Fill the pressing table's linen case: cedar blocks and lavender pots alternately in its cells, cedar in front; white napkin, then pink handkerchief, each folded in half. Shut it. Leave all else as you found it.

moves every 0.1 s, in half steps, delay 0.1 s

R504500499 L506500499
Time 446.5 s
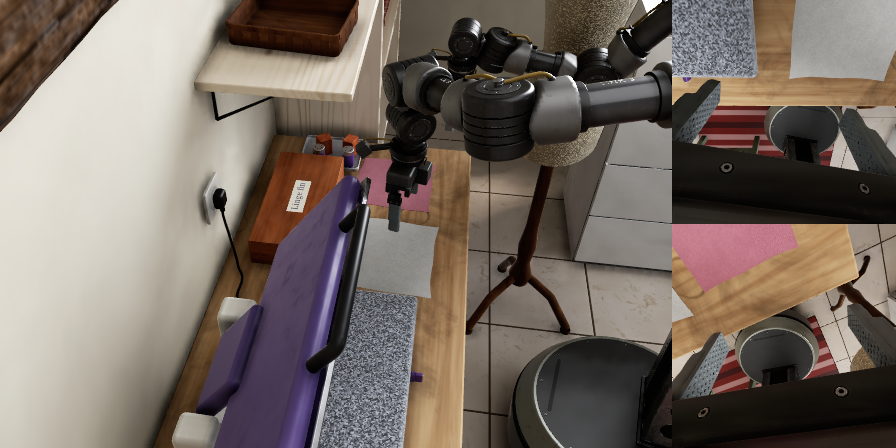C543 R575744611499600500537500593110e654704592 L533724502499600501538500593110e563634448

R504502499 L506508499
R504500499500500500500 L506500499500500500500
hold
hold
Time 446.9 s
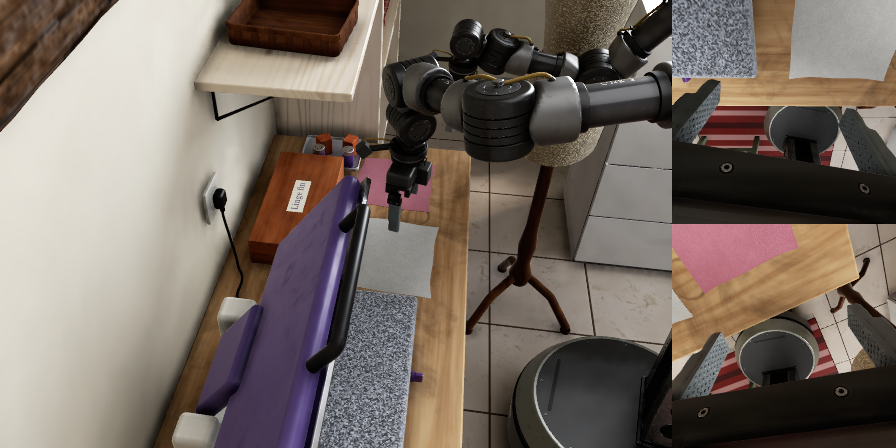C543 R575744611499600501537500593110e654704592 L533724502499600501538499593110e563634449

hold
hold
R508498498500500502500 L509502496500502500500
R523498491505500511500 L530500489500510500500e497492515
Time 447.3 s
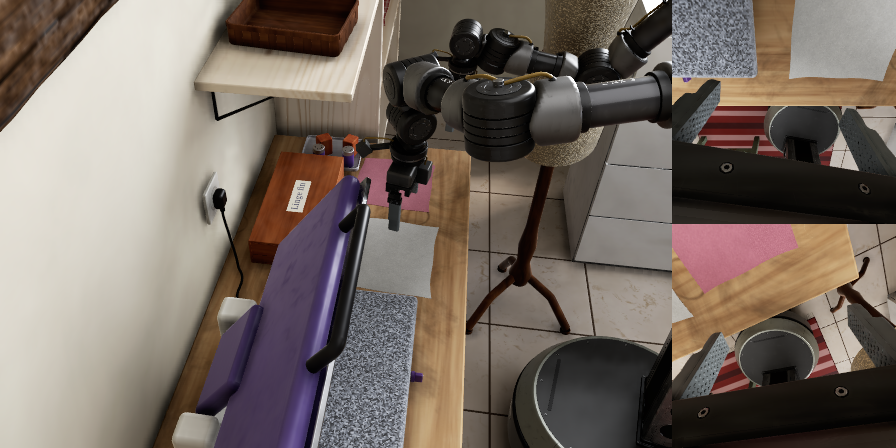C543 R575744611499600501537500593110e654704592 L533724502499600501538499593110e563634448

R544498484509500523500 L553498480500518500500e501486494
R563496478514500534500 L564496475500522500500e502490489
R574496473515500540500 L558498477500520500500
R564496475514500534500 L538500485500512500500
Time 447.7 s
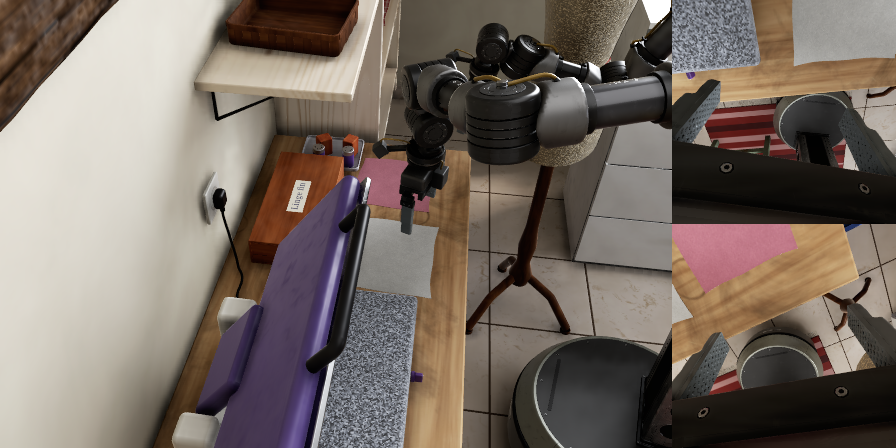C543 R586743607478597509537500593110e675714589 L543724498499600501550499587110e564631441

R545500484510500524500 L517502494
R521502493505500513500
R507504496
hold
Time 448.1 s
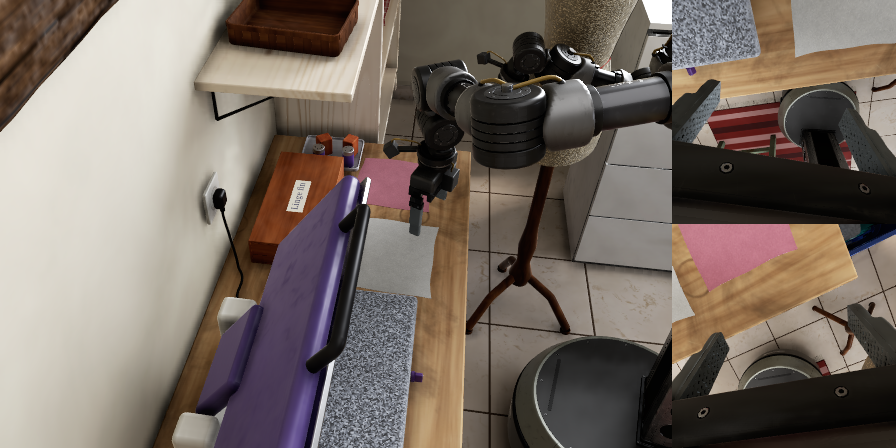C543 R591743605467594513537500593110e687717591 L545724498499600501552499586110e564631440

hold
hold
hold
hold
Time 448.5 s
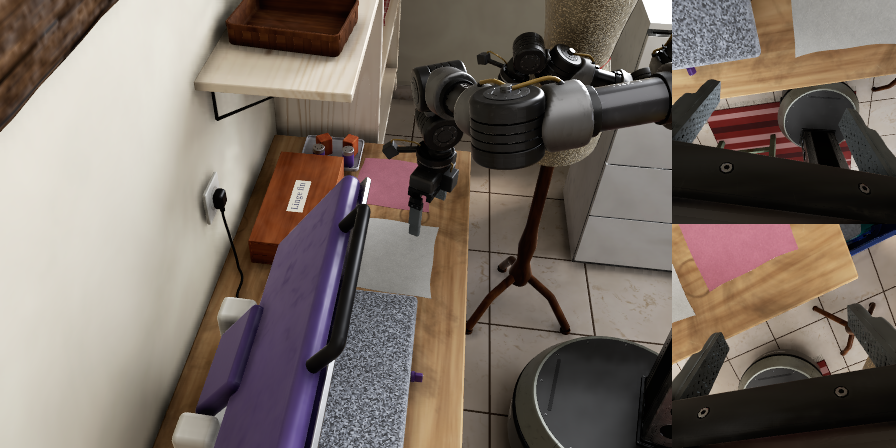C543 R592743605467594513537500593110e687717591 L545724497499600501552499586110e564631440

R504502501 L506502499
hold
L508502498
hold
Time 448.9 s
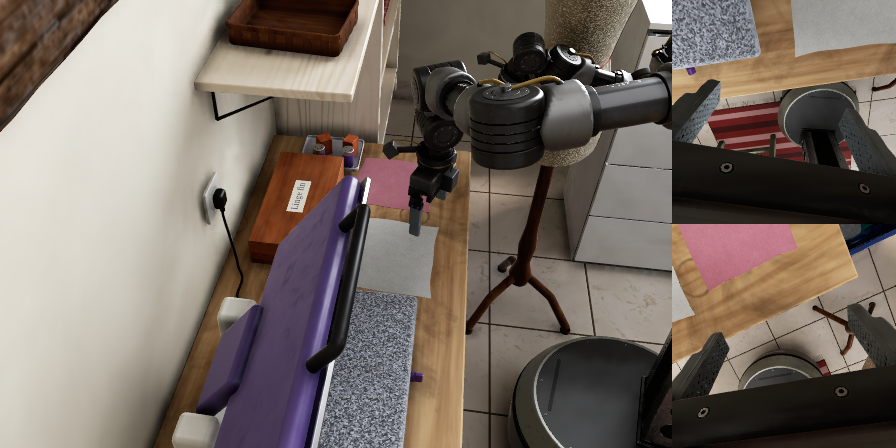C543 R592743605467594513537500593110e687717591 L545724497499600501552499586110e564631440

hold
hold
R502506500e473504498 L504504499e496508528
R502516500e473514498 L503516497e496520528
R504532499e473528498 L503532497e496536528
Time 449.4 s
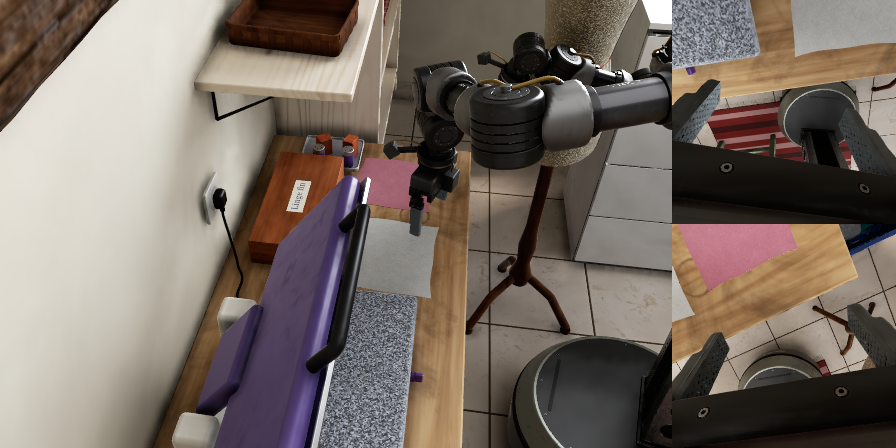C543 R592743605467594513537500593110e687717591 L545724497499600501552499586110e564632440

R502548500e475536498 L504548499e496550528
R502556500e477540497 L504556499e496558528
R502554500e476540495 L504554499e496556528
R504548499e474540496 L504548499e496552526
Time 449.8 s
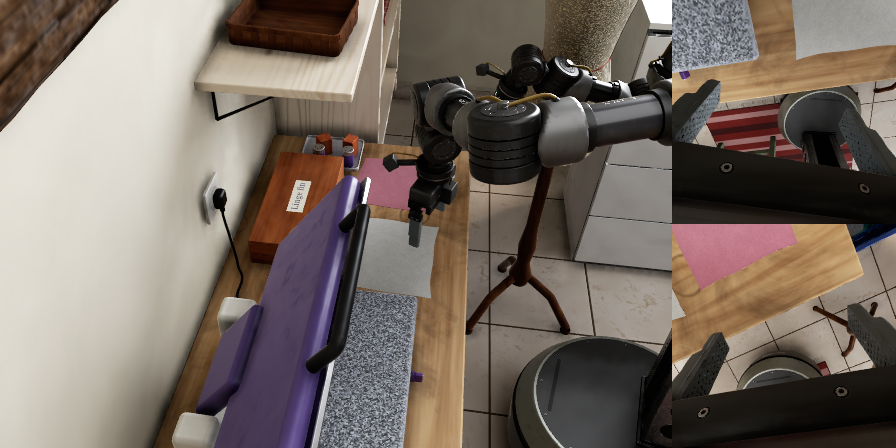C543 R592753605467594513537500593110e687727591 L545734497500600501551499586110e564642441

R504542499e472540496 L506542499e496548526
R502544500e473540498 L506544499e496550526
R502542500e473538498 L504540499e496548526
R502532500e471536498 L504530499e495542524
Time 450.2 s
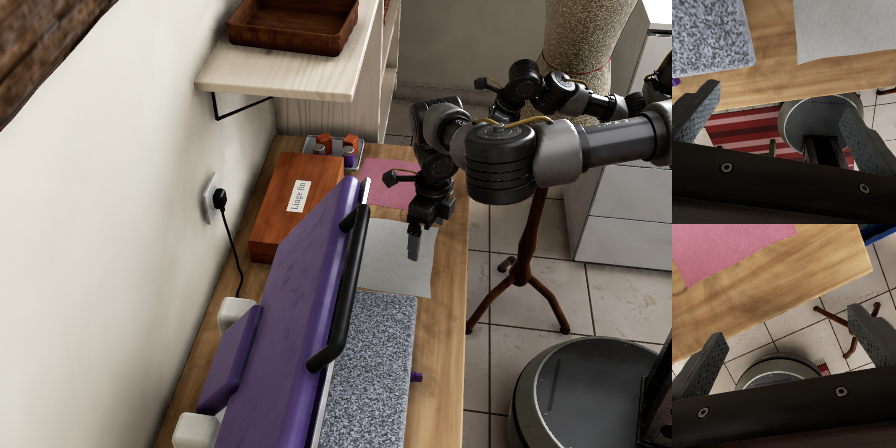C543 R592762605467594513537500593110e687736591 L545743497499600501552499586110e564651441

Re470518496
hold
hold
hold
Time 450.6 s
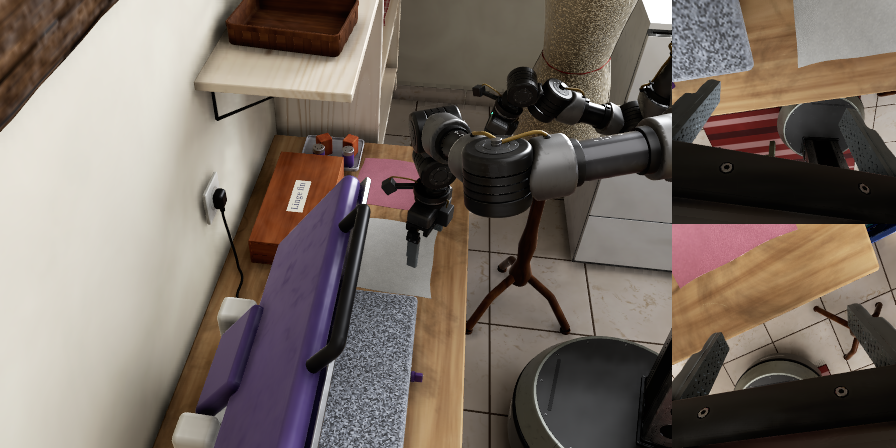C543 R592765605467594513537500593110e686739591 L545746497499600501552499586110e564653440

hold
hold
B500500507
L504502499 B500500522
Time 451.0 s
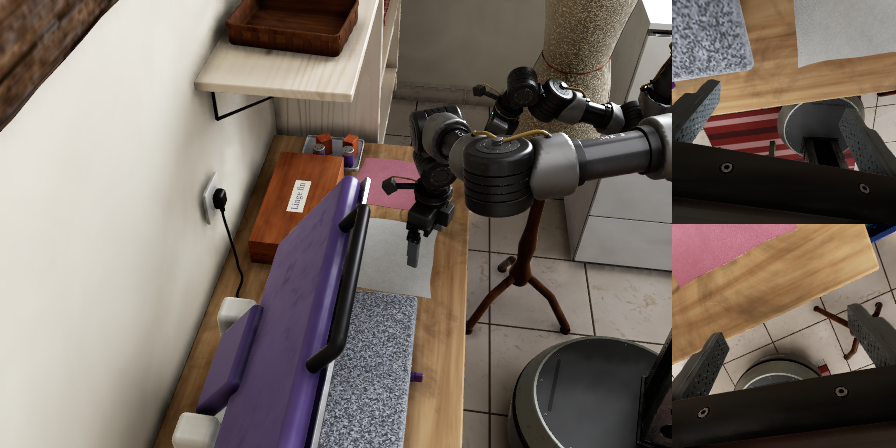C543 R592765605467594513537500593110e686739591 L545746497499600501551499586110e564653440

L505502495 B501500540
R501500494 B501500553
L503502491 B501500560
B501500559
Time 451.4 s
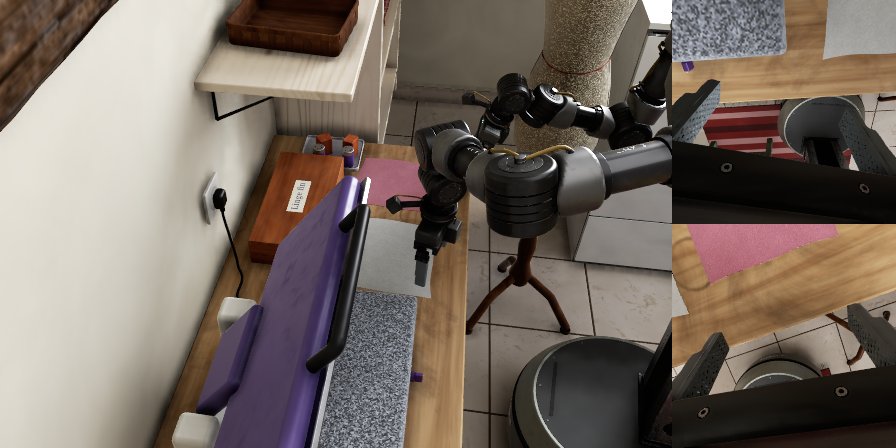C543 R580765590466594509525500597110e674739588 L548746478499600501540499592110e576653421

B501500550
B501500535
B501500516
R502502504 L504502506 B506500508
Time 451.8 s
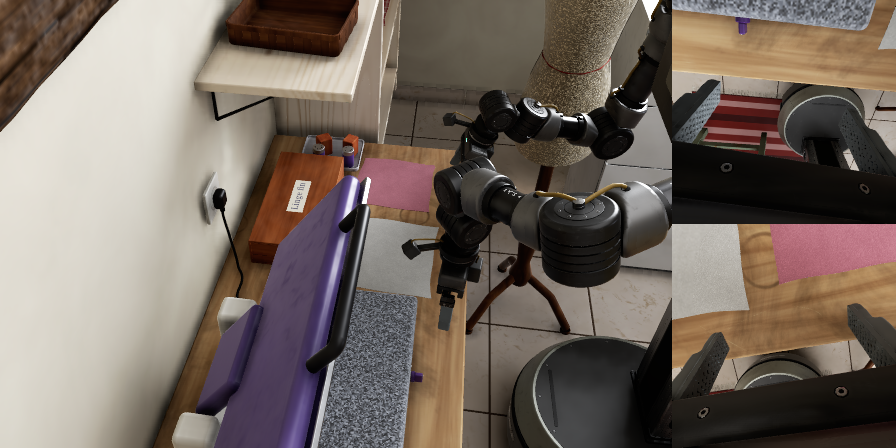C543 R570765573465594504512500599110e665739586 L554746457499600501527499596110e587653407

R502502506 B517501515
R500502502 B531501530
R494504496 L496506494 B543502541
B552503549
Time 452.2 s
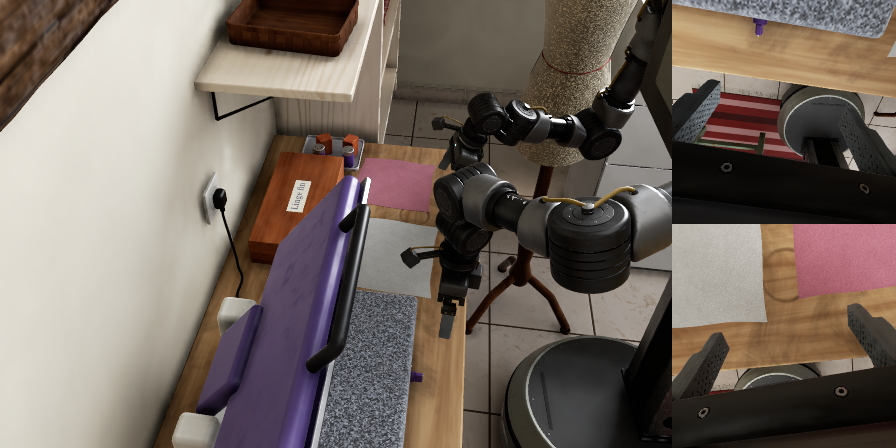C543 R558764567464593502505500600110e647739583 L549745450498600501521500598110e584653400

B556503554
R502502498 L504502499 B558503554
B556503554
B550503549
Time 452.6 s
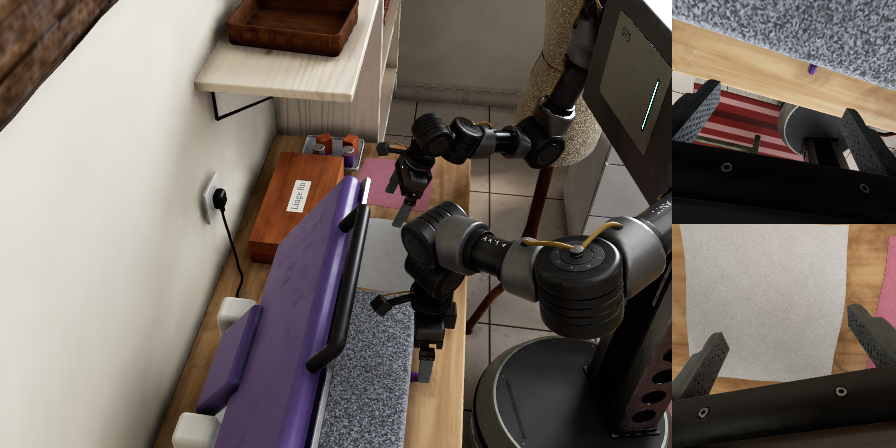C543 R524765542465594496488500599110e610739575 L535746426499600501504499600110e579653383

B541502540
B529501529
L509498505 B515501517
R511494509 L511494509
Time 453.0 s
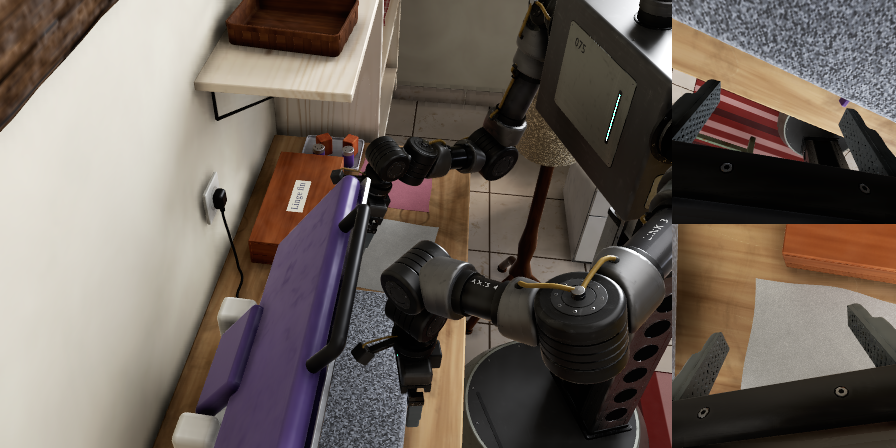C543 R506766525466594493478500598110e592739568 L529747410499600501494499600110e578653374

hold
hold
hold
hold
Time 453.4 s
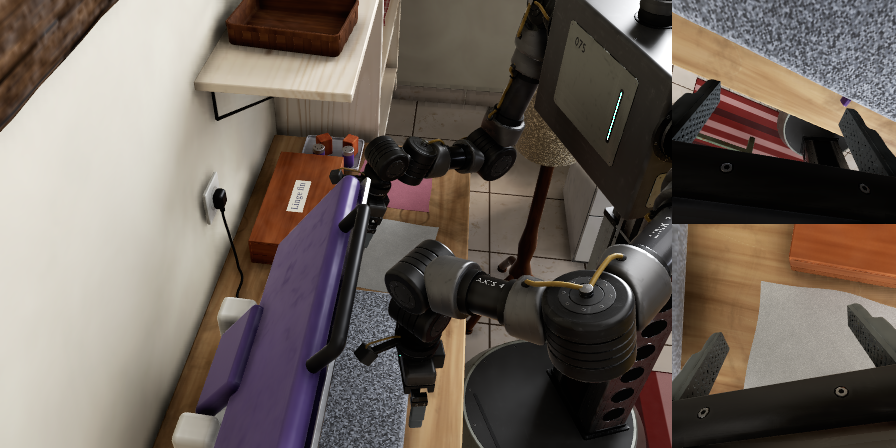C543 R507764525466594492477500597110e591739568 L530745410499600500493499600110e578653374

hold
R504500502
hold
hold
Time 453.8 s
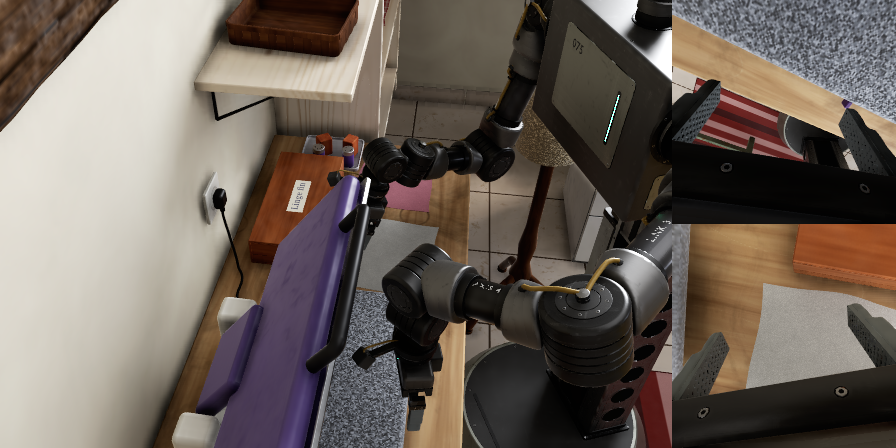C543 R506765524466594492477500597110e591739568 L530746409499600501493499600110e578653374

hold
hold
R504500500 B500500500 E492504
E468515
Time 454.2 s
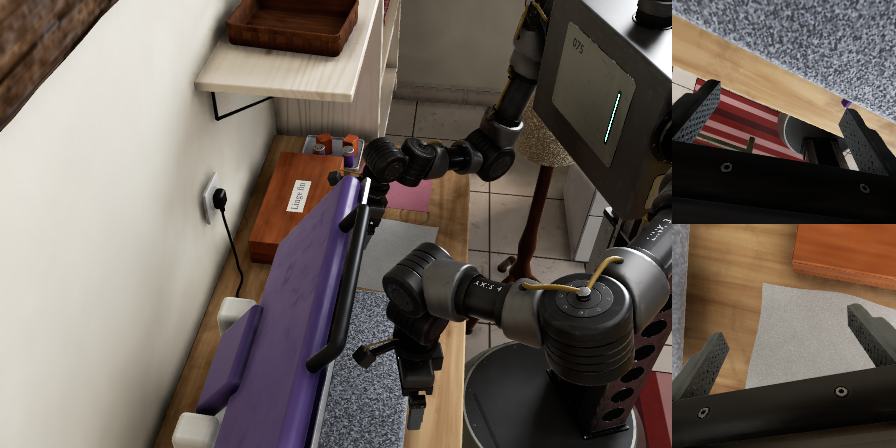C543 R506765524466594492477500597110e591739568 L529746409499600501493499600110e578653374

R504500501 E435529
L504500501 E405542
E389549
E393548
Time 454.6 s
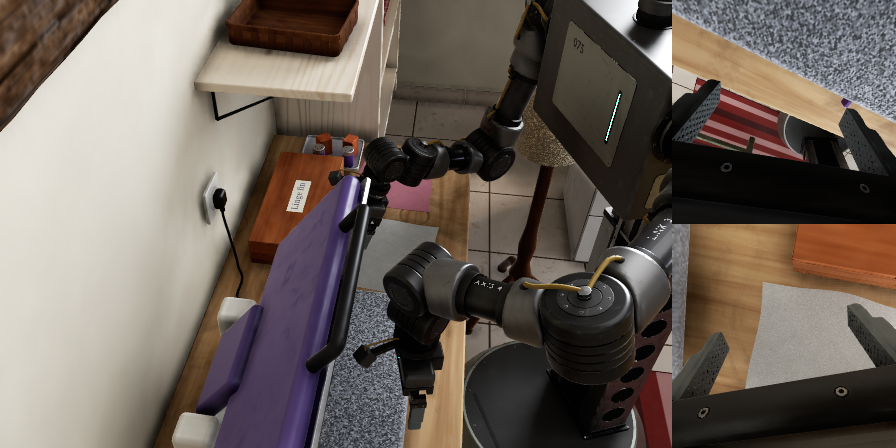C543 R506765524466594492477500597110e591739568 L530746410499600501493499600110e578653374

E416538
hold
hold
hold
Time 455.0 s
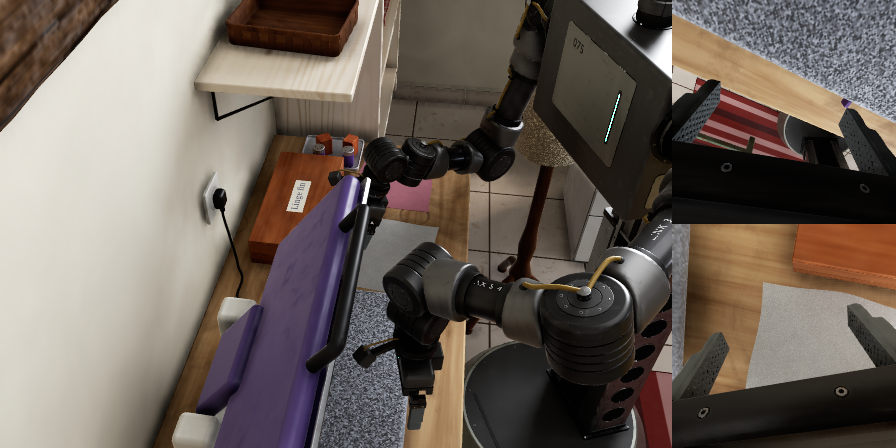C543 R506765524466594492477500597110e591739568 L530746410499600501493499600110e578653374

hold
hold
hold
hold
R500500525500506500500 L531500508500510500500
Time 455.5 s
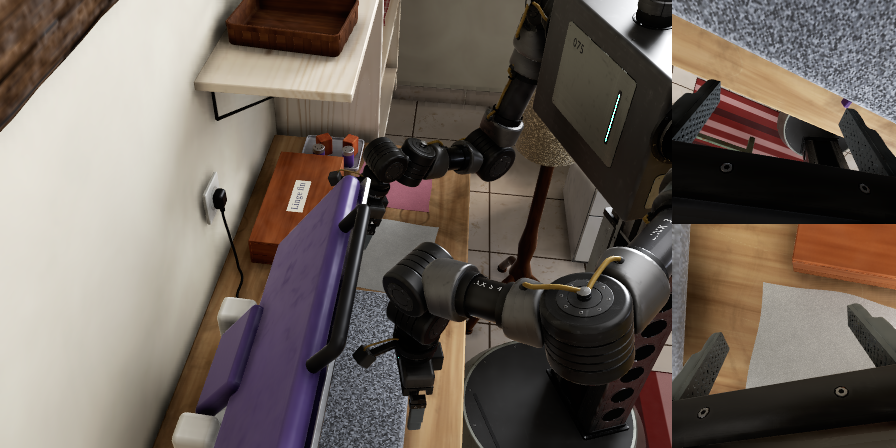C543 R506765524466594492477500597110e591739568 L530746409499600501493499600110e578653374

R499498550500514500500 L557500514500520500500
R498496577501520502500 L568498515500524500500
R497494592501524502500 L557498514500520500500
R493494601501528502500 L536500509500512500500
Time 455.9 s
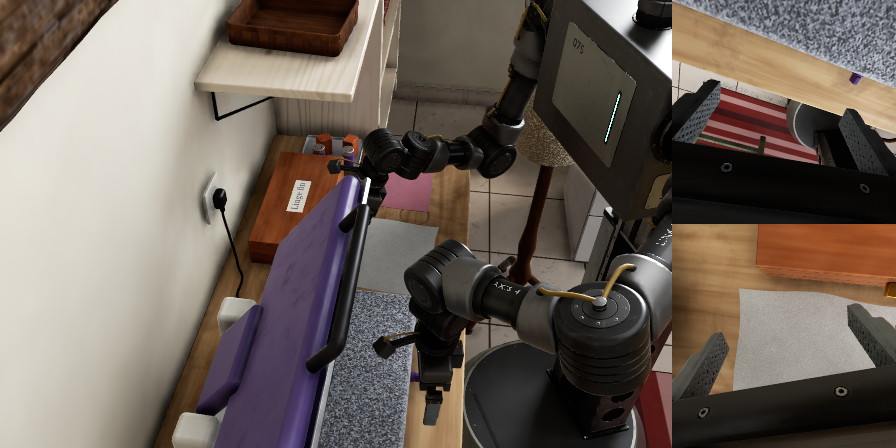C543 R505764538464593496489500599110e594740573 L540745412499600501507499600110e582654370

R493496601501528502500
R492496597501528502500
R495498590501526502500
R497496573501520502500 L505500503
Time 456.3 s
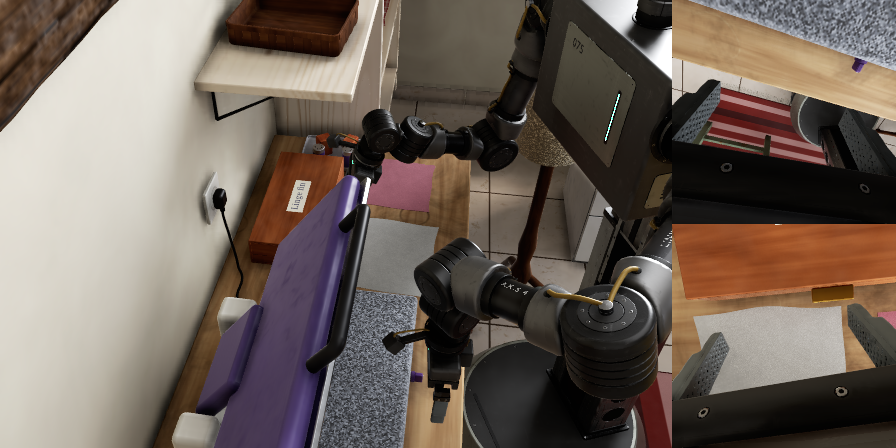C543 R503763557464593503509500600110e596740579 L541746412499600501509499600110e583654369

R499496552501514502500
R501498529 L504500501
hold
hold
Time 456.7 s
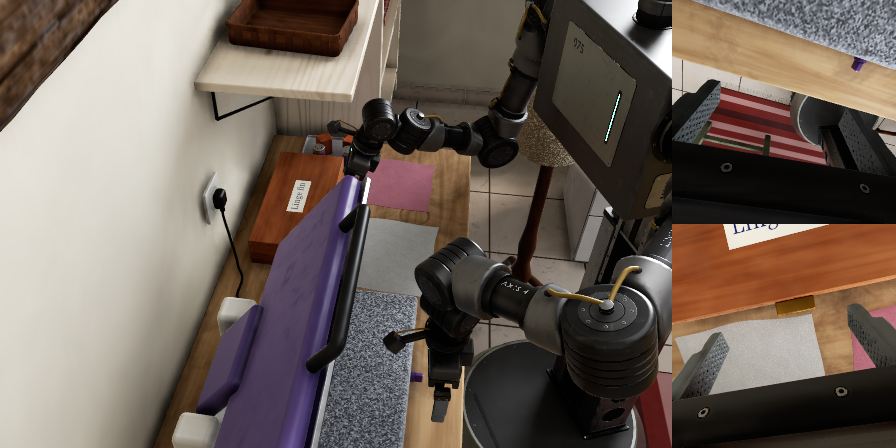C543 R503762565463593505515500599110e597740580 L542745412499600501509499600110e583654369

R502502499
hold
hold
R502528506500502500462
R499556511
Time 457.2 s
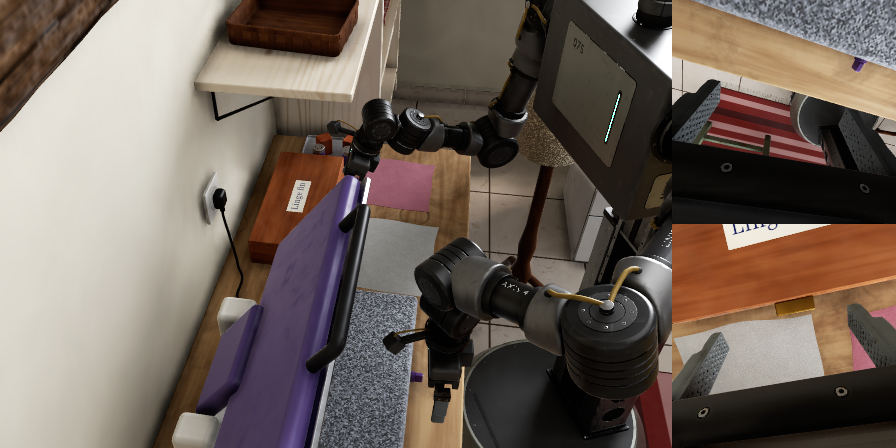C543 R503762565463593506515500599110e597740580 L542745412499600501509499600110e583654369

R496576516500502500500
R491578515
R490568511
R491548504
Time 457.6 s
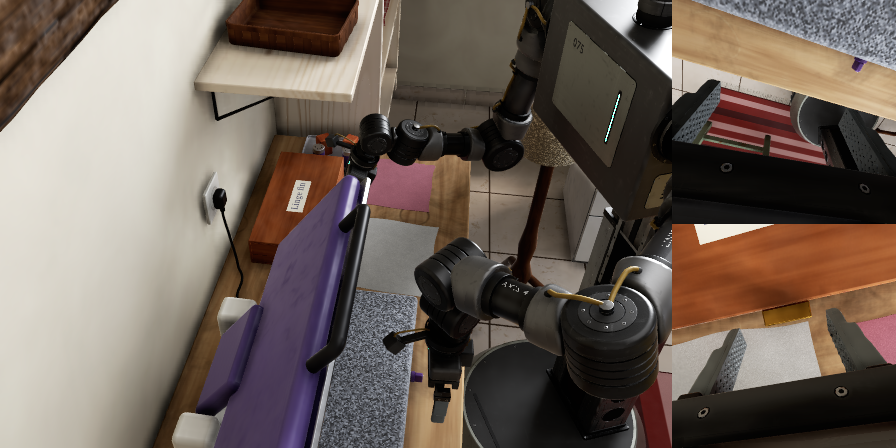C543 R501777567464593506516500599072e600741577 L542745412499600501509499600110e583654369

R494526502
hold
hold
R502500501500502500472
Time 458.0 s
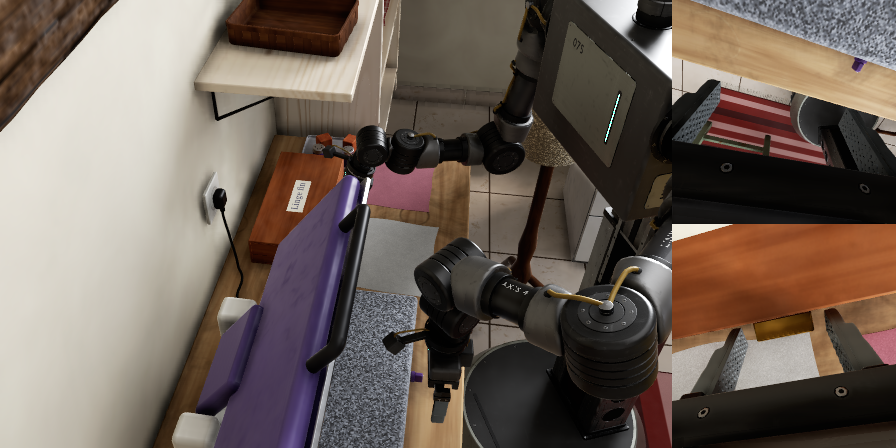C543 R500782568463593506516500599072e600741576 L542745412499600501509499600110e583654369

R502500501
hold
hold
hold
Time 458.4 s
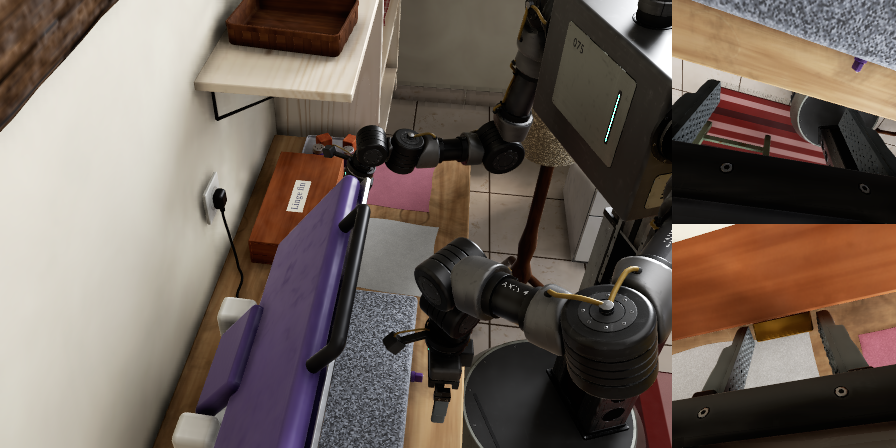C543 R500782568463593506517500599050e600741576 L542745412499600501509499600110e583654369

hold
R502496499
R496472501499500504500
R488440503500500508500
R472412505501500510500
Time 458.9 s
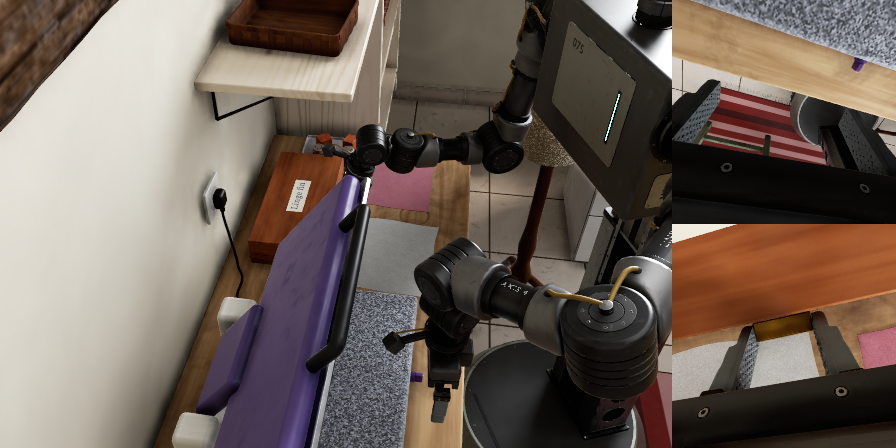C543 R499780568463593506517500599050e599741576 L542745412499600501509499600110e583654369

R458398507501502512500
R441394511502502514500
R427400513502500514500
R415412516503500518500
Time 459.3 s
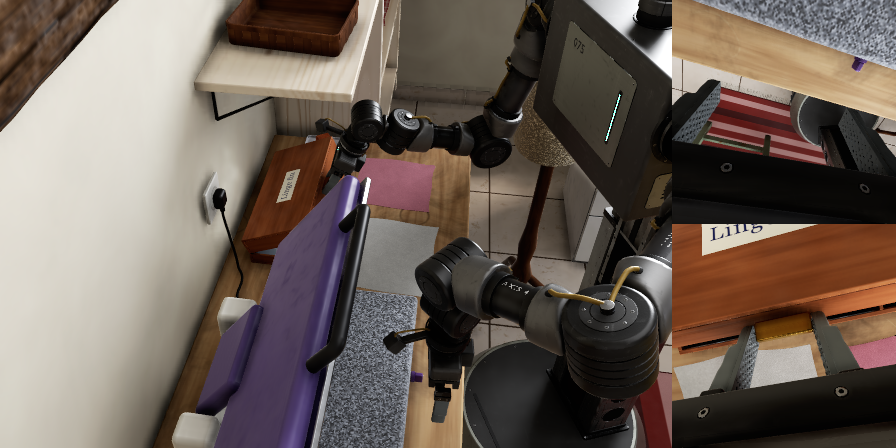C543 R490758569456589507517500599050e587737580 L542745412499600501509499600110e583654369

R403422517504500522500
R395436519505500526500
R388448521503502526500
R388466521505500528500
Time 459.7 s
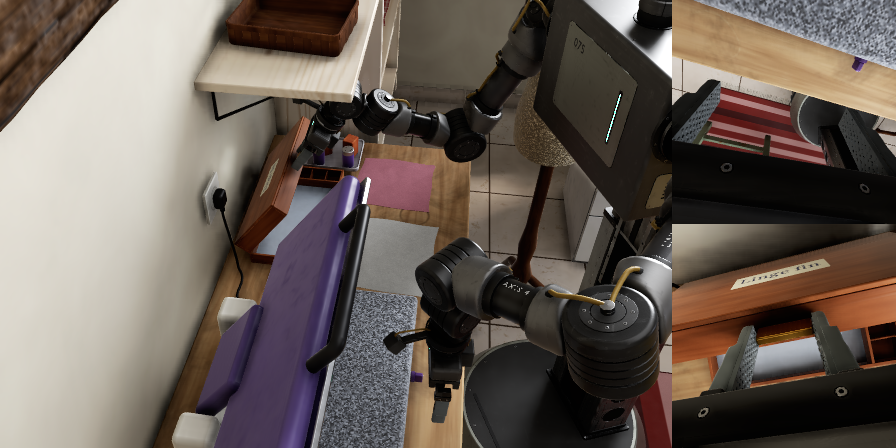C543 R470743573443582510516500599050e572732579 L542745412499600501509499600110e583654369

R392480520505500526500
R411492517502500522504
R435498513503500518500
R469500508
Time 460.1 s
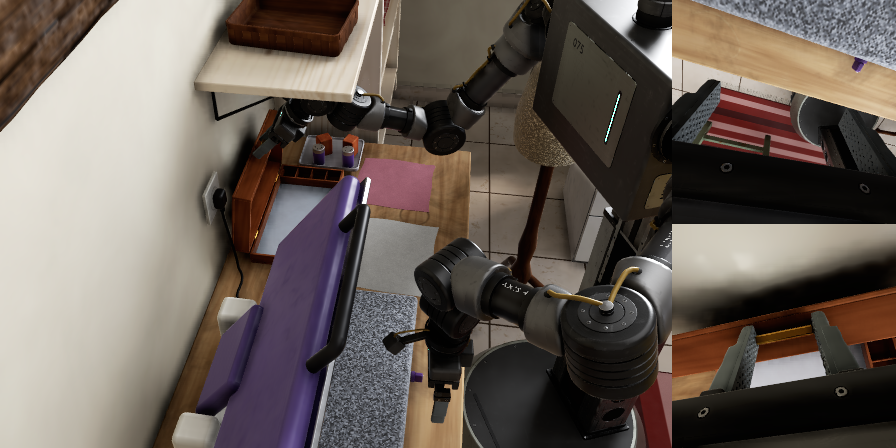C543 R450740576432572511516500599050e563727579 L542745412499600501509499600110e583654369

R491498504
hold
hold
hold
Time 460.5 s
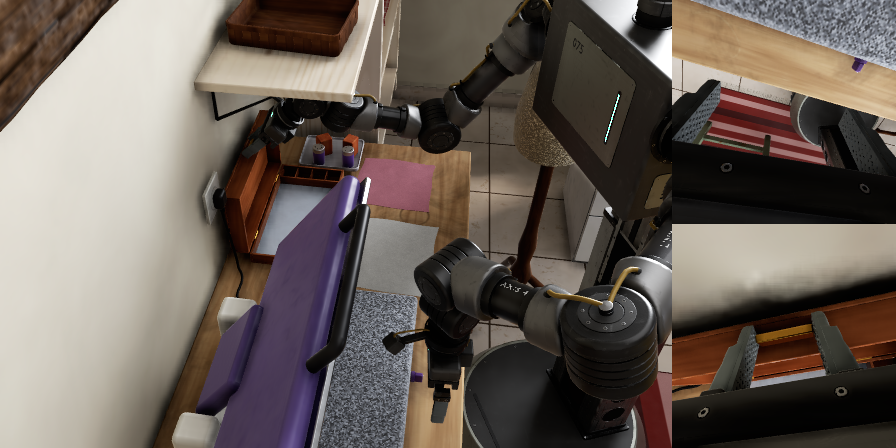C543 R446740577430570512516500599050e562726578 L542745412499600501509499600110e583654369

hold
hold
R504498501501500502516
hold
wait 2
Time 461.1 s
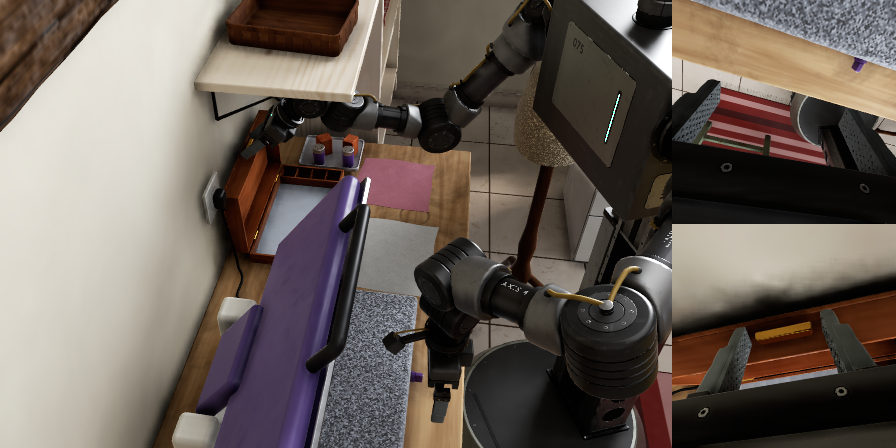C543 R447740577429570512516500599066e563726579 L542745412499600501509499600110e583654369

R518500497
R540498494
R567500495500504500482
R588504504498510499500
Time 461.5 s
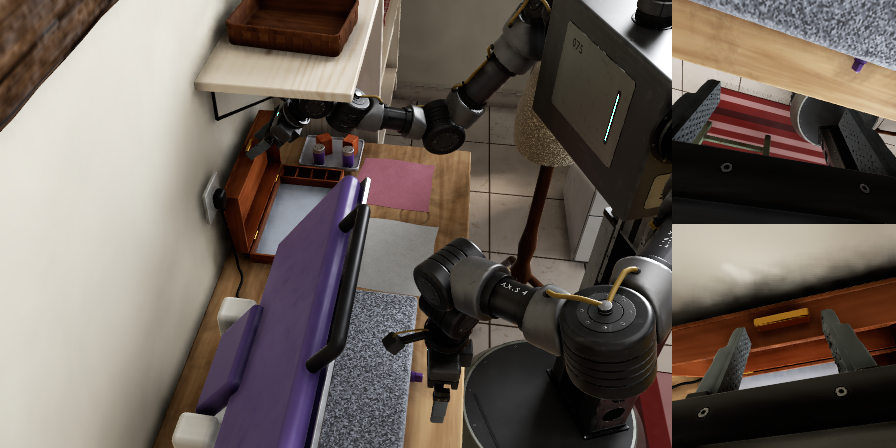C543 R451739576429570512517500599066e565728579 L541746412499600501509499600110e583654369

R593518525497520497500
R586534552494530493500
R577548571494540491500
R570552579491544490500
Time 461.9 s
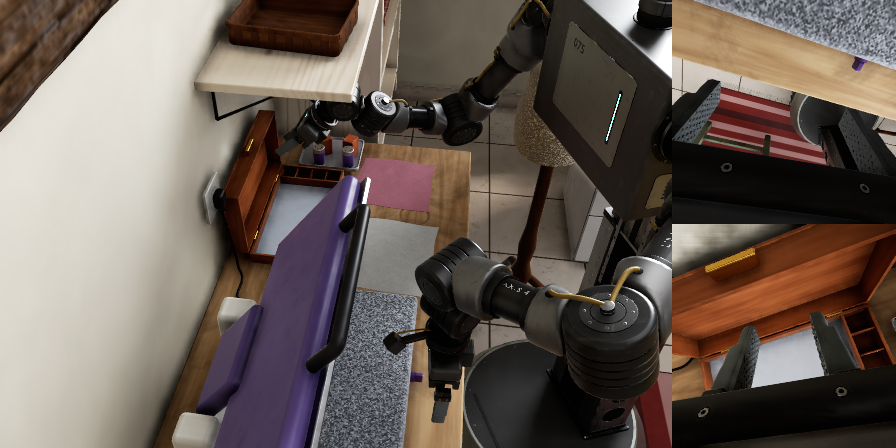C543 R470745584435573523536503593048e578731596 L542745412499600501509499600110e583654369

R569554581493546489500
R568552579493546489500
R571552581493546489500
R570550577492544492500
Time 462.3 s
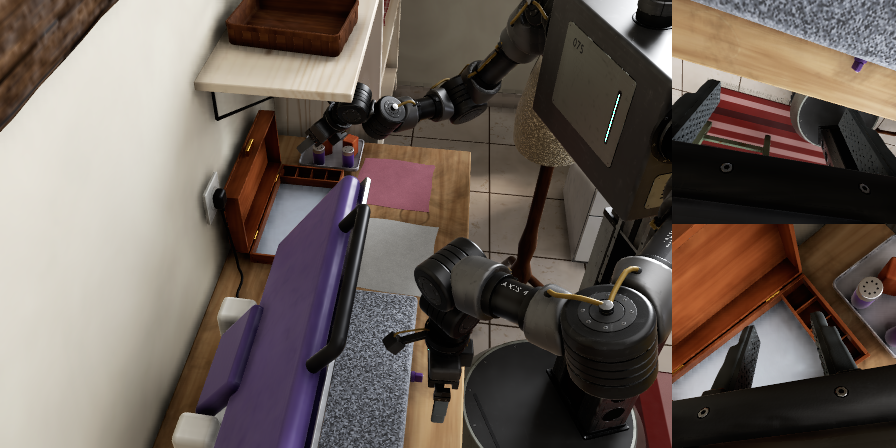C543 R482754598448578535560504580048e581727607 L542745412499600501509499600110e583654369

R572552576491544490500
R572552576493544489500
R569548573493544489500
R568548569494542491500
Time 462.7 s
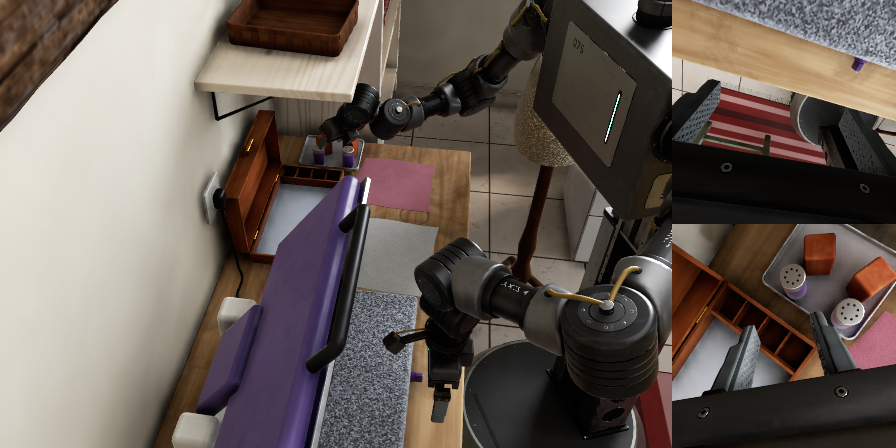C543 R497766616468584545584503554048e588726614 L542745412499600501509499600110e583654369

R559542559494536491500
R547532546496528493500
R530520529497518497500
R516510512
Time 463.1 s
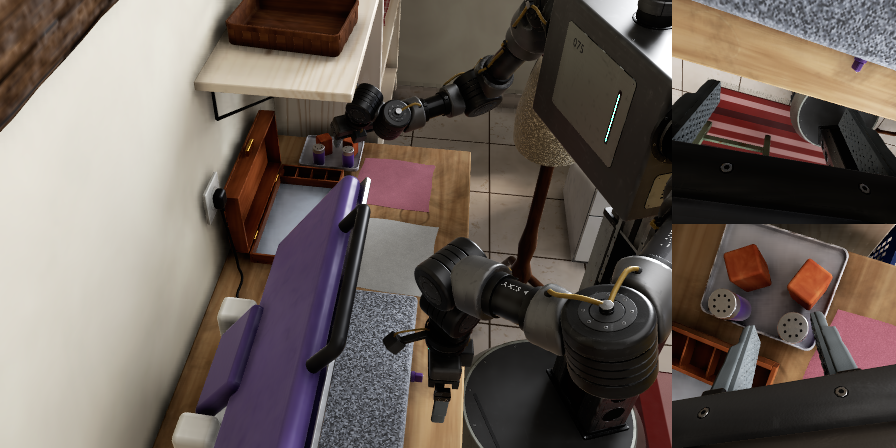C543 R507772625481586547593501536048e592727614 L542745412499600501509499600110e583654369

R507504502500502500500
hold
hold
hold
hold
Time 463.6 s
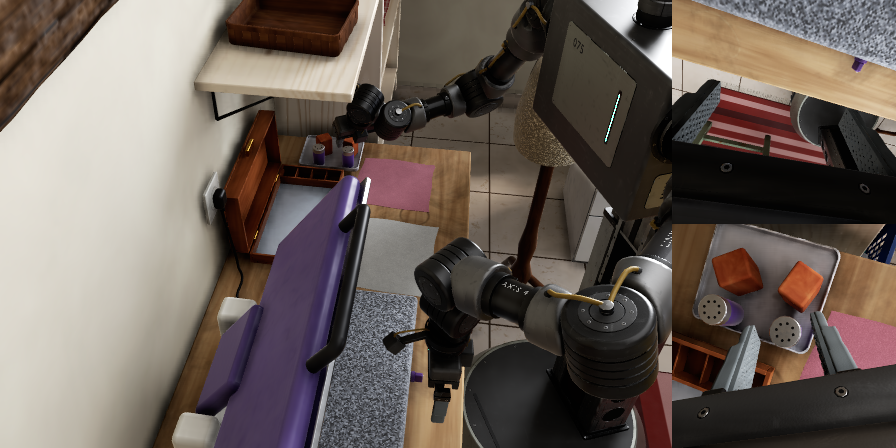C543 R507773626482586547594501535048e592727614 L542745412499600501509499600110e583654369

R500522500
R498544501499500498500
R499554498
R501546498500500500479
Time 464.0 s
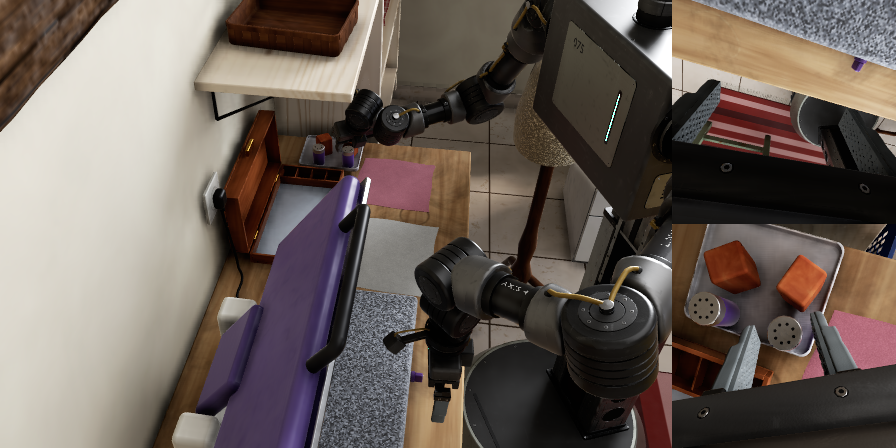C543 R506778626483587547594500535048e592730610 L542745412499600501509499600110e583654369

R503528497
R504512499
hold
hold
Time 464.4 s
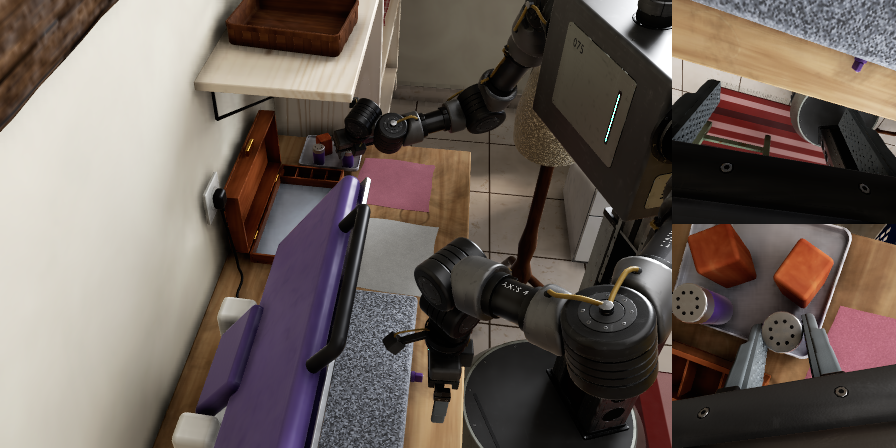C543 R506783625483587547594500535032e593732604 L542745412499600501509499600110e583654369

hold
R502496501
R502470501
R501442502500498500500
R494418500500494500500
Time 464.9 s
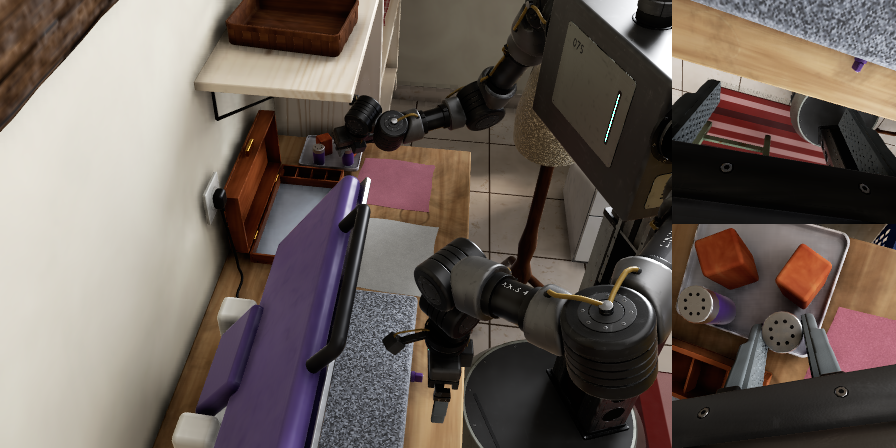C543 R506777625482587547593500536033e592730610 L542745412499600501509499600110e583654369

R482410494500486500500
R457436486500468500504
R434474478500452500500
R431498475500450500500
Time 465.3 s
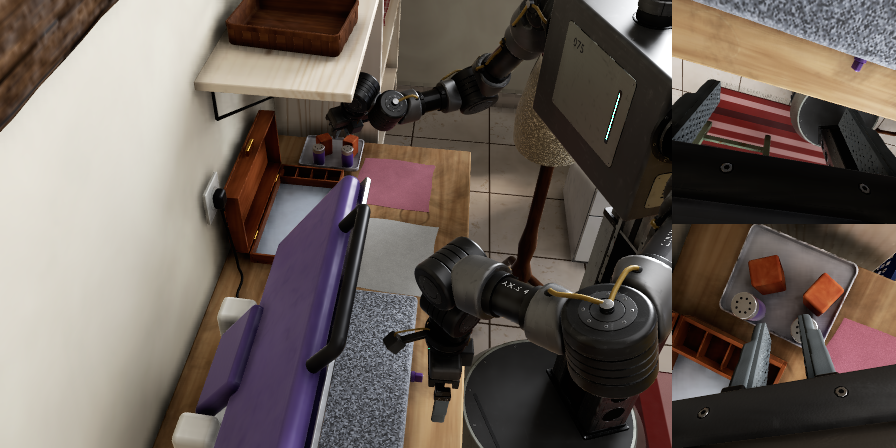C543 R498765623473587542584500554027e588728611 L542745412499600501509499600110e583654369

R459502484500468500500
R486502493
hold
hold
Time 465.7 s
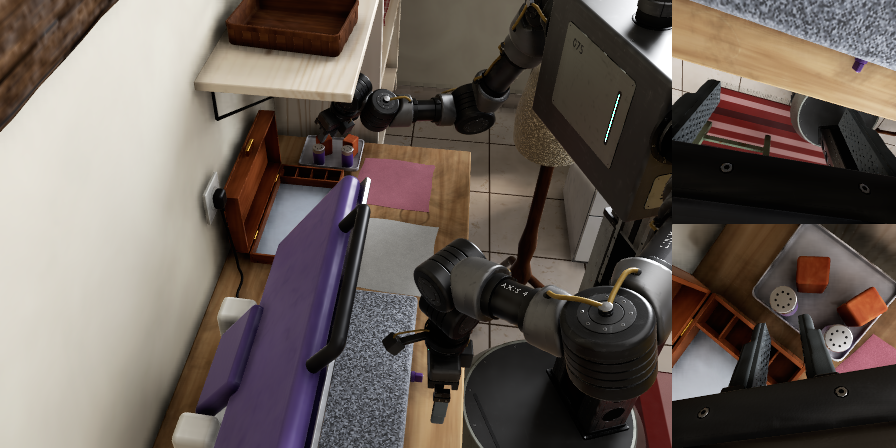C543 R492765621468587538576499565027e587731603 L542746412499600501509499600110e583654369

R521510509500514500521
R537520513500530500500
R553528521500544500500
R560532524501548502500
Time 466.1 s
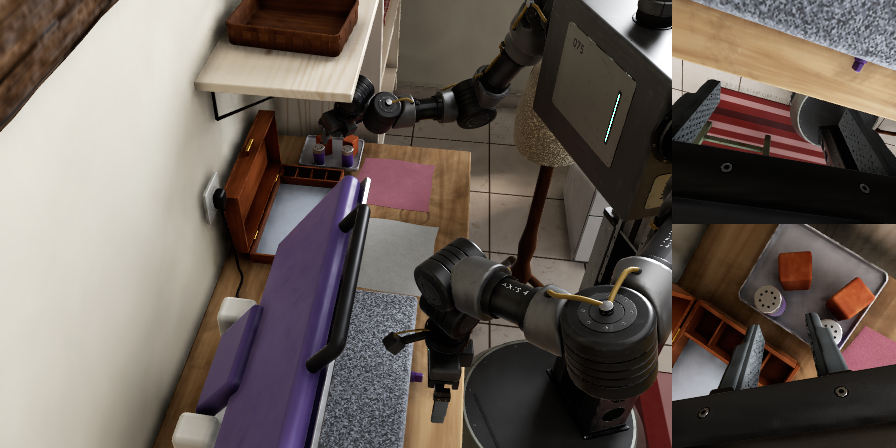C543 R498768623475587543586500551048e588729609 L542746412499600501509499600110e583654369

R554530523501544502500
R541522516500532500500
R522512507500518500500
R511504501
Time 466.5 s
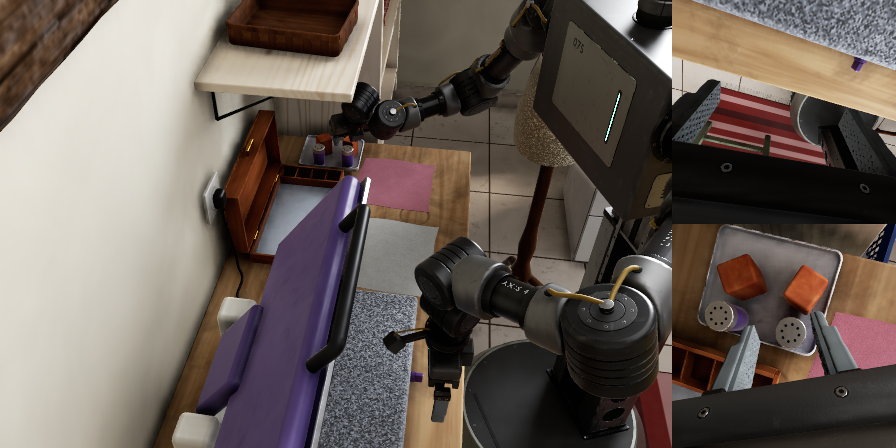C543 R506772627485586548596500529048e588726615 L542745412499600501509499600110e583654369

hold
hold
hold
hold
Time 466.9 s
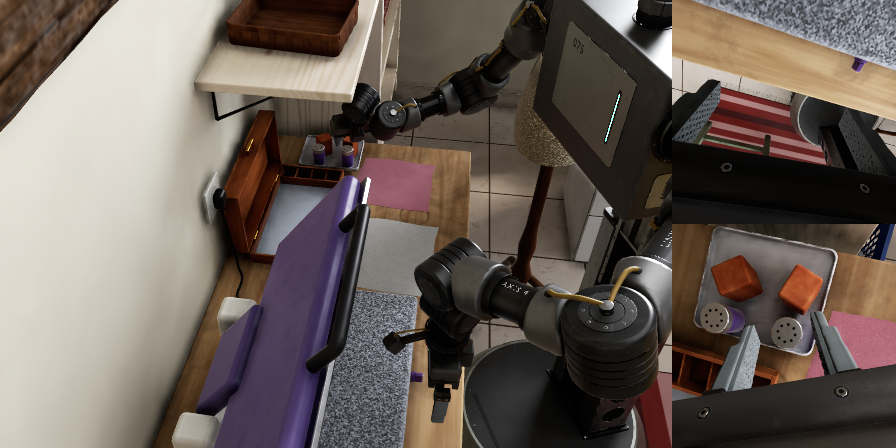C543 R506772626485587548596500529048e588726615 L542745412499600501509499600110e583654369

hold
R503500497
L504500501
hold
hold
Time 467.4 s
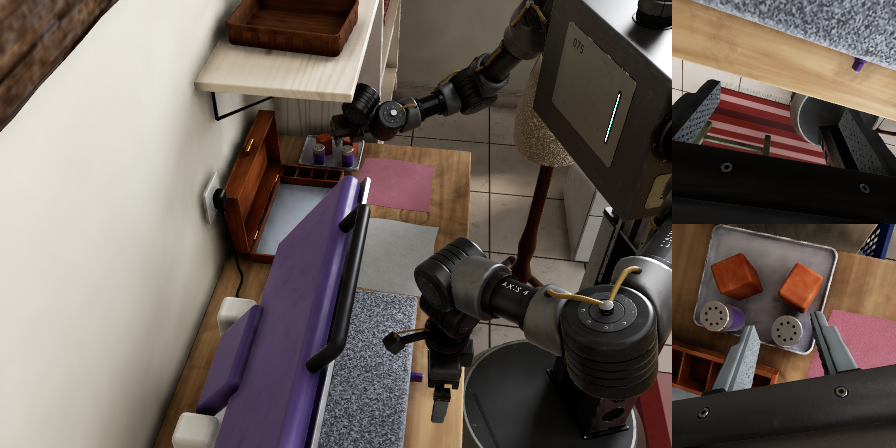C543 R506772626485587548596500529048e588726615 L542745412499600501509499600110e583654369

R501524502
R501548502
R504556499
R504548499500500500479
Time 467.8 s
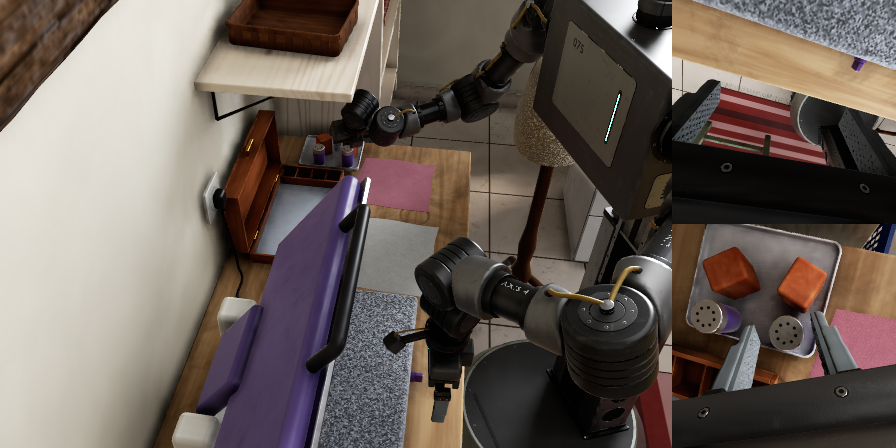C543 R506779626485587548596500529048e589730608 L542745412499600501509499600110e583654369

R504530501
hold
hold
hold
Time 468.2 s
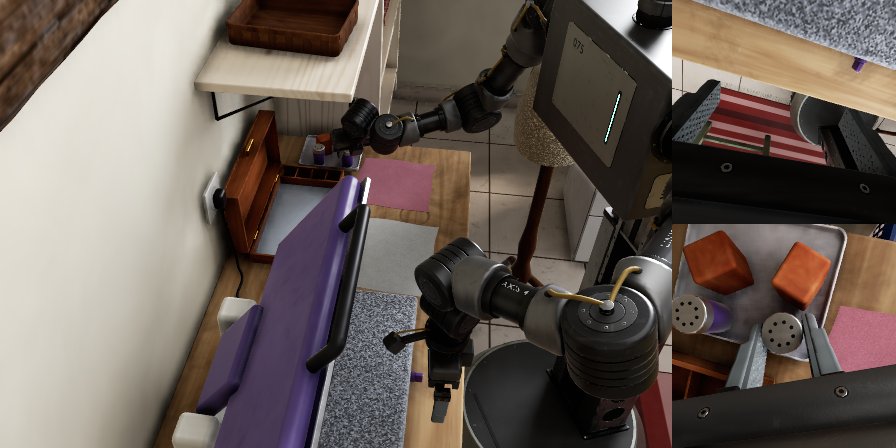C543 R506783626486587548596500529032e590732604 L542745412499600501509499600110e583654369

hold
R502496499
R502474499
R502446501
R499418502500498500500
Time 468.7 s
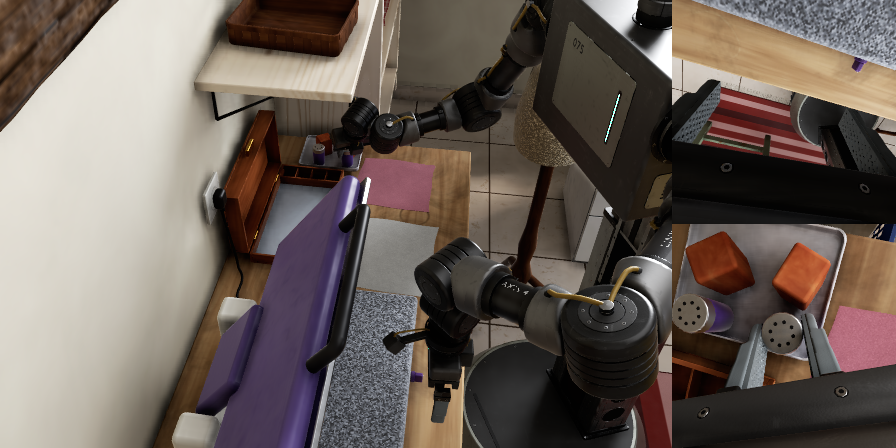C543 R506780626485587548596500529032e589729609 L542745412499600501509499600110e583654369

R494410500500492500500
R471434491500476500500
R447470481500458500500
R433494474500448500500
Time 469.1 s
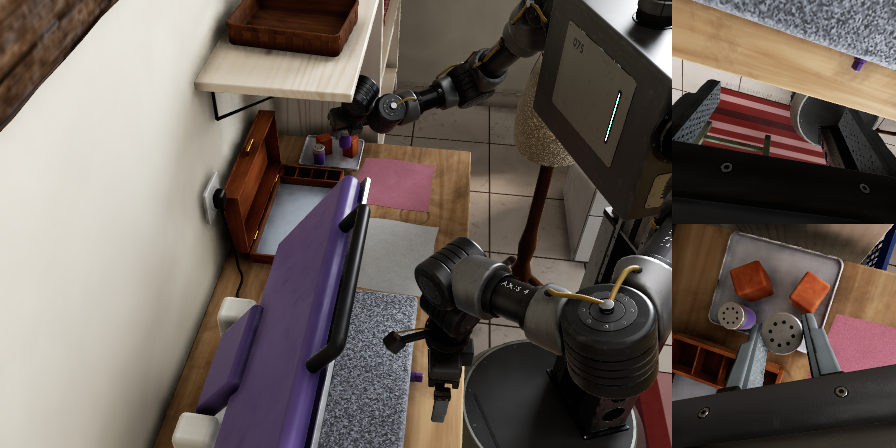C543 R502765625480587546592500540032e586725614 L542745413499600501509499600110e583654369

R429498473500444500500
R431500473500444500500
R431500473501444502500
R433500472501444502500
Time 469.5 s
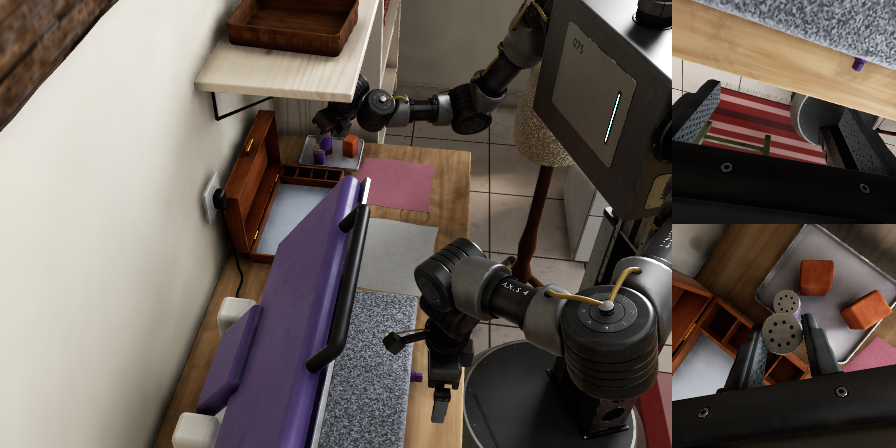C543 R489765621467587537574500568032e584732599 L542745412499600501509499600110e583654369

R432500470499444502500
R432500468499444502500
R434504470499444502500
R446516475500452500500
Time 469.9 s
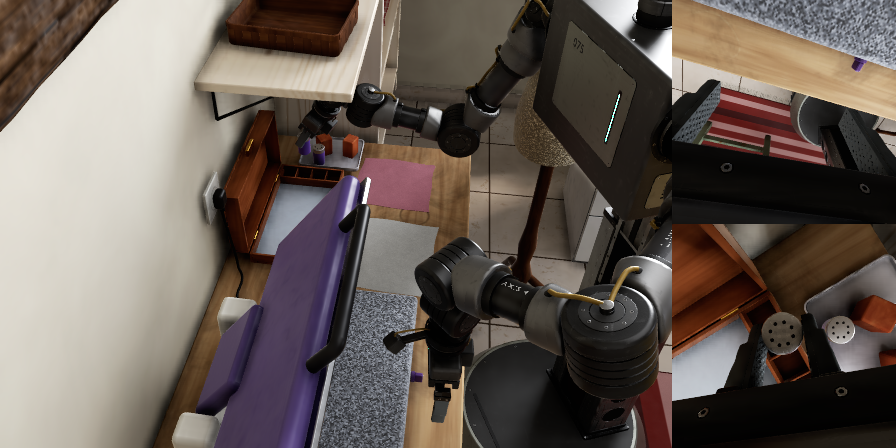C543 R473765614454587519538500593032e572732579 L542745412499600501509499600110e583654369

R459530480500462500500
R478540487501478502500
R494542493
R501528498
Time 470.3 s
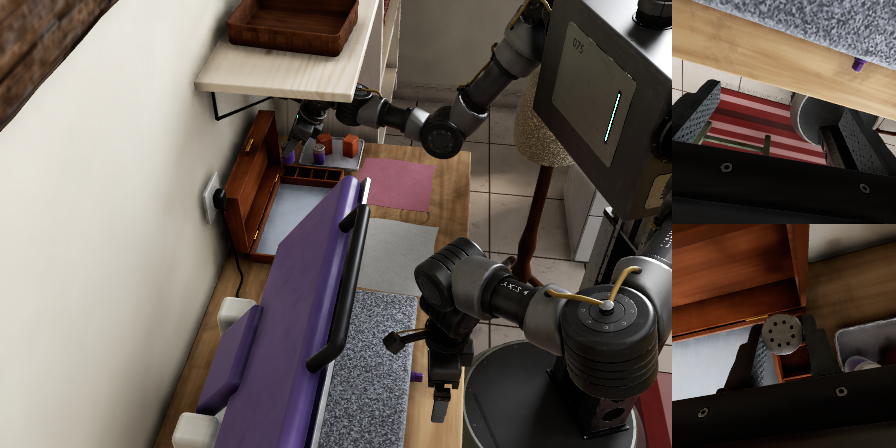C543 R465771611451587508516500599032e567730576 L542745412499600501509499600110e583654369

hold
hold
hold
R508506498
R512512497498500499500
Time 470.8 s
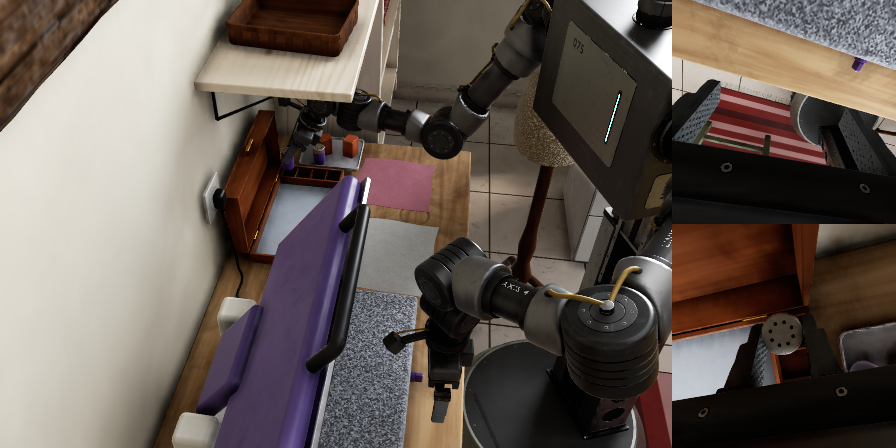C543 R465774611450586508516500599032e568730576 L542745412499600501509499600110e583654369

R510516497
R504514499
R498510499
R496508501
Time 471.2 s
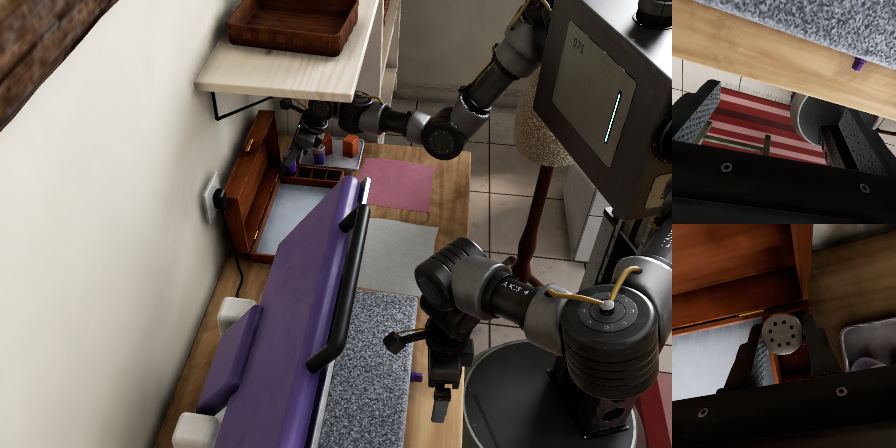C543 R466777611451587508516501599032e568730576 L542745412499600501509499600110e583654369

R498512501
R504518499
R505522497
R505524497
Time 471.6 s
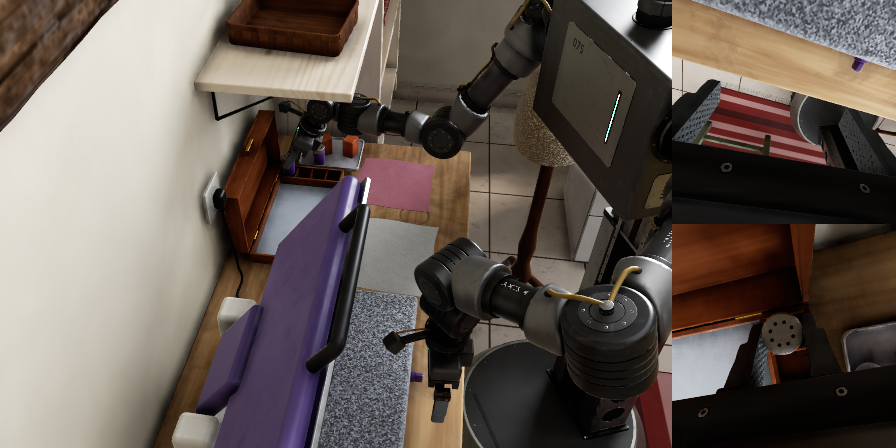C543 R466780611451587508516500599032e568730577 L542745412499600501509499600110e583654369

R503514497
hold
hold
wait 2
R502500499500500500514
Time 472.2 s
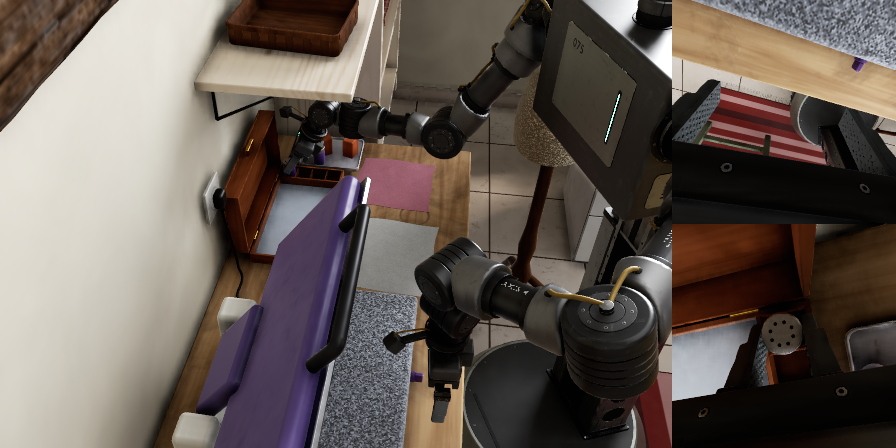C543 R466782611451587508516500599032e568730577 L542745412499600501509499600110e583654369

hold
hold
hold
R504496499
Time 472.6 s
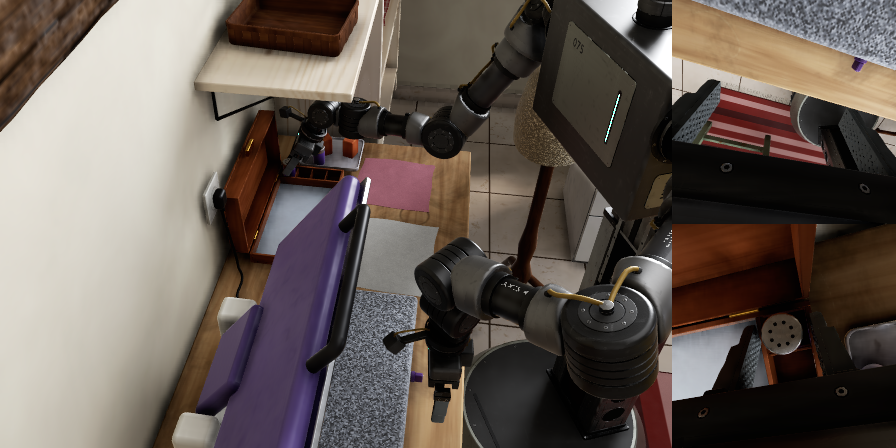C543 R466782611451587508516500599046e568730577 L542745412499600501509499600110e583654369

R504474499
R504452501498502501507
R515448517495516497500
R530458534494532491500
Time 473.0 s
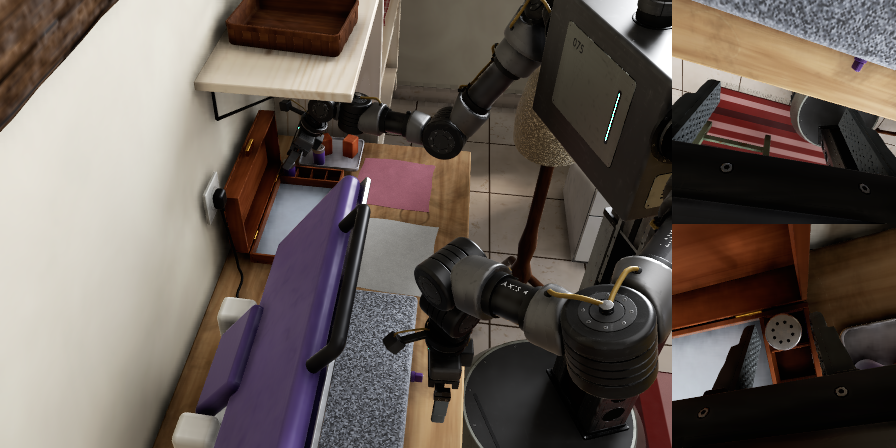C543 R467775612452587509520501598053e568730576 L542745412499600501509499600110e583654369

R541478547490544486500
R545494554488550485500
R548504556488552485500
R550504555488552485500
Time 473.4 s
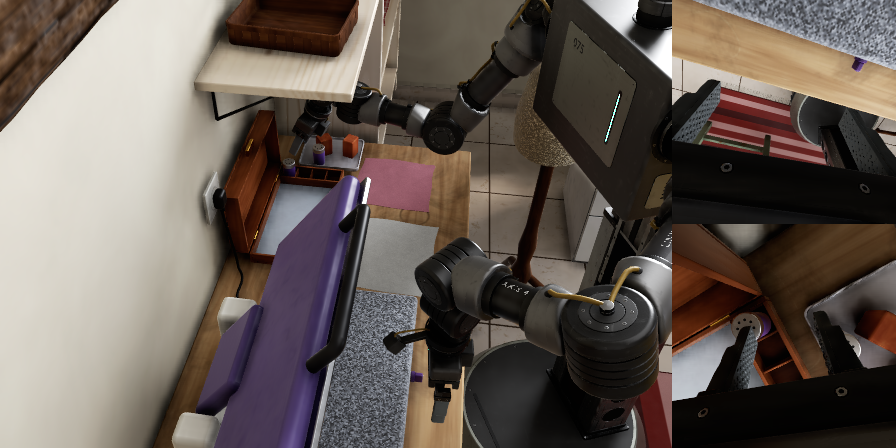C543 R475772623465592516552505586053e568729583 L542745412499600501509499600110e583654369

R549504553490552484500
R547502554490552484500
R547502552488550485500
R546502548488548485500
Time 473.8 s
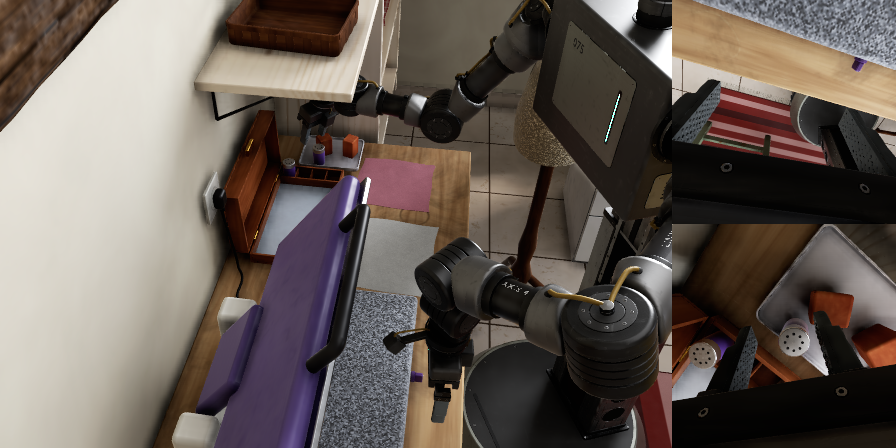C543 R484773633482597518579504561053e567726592 L542745412499600501509499600110e583654369

R537502538491538488500
R527500526494526491500
R516500512497514495500
hold
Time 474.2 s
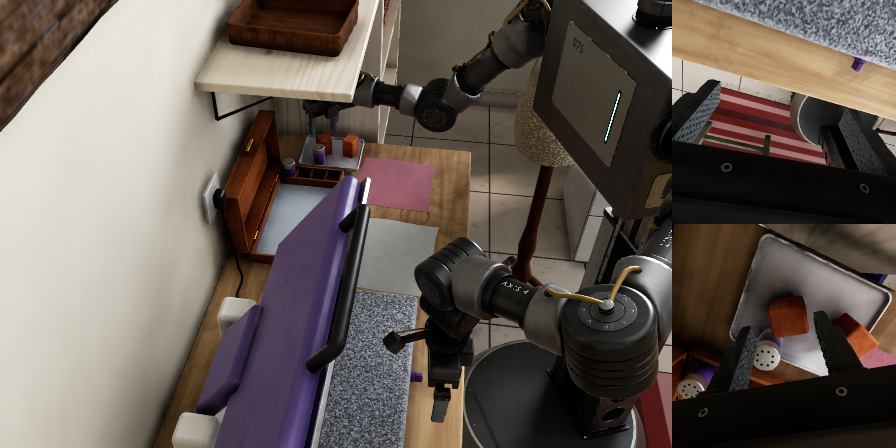C543 R490773639491598516590501544053e565724596 L542745412499600501509499600110e583654369

R504500499
hold
hold
R502524501500502500500
R502548501
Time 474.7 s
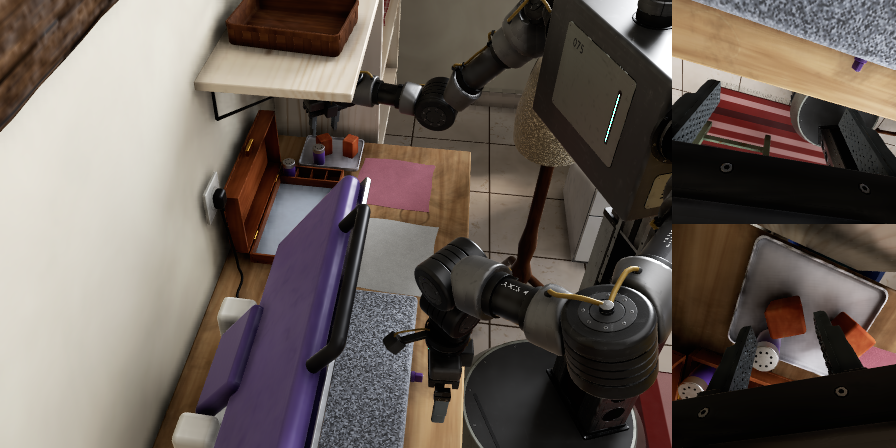C543 R490774640492598516590500543053e565723596 L542745412499600501509499600110e583654369

R503554497
R503544497500500500479
R504526499
R504510499
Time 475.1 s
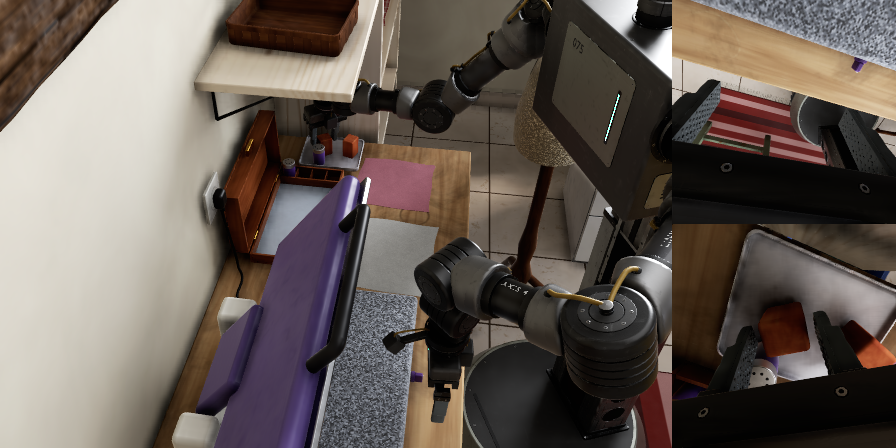C543 R490783640493599516591500542045e563723594 L542745412499600501509499600110e583654369

hold
R504496499
R504474499
R502444499
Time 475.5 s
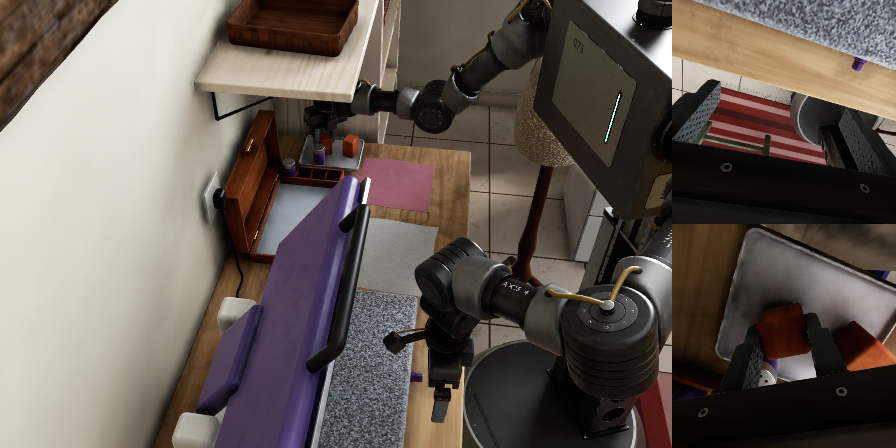C543 R490782640493598516591500542038e564723594 L542745412499600501509499600110e583654369

R501418496502496499500
R499408488502488501500
R491436467507470502500
R484472448509454502500
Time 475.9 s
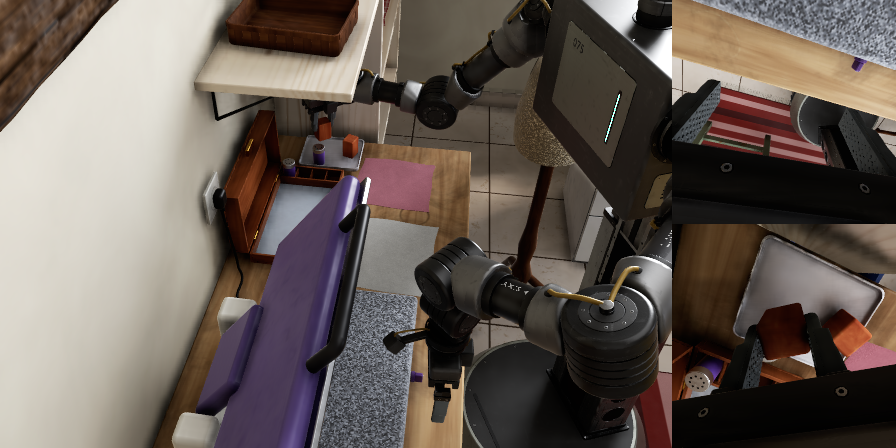C543 R489766637490598518586500551038e567724598 L542745412499600501509499600110e583654369

R479498435511446503500
R476502434511444503500
R477502436512444505500
R477500436512444505500
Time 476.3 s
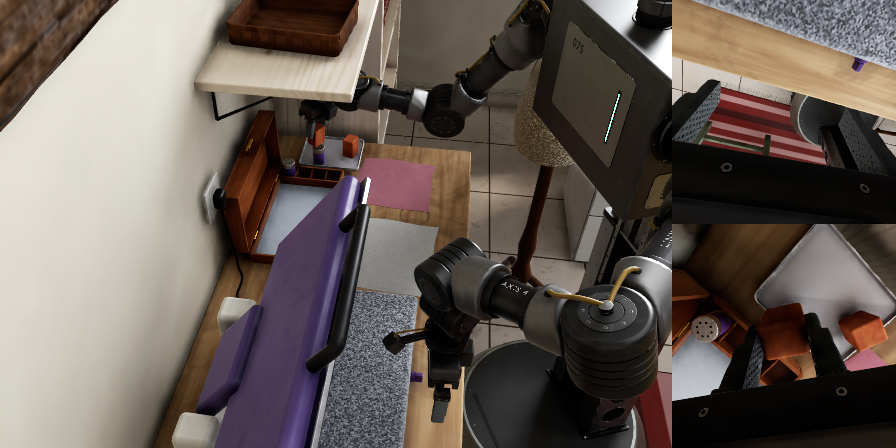C543 R483765624481596520561495579038e570728593 L542745412499600501509499600110e583654369

R479500435512444505500
R479502435511444503500
R480516441509450504500
R485530452507460504500
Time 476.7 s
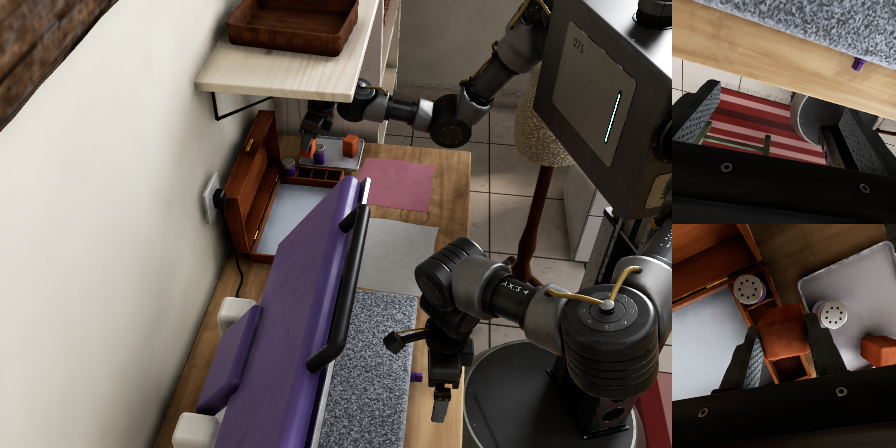C543 R479766611471594519527489596038e572731586 L542745412499600501509499600110e583654369

R493542473505476503500
R499544490
R504530499
R504514501
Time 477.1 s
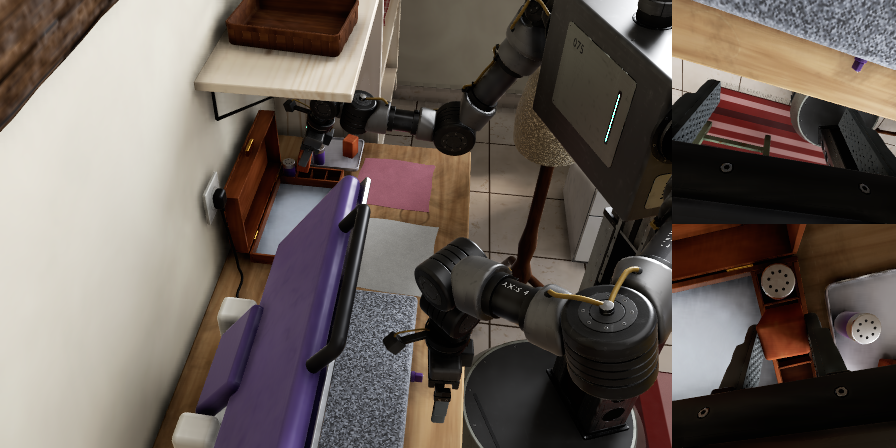C543 R477774608468593517517487598038e574732583 L542745412499600501509499600110e583654369

hold
R504500499
hold
hold
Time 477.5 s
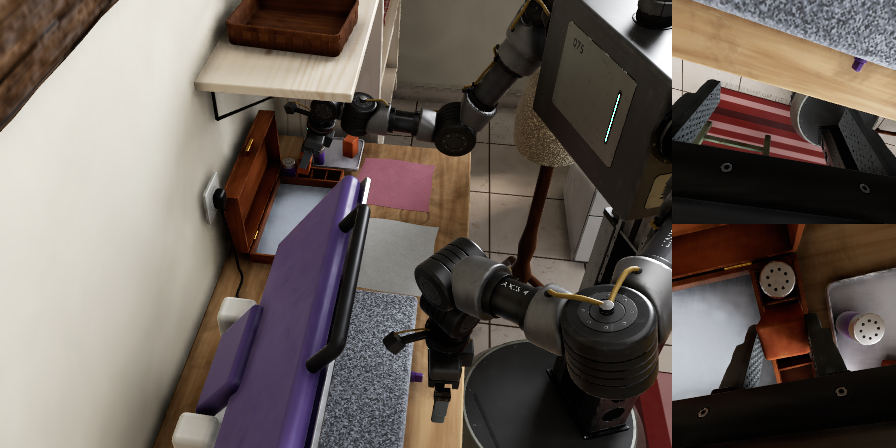C543 R477774608468593518517487598038e574732583 L542745412499600501509499600110e583654369

R499504502
R497506505
R497508503
R500508500
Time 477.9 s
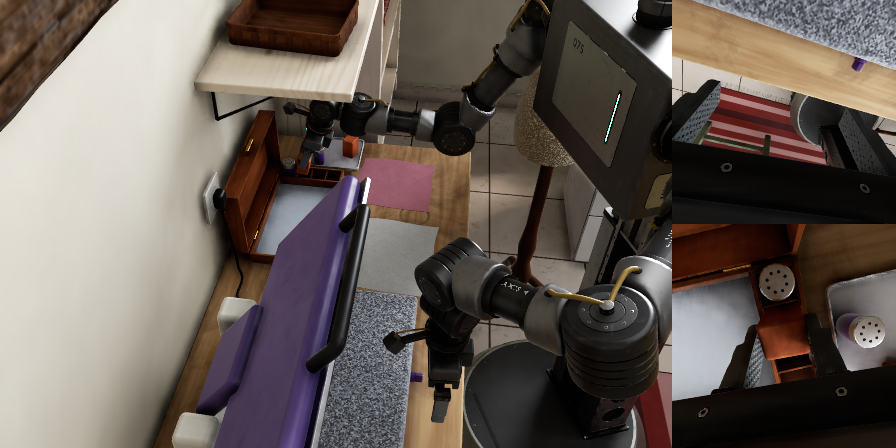C543 R477775608468593518517487598038e573732583 L542745412499600501509499600110e583654369

R501510496
R502510493
R507510494
R510510497498500499500
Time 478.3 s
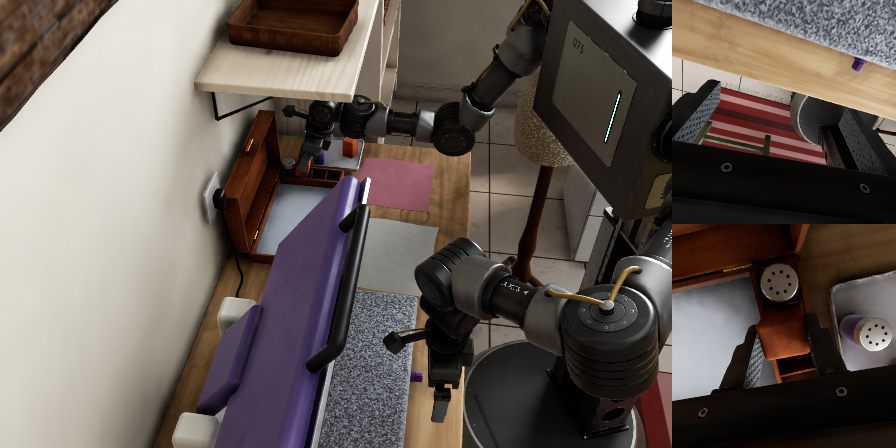C543 R476777608468593518517487598038e573732583 L542745412499600501509499600110e583654369

R505514503489500490500
R498518507483500482500
R493522506478500479500
R495522505480500480500
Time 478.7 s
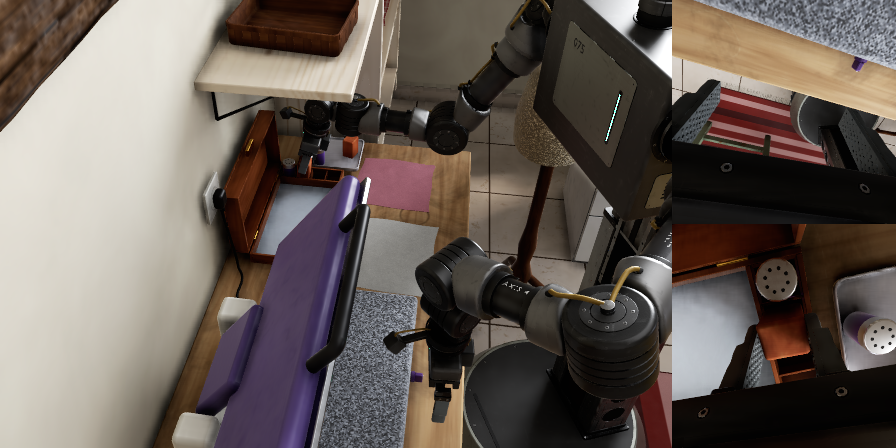C543 R476781609478597508516496599038e566728581 L542745412499600501509499600110e583654369

R501514502487500489500
R504504499495500495500
hold
R504498499
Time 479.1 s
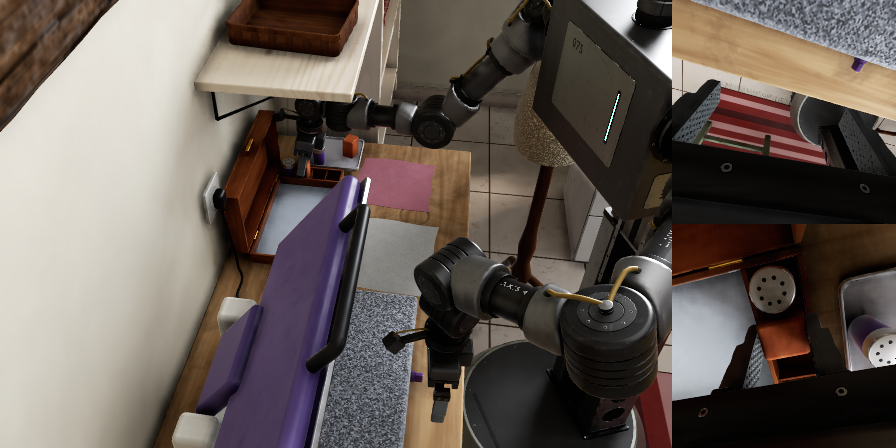C543 R476783609483599502516501599038e562725582 L542745412499600501509499600110e583654369

hold
R502500499500500500513
hold
hold
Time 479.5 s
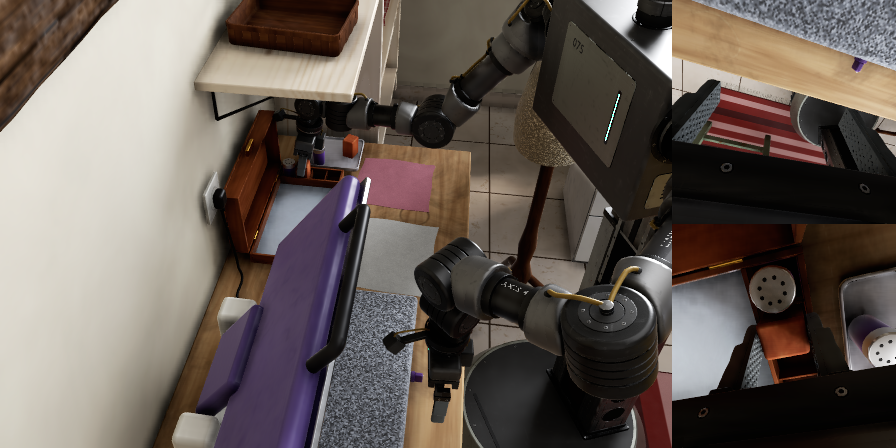C543 R476783609483599502516500599051e562725582 L542745412499600501509499600110e583654369

R504500499
R504486499
R502464499
R508450514502504508497
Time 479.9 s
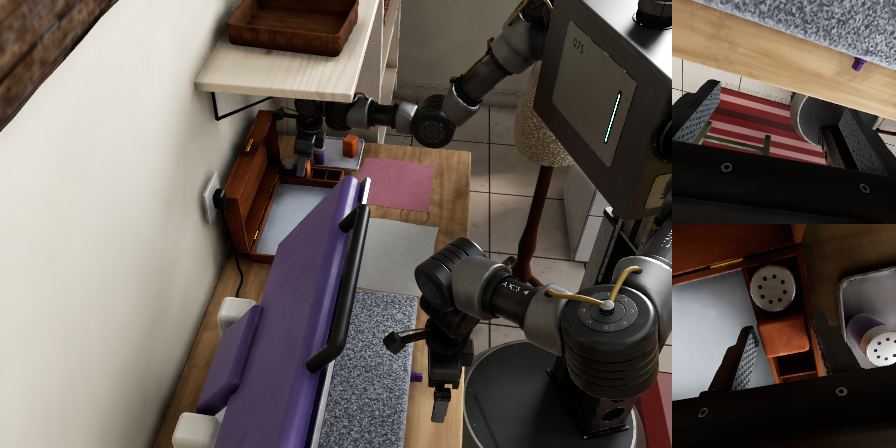C543 R476781609483599502516500599051e562725582 L542745412499600501509499600110e583654369

R522452538506510521500
R536470559509516533500
R542486574510520539500
R539498570510518537500
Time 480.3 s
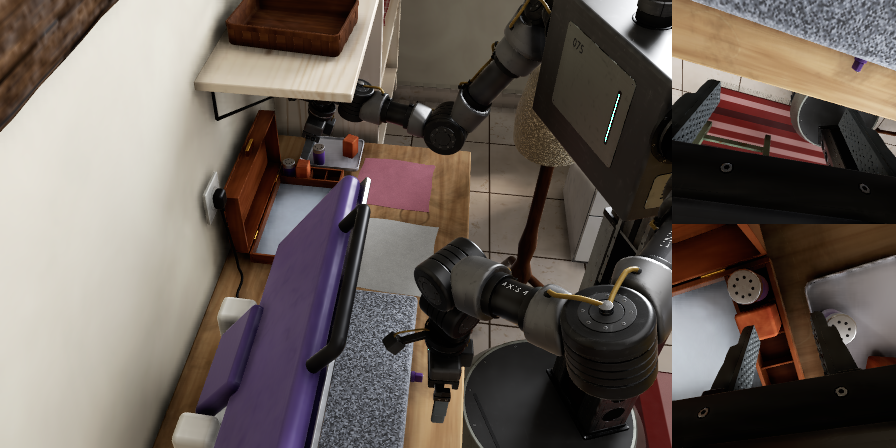C543 R481772620465593510526499597048e573732580 L542745412499600501509499600110e583654369

R531502556508516531500
R521502534505510519500
R510500516
R503500505
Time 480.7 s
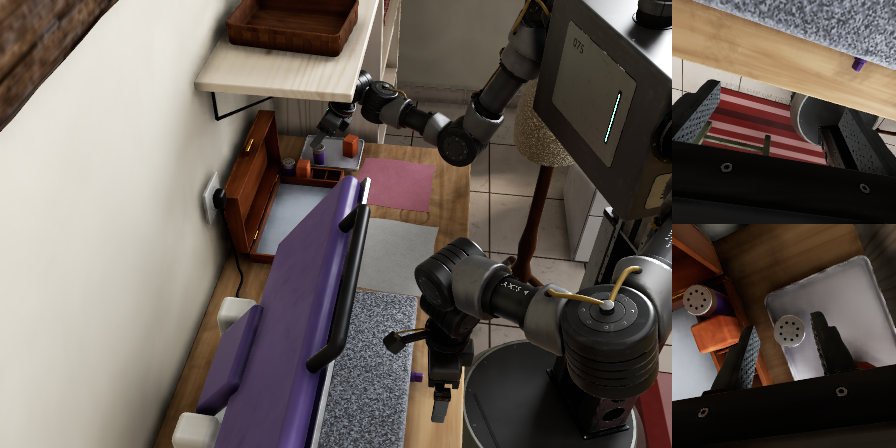C543 R486772628453587517533500594048e578735575 L542745412499600501509499600110e583654369

hold
hold
R502524499501500502500
R502546499
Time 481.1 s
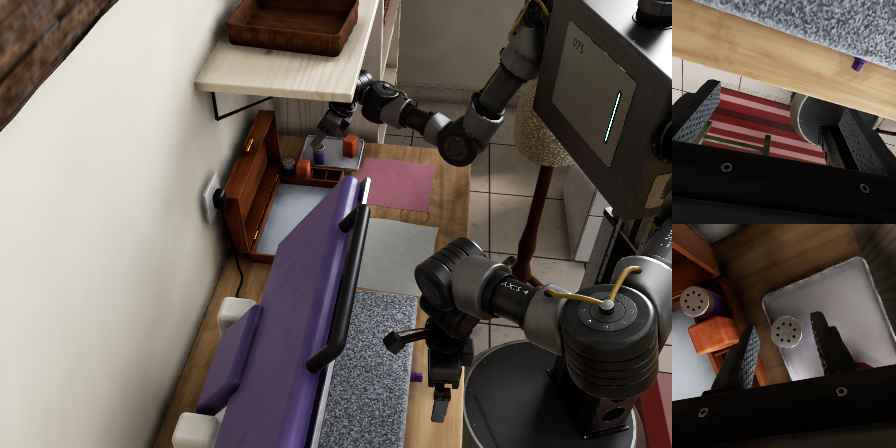C543 R486774628453587517533499594048e578735575 L542745412499600501509499600110e583654369

R501556498
R502546499
R502528499
hold
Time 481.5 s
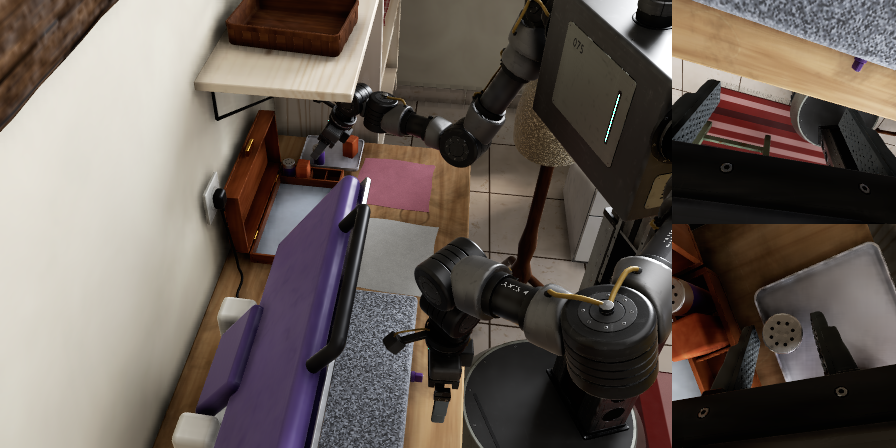C543 R486783628453586517533500594048e579735575 L542745412499600501509499600110e583654369

hold
R501498498498500501479
R502500499
R502500499
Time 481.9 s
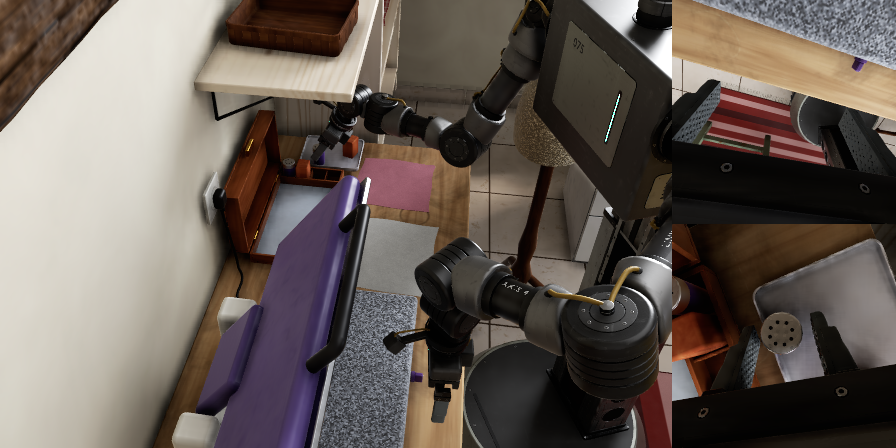C543 R486783628453586517533500594036e579735575 L542745412499600501509499600110e583654369

hold
R502496499
R502474499
R501444498
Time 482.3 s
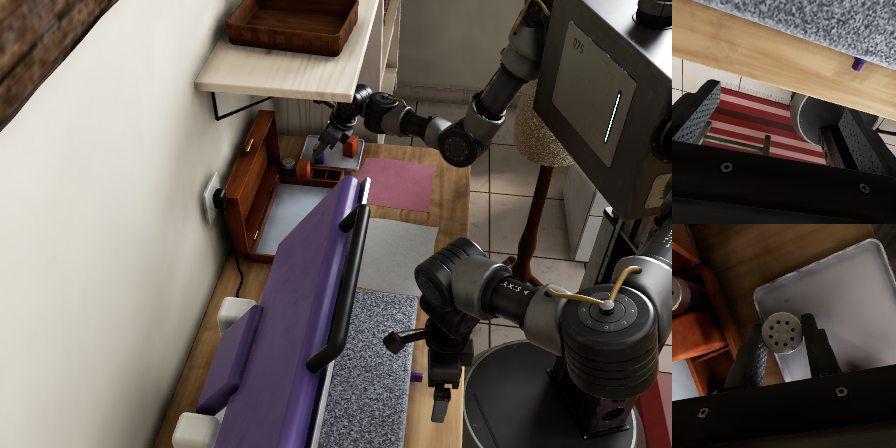C543 R486781628453587517533500594032e579735575 L542745412499600501509499600110e583654369

R502418491501498502500
R503408479502494506500
R506436443504486514500
R506474412506478521500e515506422
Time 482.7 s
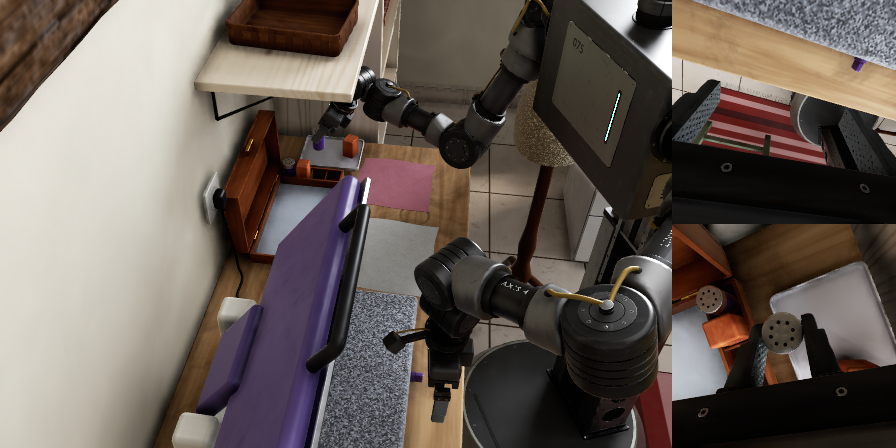C543 R486765623449584516529500596032e580736571 L542745412499600501509499600110e583654369

R506510405504476524500e522504410
R506526420503480520500e519500429
R505540455503490512500e513502472
R502544485e505502503
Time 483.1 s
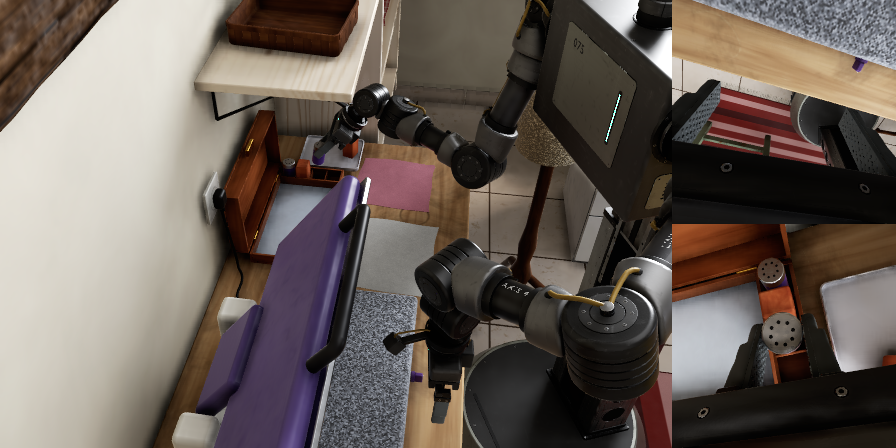C543 R487769607437577511517500599032e585736553 L542745412499600501509499600110e583654369

R502532501e499502519
Re492500519
hold
R504500499
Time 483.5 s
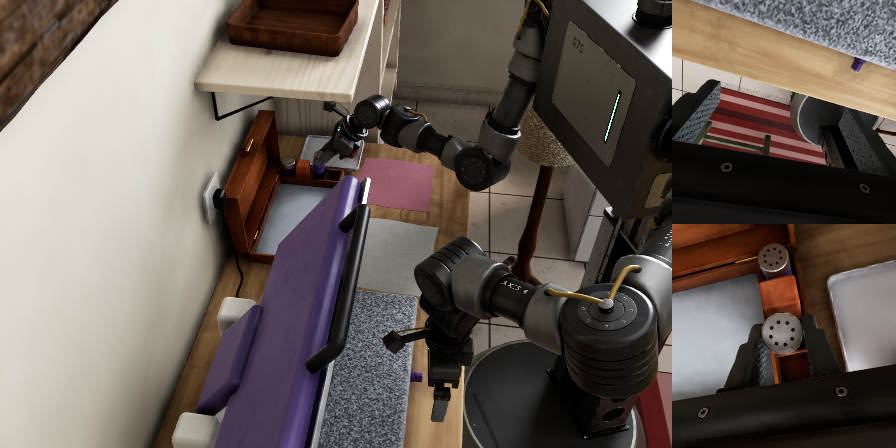C543 R487774607436576511517499599032e586737553 L542745412499600501509499600110e583654369

hold
R502506501498498501500
R501512504
R499516502
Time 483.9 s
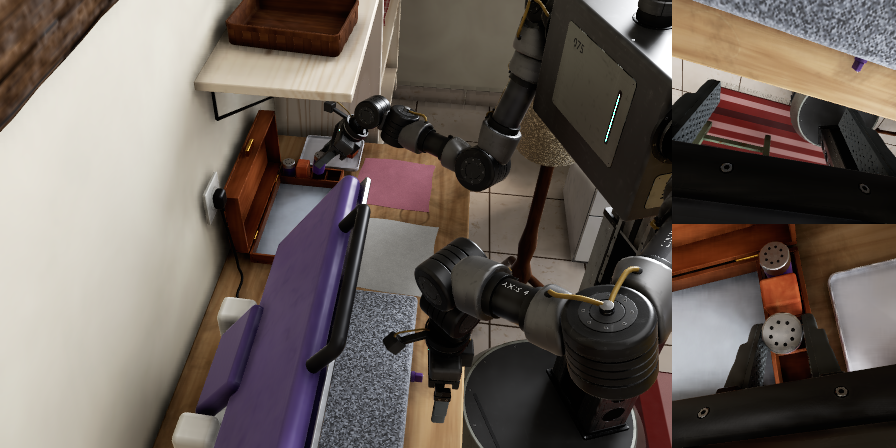C543 R487774607436576511516500599032e586737553 L542745412499600501509499600110e583654369

R501516502498500501500
R504514501
R508510500
R506510500498500494500
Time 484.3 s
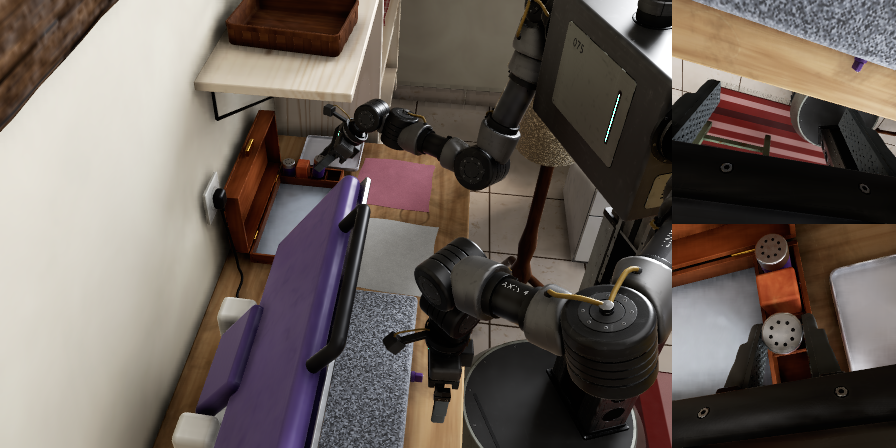C543 R487778607437577510516500599032e586737554 L542745412499600501509499600110e583654369

R501514502498500484500
R492518502496498478500
R492522502496498476500
R494518502495500483500
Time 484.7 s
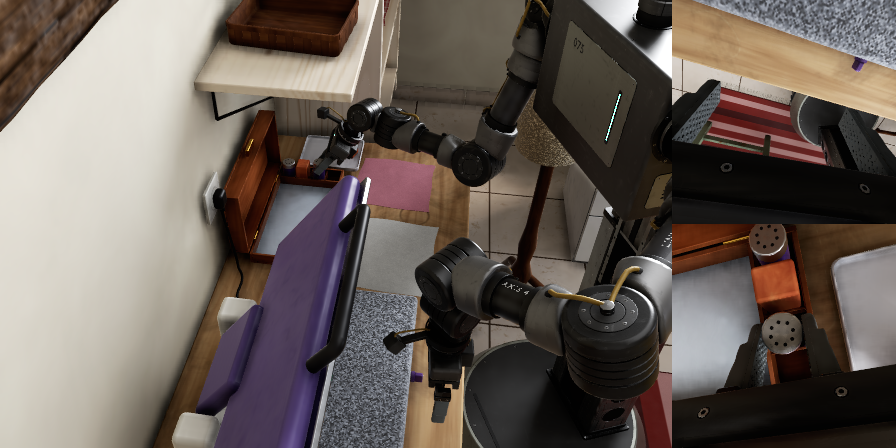C543 R486781607445583508516500599032e584737558 L542745412499600501509499600110e583654369

R501510502
R502502499499500498500
hold
hold
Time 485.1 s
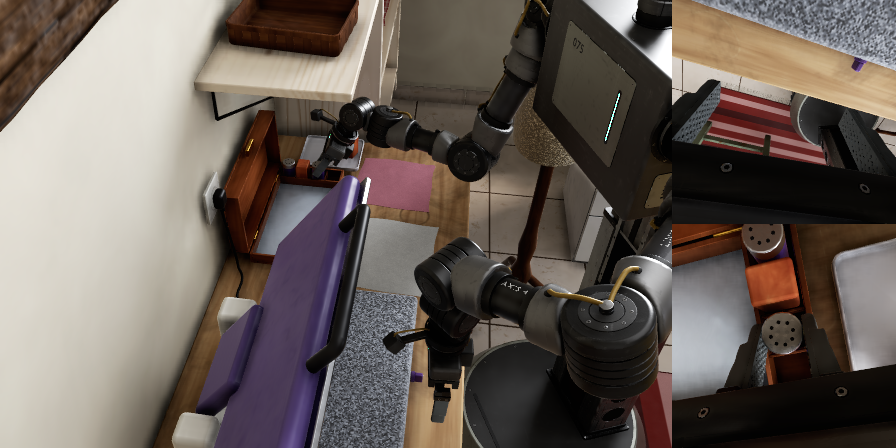C543 R486782607451587508516500599032e582737563 L542745412499600501509499600110e583654369

R502500499498500501514
hold
R502500499
hold
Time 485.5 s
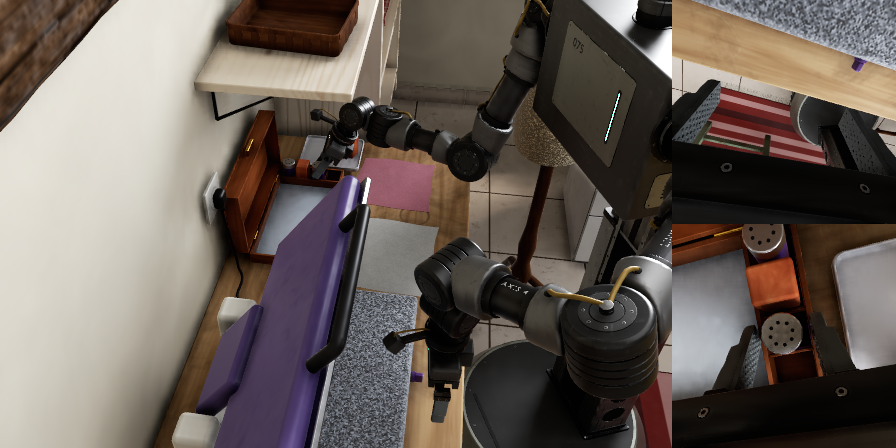C543 R486782607451587507516501599046e582736563 L542745412499600501509499600110e583654369

R502496499
R502474499
R505450505500502500507
R523446531499510496500
R546462558497518490500
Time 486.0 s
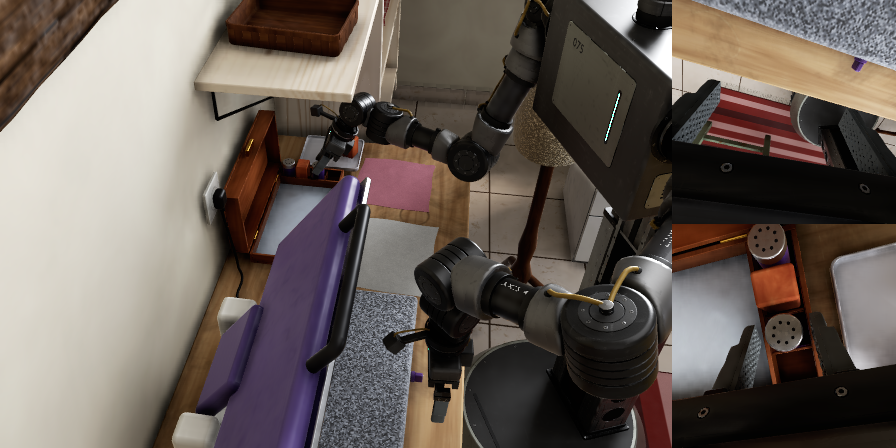C543 R486776608451587508517500599046e583737564 L542745412499600501509499600110e583654369

R563482581495524489500
R567496590495528487500
R568502592494530485500
R566504584495528487500
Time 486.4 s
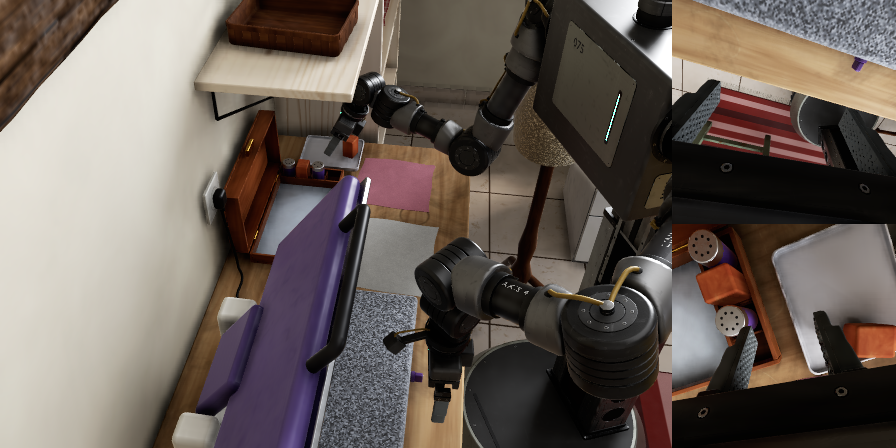C543 R497772622459590513532501595053e584737571 L542745412499600501509499600110e583654369

R554502571497522488500
R540502549498516492500
R522502527
hold
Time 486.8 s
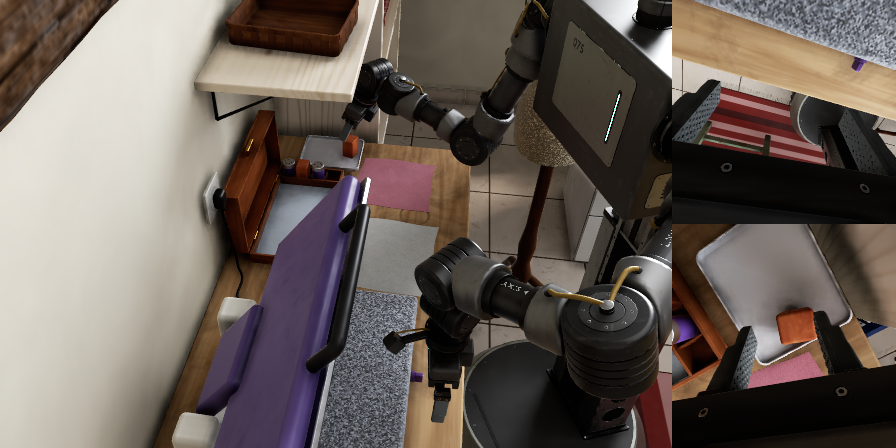C543 R507773636469594516547500588053e587737580 L542745412499600501509499600110e583654369

hold
R501500498500500500500
R502500499
R502512499
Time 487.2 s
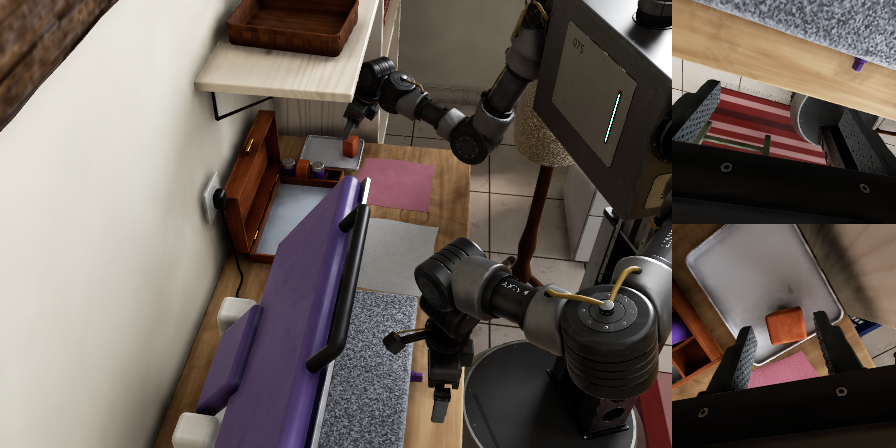C543 R508773637470594516548500588053e587737580 L542745412499600501509499600110e583654369

R500536500499500498500
R499550498
R500550500
R502536499
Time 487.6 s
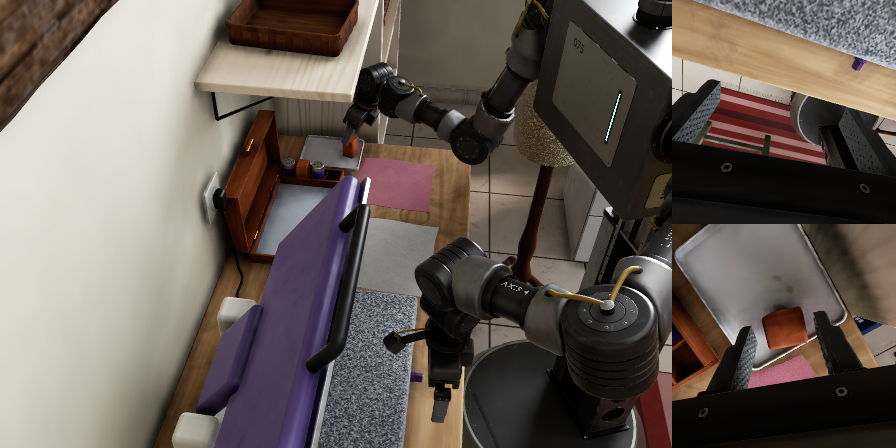C543 R508780637471594516548500588053e587737579 L542745412499600501509499600110e583654369

R502518499
hold
hold
R502500499500500500479
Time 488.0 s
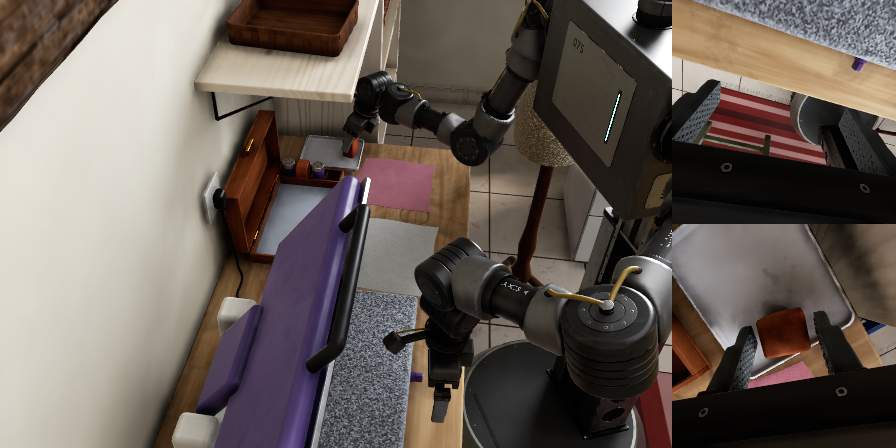C543 R508783637471594516548500588053e587738579 L542745412499600501509499600110e583654369

hold
hold
hold
hold
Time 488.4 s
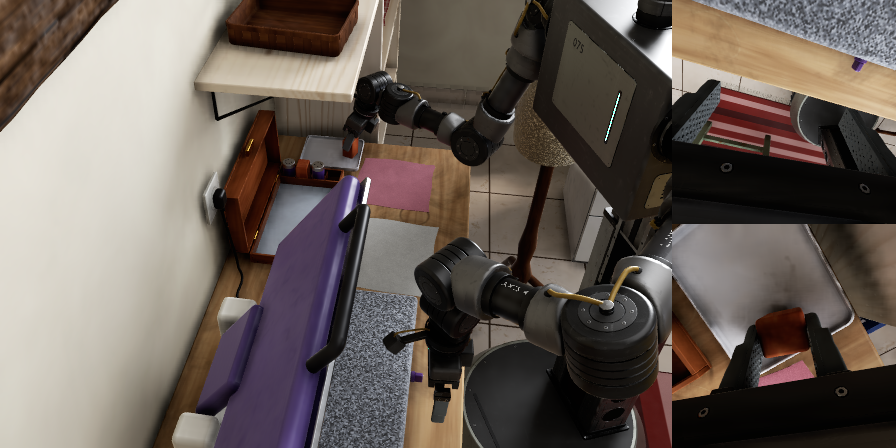C543 R508783637471594517548499588038e587738579 L542745412499600501509499600110e583654369

hold
R500484500
R501456502
R499428496501498502500
R496410485500494500500
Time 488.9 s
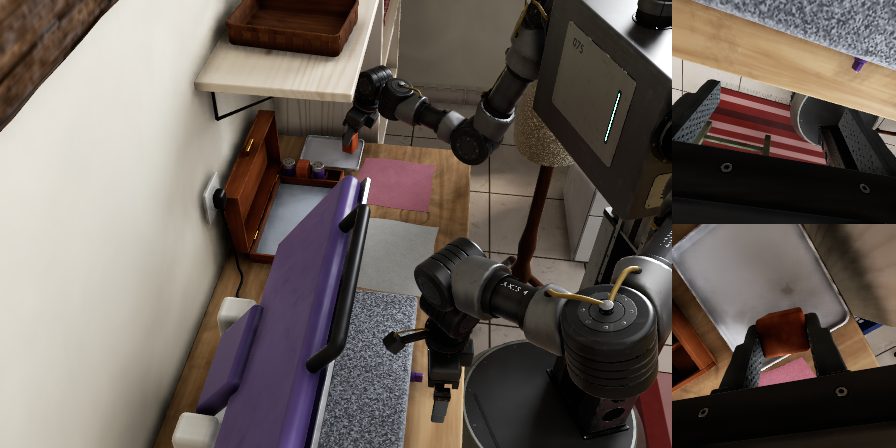C543 R508775637470594517548499588038e587737581 L542745412499600501509499600110e583654369

R487422458502488499500
R474458424507478496500
R463490398509470496500
R459500391510468497500
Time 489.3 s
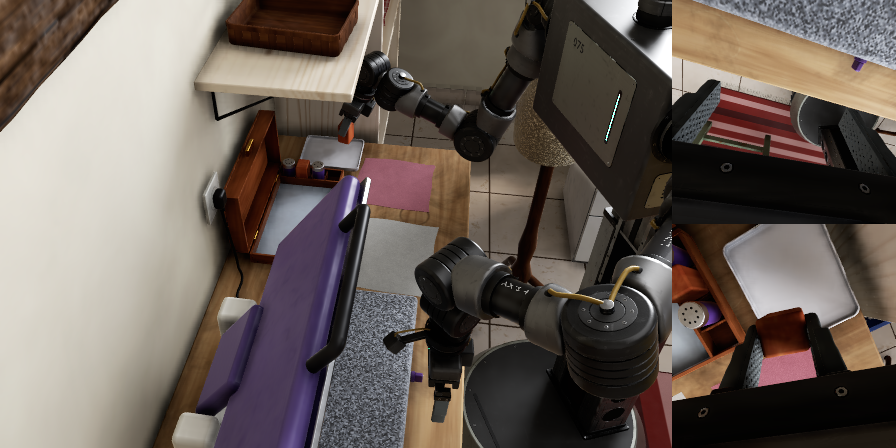C543 R503765624470594517535494593038e589738584 L542745412499600501509499600110e583654369

R462508396510468497500
R468522409508472498500
R479536437506480498500
R489548468
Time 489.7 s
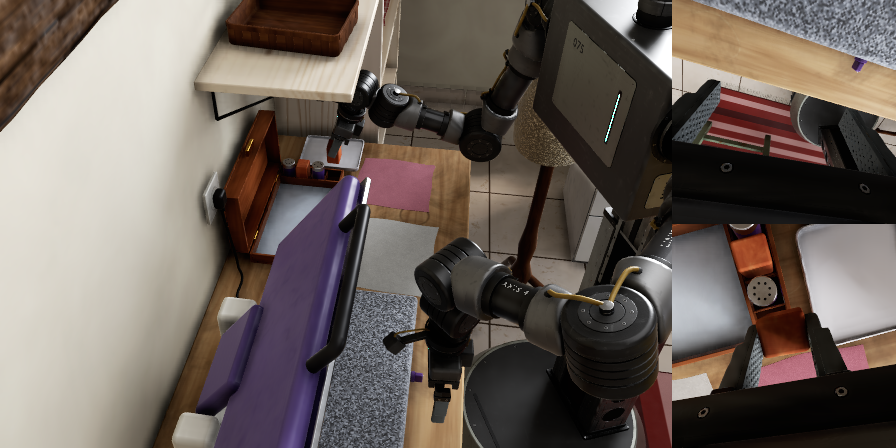C543 R496767607469594517519488598038e590738584 L542745412499600501509499600110e583654369

R500542492
hold
R502506501
R502500499
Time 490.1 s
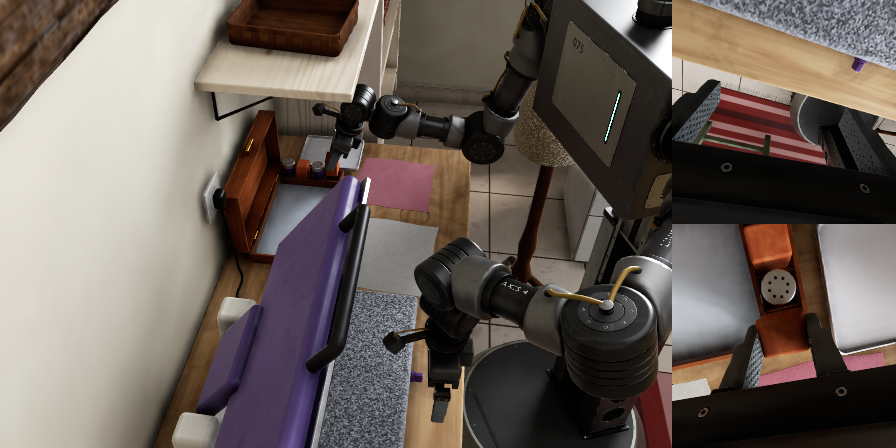C543 R495774605469593517516488598038e591738582 L542745412499600501509499600110e583654369

hold
R502502499
R501508502
R501512504
R501514504
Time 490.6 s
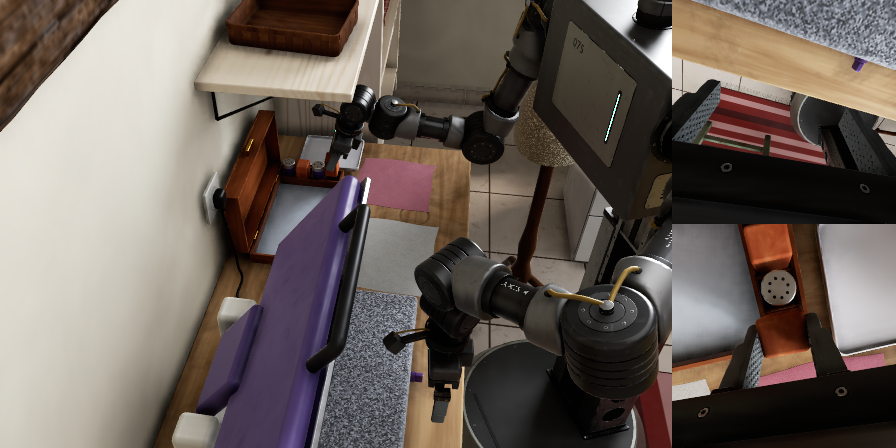C543 R495775605469593517516488598038e591738582 L542745412499600501509499600110e583654369

R502512499499498502500
R505510495
R508508492498500501500
R505512497494500502500
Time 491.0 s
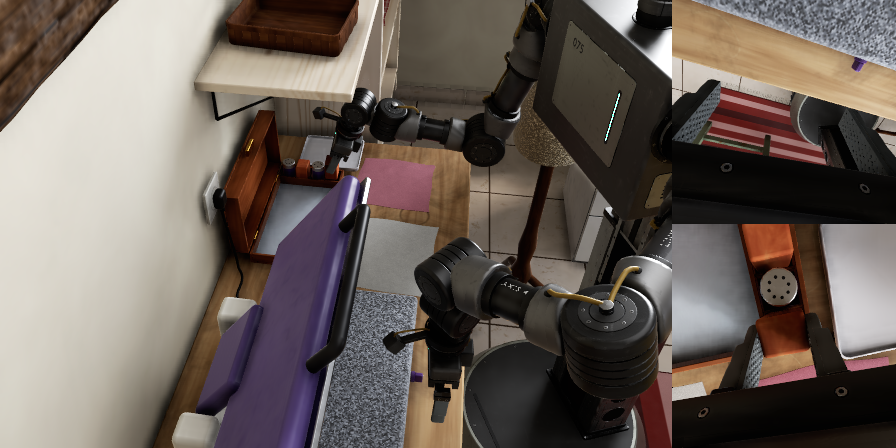C543 R496777604468593516516488598038e592739580 L542745412499600501509499600110e583654369

R503520503486500502500
R498526507482500503500
R495528505484500502500
R497518503490500503500
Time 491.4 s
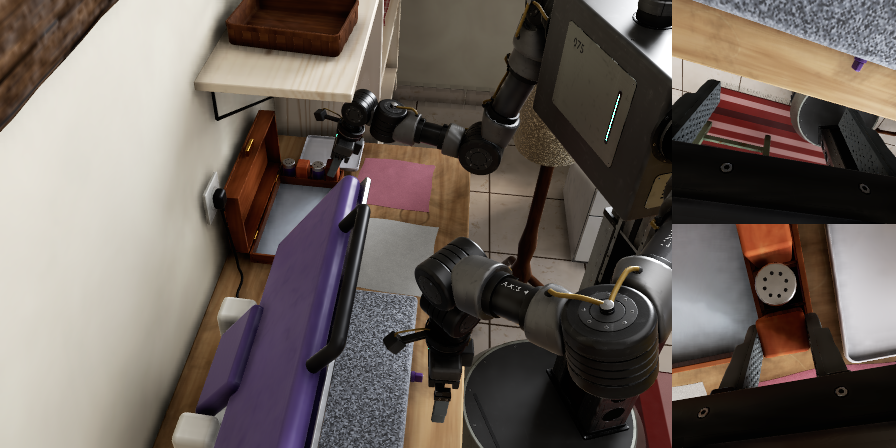C543 R495782605467594507516499599038e588738571 L542745412499600501509499600110e583654369

hold
hold
hold
hold
R500502500501500502513
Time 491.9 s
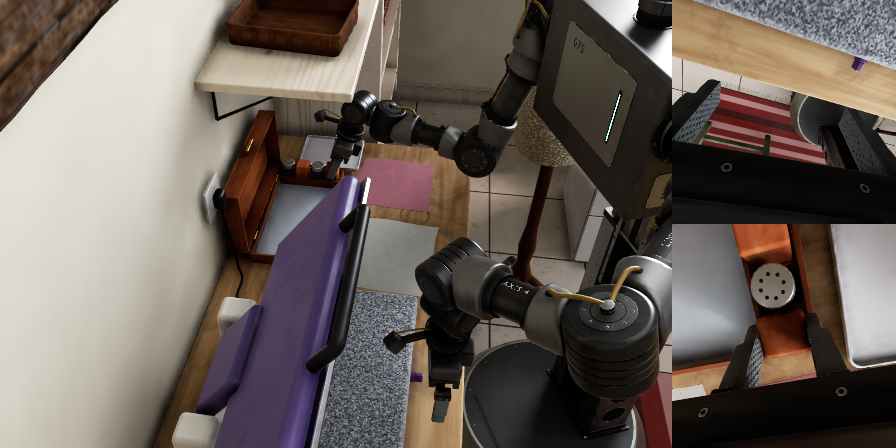C543 R495782606467594505516500599038e587738569 L542745412499600501509499600110e583654369

hold
hold
hold
R502500501
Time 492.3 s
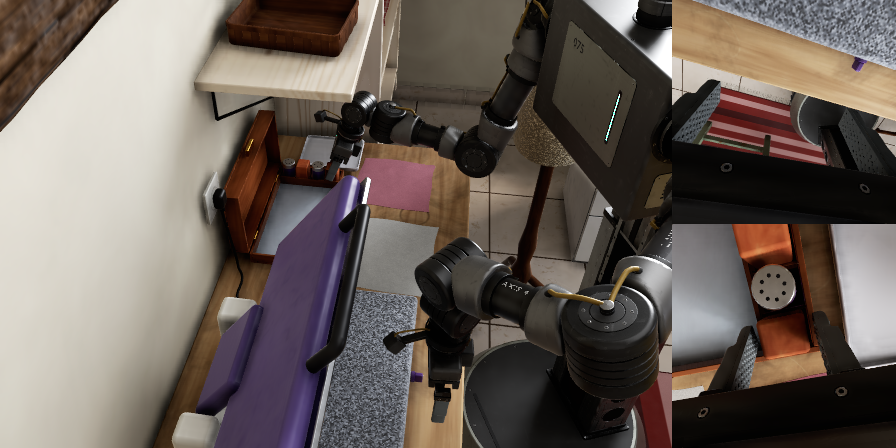C543 R495783606466594505516500599051e587738569 L542745412499600501509499600110e583654369

hold
R502486499
R502460499
R505446488498508499539
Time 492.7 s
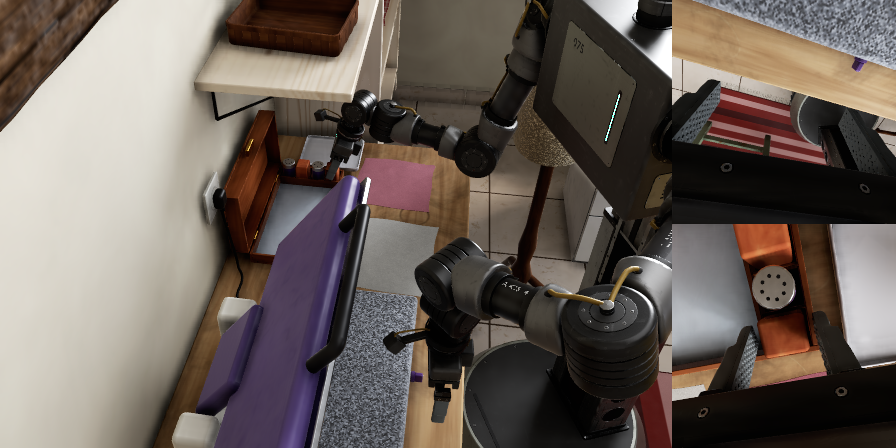C543 R495779606466594505516500599051e587738569 L542745412499600501509499600110e583654369

R514448467493526498500
R521464447491542496500
R524480436488550495500
R528492433486552495500
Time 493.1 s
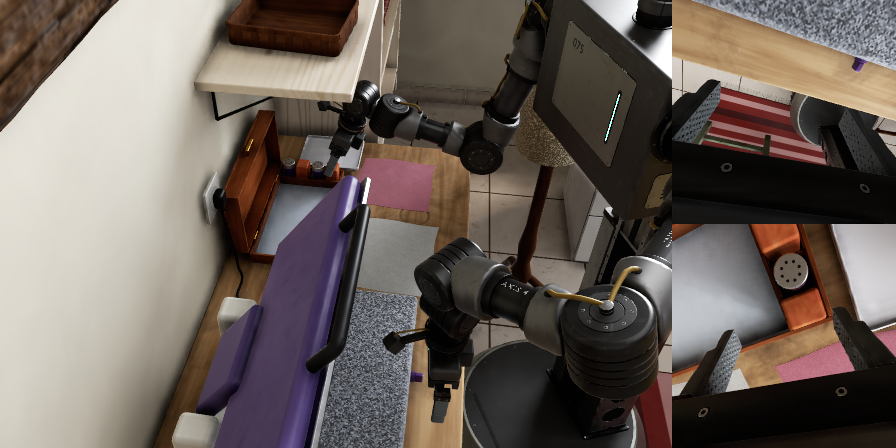C543 R498771598469595508536504593090e590739573 L542745412499600501509499600110e583654369

R529496430486554495500
R529498430486554495500
R529498428486554495500
R533500427486554495500
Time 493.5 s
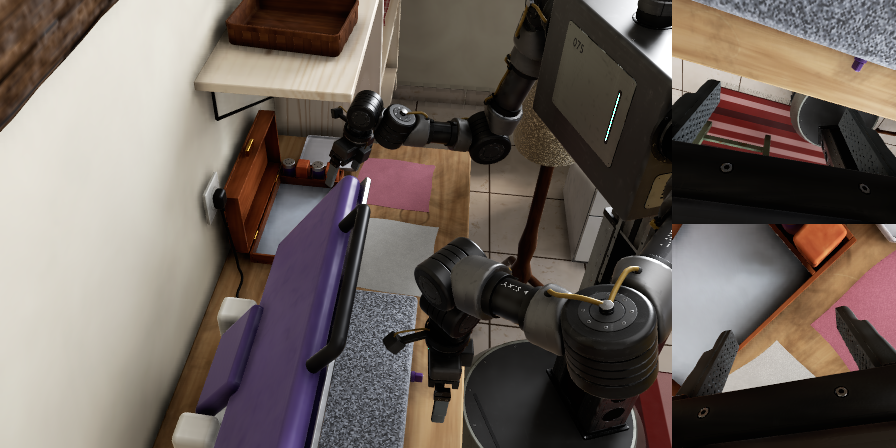C543 R504770582476597509571511569090e593738585 L542745412499600501509499600110e583654369

R536504424486554495500
R541512421486556495500
R544518416486554495500
R549524413486554495500
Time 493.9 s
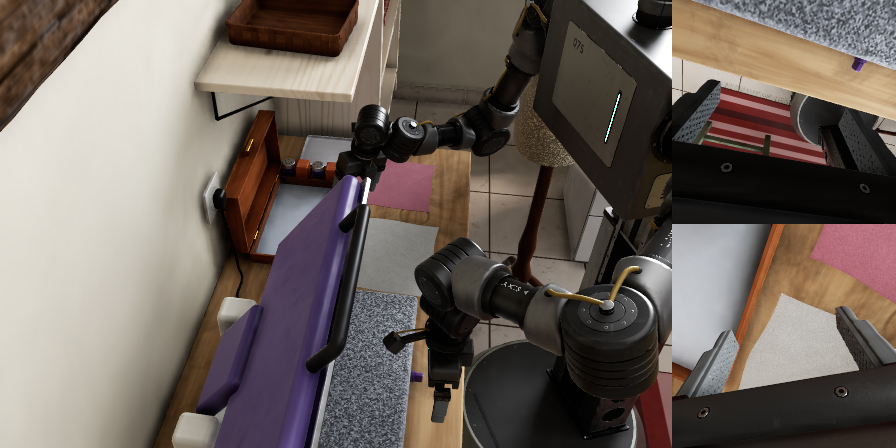C543 R510772568482598509590513541090e592737589 L542745412499600501509499600110e583654369

R553526410486554495500
R557528409486554495500
R555530411486554495500
R546526424489546497500
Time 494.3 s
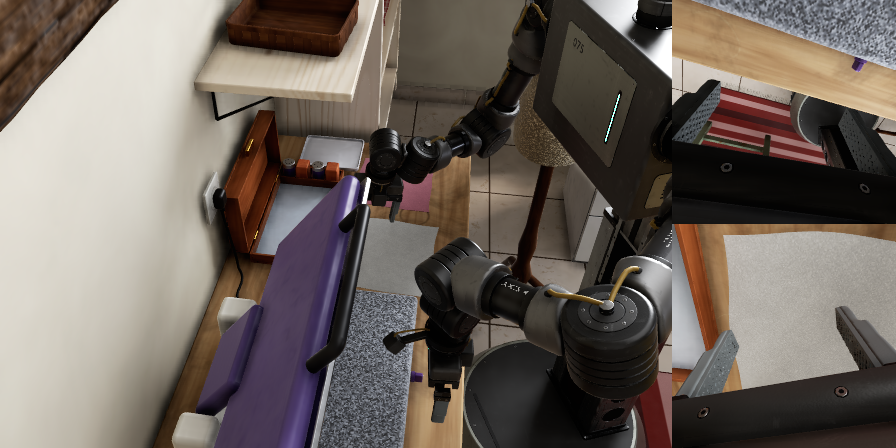C543 R522778547489599505599511499090e592738586 L542745412499600501509499600110e583654369

R536518441491536496500
R523512463493522498500
hold
R505502497
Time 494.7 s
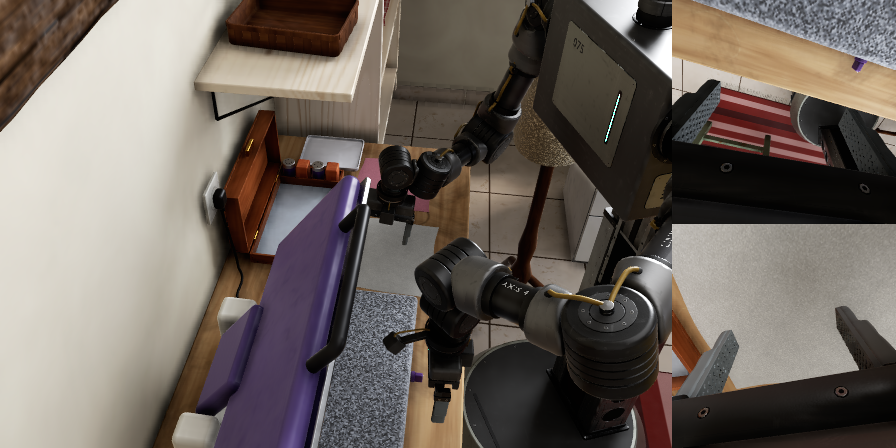C543 R527781539491600502598509481090e593739583 L542745412499600501509499600110e583654369

hold
hold
R501518502498500494500
R501538502499500488500
R505548503499500488500
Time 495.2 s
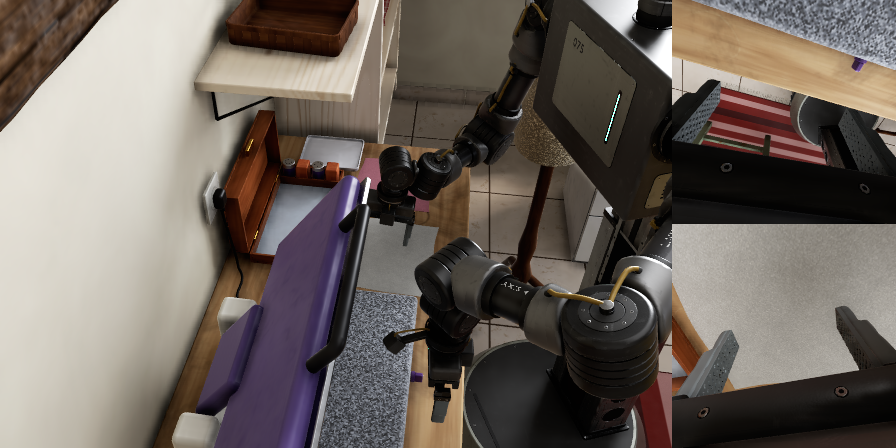C543 R527782539493600501598507481090e594739581 L542745412499600501509499600110e583654369

R504546501498500492500
R502540501499500496500
R502530501
R503516503
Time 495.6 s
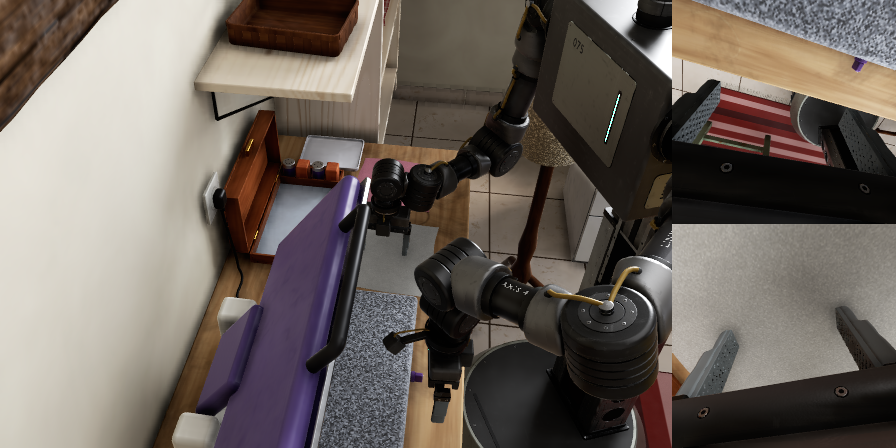C543 R527792539500600500598500481090e597741571 L542745412499600501509499600110e583654369

R502506501
R502504501500500500490
R502504501500500500490
R502504501500500500490
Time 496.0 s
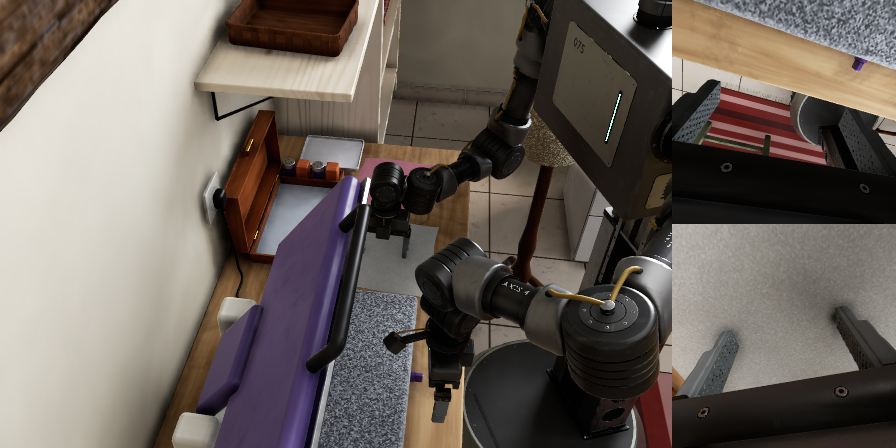C543 R527793539500600500598500481090e598741571 L542745412499600501509499600110e583654369

hold
R503504503500500500490
R503504503500500500490
R502504501500500500490
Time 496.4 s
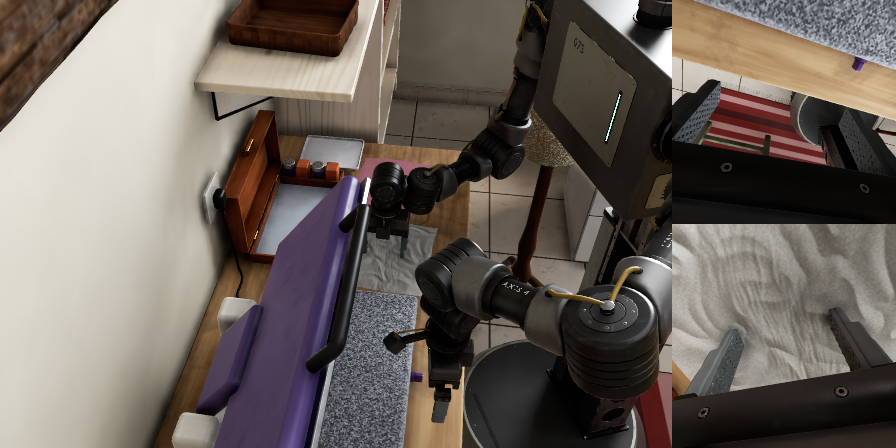C543 R527793539500600500598500481073e598741571 L542745412499600501509499600110e583654369

R501504502500500500490
R501504502502500499490
R502504501502502499490
R502504501500502500490
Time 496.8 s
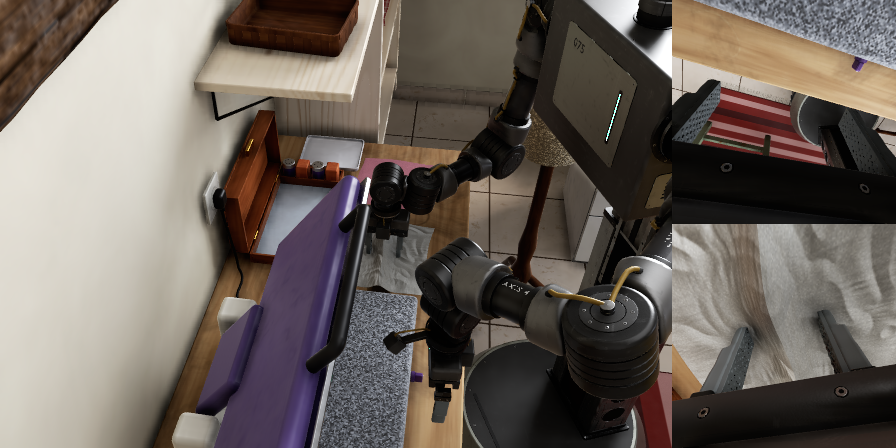C543 R527793539500600500598500481051e597741571 L542745412499600501509499600110e583654369

R503504503500500500490
R503504503500500500490
R502504501500500500490
R502504501500500500490
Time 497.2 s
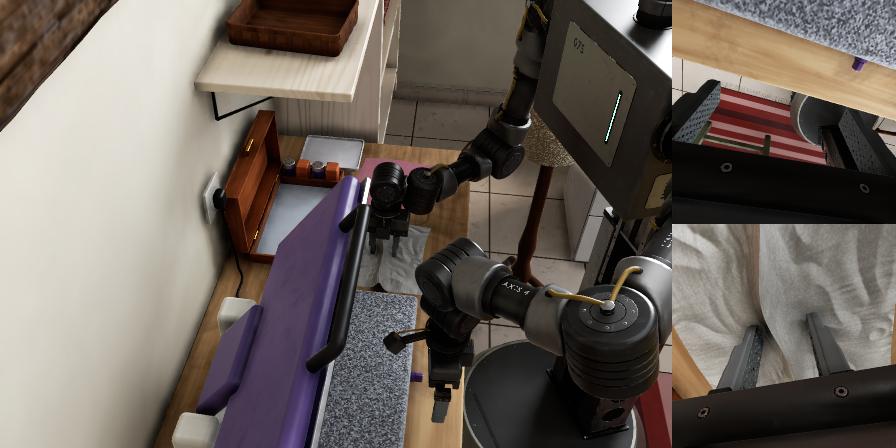C543 R527793539500600500598500481035e598741571 L542745412499600501509499600110e583654369

R502504501500500500490
R502504501500500500490
R502504501500500500490
R501504502500500500490
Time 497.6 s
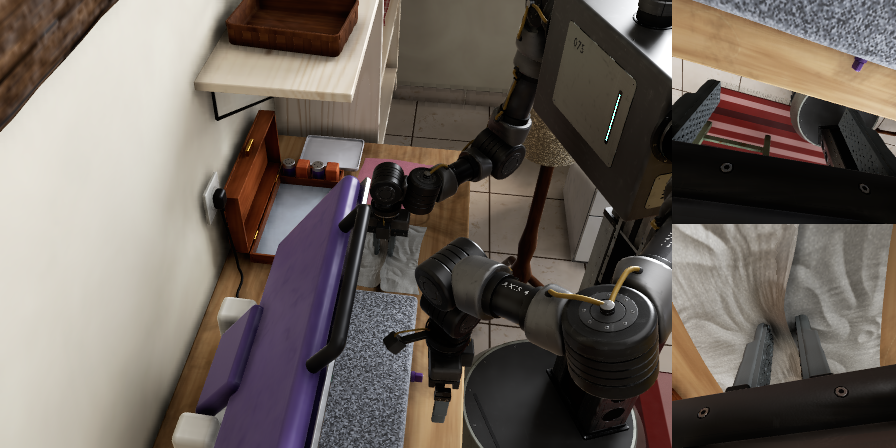C543 R527793539500600500598500481013e598741571 L542745412499600501509499600110e583654369

R503504503500500500493
R503504503500500500493
hold
R502504501
R502504501502502499495
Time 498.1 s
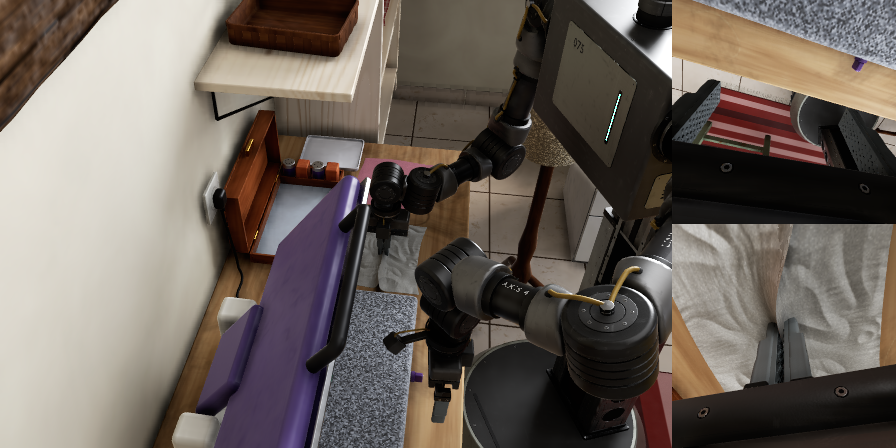C543 R527793539500600499598500482003e598741571 L542745412499600501509499600110e583654369

hold
hold
R502504501500500500500
R502500501
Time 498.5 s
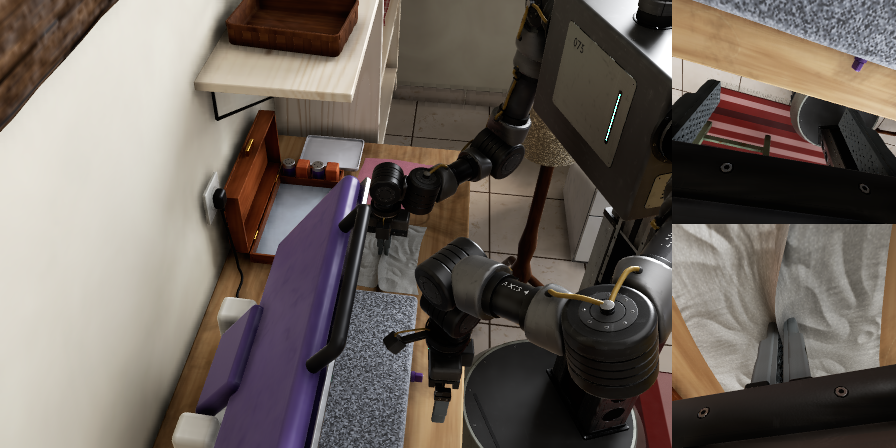C543 R527793539500600500598500481002e597741571 L542745412499600501509499600110e583654369

R502496501
R502492501
R501486502
R501470504501500504500
R497454505502500508500
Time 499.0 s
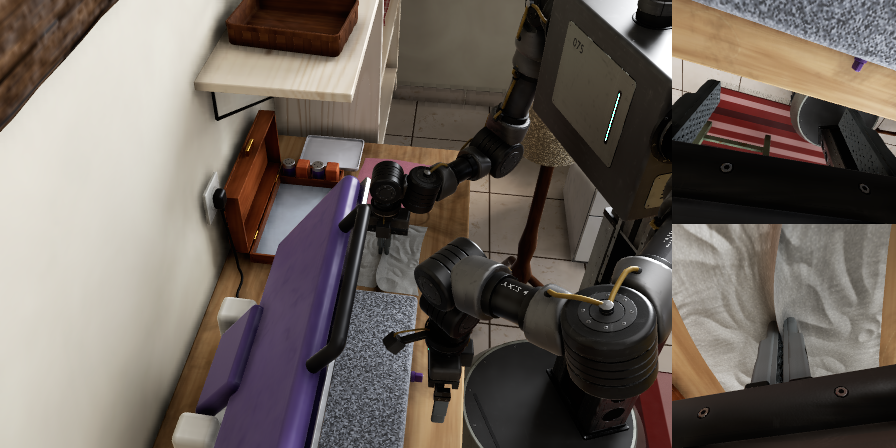C543 R527791539500600500598500481002e597741572 L542745412499600501509499600110e583654369

R484450517503500510500
R468456529501498510500
R455470541500498508500
R450484544502498508500
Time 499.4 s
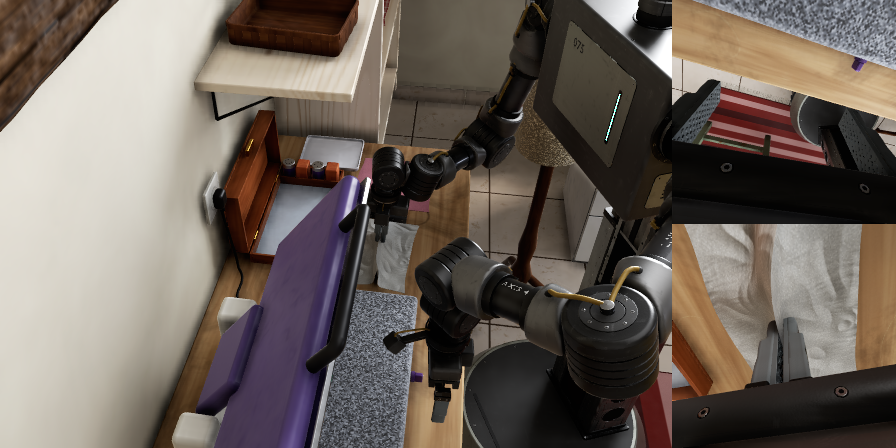C543 R523781543493600501598507482002e592739580 L542745412499600501509499600110e583654369

R455492541502498506500
R465494532502498506500
R480498520
hold
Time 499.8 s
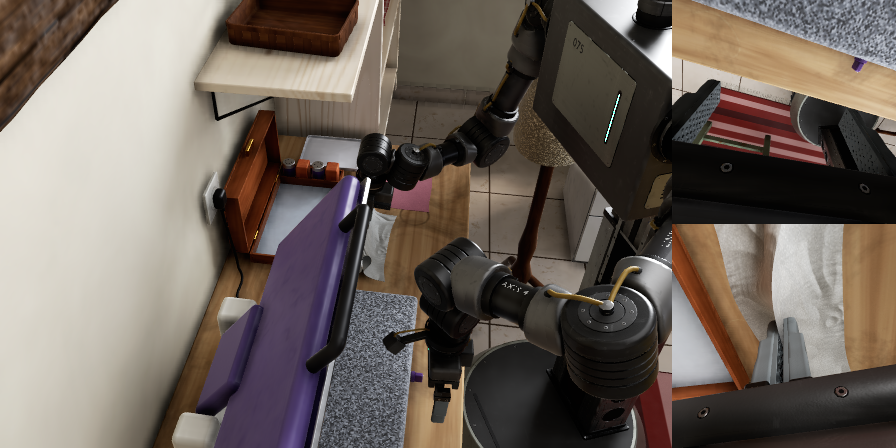C543 R514779550490599501598510483002e590738579 L542745412499600501509499600110e583654369

hold
hold
R481498507
R458496513501498502500
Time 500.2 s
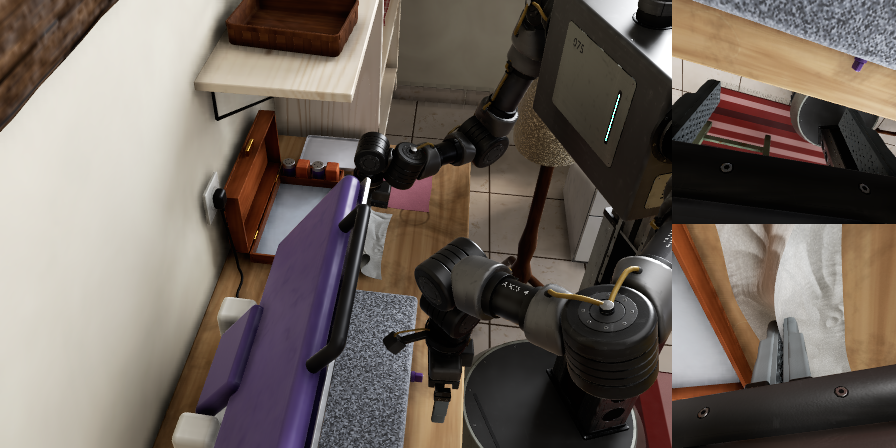C543 R512779551490599502598511483002e589738579 L542745412499600501509499600110e583654369

R443496519
R439498520501500504500
R440498524
R441498528
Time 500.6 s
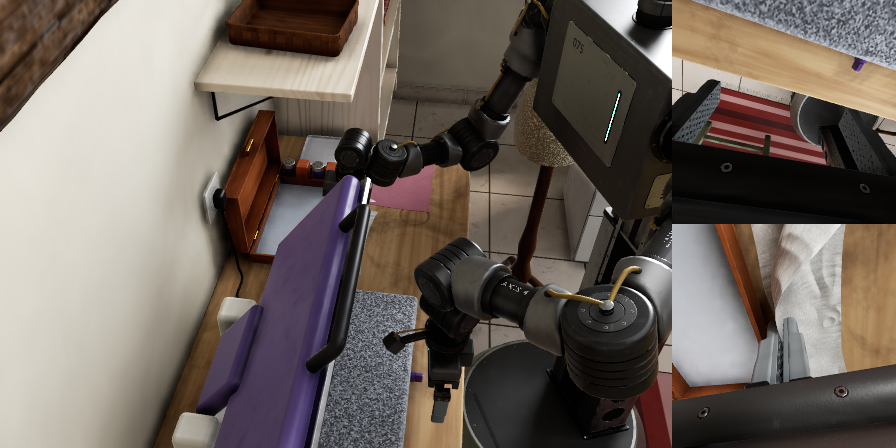C543 R500779555488599502598512484002e581736573 L542745412499600501509499600110e583654369

R442500532
R445506533
R444512531
R444516529
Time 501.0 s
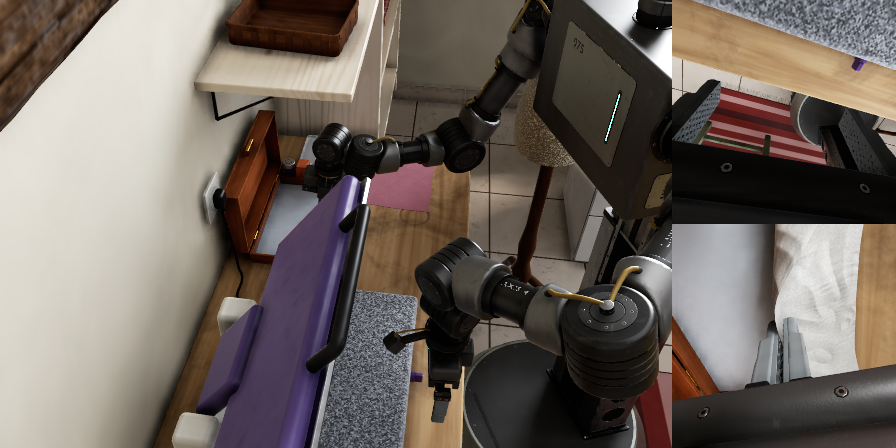C543 R489780561488599502598512484002e574733569 L542745412499600501509499600110e583654369

R445520525
R445522521
R444524517
R448524514
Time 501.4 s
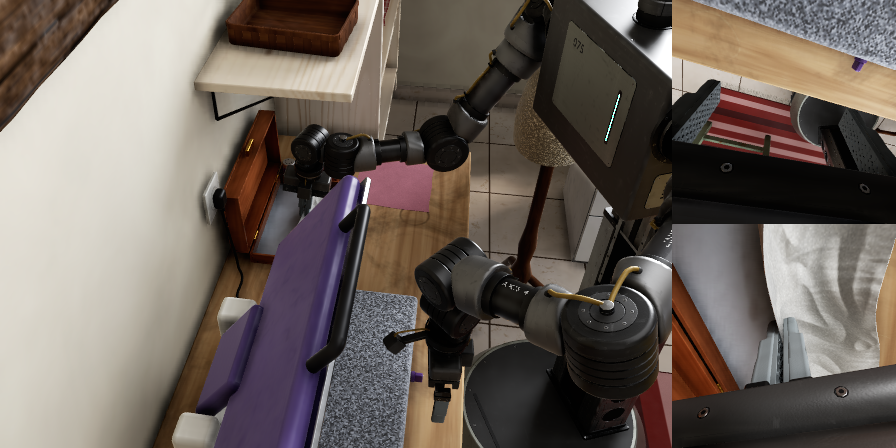C543 R476785566488599502598512484002e561726562 L542745412499600501509499600110e583654369

R453520510
R463514508501500502540
R481504505501500502540
R497498505502500501540
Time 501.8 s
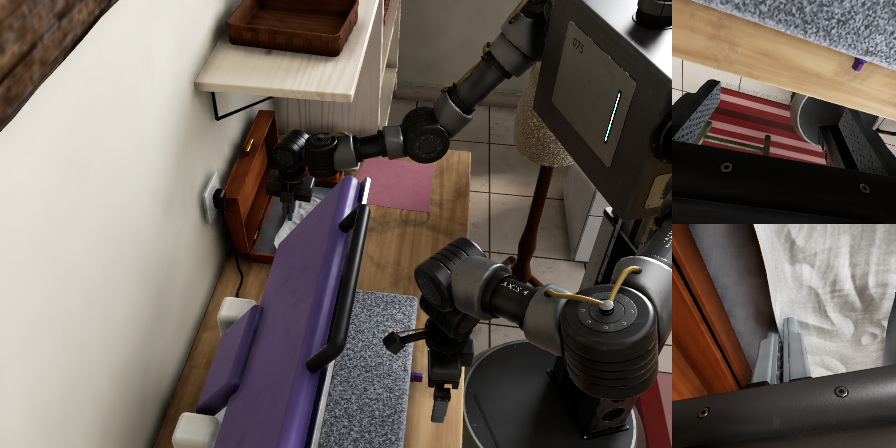C543 R467788567488599502598512484002e553719560 L542745412499600501509499600110e583654369

R505498505502500499540
R507498504500500500531
hold
hold
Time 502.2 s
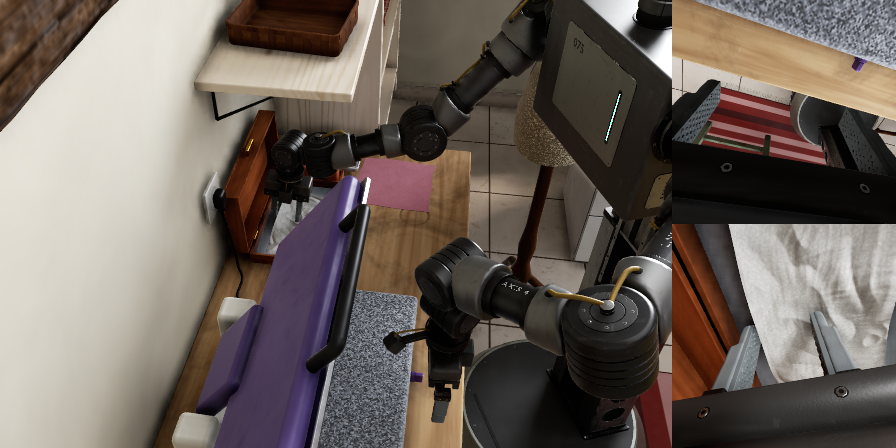C543 R467788567488599502598512484049e552718561 L542745412499600501509499600110e583654369

hold
R505494503502500501500
R499478502502500508500
R494458508504500514500
R508442521502500514500
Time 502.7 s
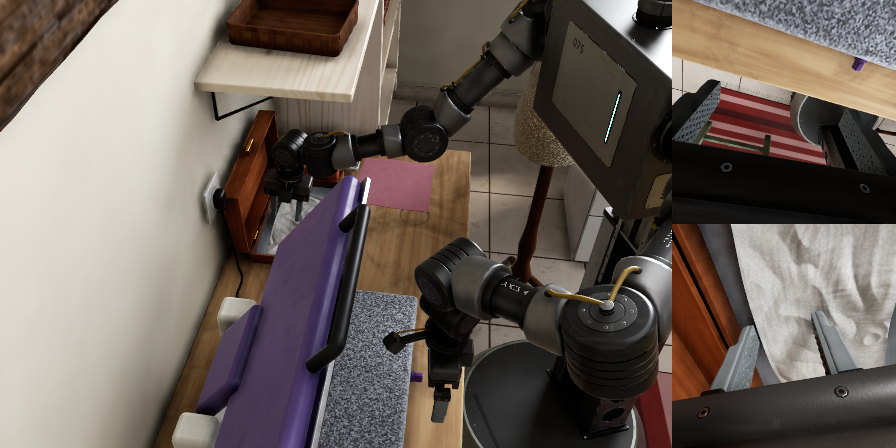C543 R466787567486599503598514484049e553719560 L542745412499600501509499600110e583654369

R526434535503502510500
R545438544502502506500
R551444545501500504500
R545458538
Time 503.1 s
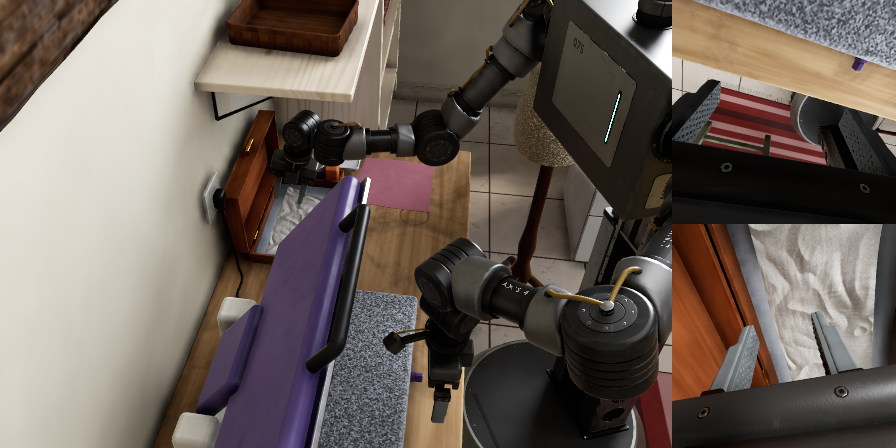C543 R471773573478598504596522484049e563727568 L542745412499600501509499600110e583654369

R534470528
R519484516
hold
R504498501
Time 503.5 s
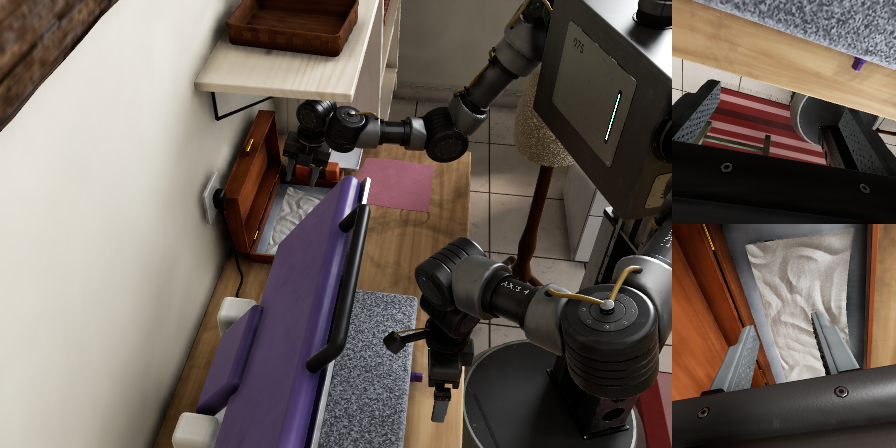C543 R476768578478597504596523485049e566729573 L542745412499600501509499600110e583654369

hold
hold
R528502513500502500530
R558504522499502498500
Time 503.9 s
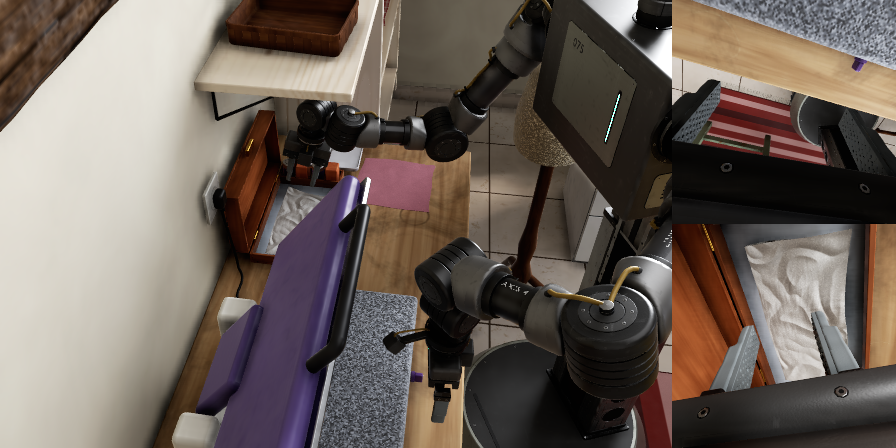C543 R477767578478597504596522485049e566729573 L542745412499600501509499600110e583654369

R585504533499502496500
R599504540498500494500
R608508542498500492500
R611512543498502492500
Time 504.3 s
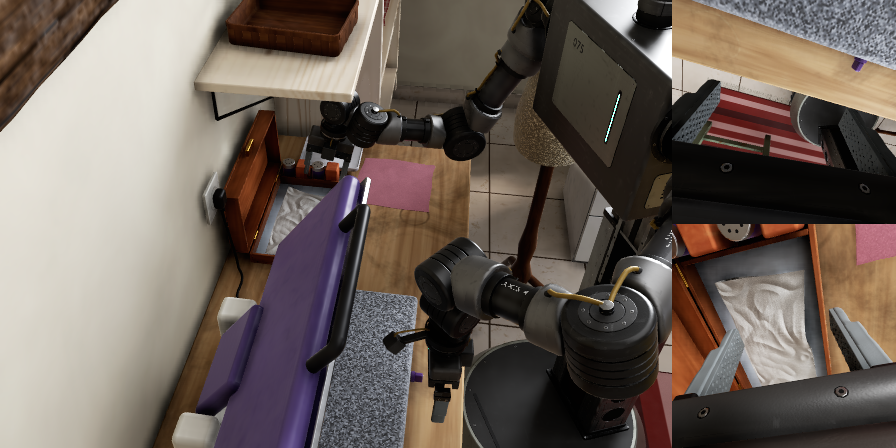C543 R496768586481598503597519484079e582735583 L542745412499600501509499600110e583654369

R609516544498502492500
R607522544498502492500
R605528545498502492500
R603534545500500494500
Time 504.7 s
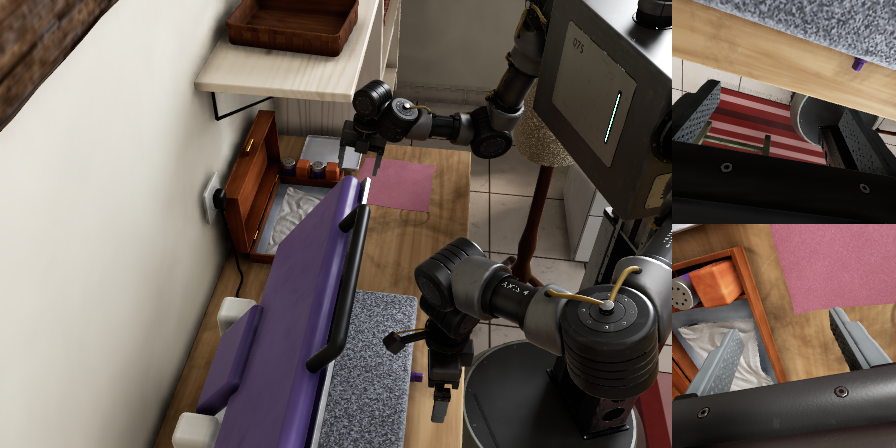C543 R518772595486599502597514482079e600739588 L542745412499600501509499600110e583654369

R597538545500500494500
R592538542498502494500
R573532535498502494500
R554524525
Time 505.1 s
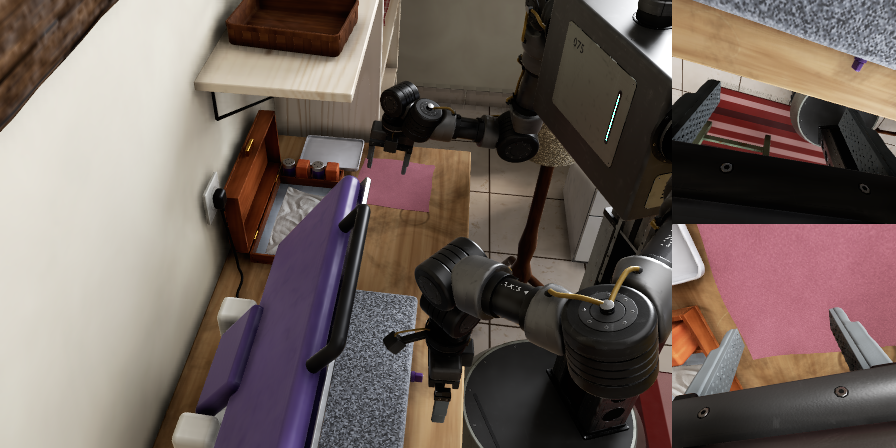C543 R534778602489599502598511482079e612740586 L542745412499600501509499600110e583654369

R528514513
R512506505
hold
hold
hold
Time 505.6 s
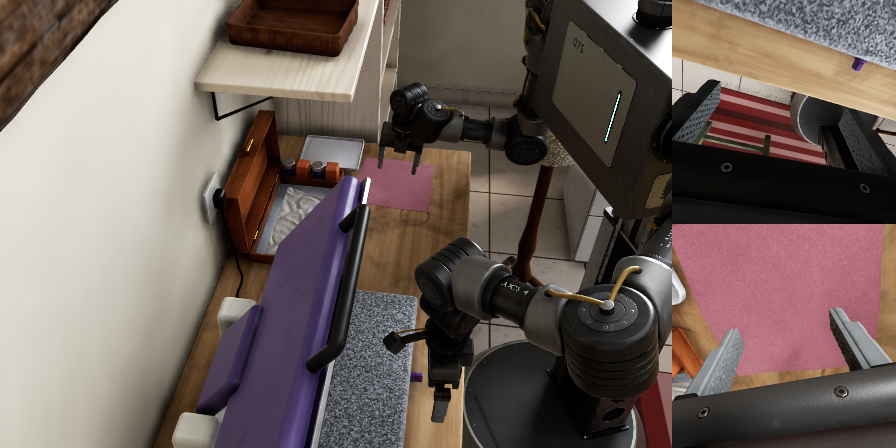C543 R539780605491600502598509482079e617741584 L542745412499600501509499600110e583654369

hold
R499522502498498492500
R497542503496496486500
R495552503498496486500
R496550501499498490500
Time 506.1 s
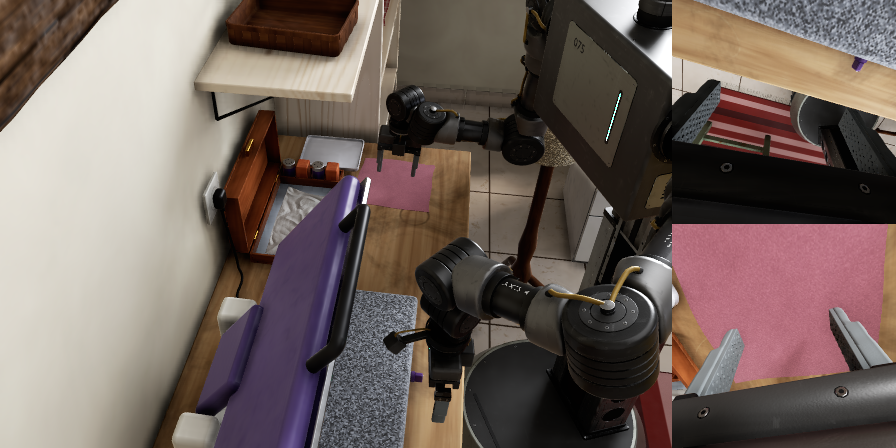C543 R538786605497600500599503483079e613741583 L542745412499600501509499600110e583654369

R500542500
R502530499499500498500
R502516499
hold
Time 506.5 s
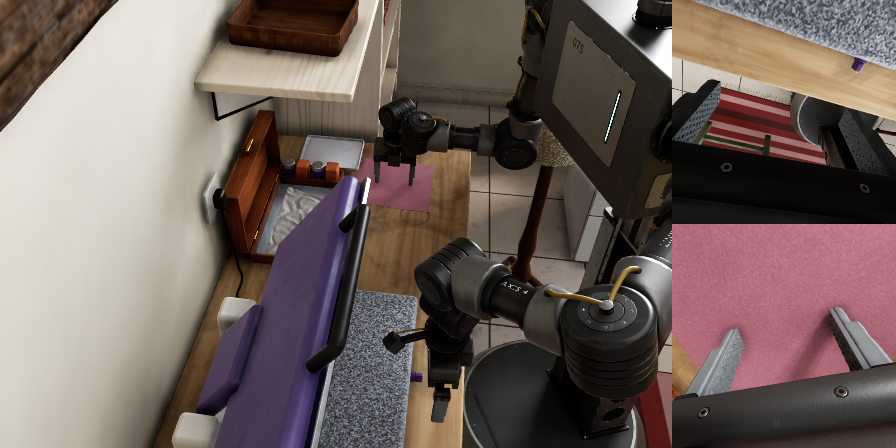C543 R538792605500600500599500484079e610741580 L542745412499600501509499600110e583654369

R502508501500500500490
R502508501498500499490
R504508499499500498490
R504508499500500500490
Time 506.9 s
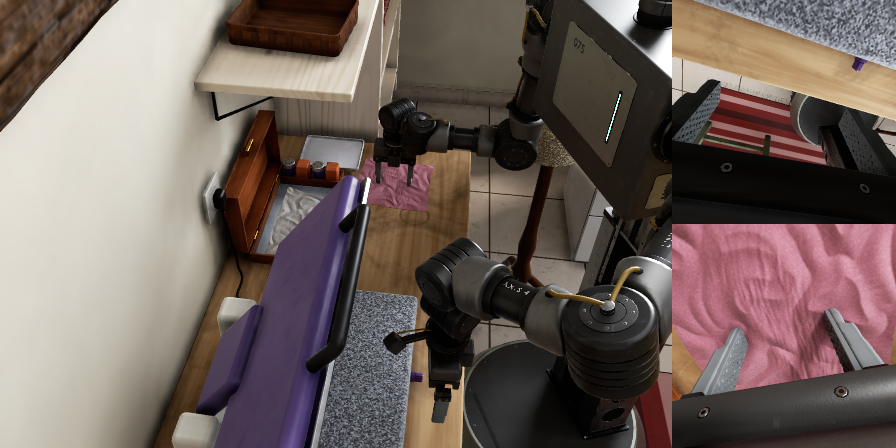C543 R537792606500600500599500484069e610741580 L542745412499600501509499600110e583654369

R504508499500500500490
R504508499498500499490
R504508499499500498490
R504508501500500500490
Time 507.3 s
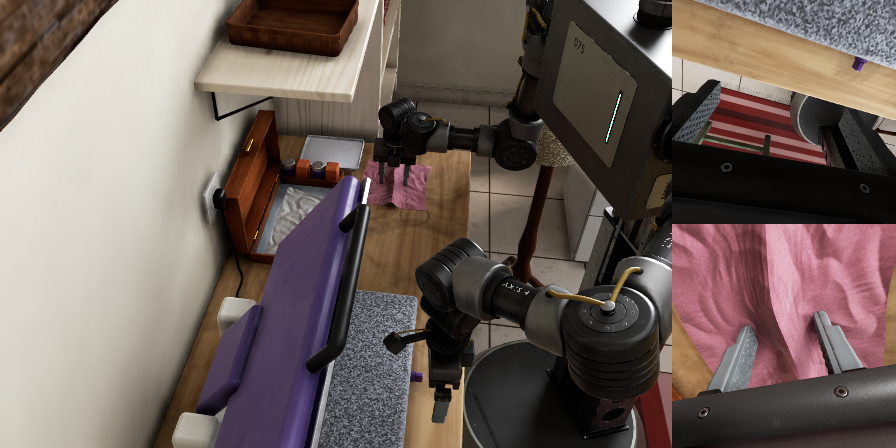C543 R537792605500600500599500484049e610741580 L542745412499600501509499600110e583654369

R504508501500500500490
R504508499499500498490
R504508499499500498490
R504508499498500501490
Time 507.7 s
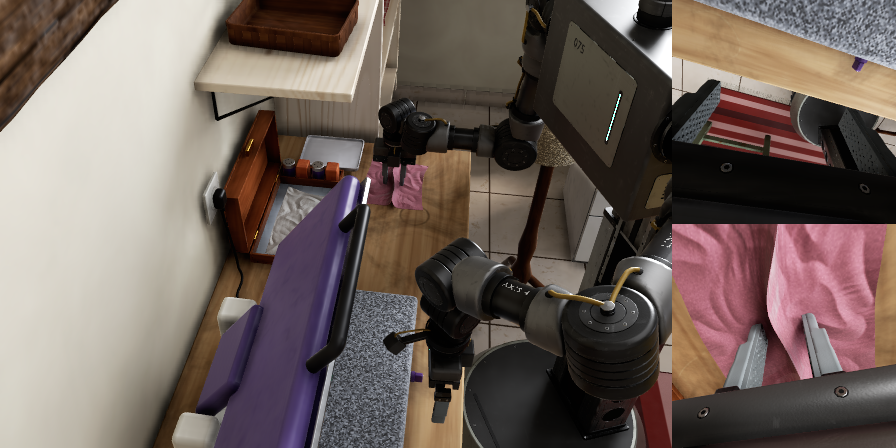C543 R537792605500600501599500484030e610741580 L542745412499600501509499600110e583654369

R504508501498500501490
R504508499499500498490
R504508499499500498490
R504508501500500500494
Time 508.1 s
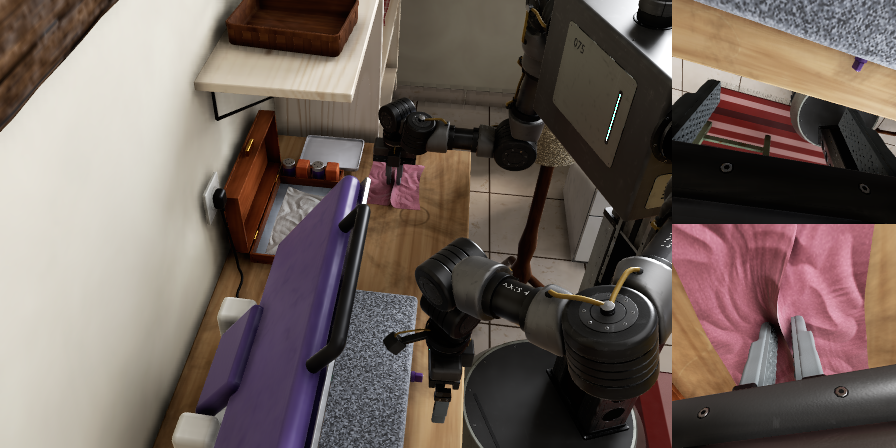C543 R537792605500600500599500484011e610741580 L542745412499600501509499600110e583654369

R506508500500500500494
hold
R504508499
hold
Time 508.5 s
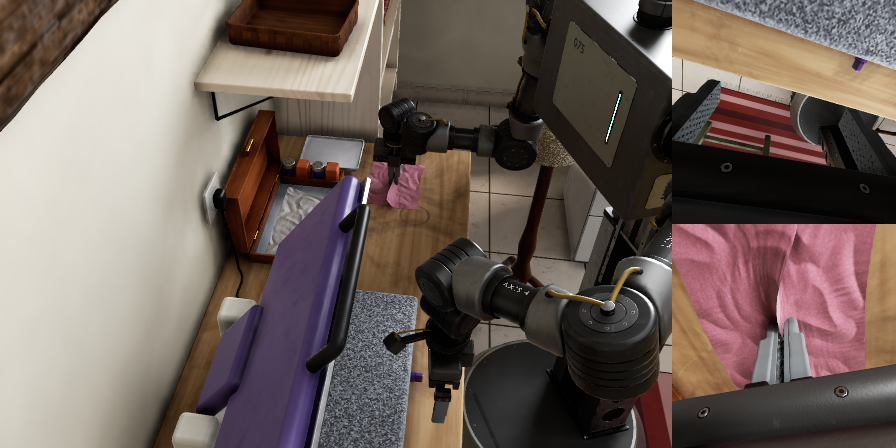C543 R537792606500600500599500484003e610741580 L542745412499600501509499600110e583654369

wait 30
R504506499
R504502499
R504498499
R504494499
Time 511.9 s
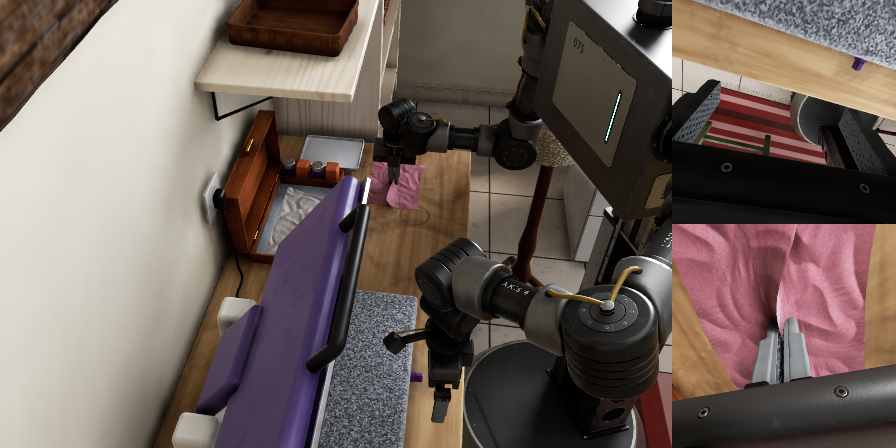C543 R538792605500600500599500484002e611741580 L542745412499600501509499600110e583654369

R501480496499500502500
R499460488500500508500
R491456467501500510500
R484470440502500508500
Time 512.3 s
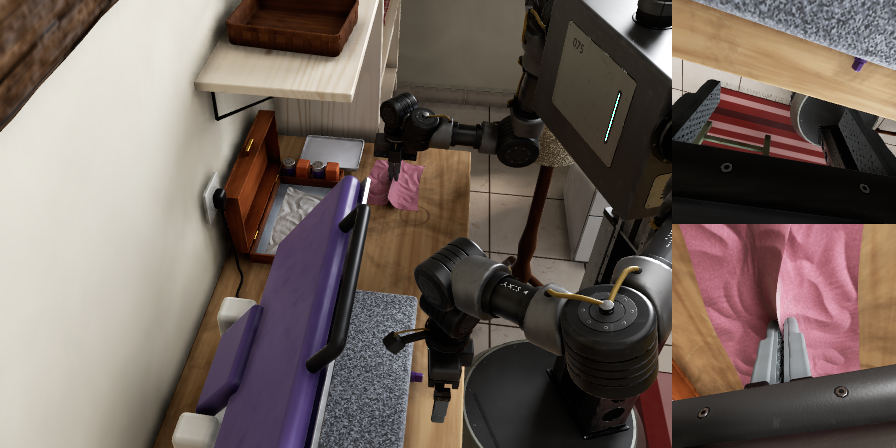C543 R537787604497600501599503483002e612741582 L542745412499600501509499600110e583654369

R479488419
R476496409501498502500
R474498408499498502500
R474498410499500504500
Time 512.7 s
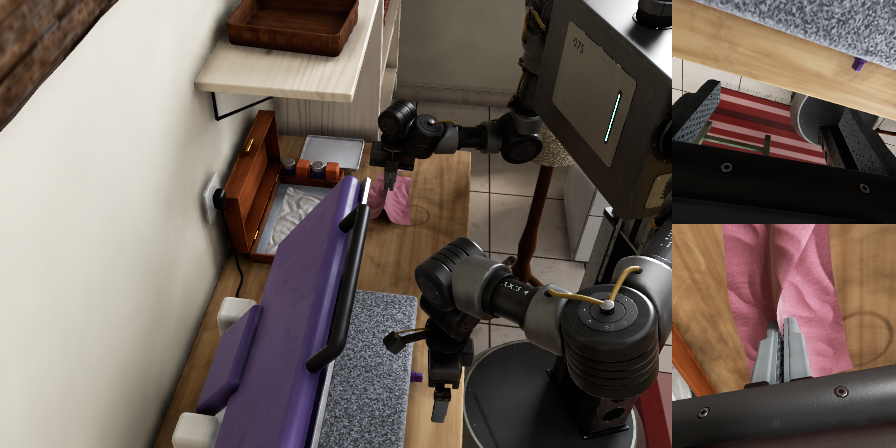C543 R532784585494600501599506484002e612741585 L542745412499600501509499600110e583654369

R476498409
R476500409
R469498413499500502500
R457496422499500504500
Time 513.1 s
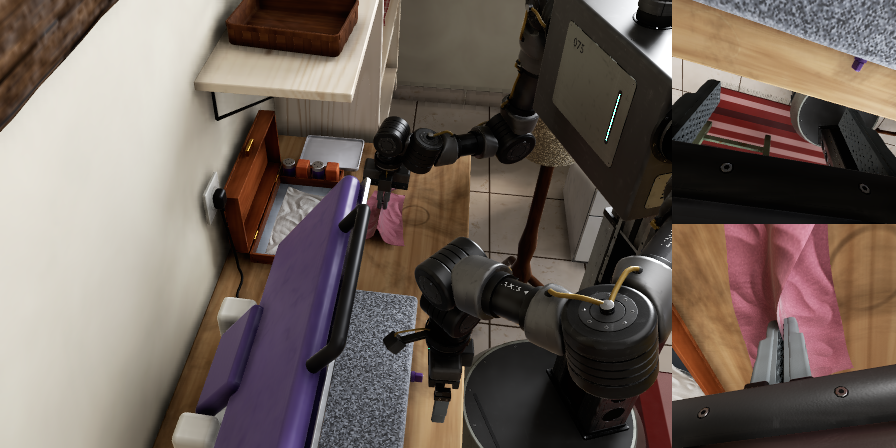C543 R526783567493600502598507484002e605740584 L542745412499600501509499600110e583654369

R448496443
R447496472499500504500
R461496494
R482498501
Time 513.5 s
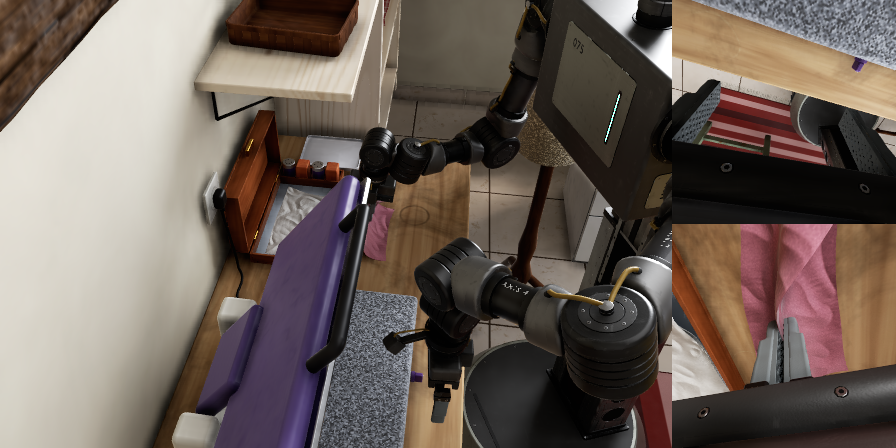C543 R517782559491600502598510484002e597740580 L542745412499600501509499600110e583654369

hold
hold
hold
R479498506501500502500
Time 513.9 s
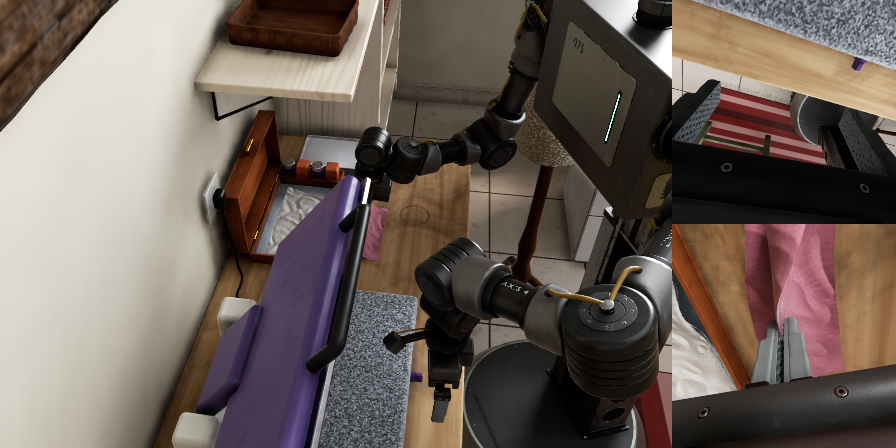C543 R515782559490600501598510484002e595740578 L542745412499600501509499600110e583654369

R453494510501500504500
R435490511
R431492512501500504500
R429494512
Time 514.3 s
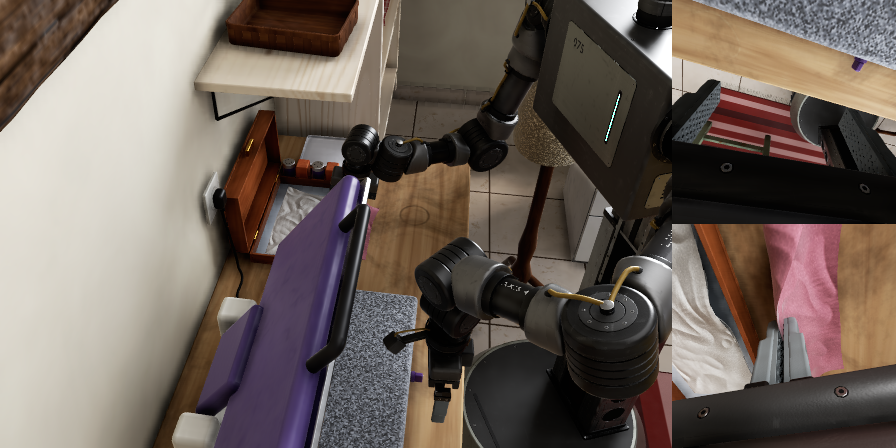C543 R505781561489599502598511484002e589738576 L542745412499600501509499600110e583654369

R431496514
R433500511
R433506513
R433512513
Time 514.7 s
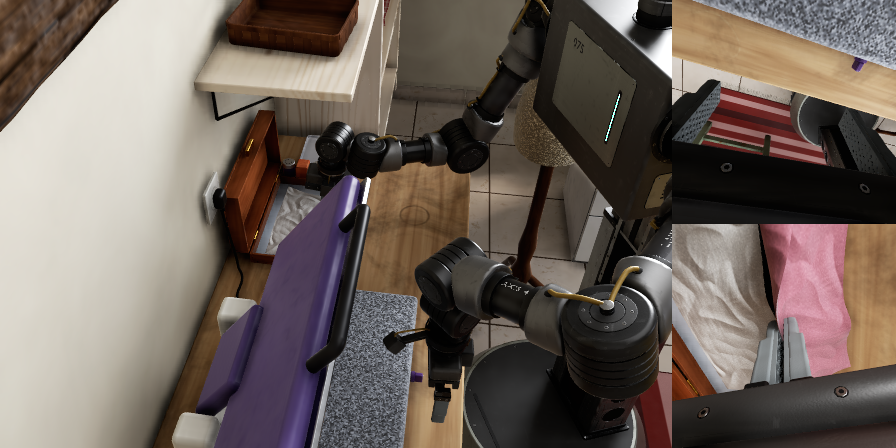C543 R489781564488599502598512484002e574733568 L542745412499600501509499600110e583654369

R433516513
R435520513502500501500
R439522512
R447520510
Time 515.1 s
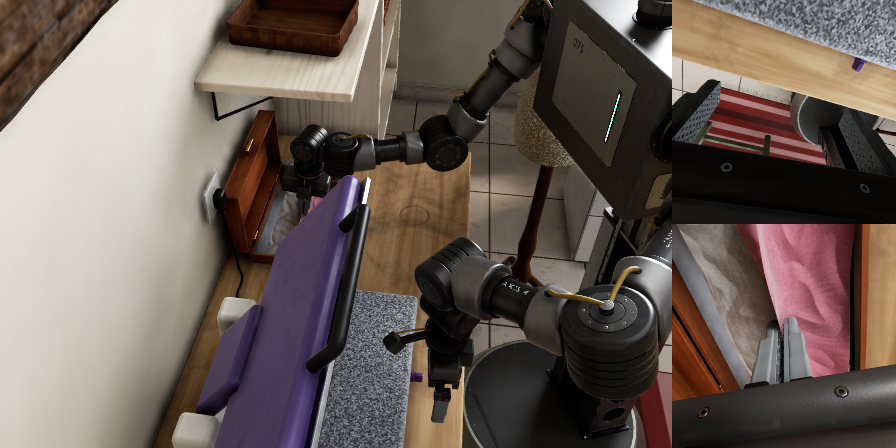C543 R476785566488599502598512484002e564728563 L542745412499600501509499600110e583654369

R457516509500500500540
R477508506500500500540
R495502503501500502540
R505498503501500502540
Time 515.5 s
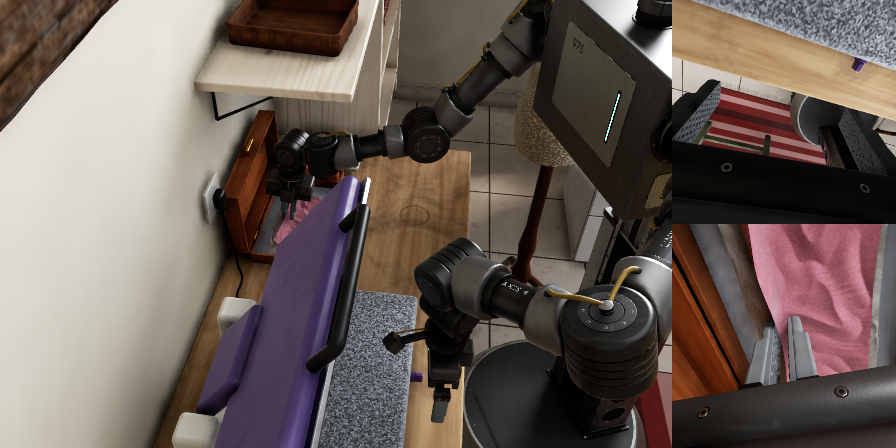C543 R468788567488599502598512484023e553720561 L542745412499600501509499600110e583654369

R507498504501502502527
hold
R505496503
R497478503502500506500
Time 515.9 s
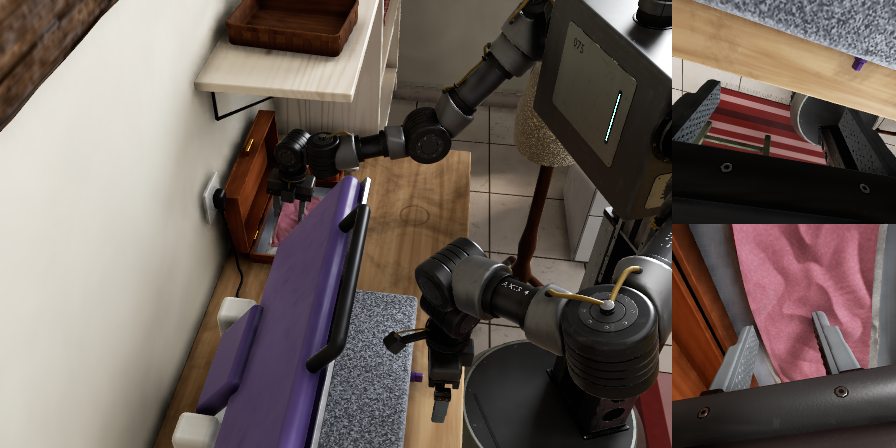C543 R468788567488599502598513484050e554720561 L542745412499600501509499600110e583654369

R492458508503500512500
R506444521504500514500
R524438535503500512500
R540438543500500508500
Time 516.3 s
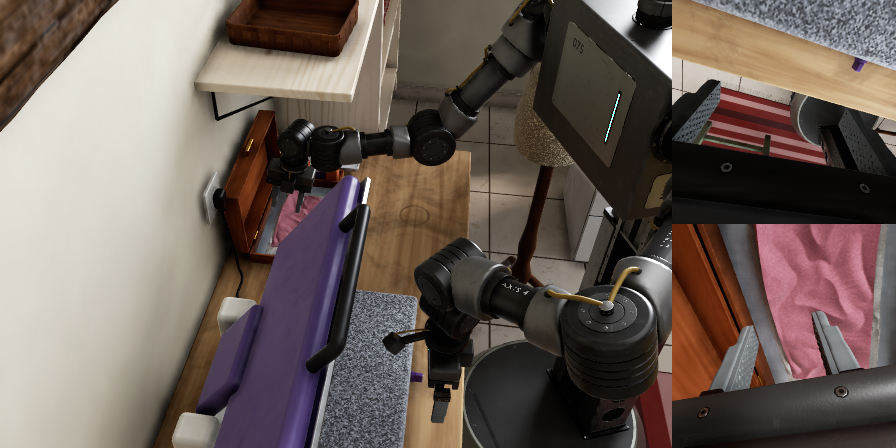C543 R468777570480598504597521484050e559724564 L542745412499600501509499600110e583654369

R547446546
R541460539501500502500
R530470529
R517484516
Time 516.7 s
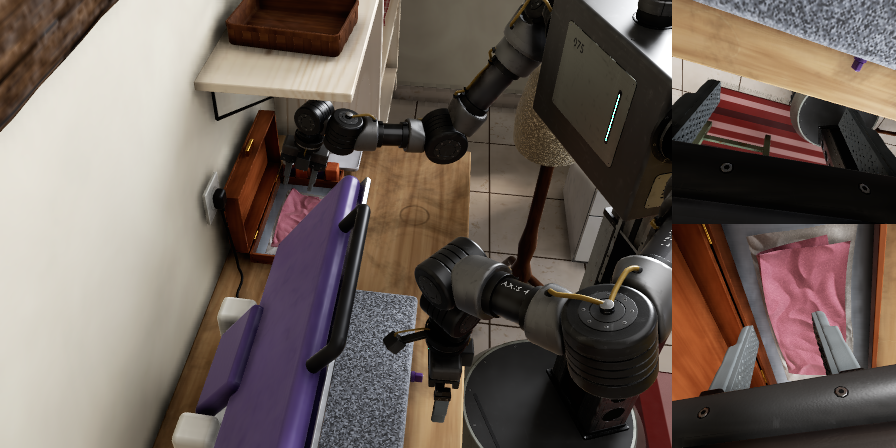C543 R476768578477597504596523484050e566729572 L542745412499600501509499600110e583654369

hold
R504500501
hold
hold
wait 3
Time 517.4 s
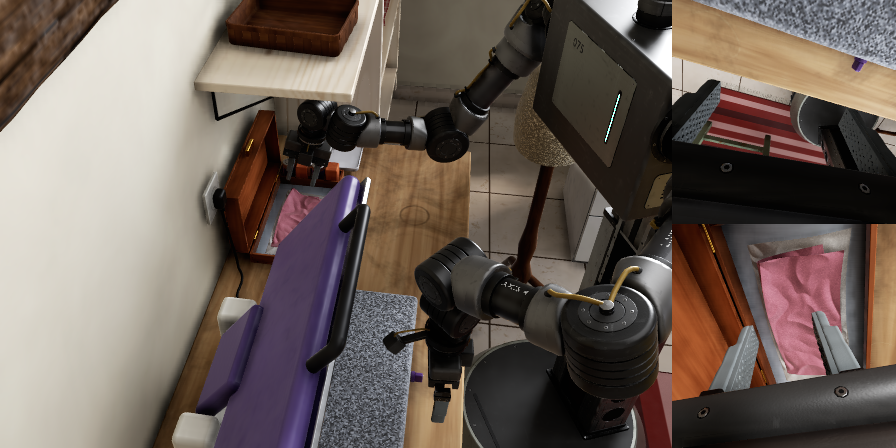C543 R476768578477597504596523484050e566729573 L542745412499600501509499600110e583654369

hold
R504512509501500502460
R504524515502500506460
R505532517502500506460
R502532516502500508500
R502530516500500508500
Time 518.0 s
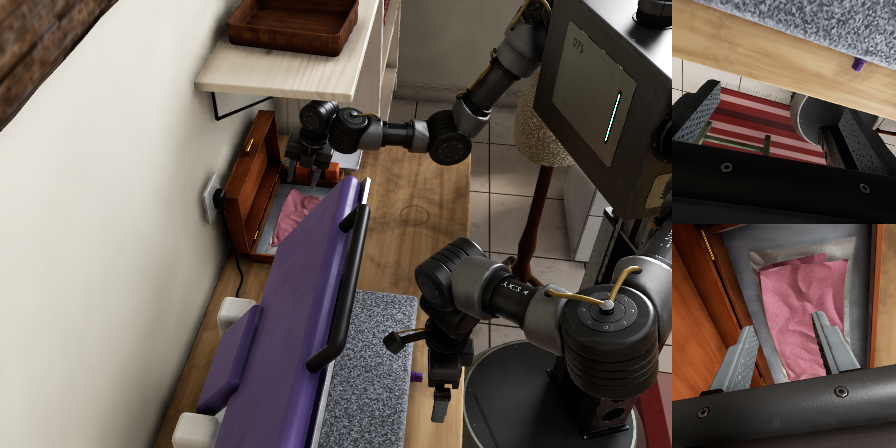C543 R476772581475597505595526485050e569731570 L542745412499600501509499600110e583654369

R502532514500500508500
R497534513502502508460
R492538510503500510466e483492482
R486538510503500510500
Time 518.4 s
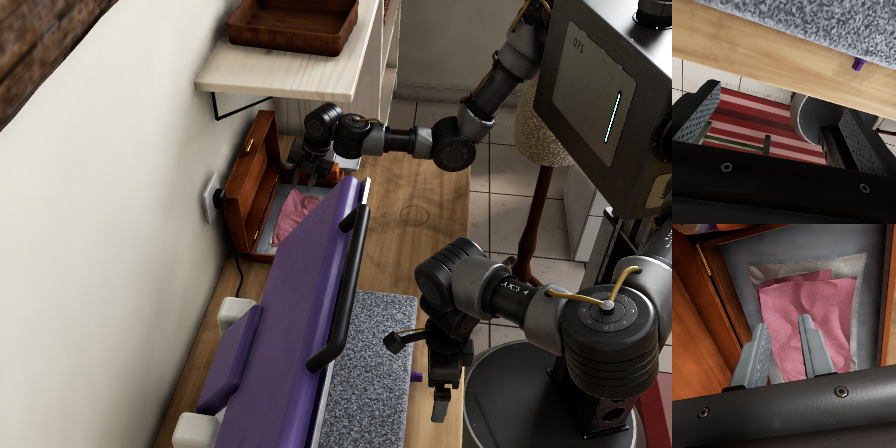C543 R476779584469595505594531485012e571732566 L542745412499600501509499600110e583654369

R481538507501500510500
R472530505501500510500
R466524505503500510500
R464520505503500510500
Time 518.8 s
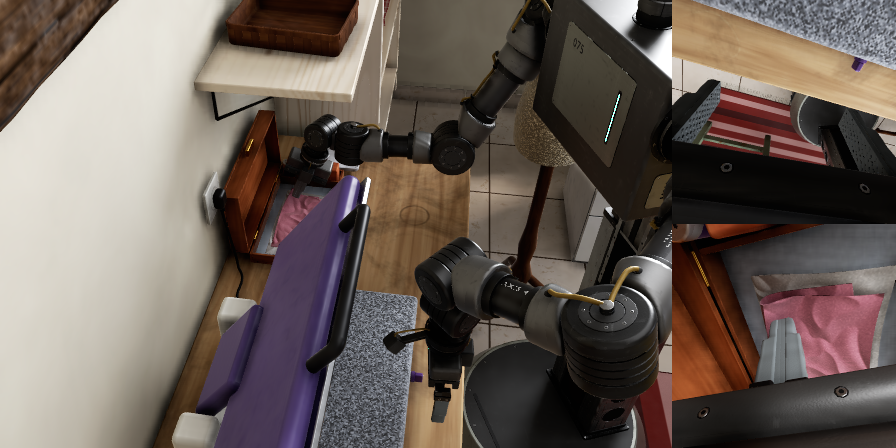C543 R470786585463593506592537485000e568730563 L542745412499600501509499600110e583654369

R469516506501500510500
R483508505
R494502502
hold
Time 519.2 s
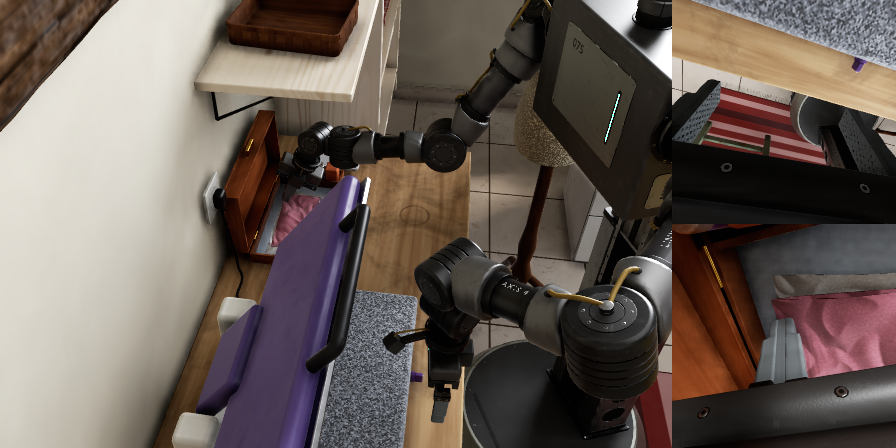C543 R465789586459591506590542485000e565728563 L542745412499600501509499600110e583654369

hold
R510480497501500498500
R515460494500500494500
R516440492500500492500
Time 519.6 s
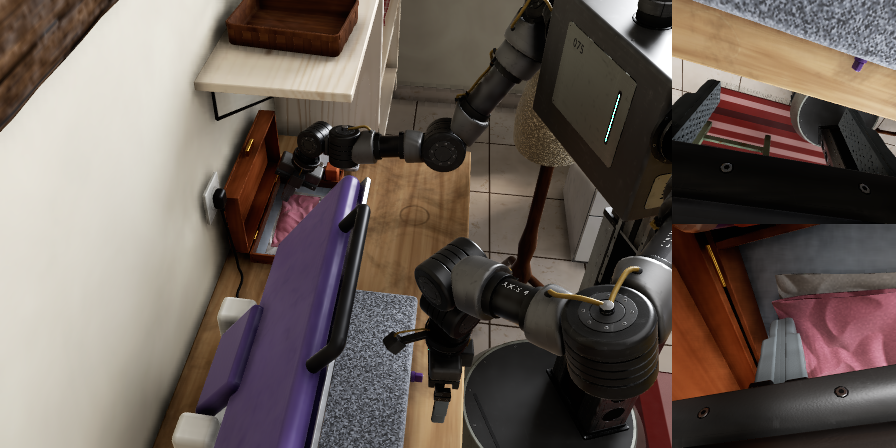C543 R465787586459591507590541486000e566729563 L542745412499600501509499600110e583654369

R518434489497500490500
R516442490497500490500
R513454495500498494540
R509458496507484496540
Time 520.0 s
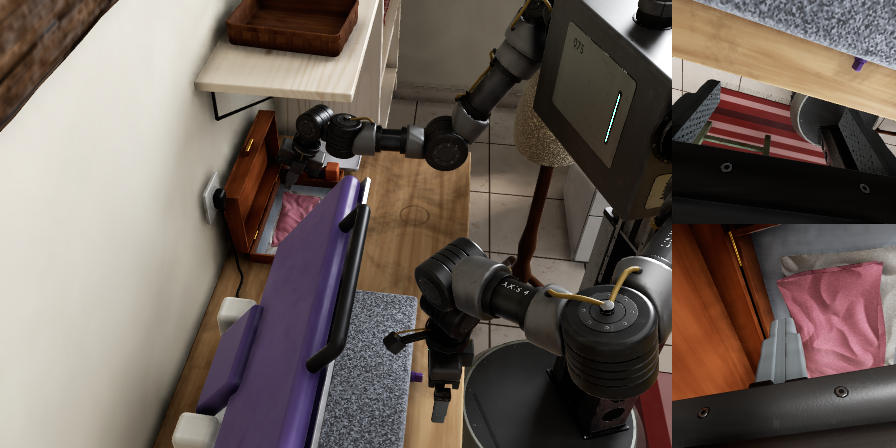C543 R468775584465594506592535485000e565729567 L542745412499600501509499600110e583654369

R507452496516466500540
R508440492523448502540
R510428489528438503540
R507424486531432506529
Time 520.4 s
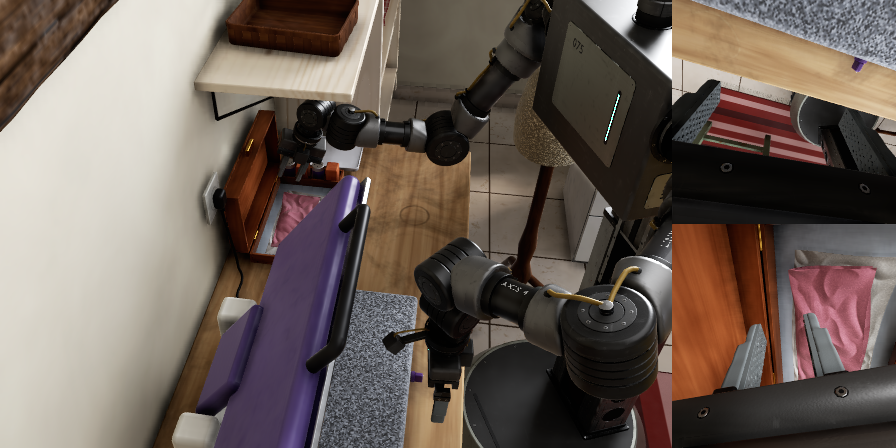C543 R469766582464593508593535509043e567730572 L542745412499600501509499600110e583654369

R504428484533430508500
R496434485536432511500
R488438485537434513500
R480446487539436517500
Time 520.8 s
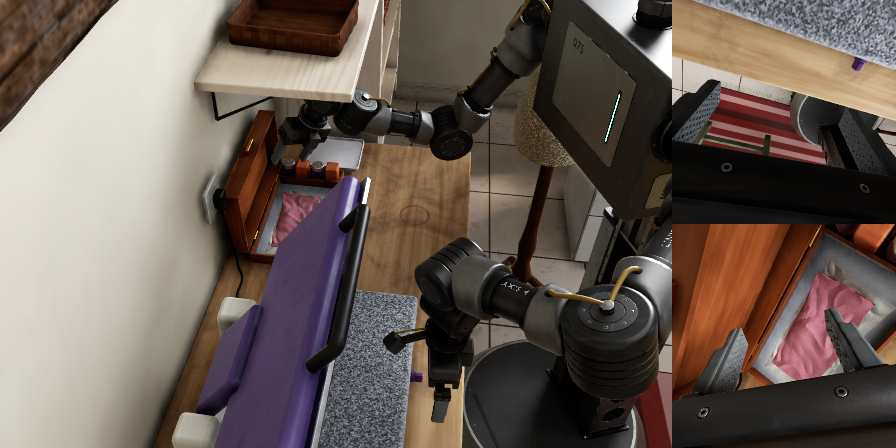C543 R469751579455589510575532558072e570731578 L542745412499600501509499600110e583654369

R470452487541438520500
R463462487543442524500
R462470487543448524500
R469484492536460518500
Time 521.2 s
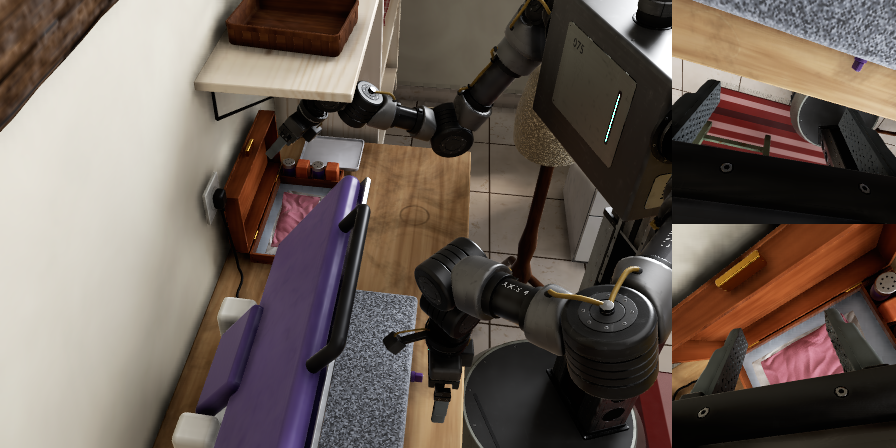C543 R463741576439578511538517591072e570730581 L542745412499600501509499600110e583654369

R477492498526472512500
R489498499514484507500e476482521
Re478484510
hold
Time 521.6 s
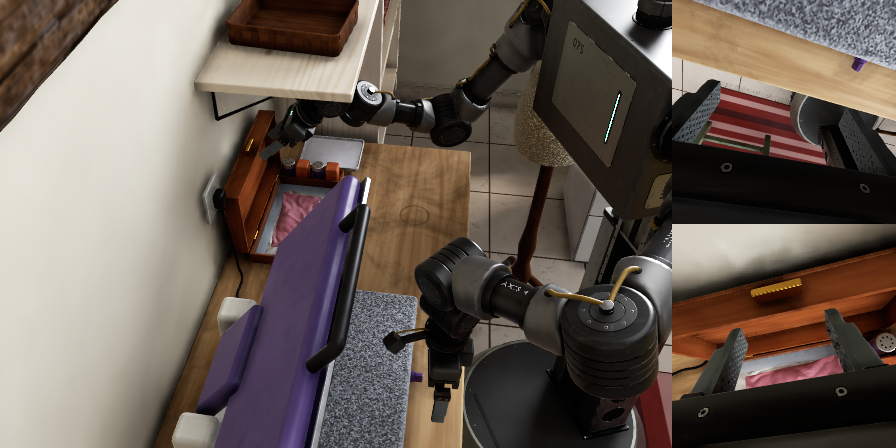C543 R458738575429570512516499599072e570729589 L542745412499600501509499600110e583654369

hold
hold
R486502502
R470504506
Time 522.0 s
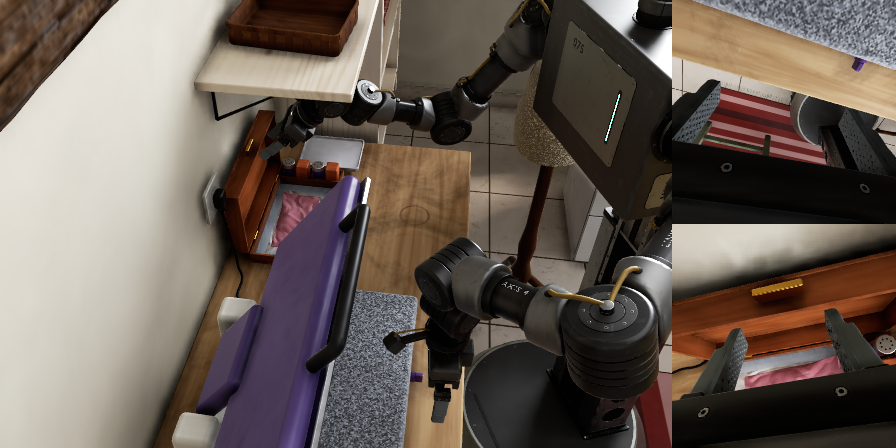C543 R457738575429570512516500599072e569728589 L542745412499600501509499600110e583654369

R462506506
R462506506499500502500
R466504505
R474504505
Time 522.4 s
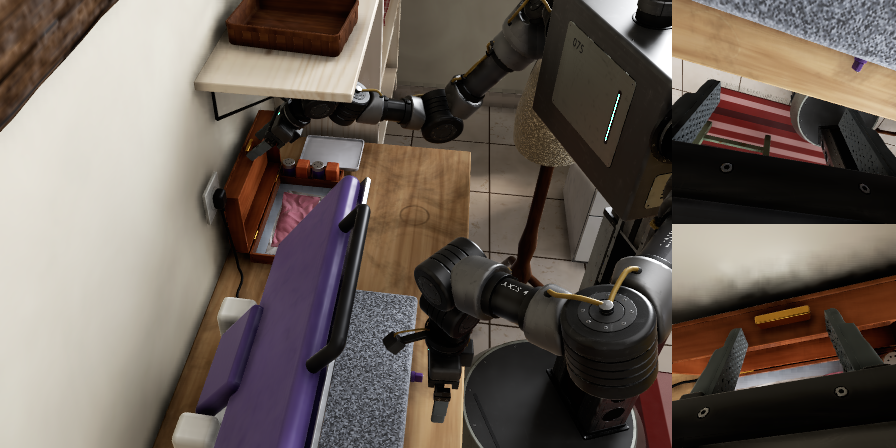C543 R448740576429569512516500599072e564725587 L542745412499600501509499600110e583654369

R486502502
hold
hold
R504500501500500500472
hold
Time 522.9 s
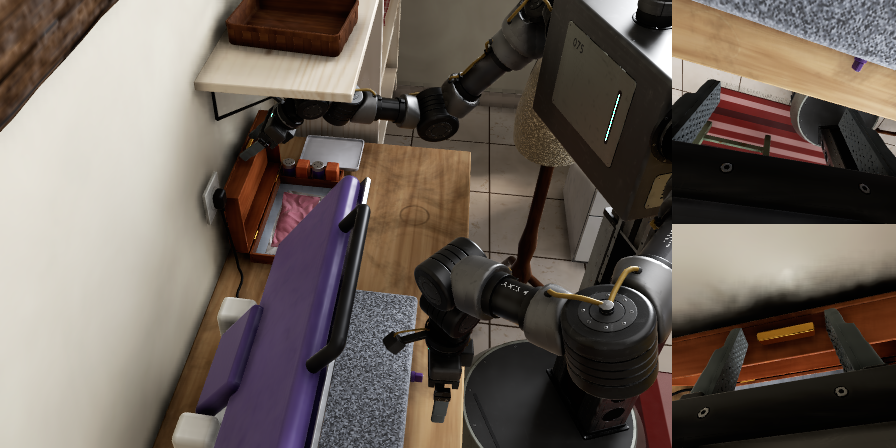C543 R446740577429569511516500599072e562724587 L542745412499600501509499600110e583654369

hold
hold
hold
hold
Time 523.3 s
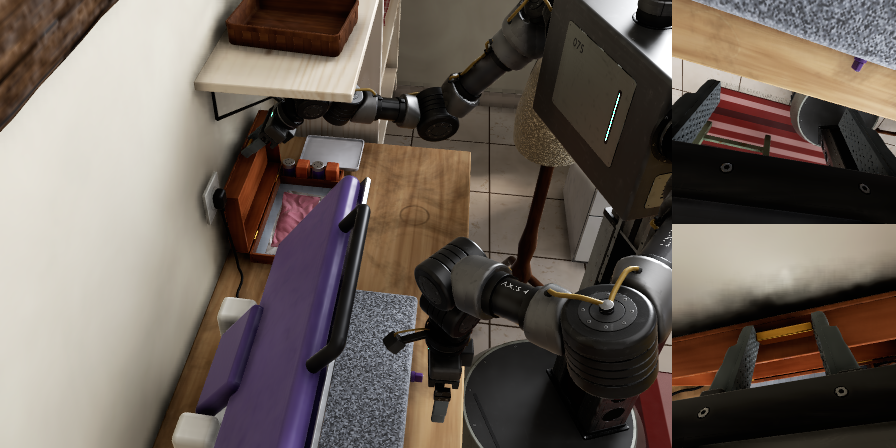C543 R446740577429569512516500599050e562724587 L542745412499600501509499600110e583654369

R508500498
R530498494498500494500
R557500489497500488500
R585506486495500481500
R603514481494500477500
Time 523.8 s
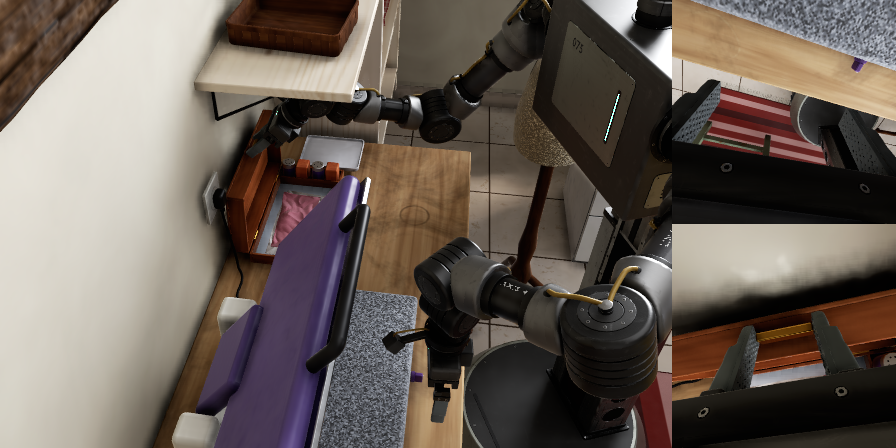C543 R453739576432572512517500599050e567728585 L542745412499600501509499600110e583654369

R609528482495500474500
R606540480495500474500
R603554481493500475500
R597564483494498477500
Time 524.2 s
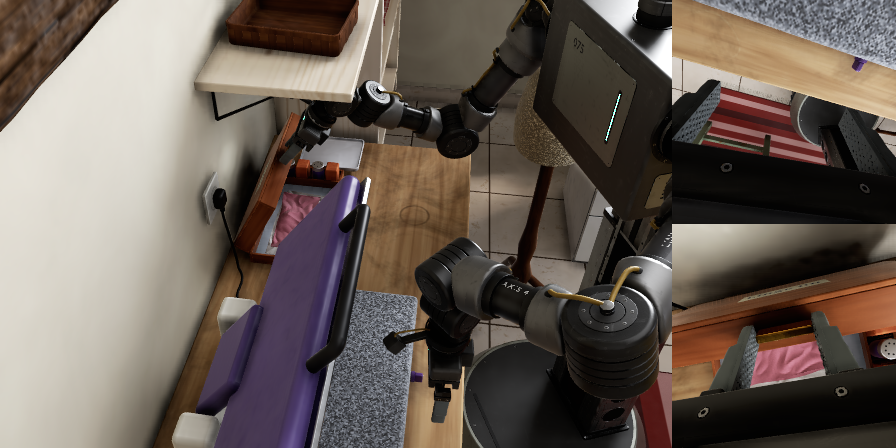C543 R474745572445583509517500599050e578735578 L542745412499600501509499600110e583654369

R589576485497500482500
R579584485496500486500
R567592489497500488500
R555594490497500488500
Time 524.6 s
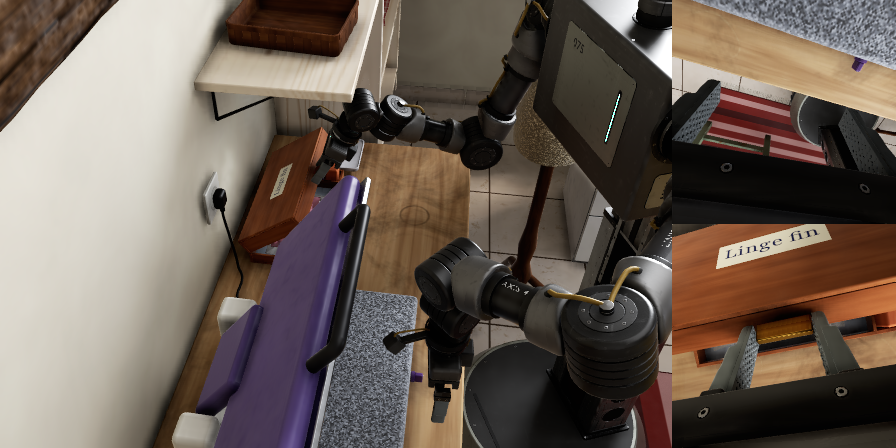C543 R491760569455589508517500599050e592739578 L542745412499600501509499600110e583654369

R542592493497500488500
R531584494497500490500
R520564497498500494500
R514544498498500494500
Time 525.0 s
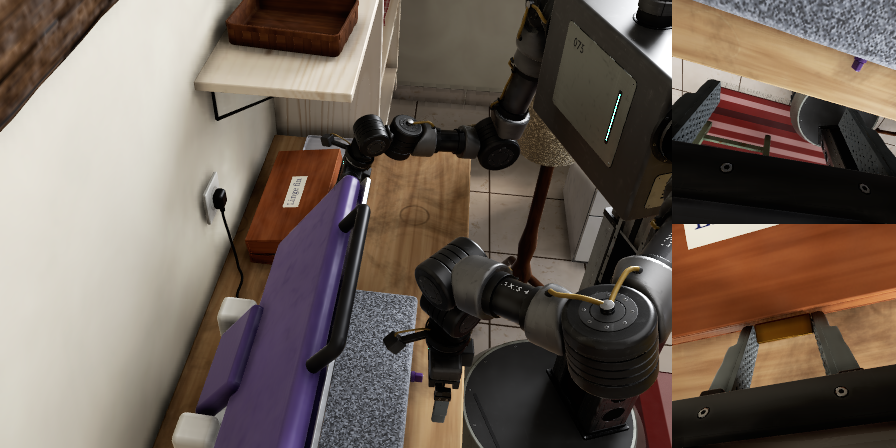C543 R498778568461592507517500599050e599740580 L542745412499600501509499600110e583654369

R508522498
R506508498
hold
hold
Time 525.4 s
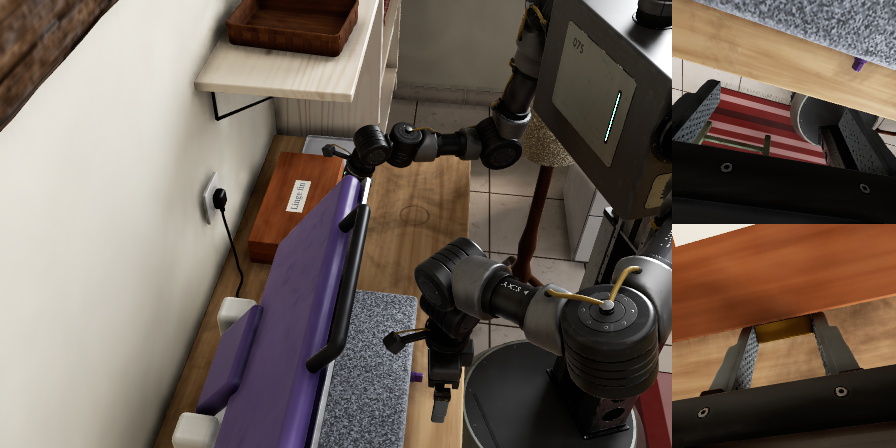C543 R499781568462592506517500599050e599740580 L542745412499600501509499600110e583654369

R506504498500500500522
hold
hold
hold
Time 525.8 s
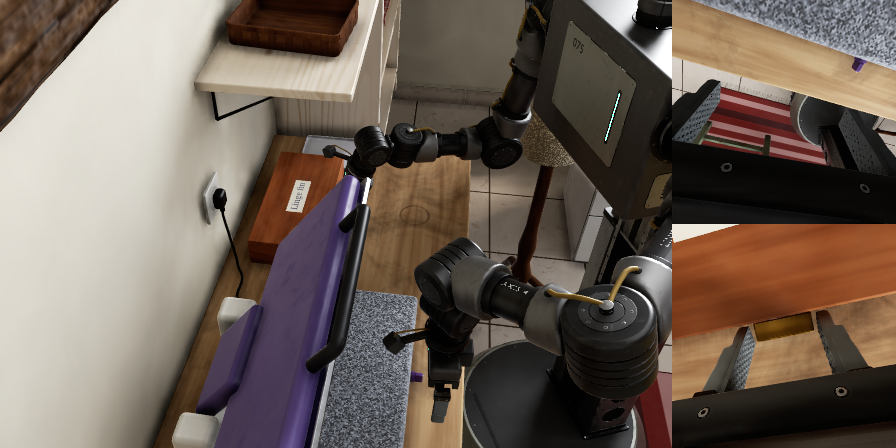C543 R499782568462592507517500599071e600740580 L542745412499600501509499600110e583654369

R502496501
R512478499
R524458498498498501538
R542440495499498502500
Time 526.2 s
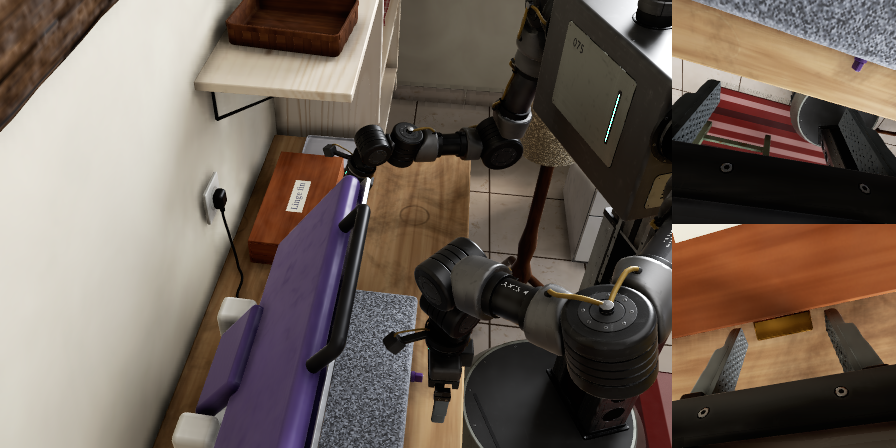C543 R501779567462592506517500599072e601741578 L542745412499600501509499600110e583654369

R554430492501500504500
R561428490503500510500
R560436492503500512500
R550452495501500510500
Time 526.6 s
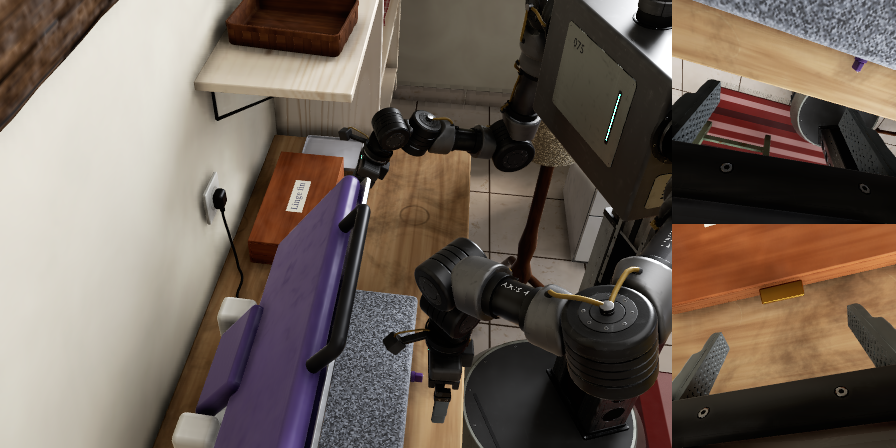C543 R511765566458590507516500599110e610741582 L542745412499600501509499600110e583654369

R537466499500500508500
R522482498
hold
hold
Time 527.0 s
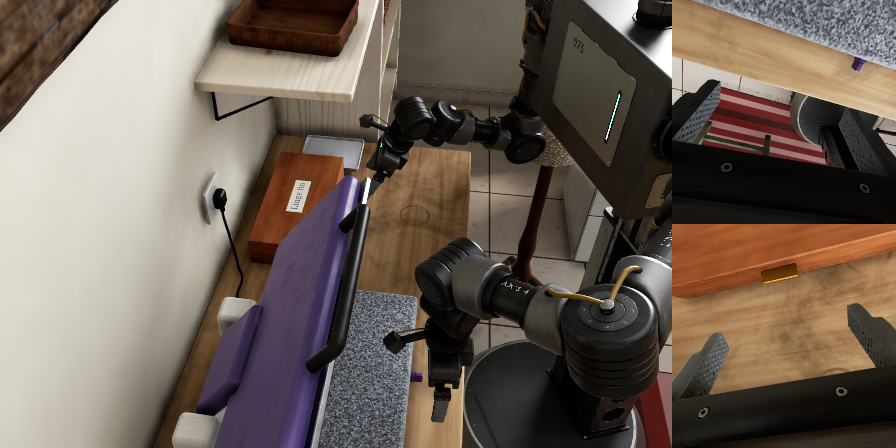C543 R517758565454588507516501599110e614741585 L542745412499600501509499600110e583654369

hold
hold
hold
hold
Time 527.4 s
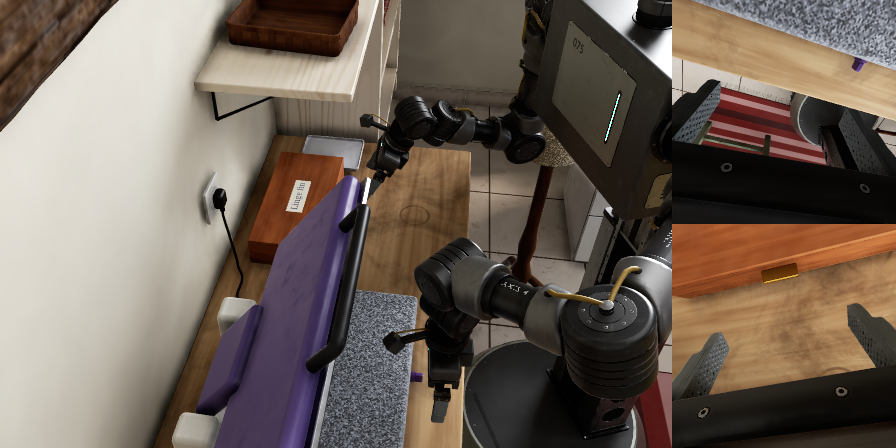C543 R517758565454588507516501599110e614741585 L542745412499600501509499600110e583654369

hold
hold
hold
hold
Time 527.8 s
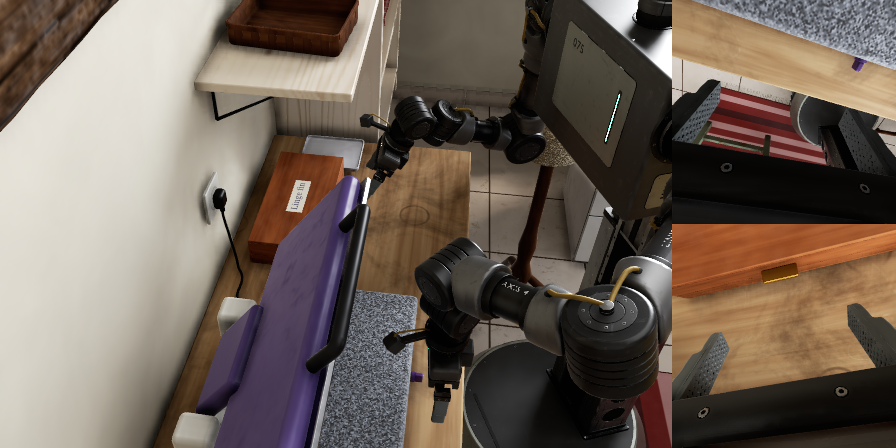C543 R517758565454588507516501599110e614741585 L542745412499600501509499600110e583654369

hold
hold
hold
hold
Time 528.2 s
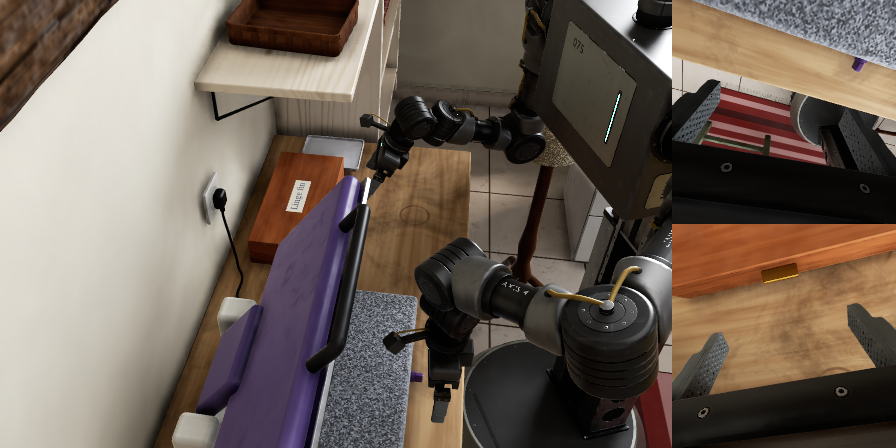C543 R517758565454588507516501599110e614741585 L542745412499600501509499600110e583654369

done
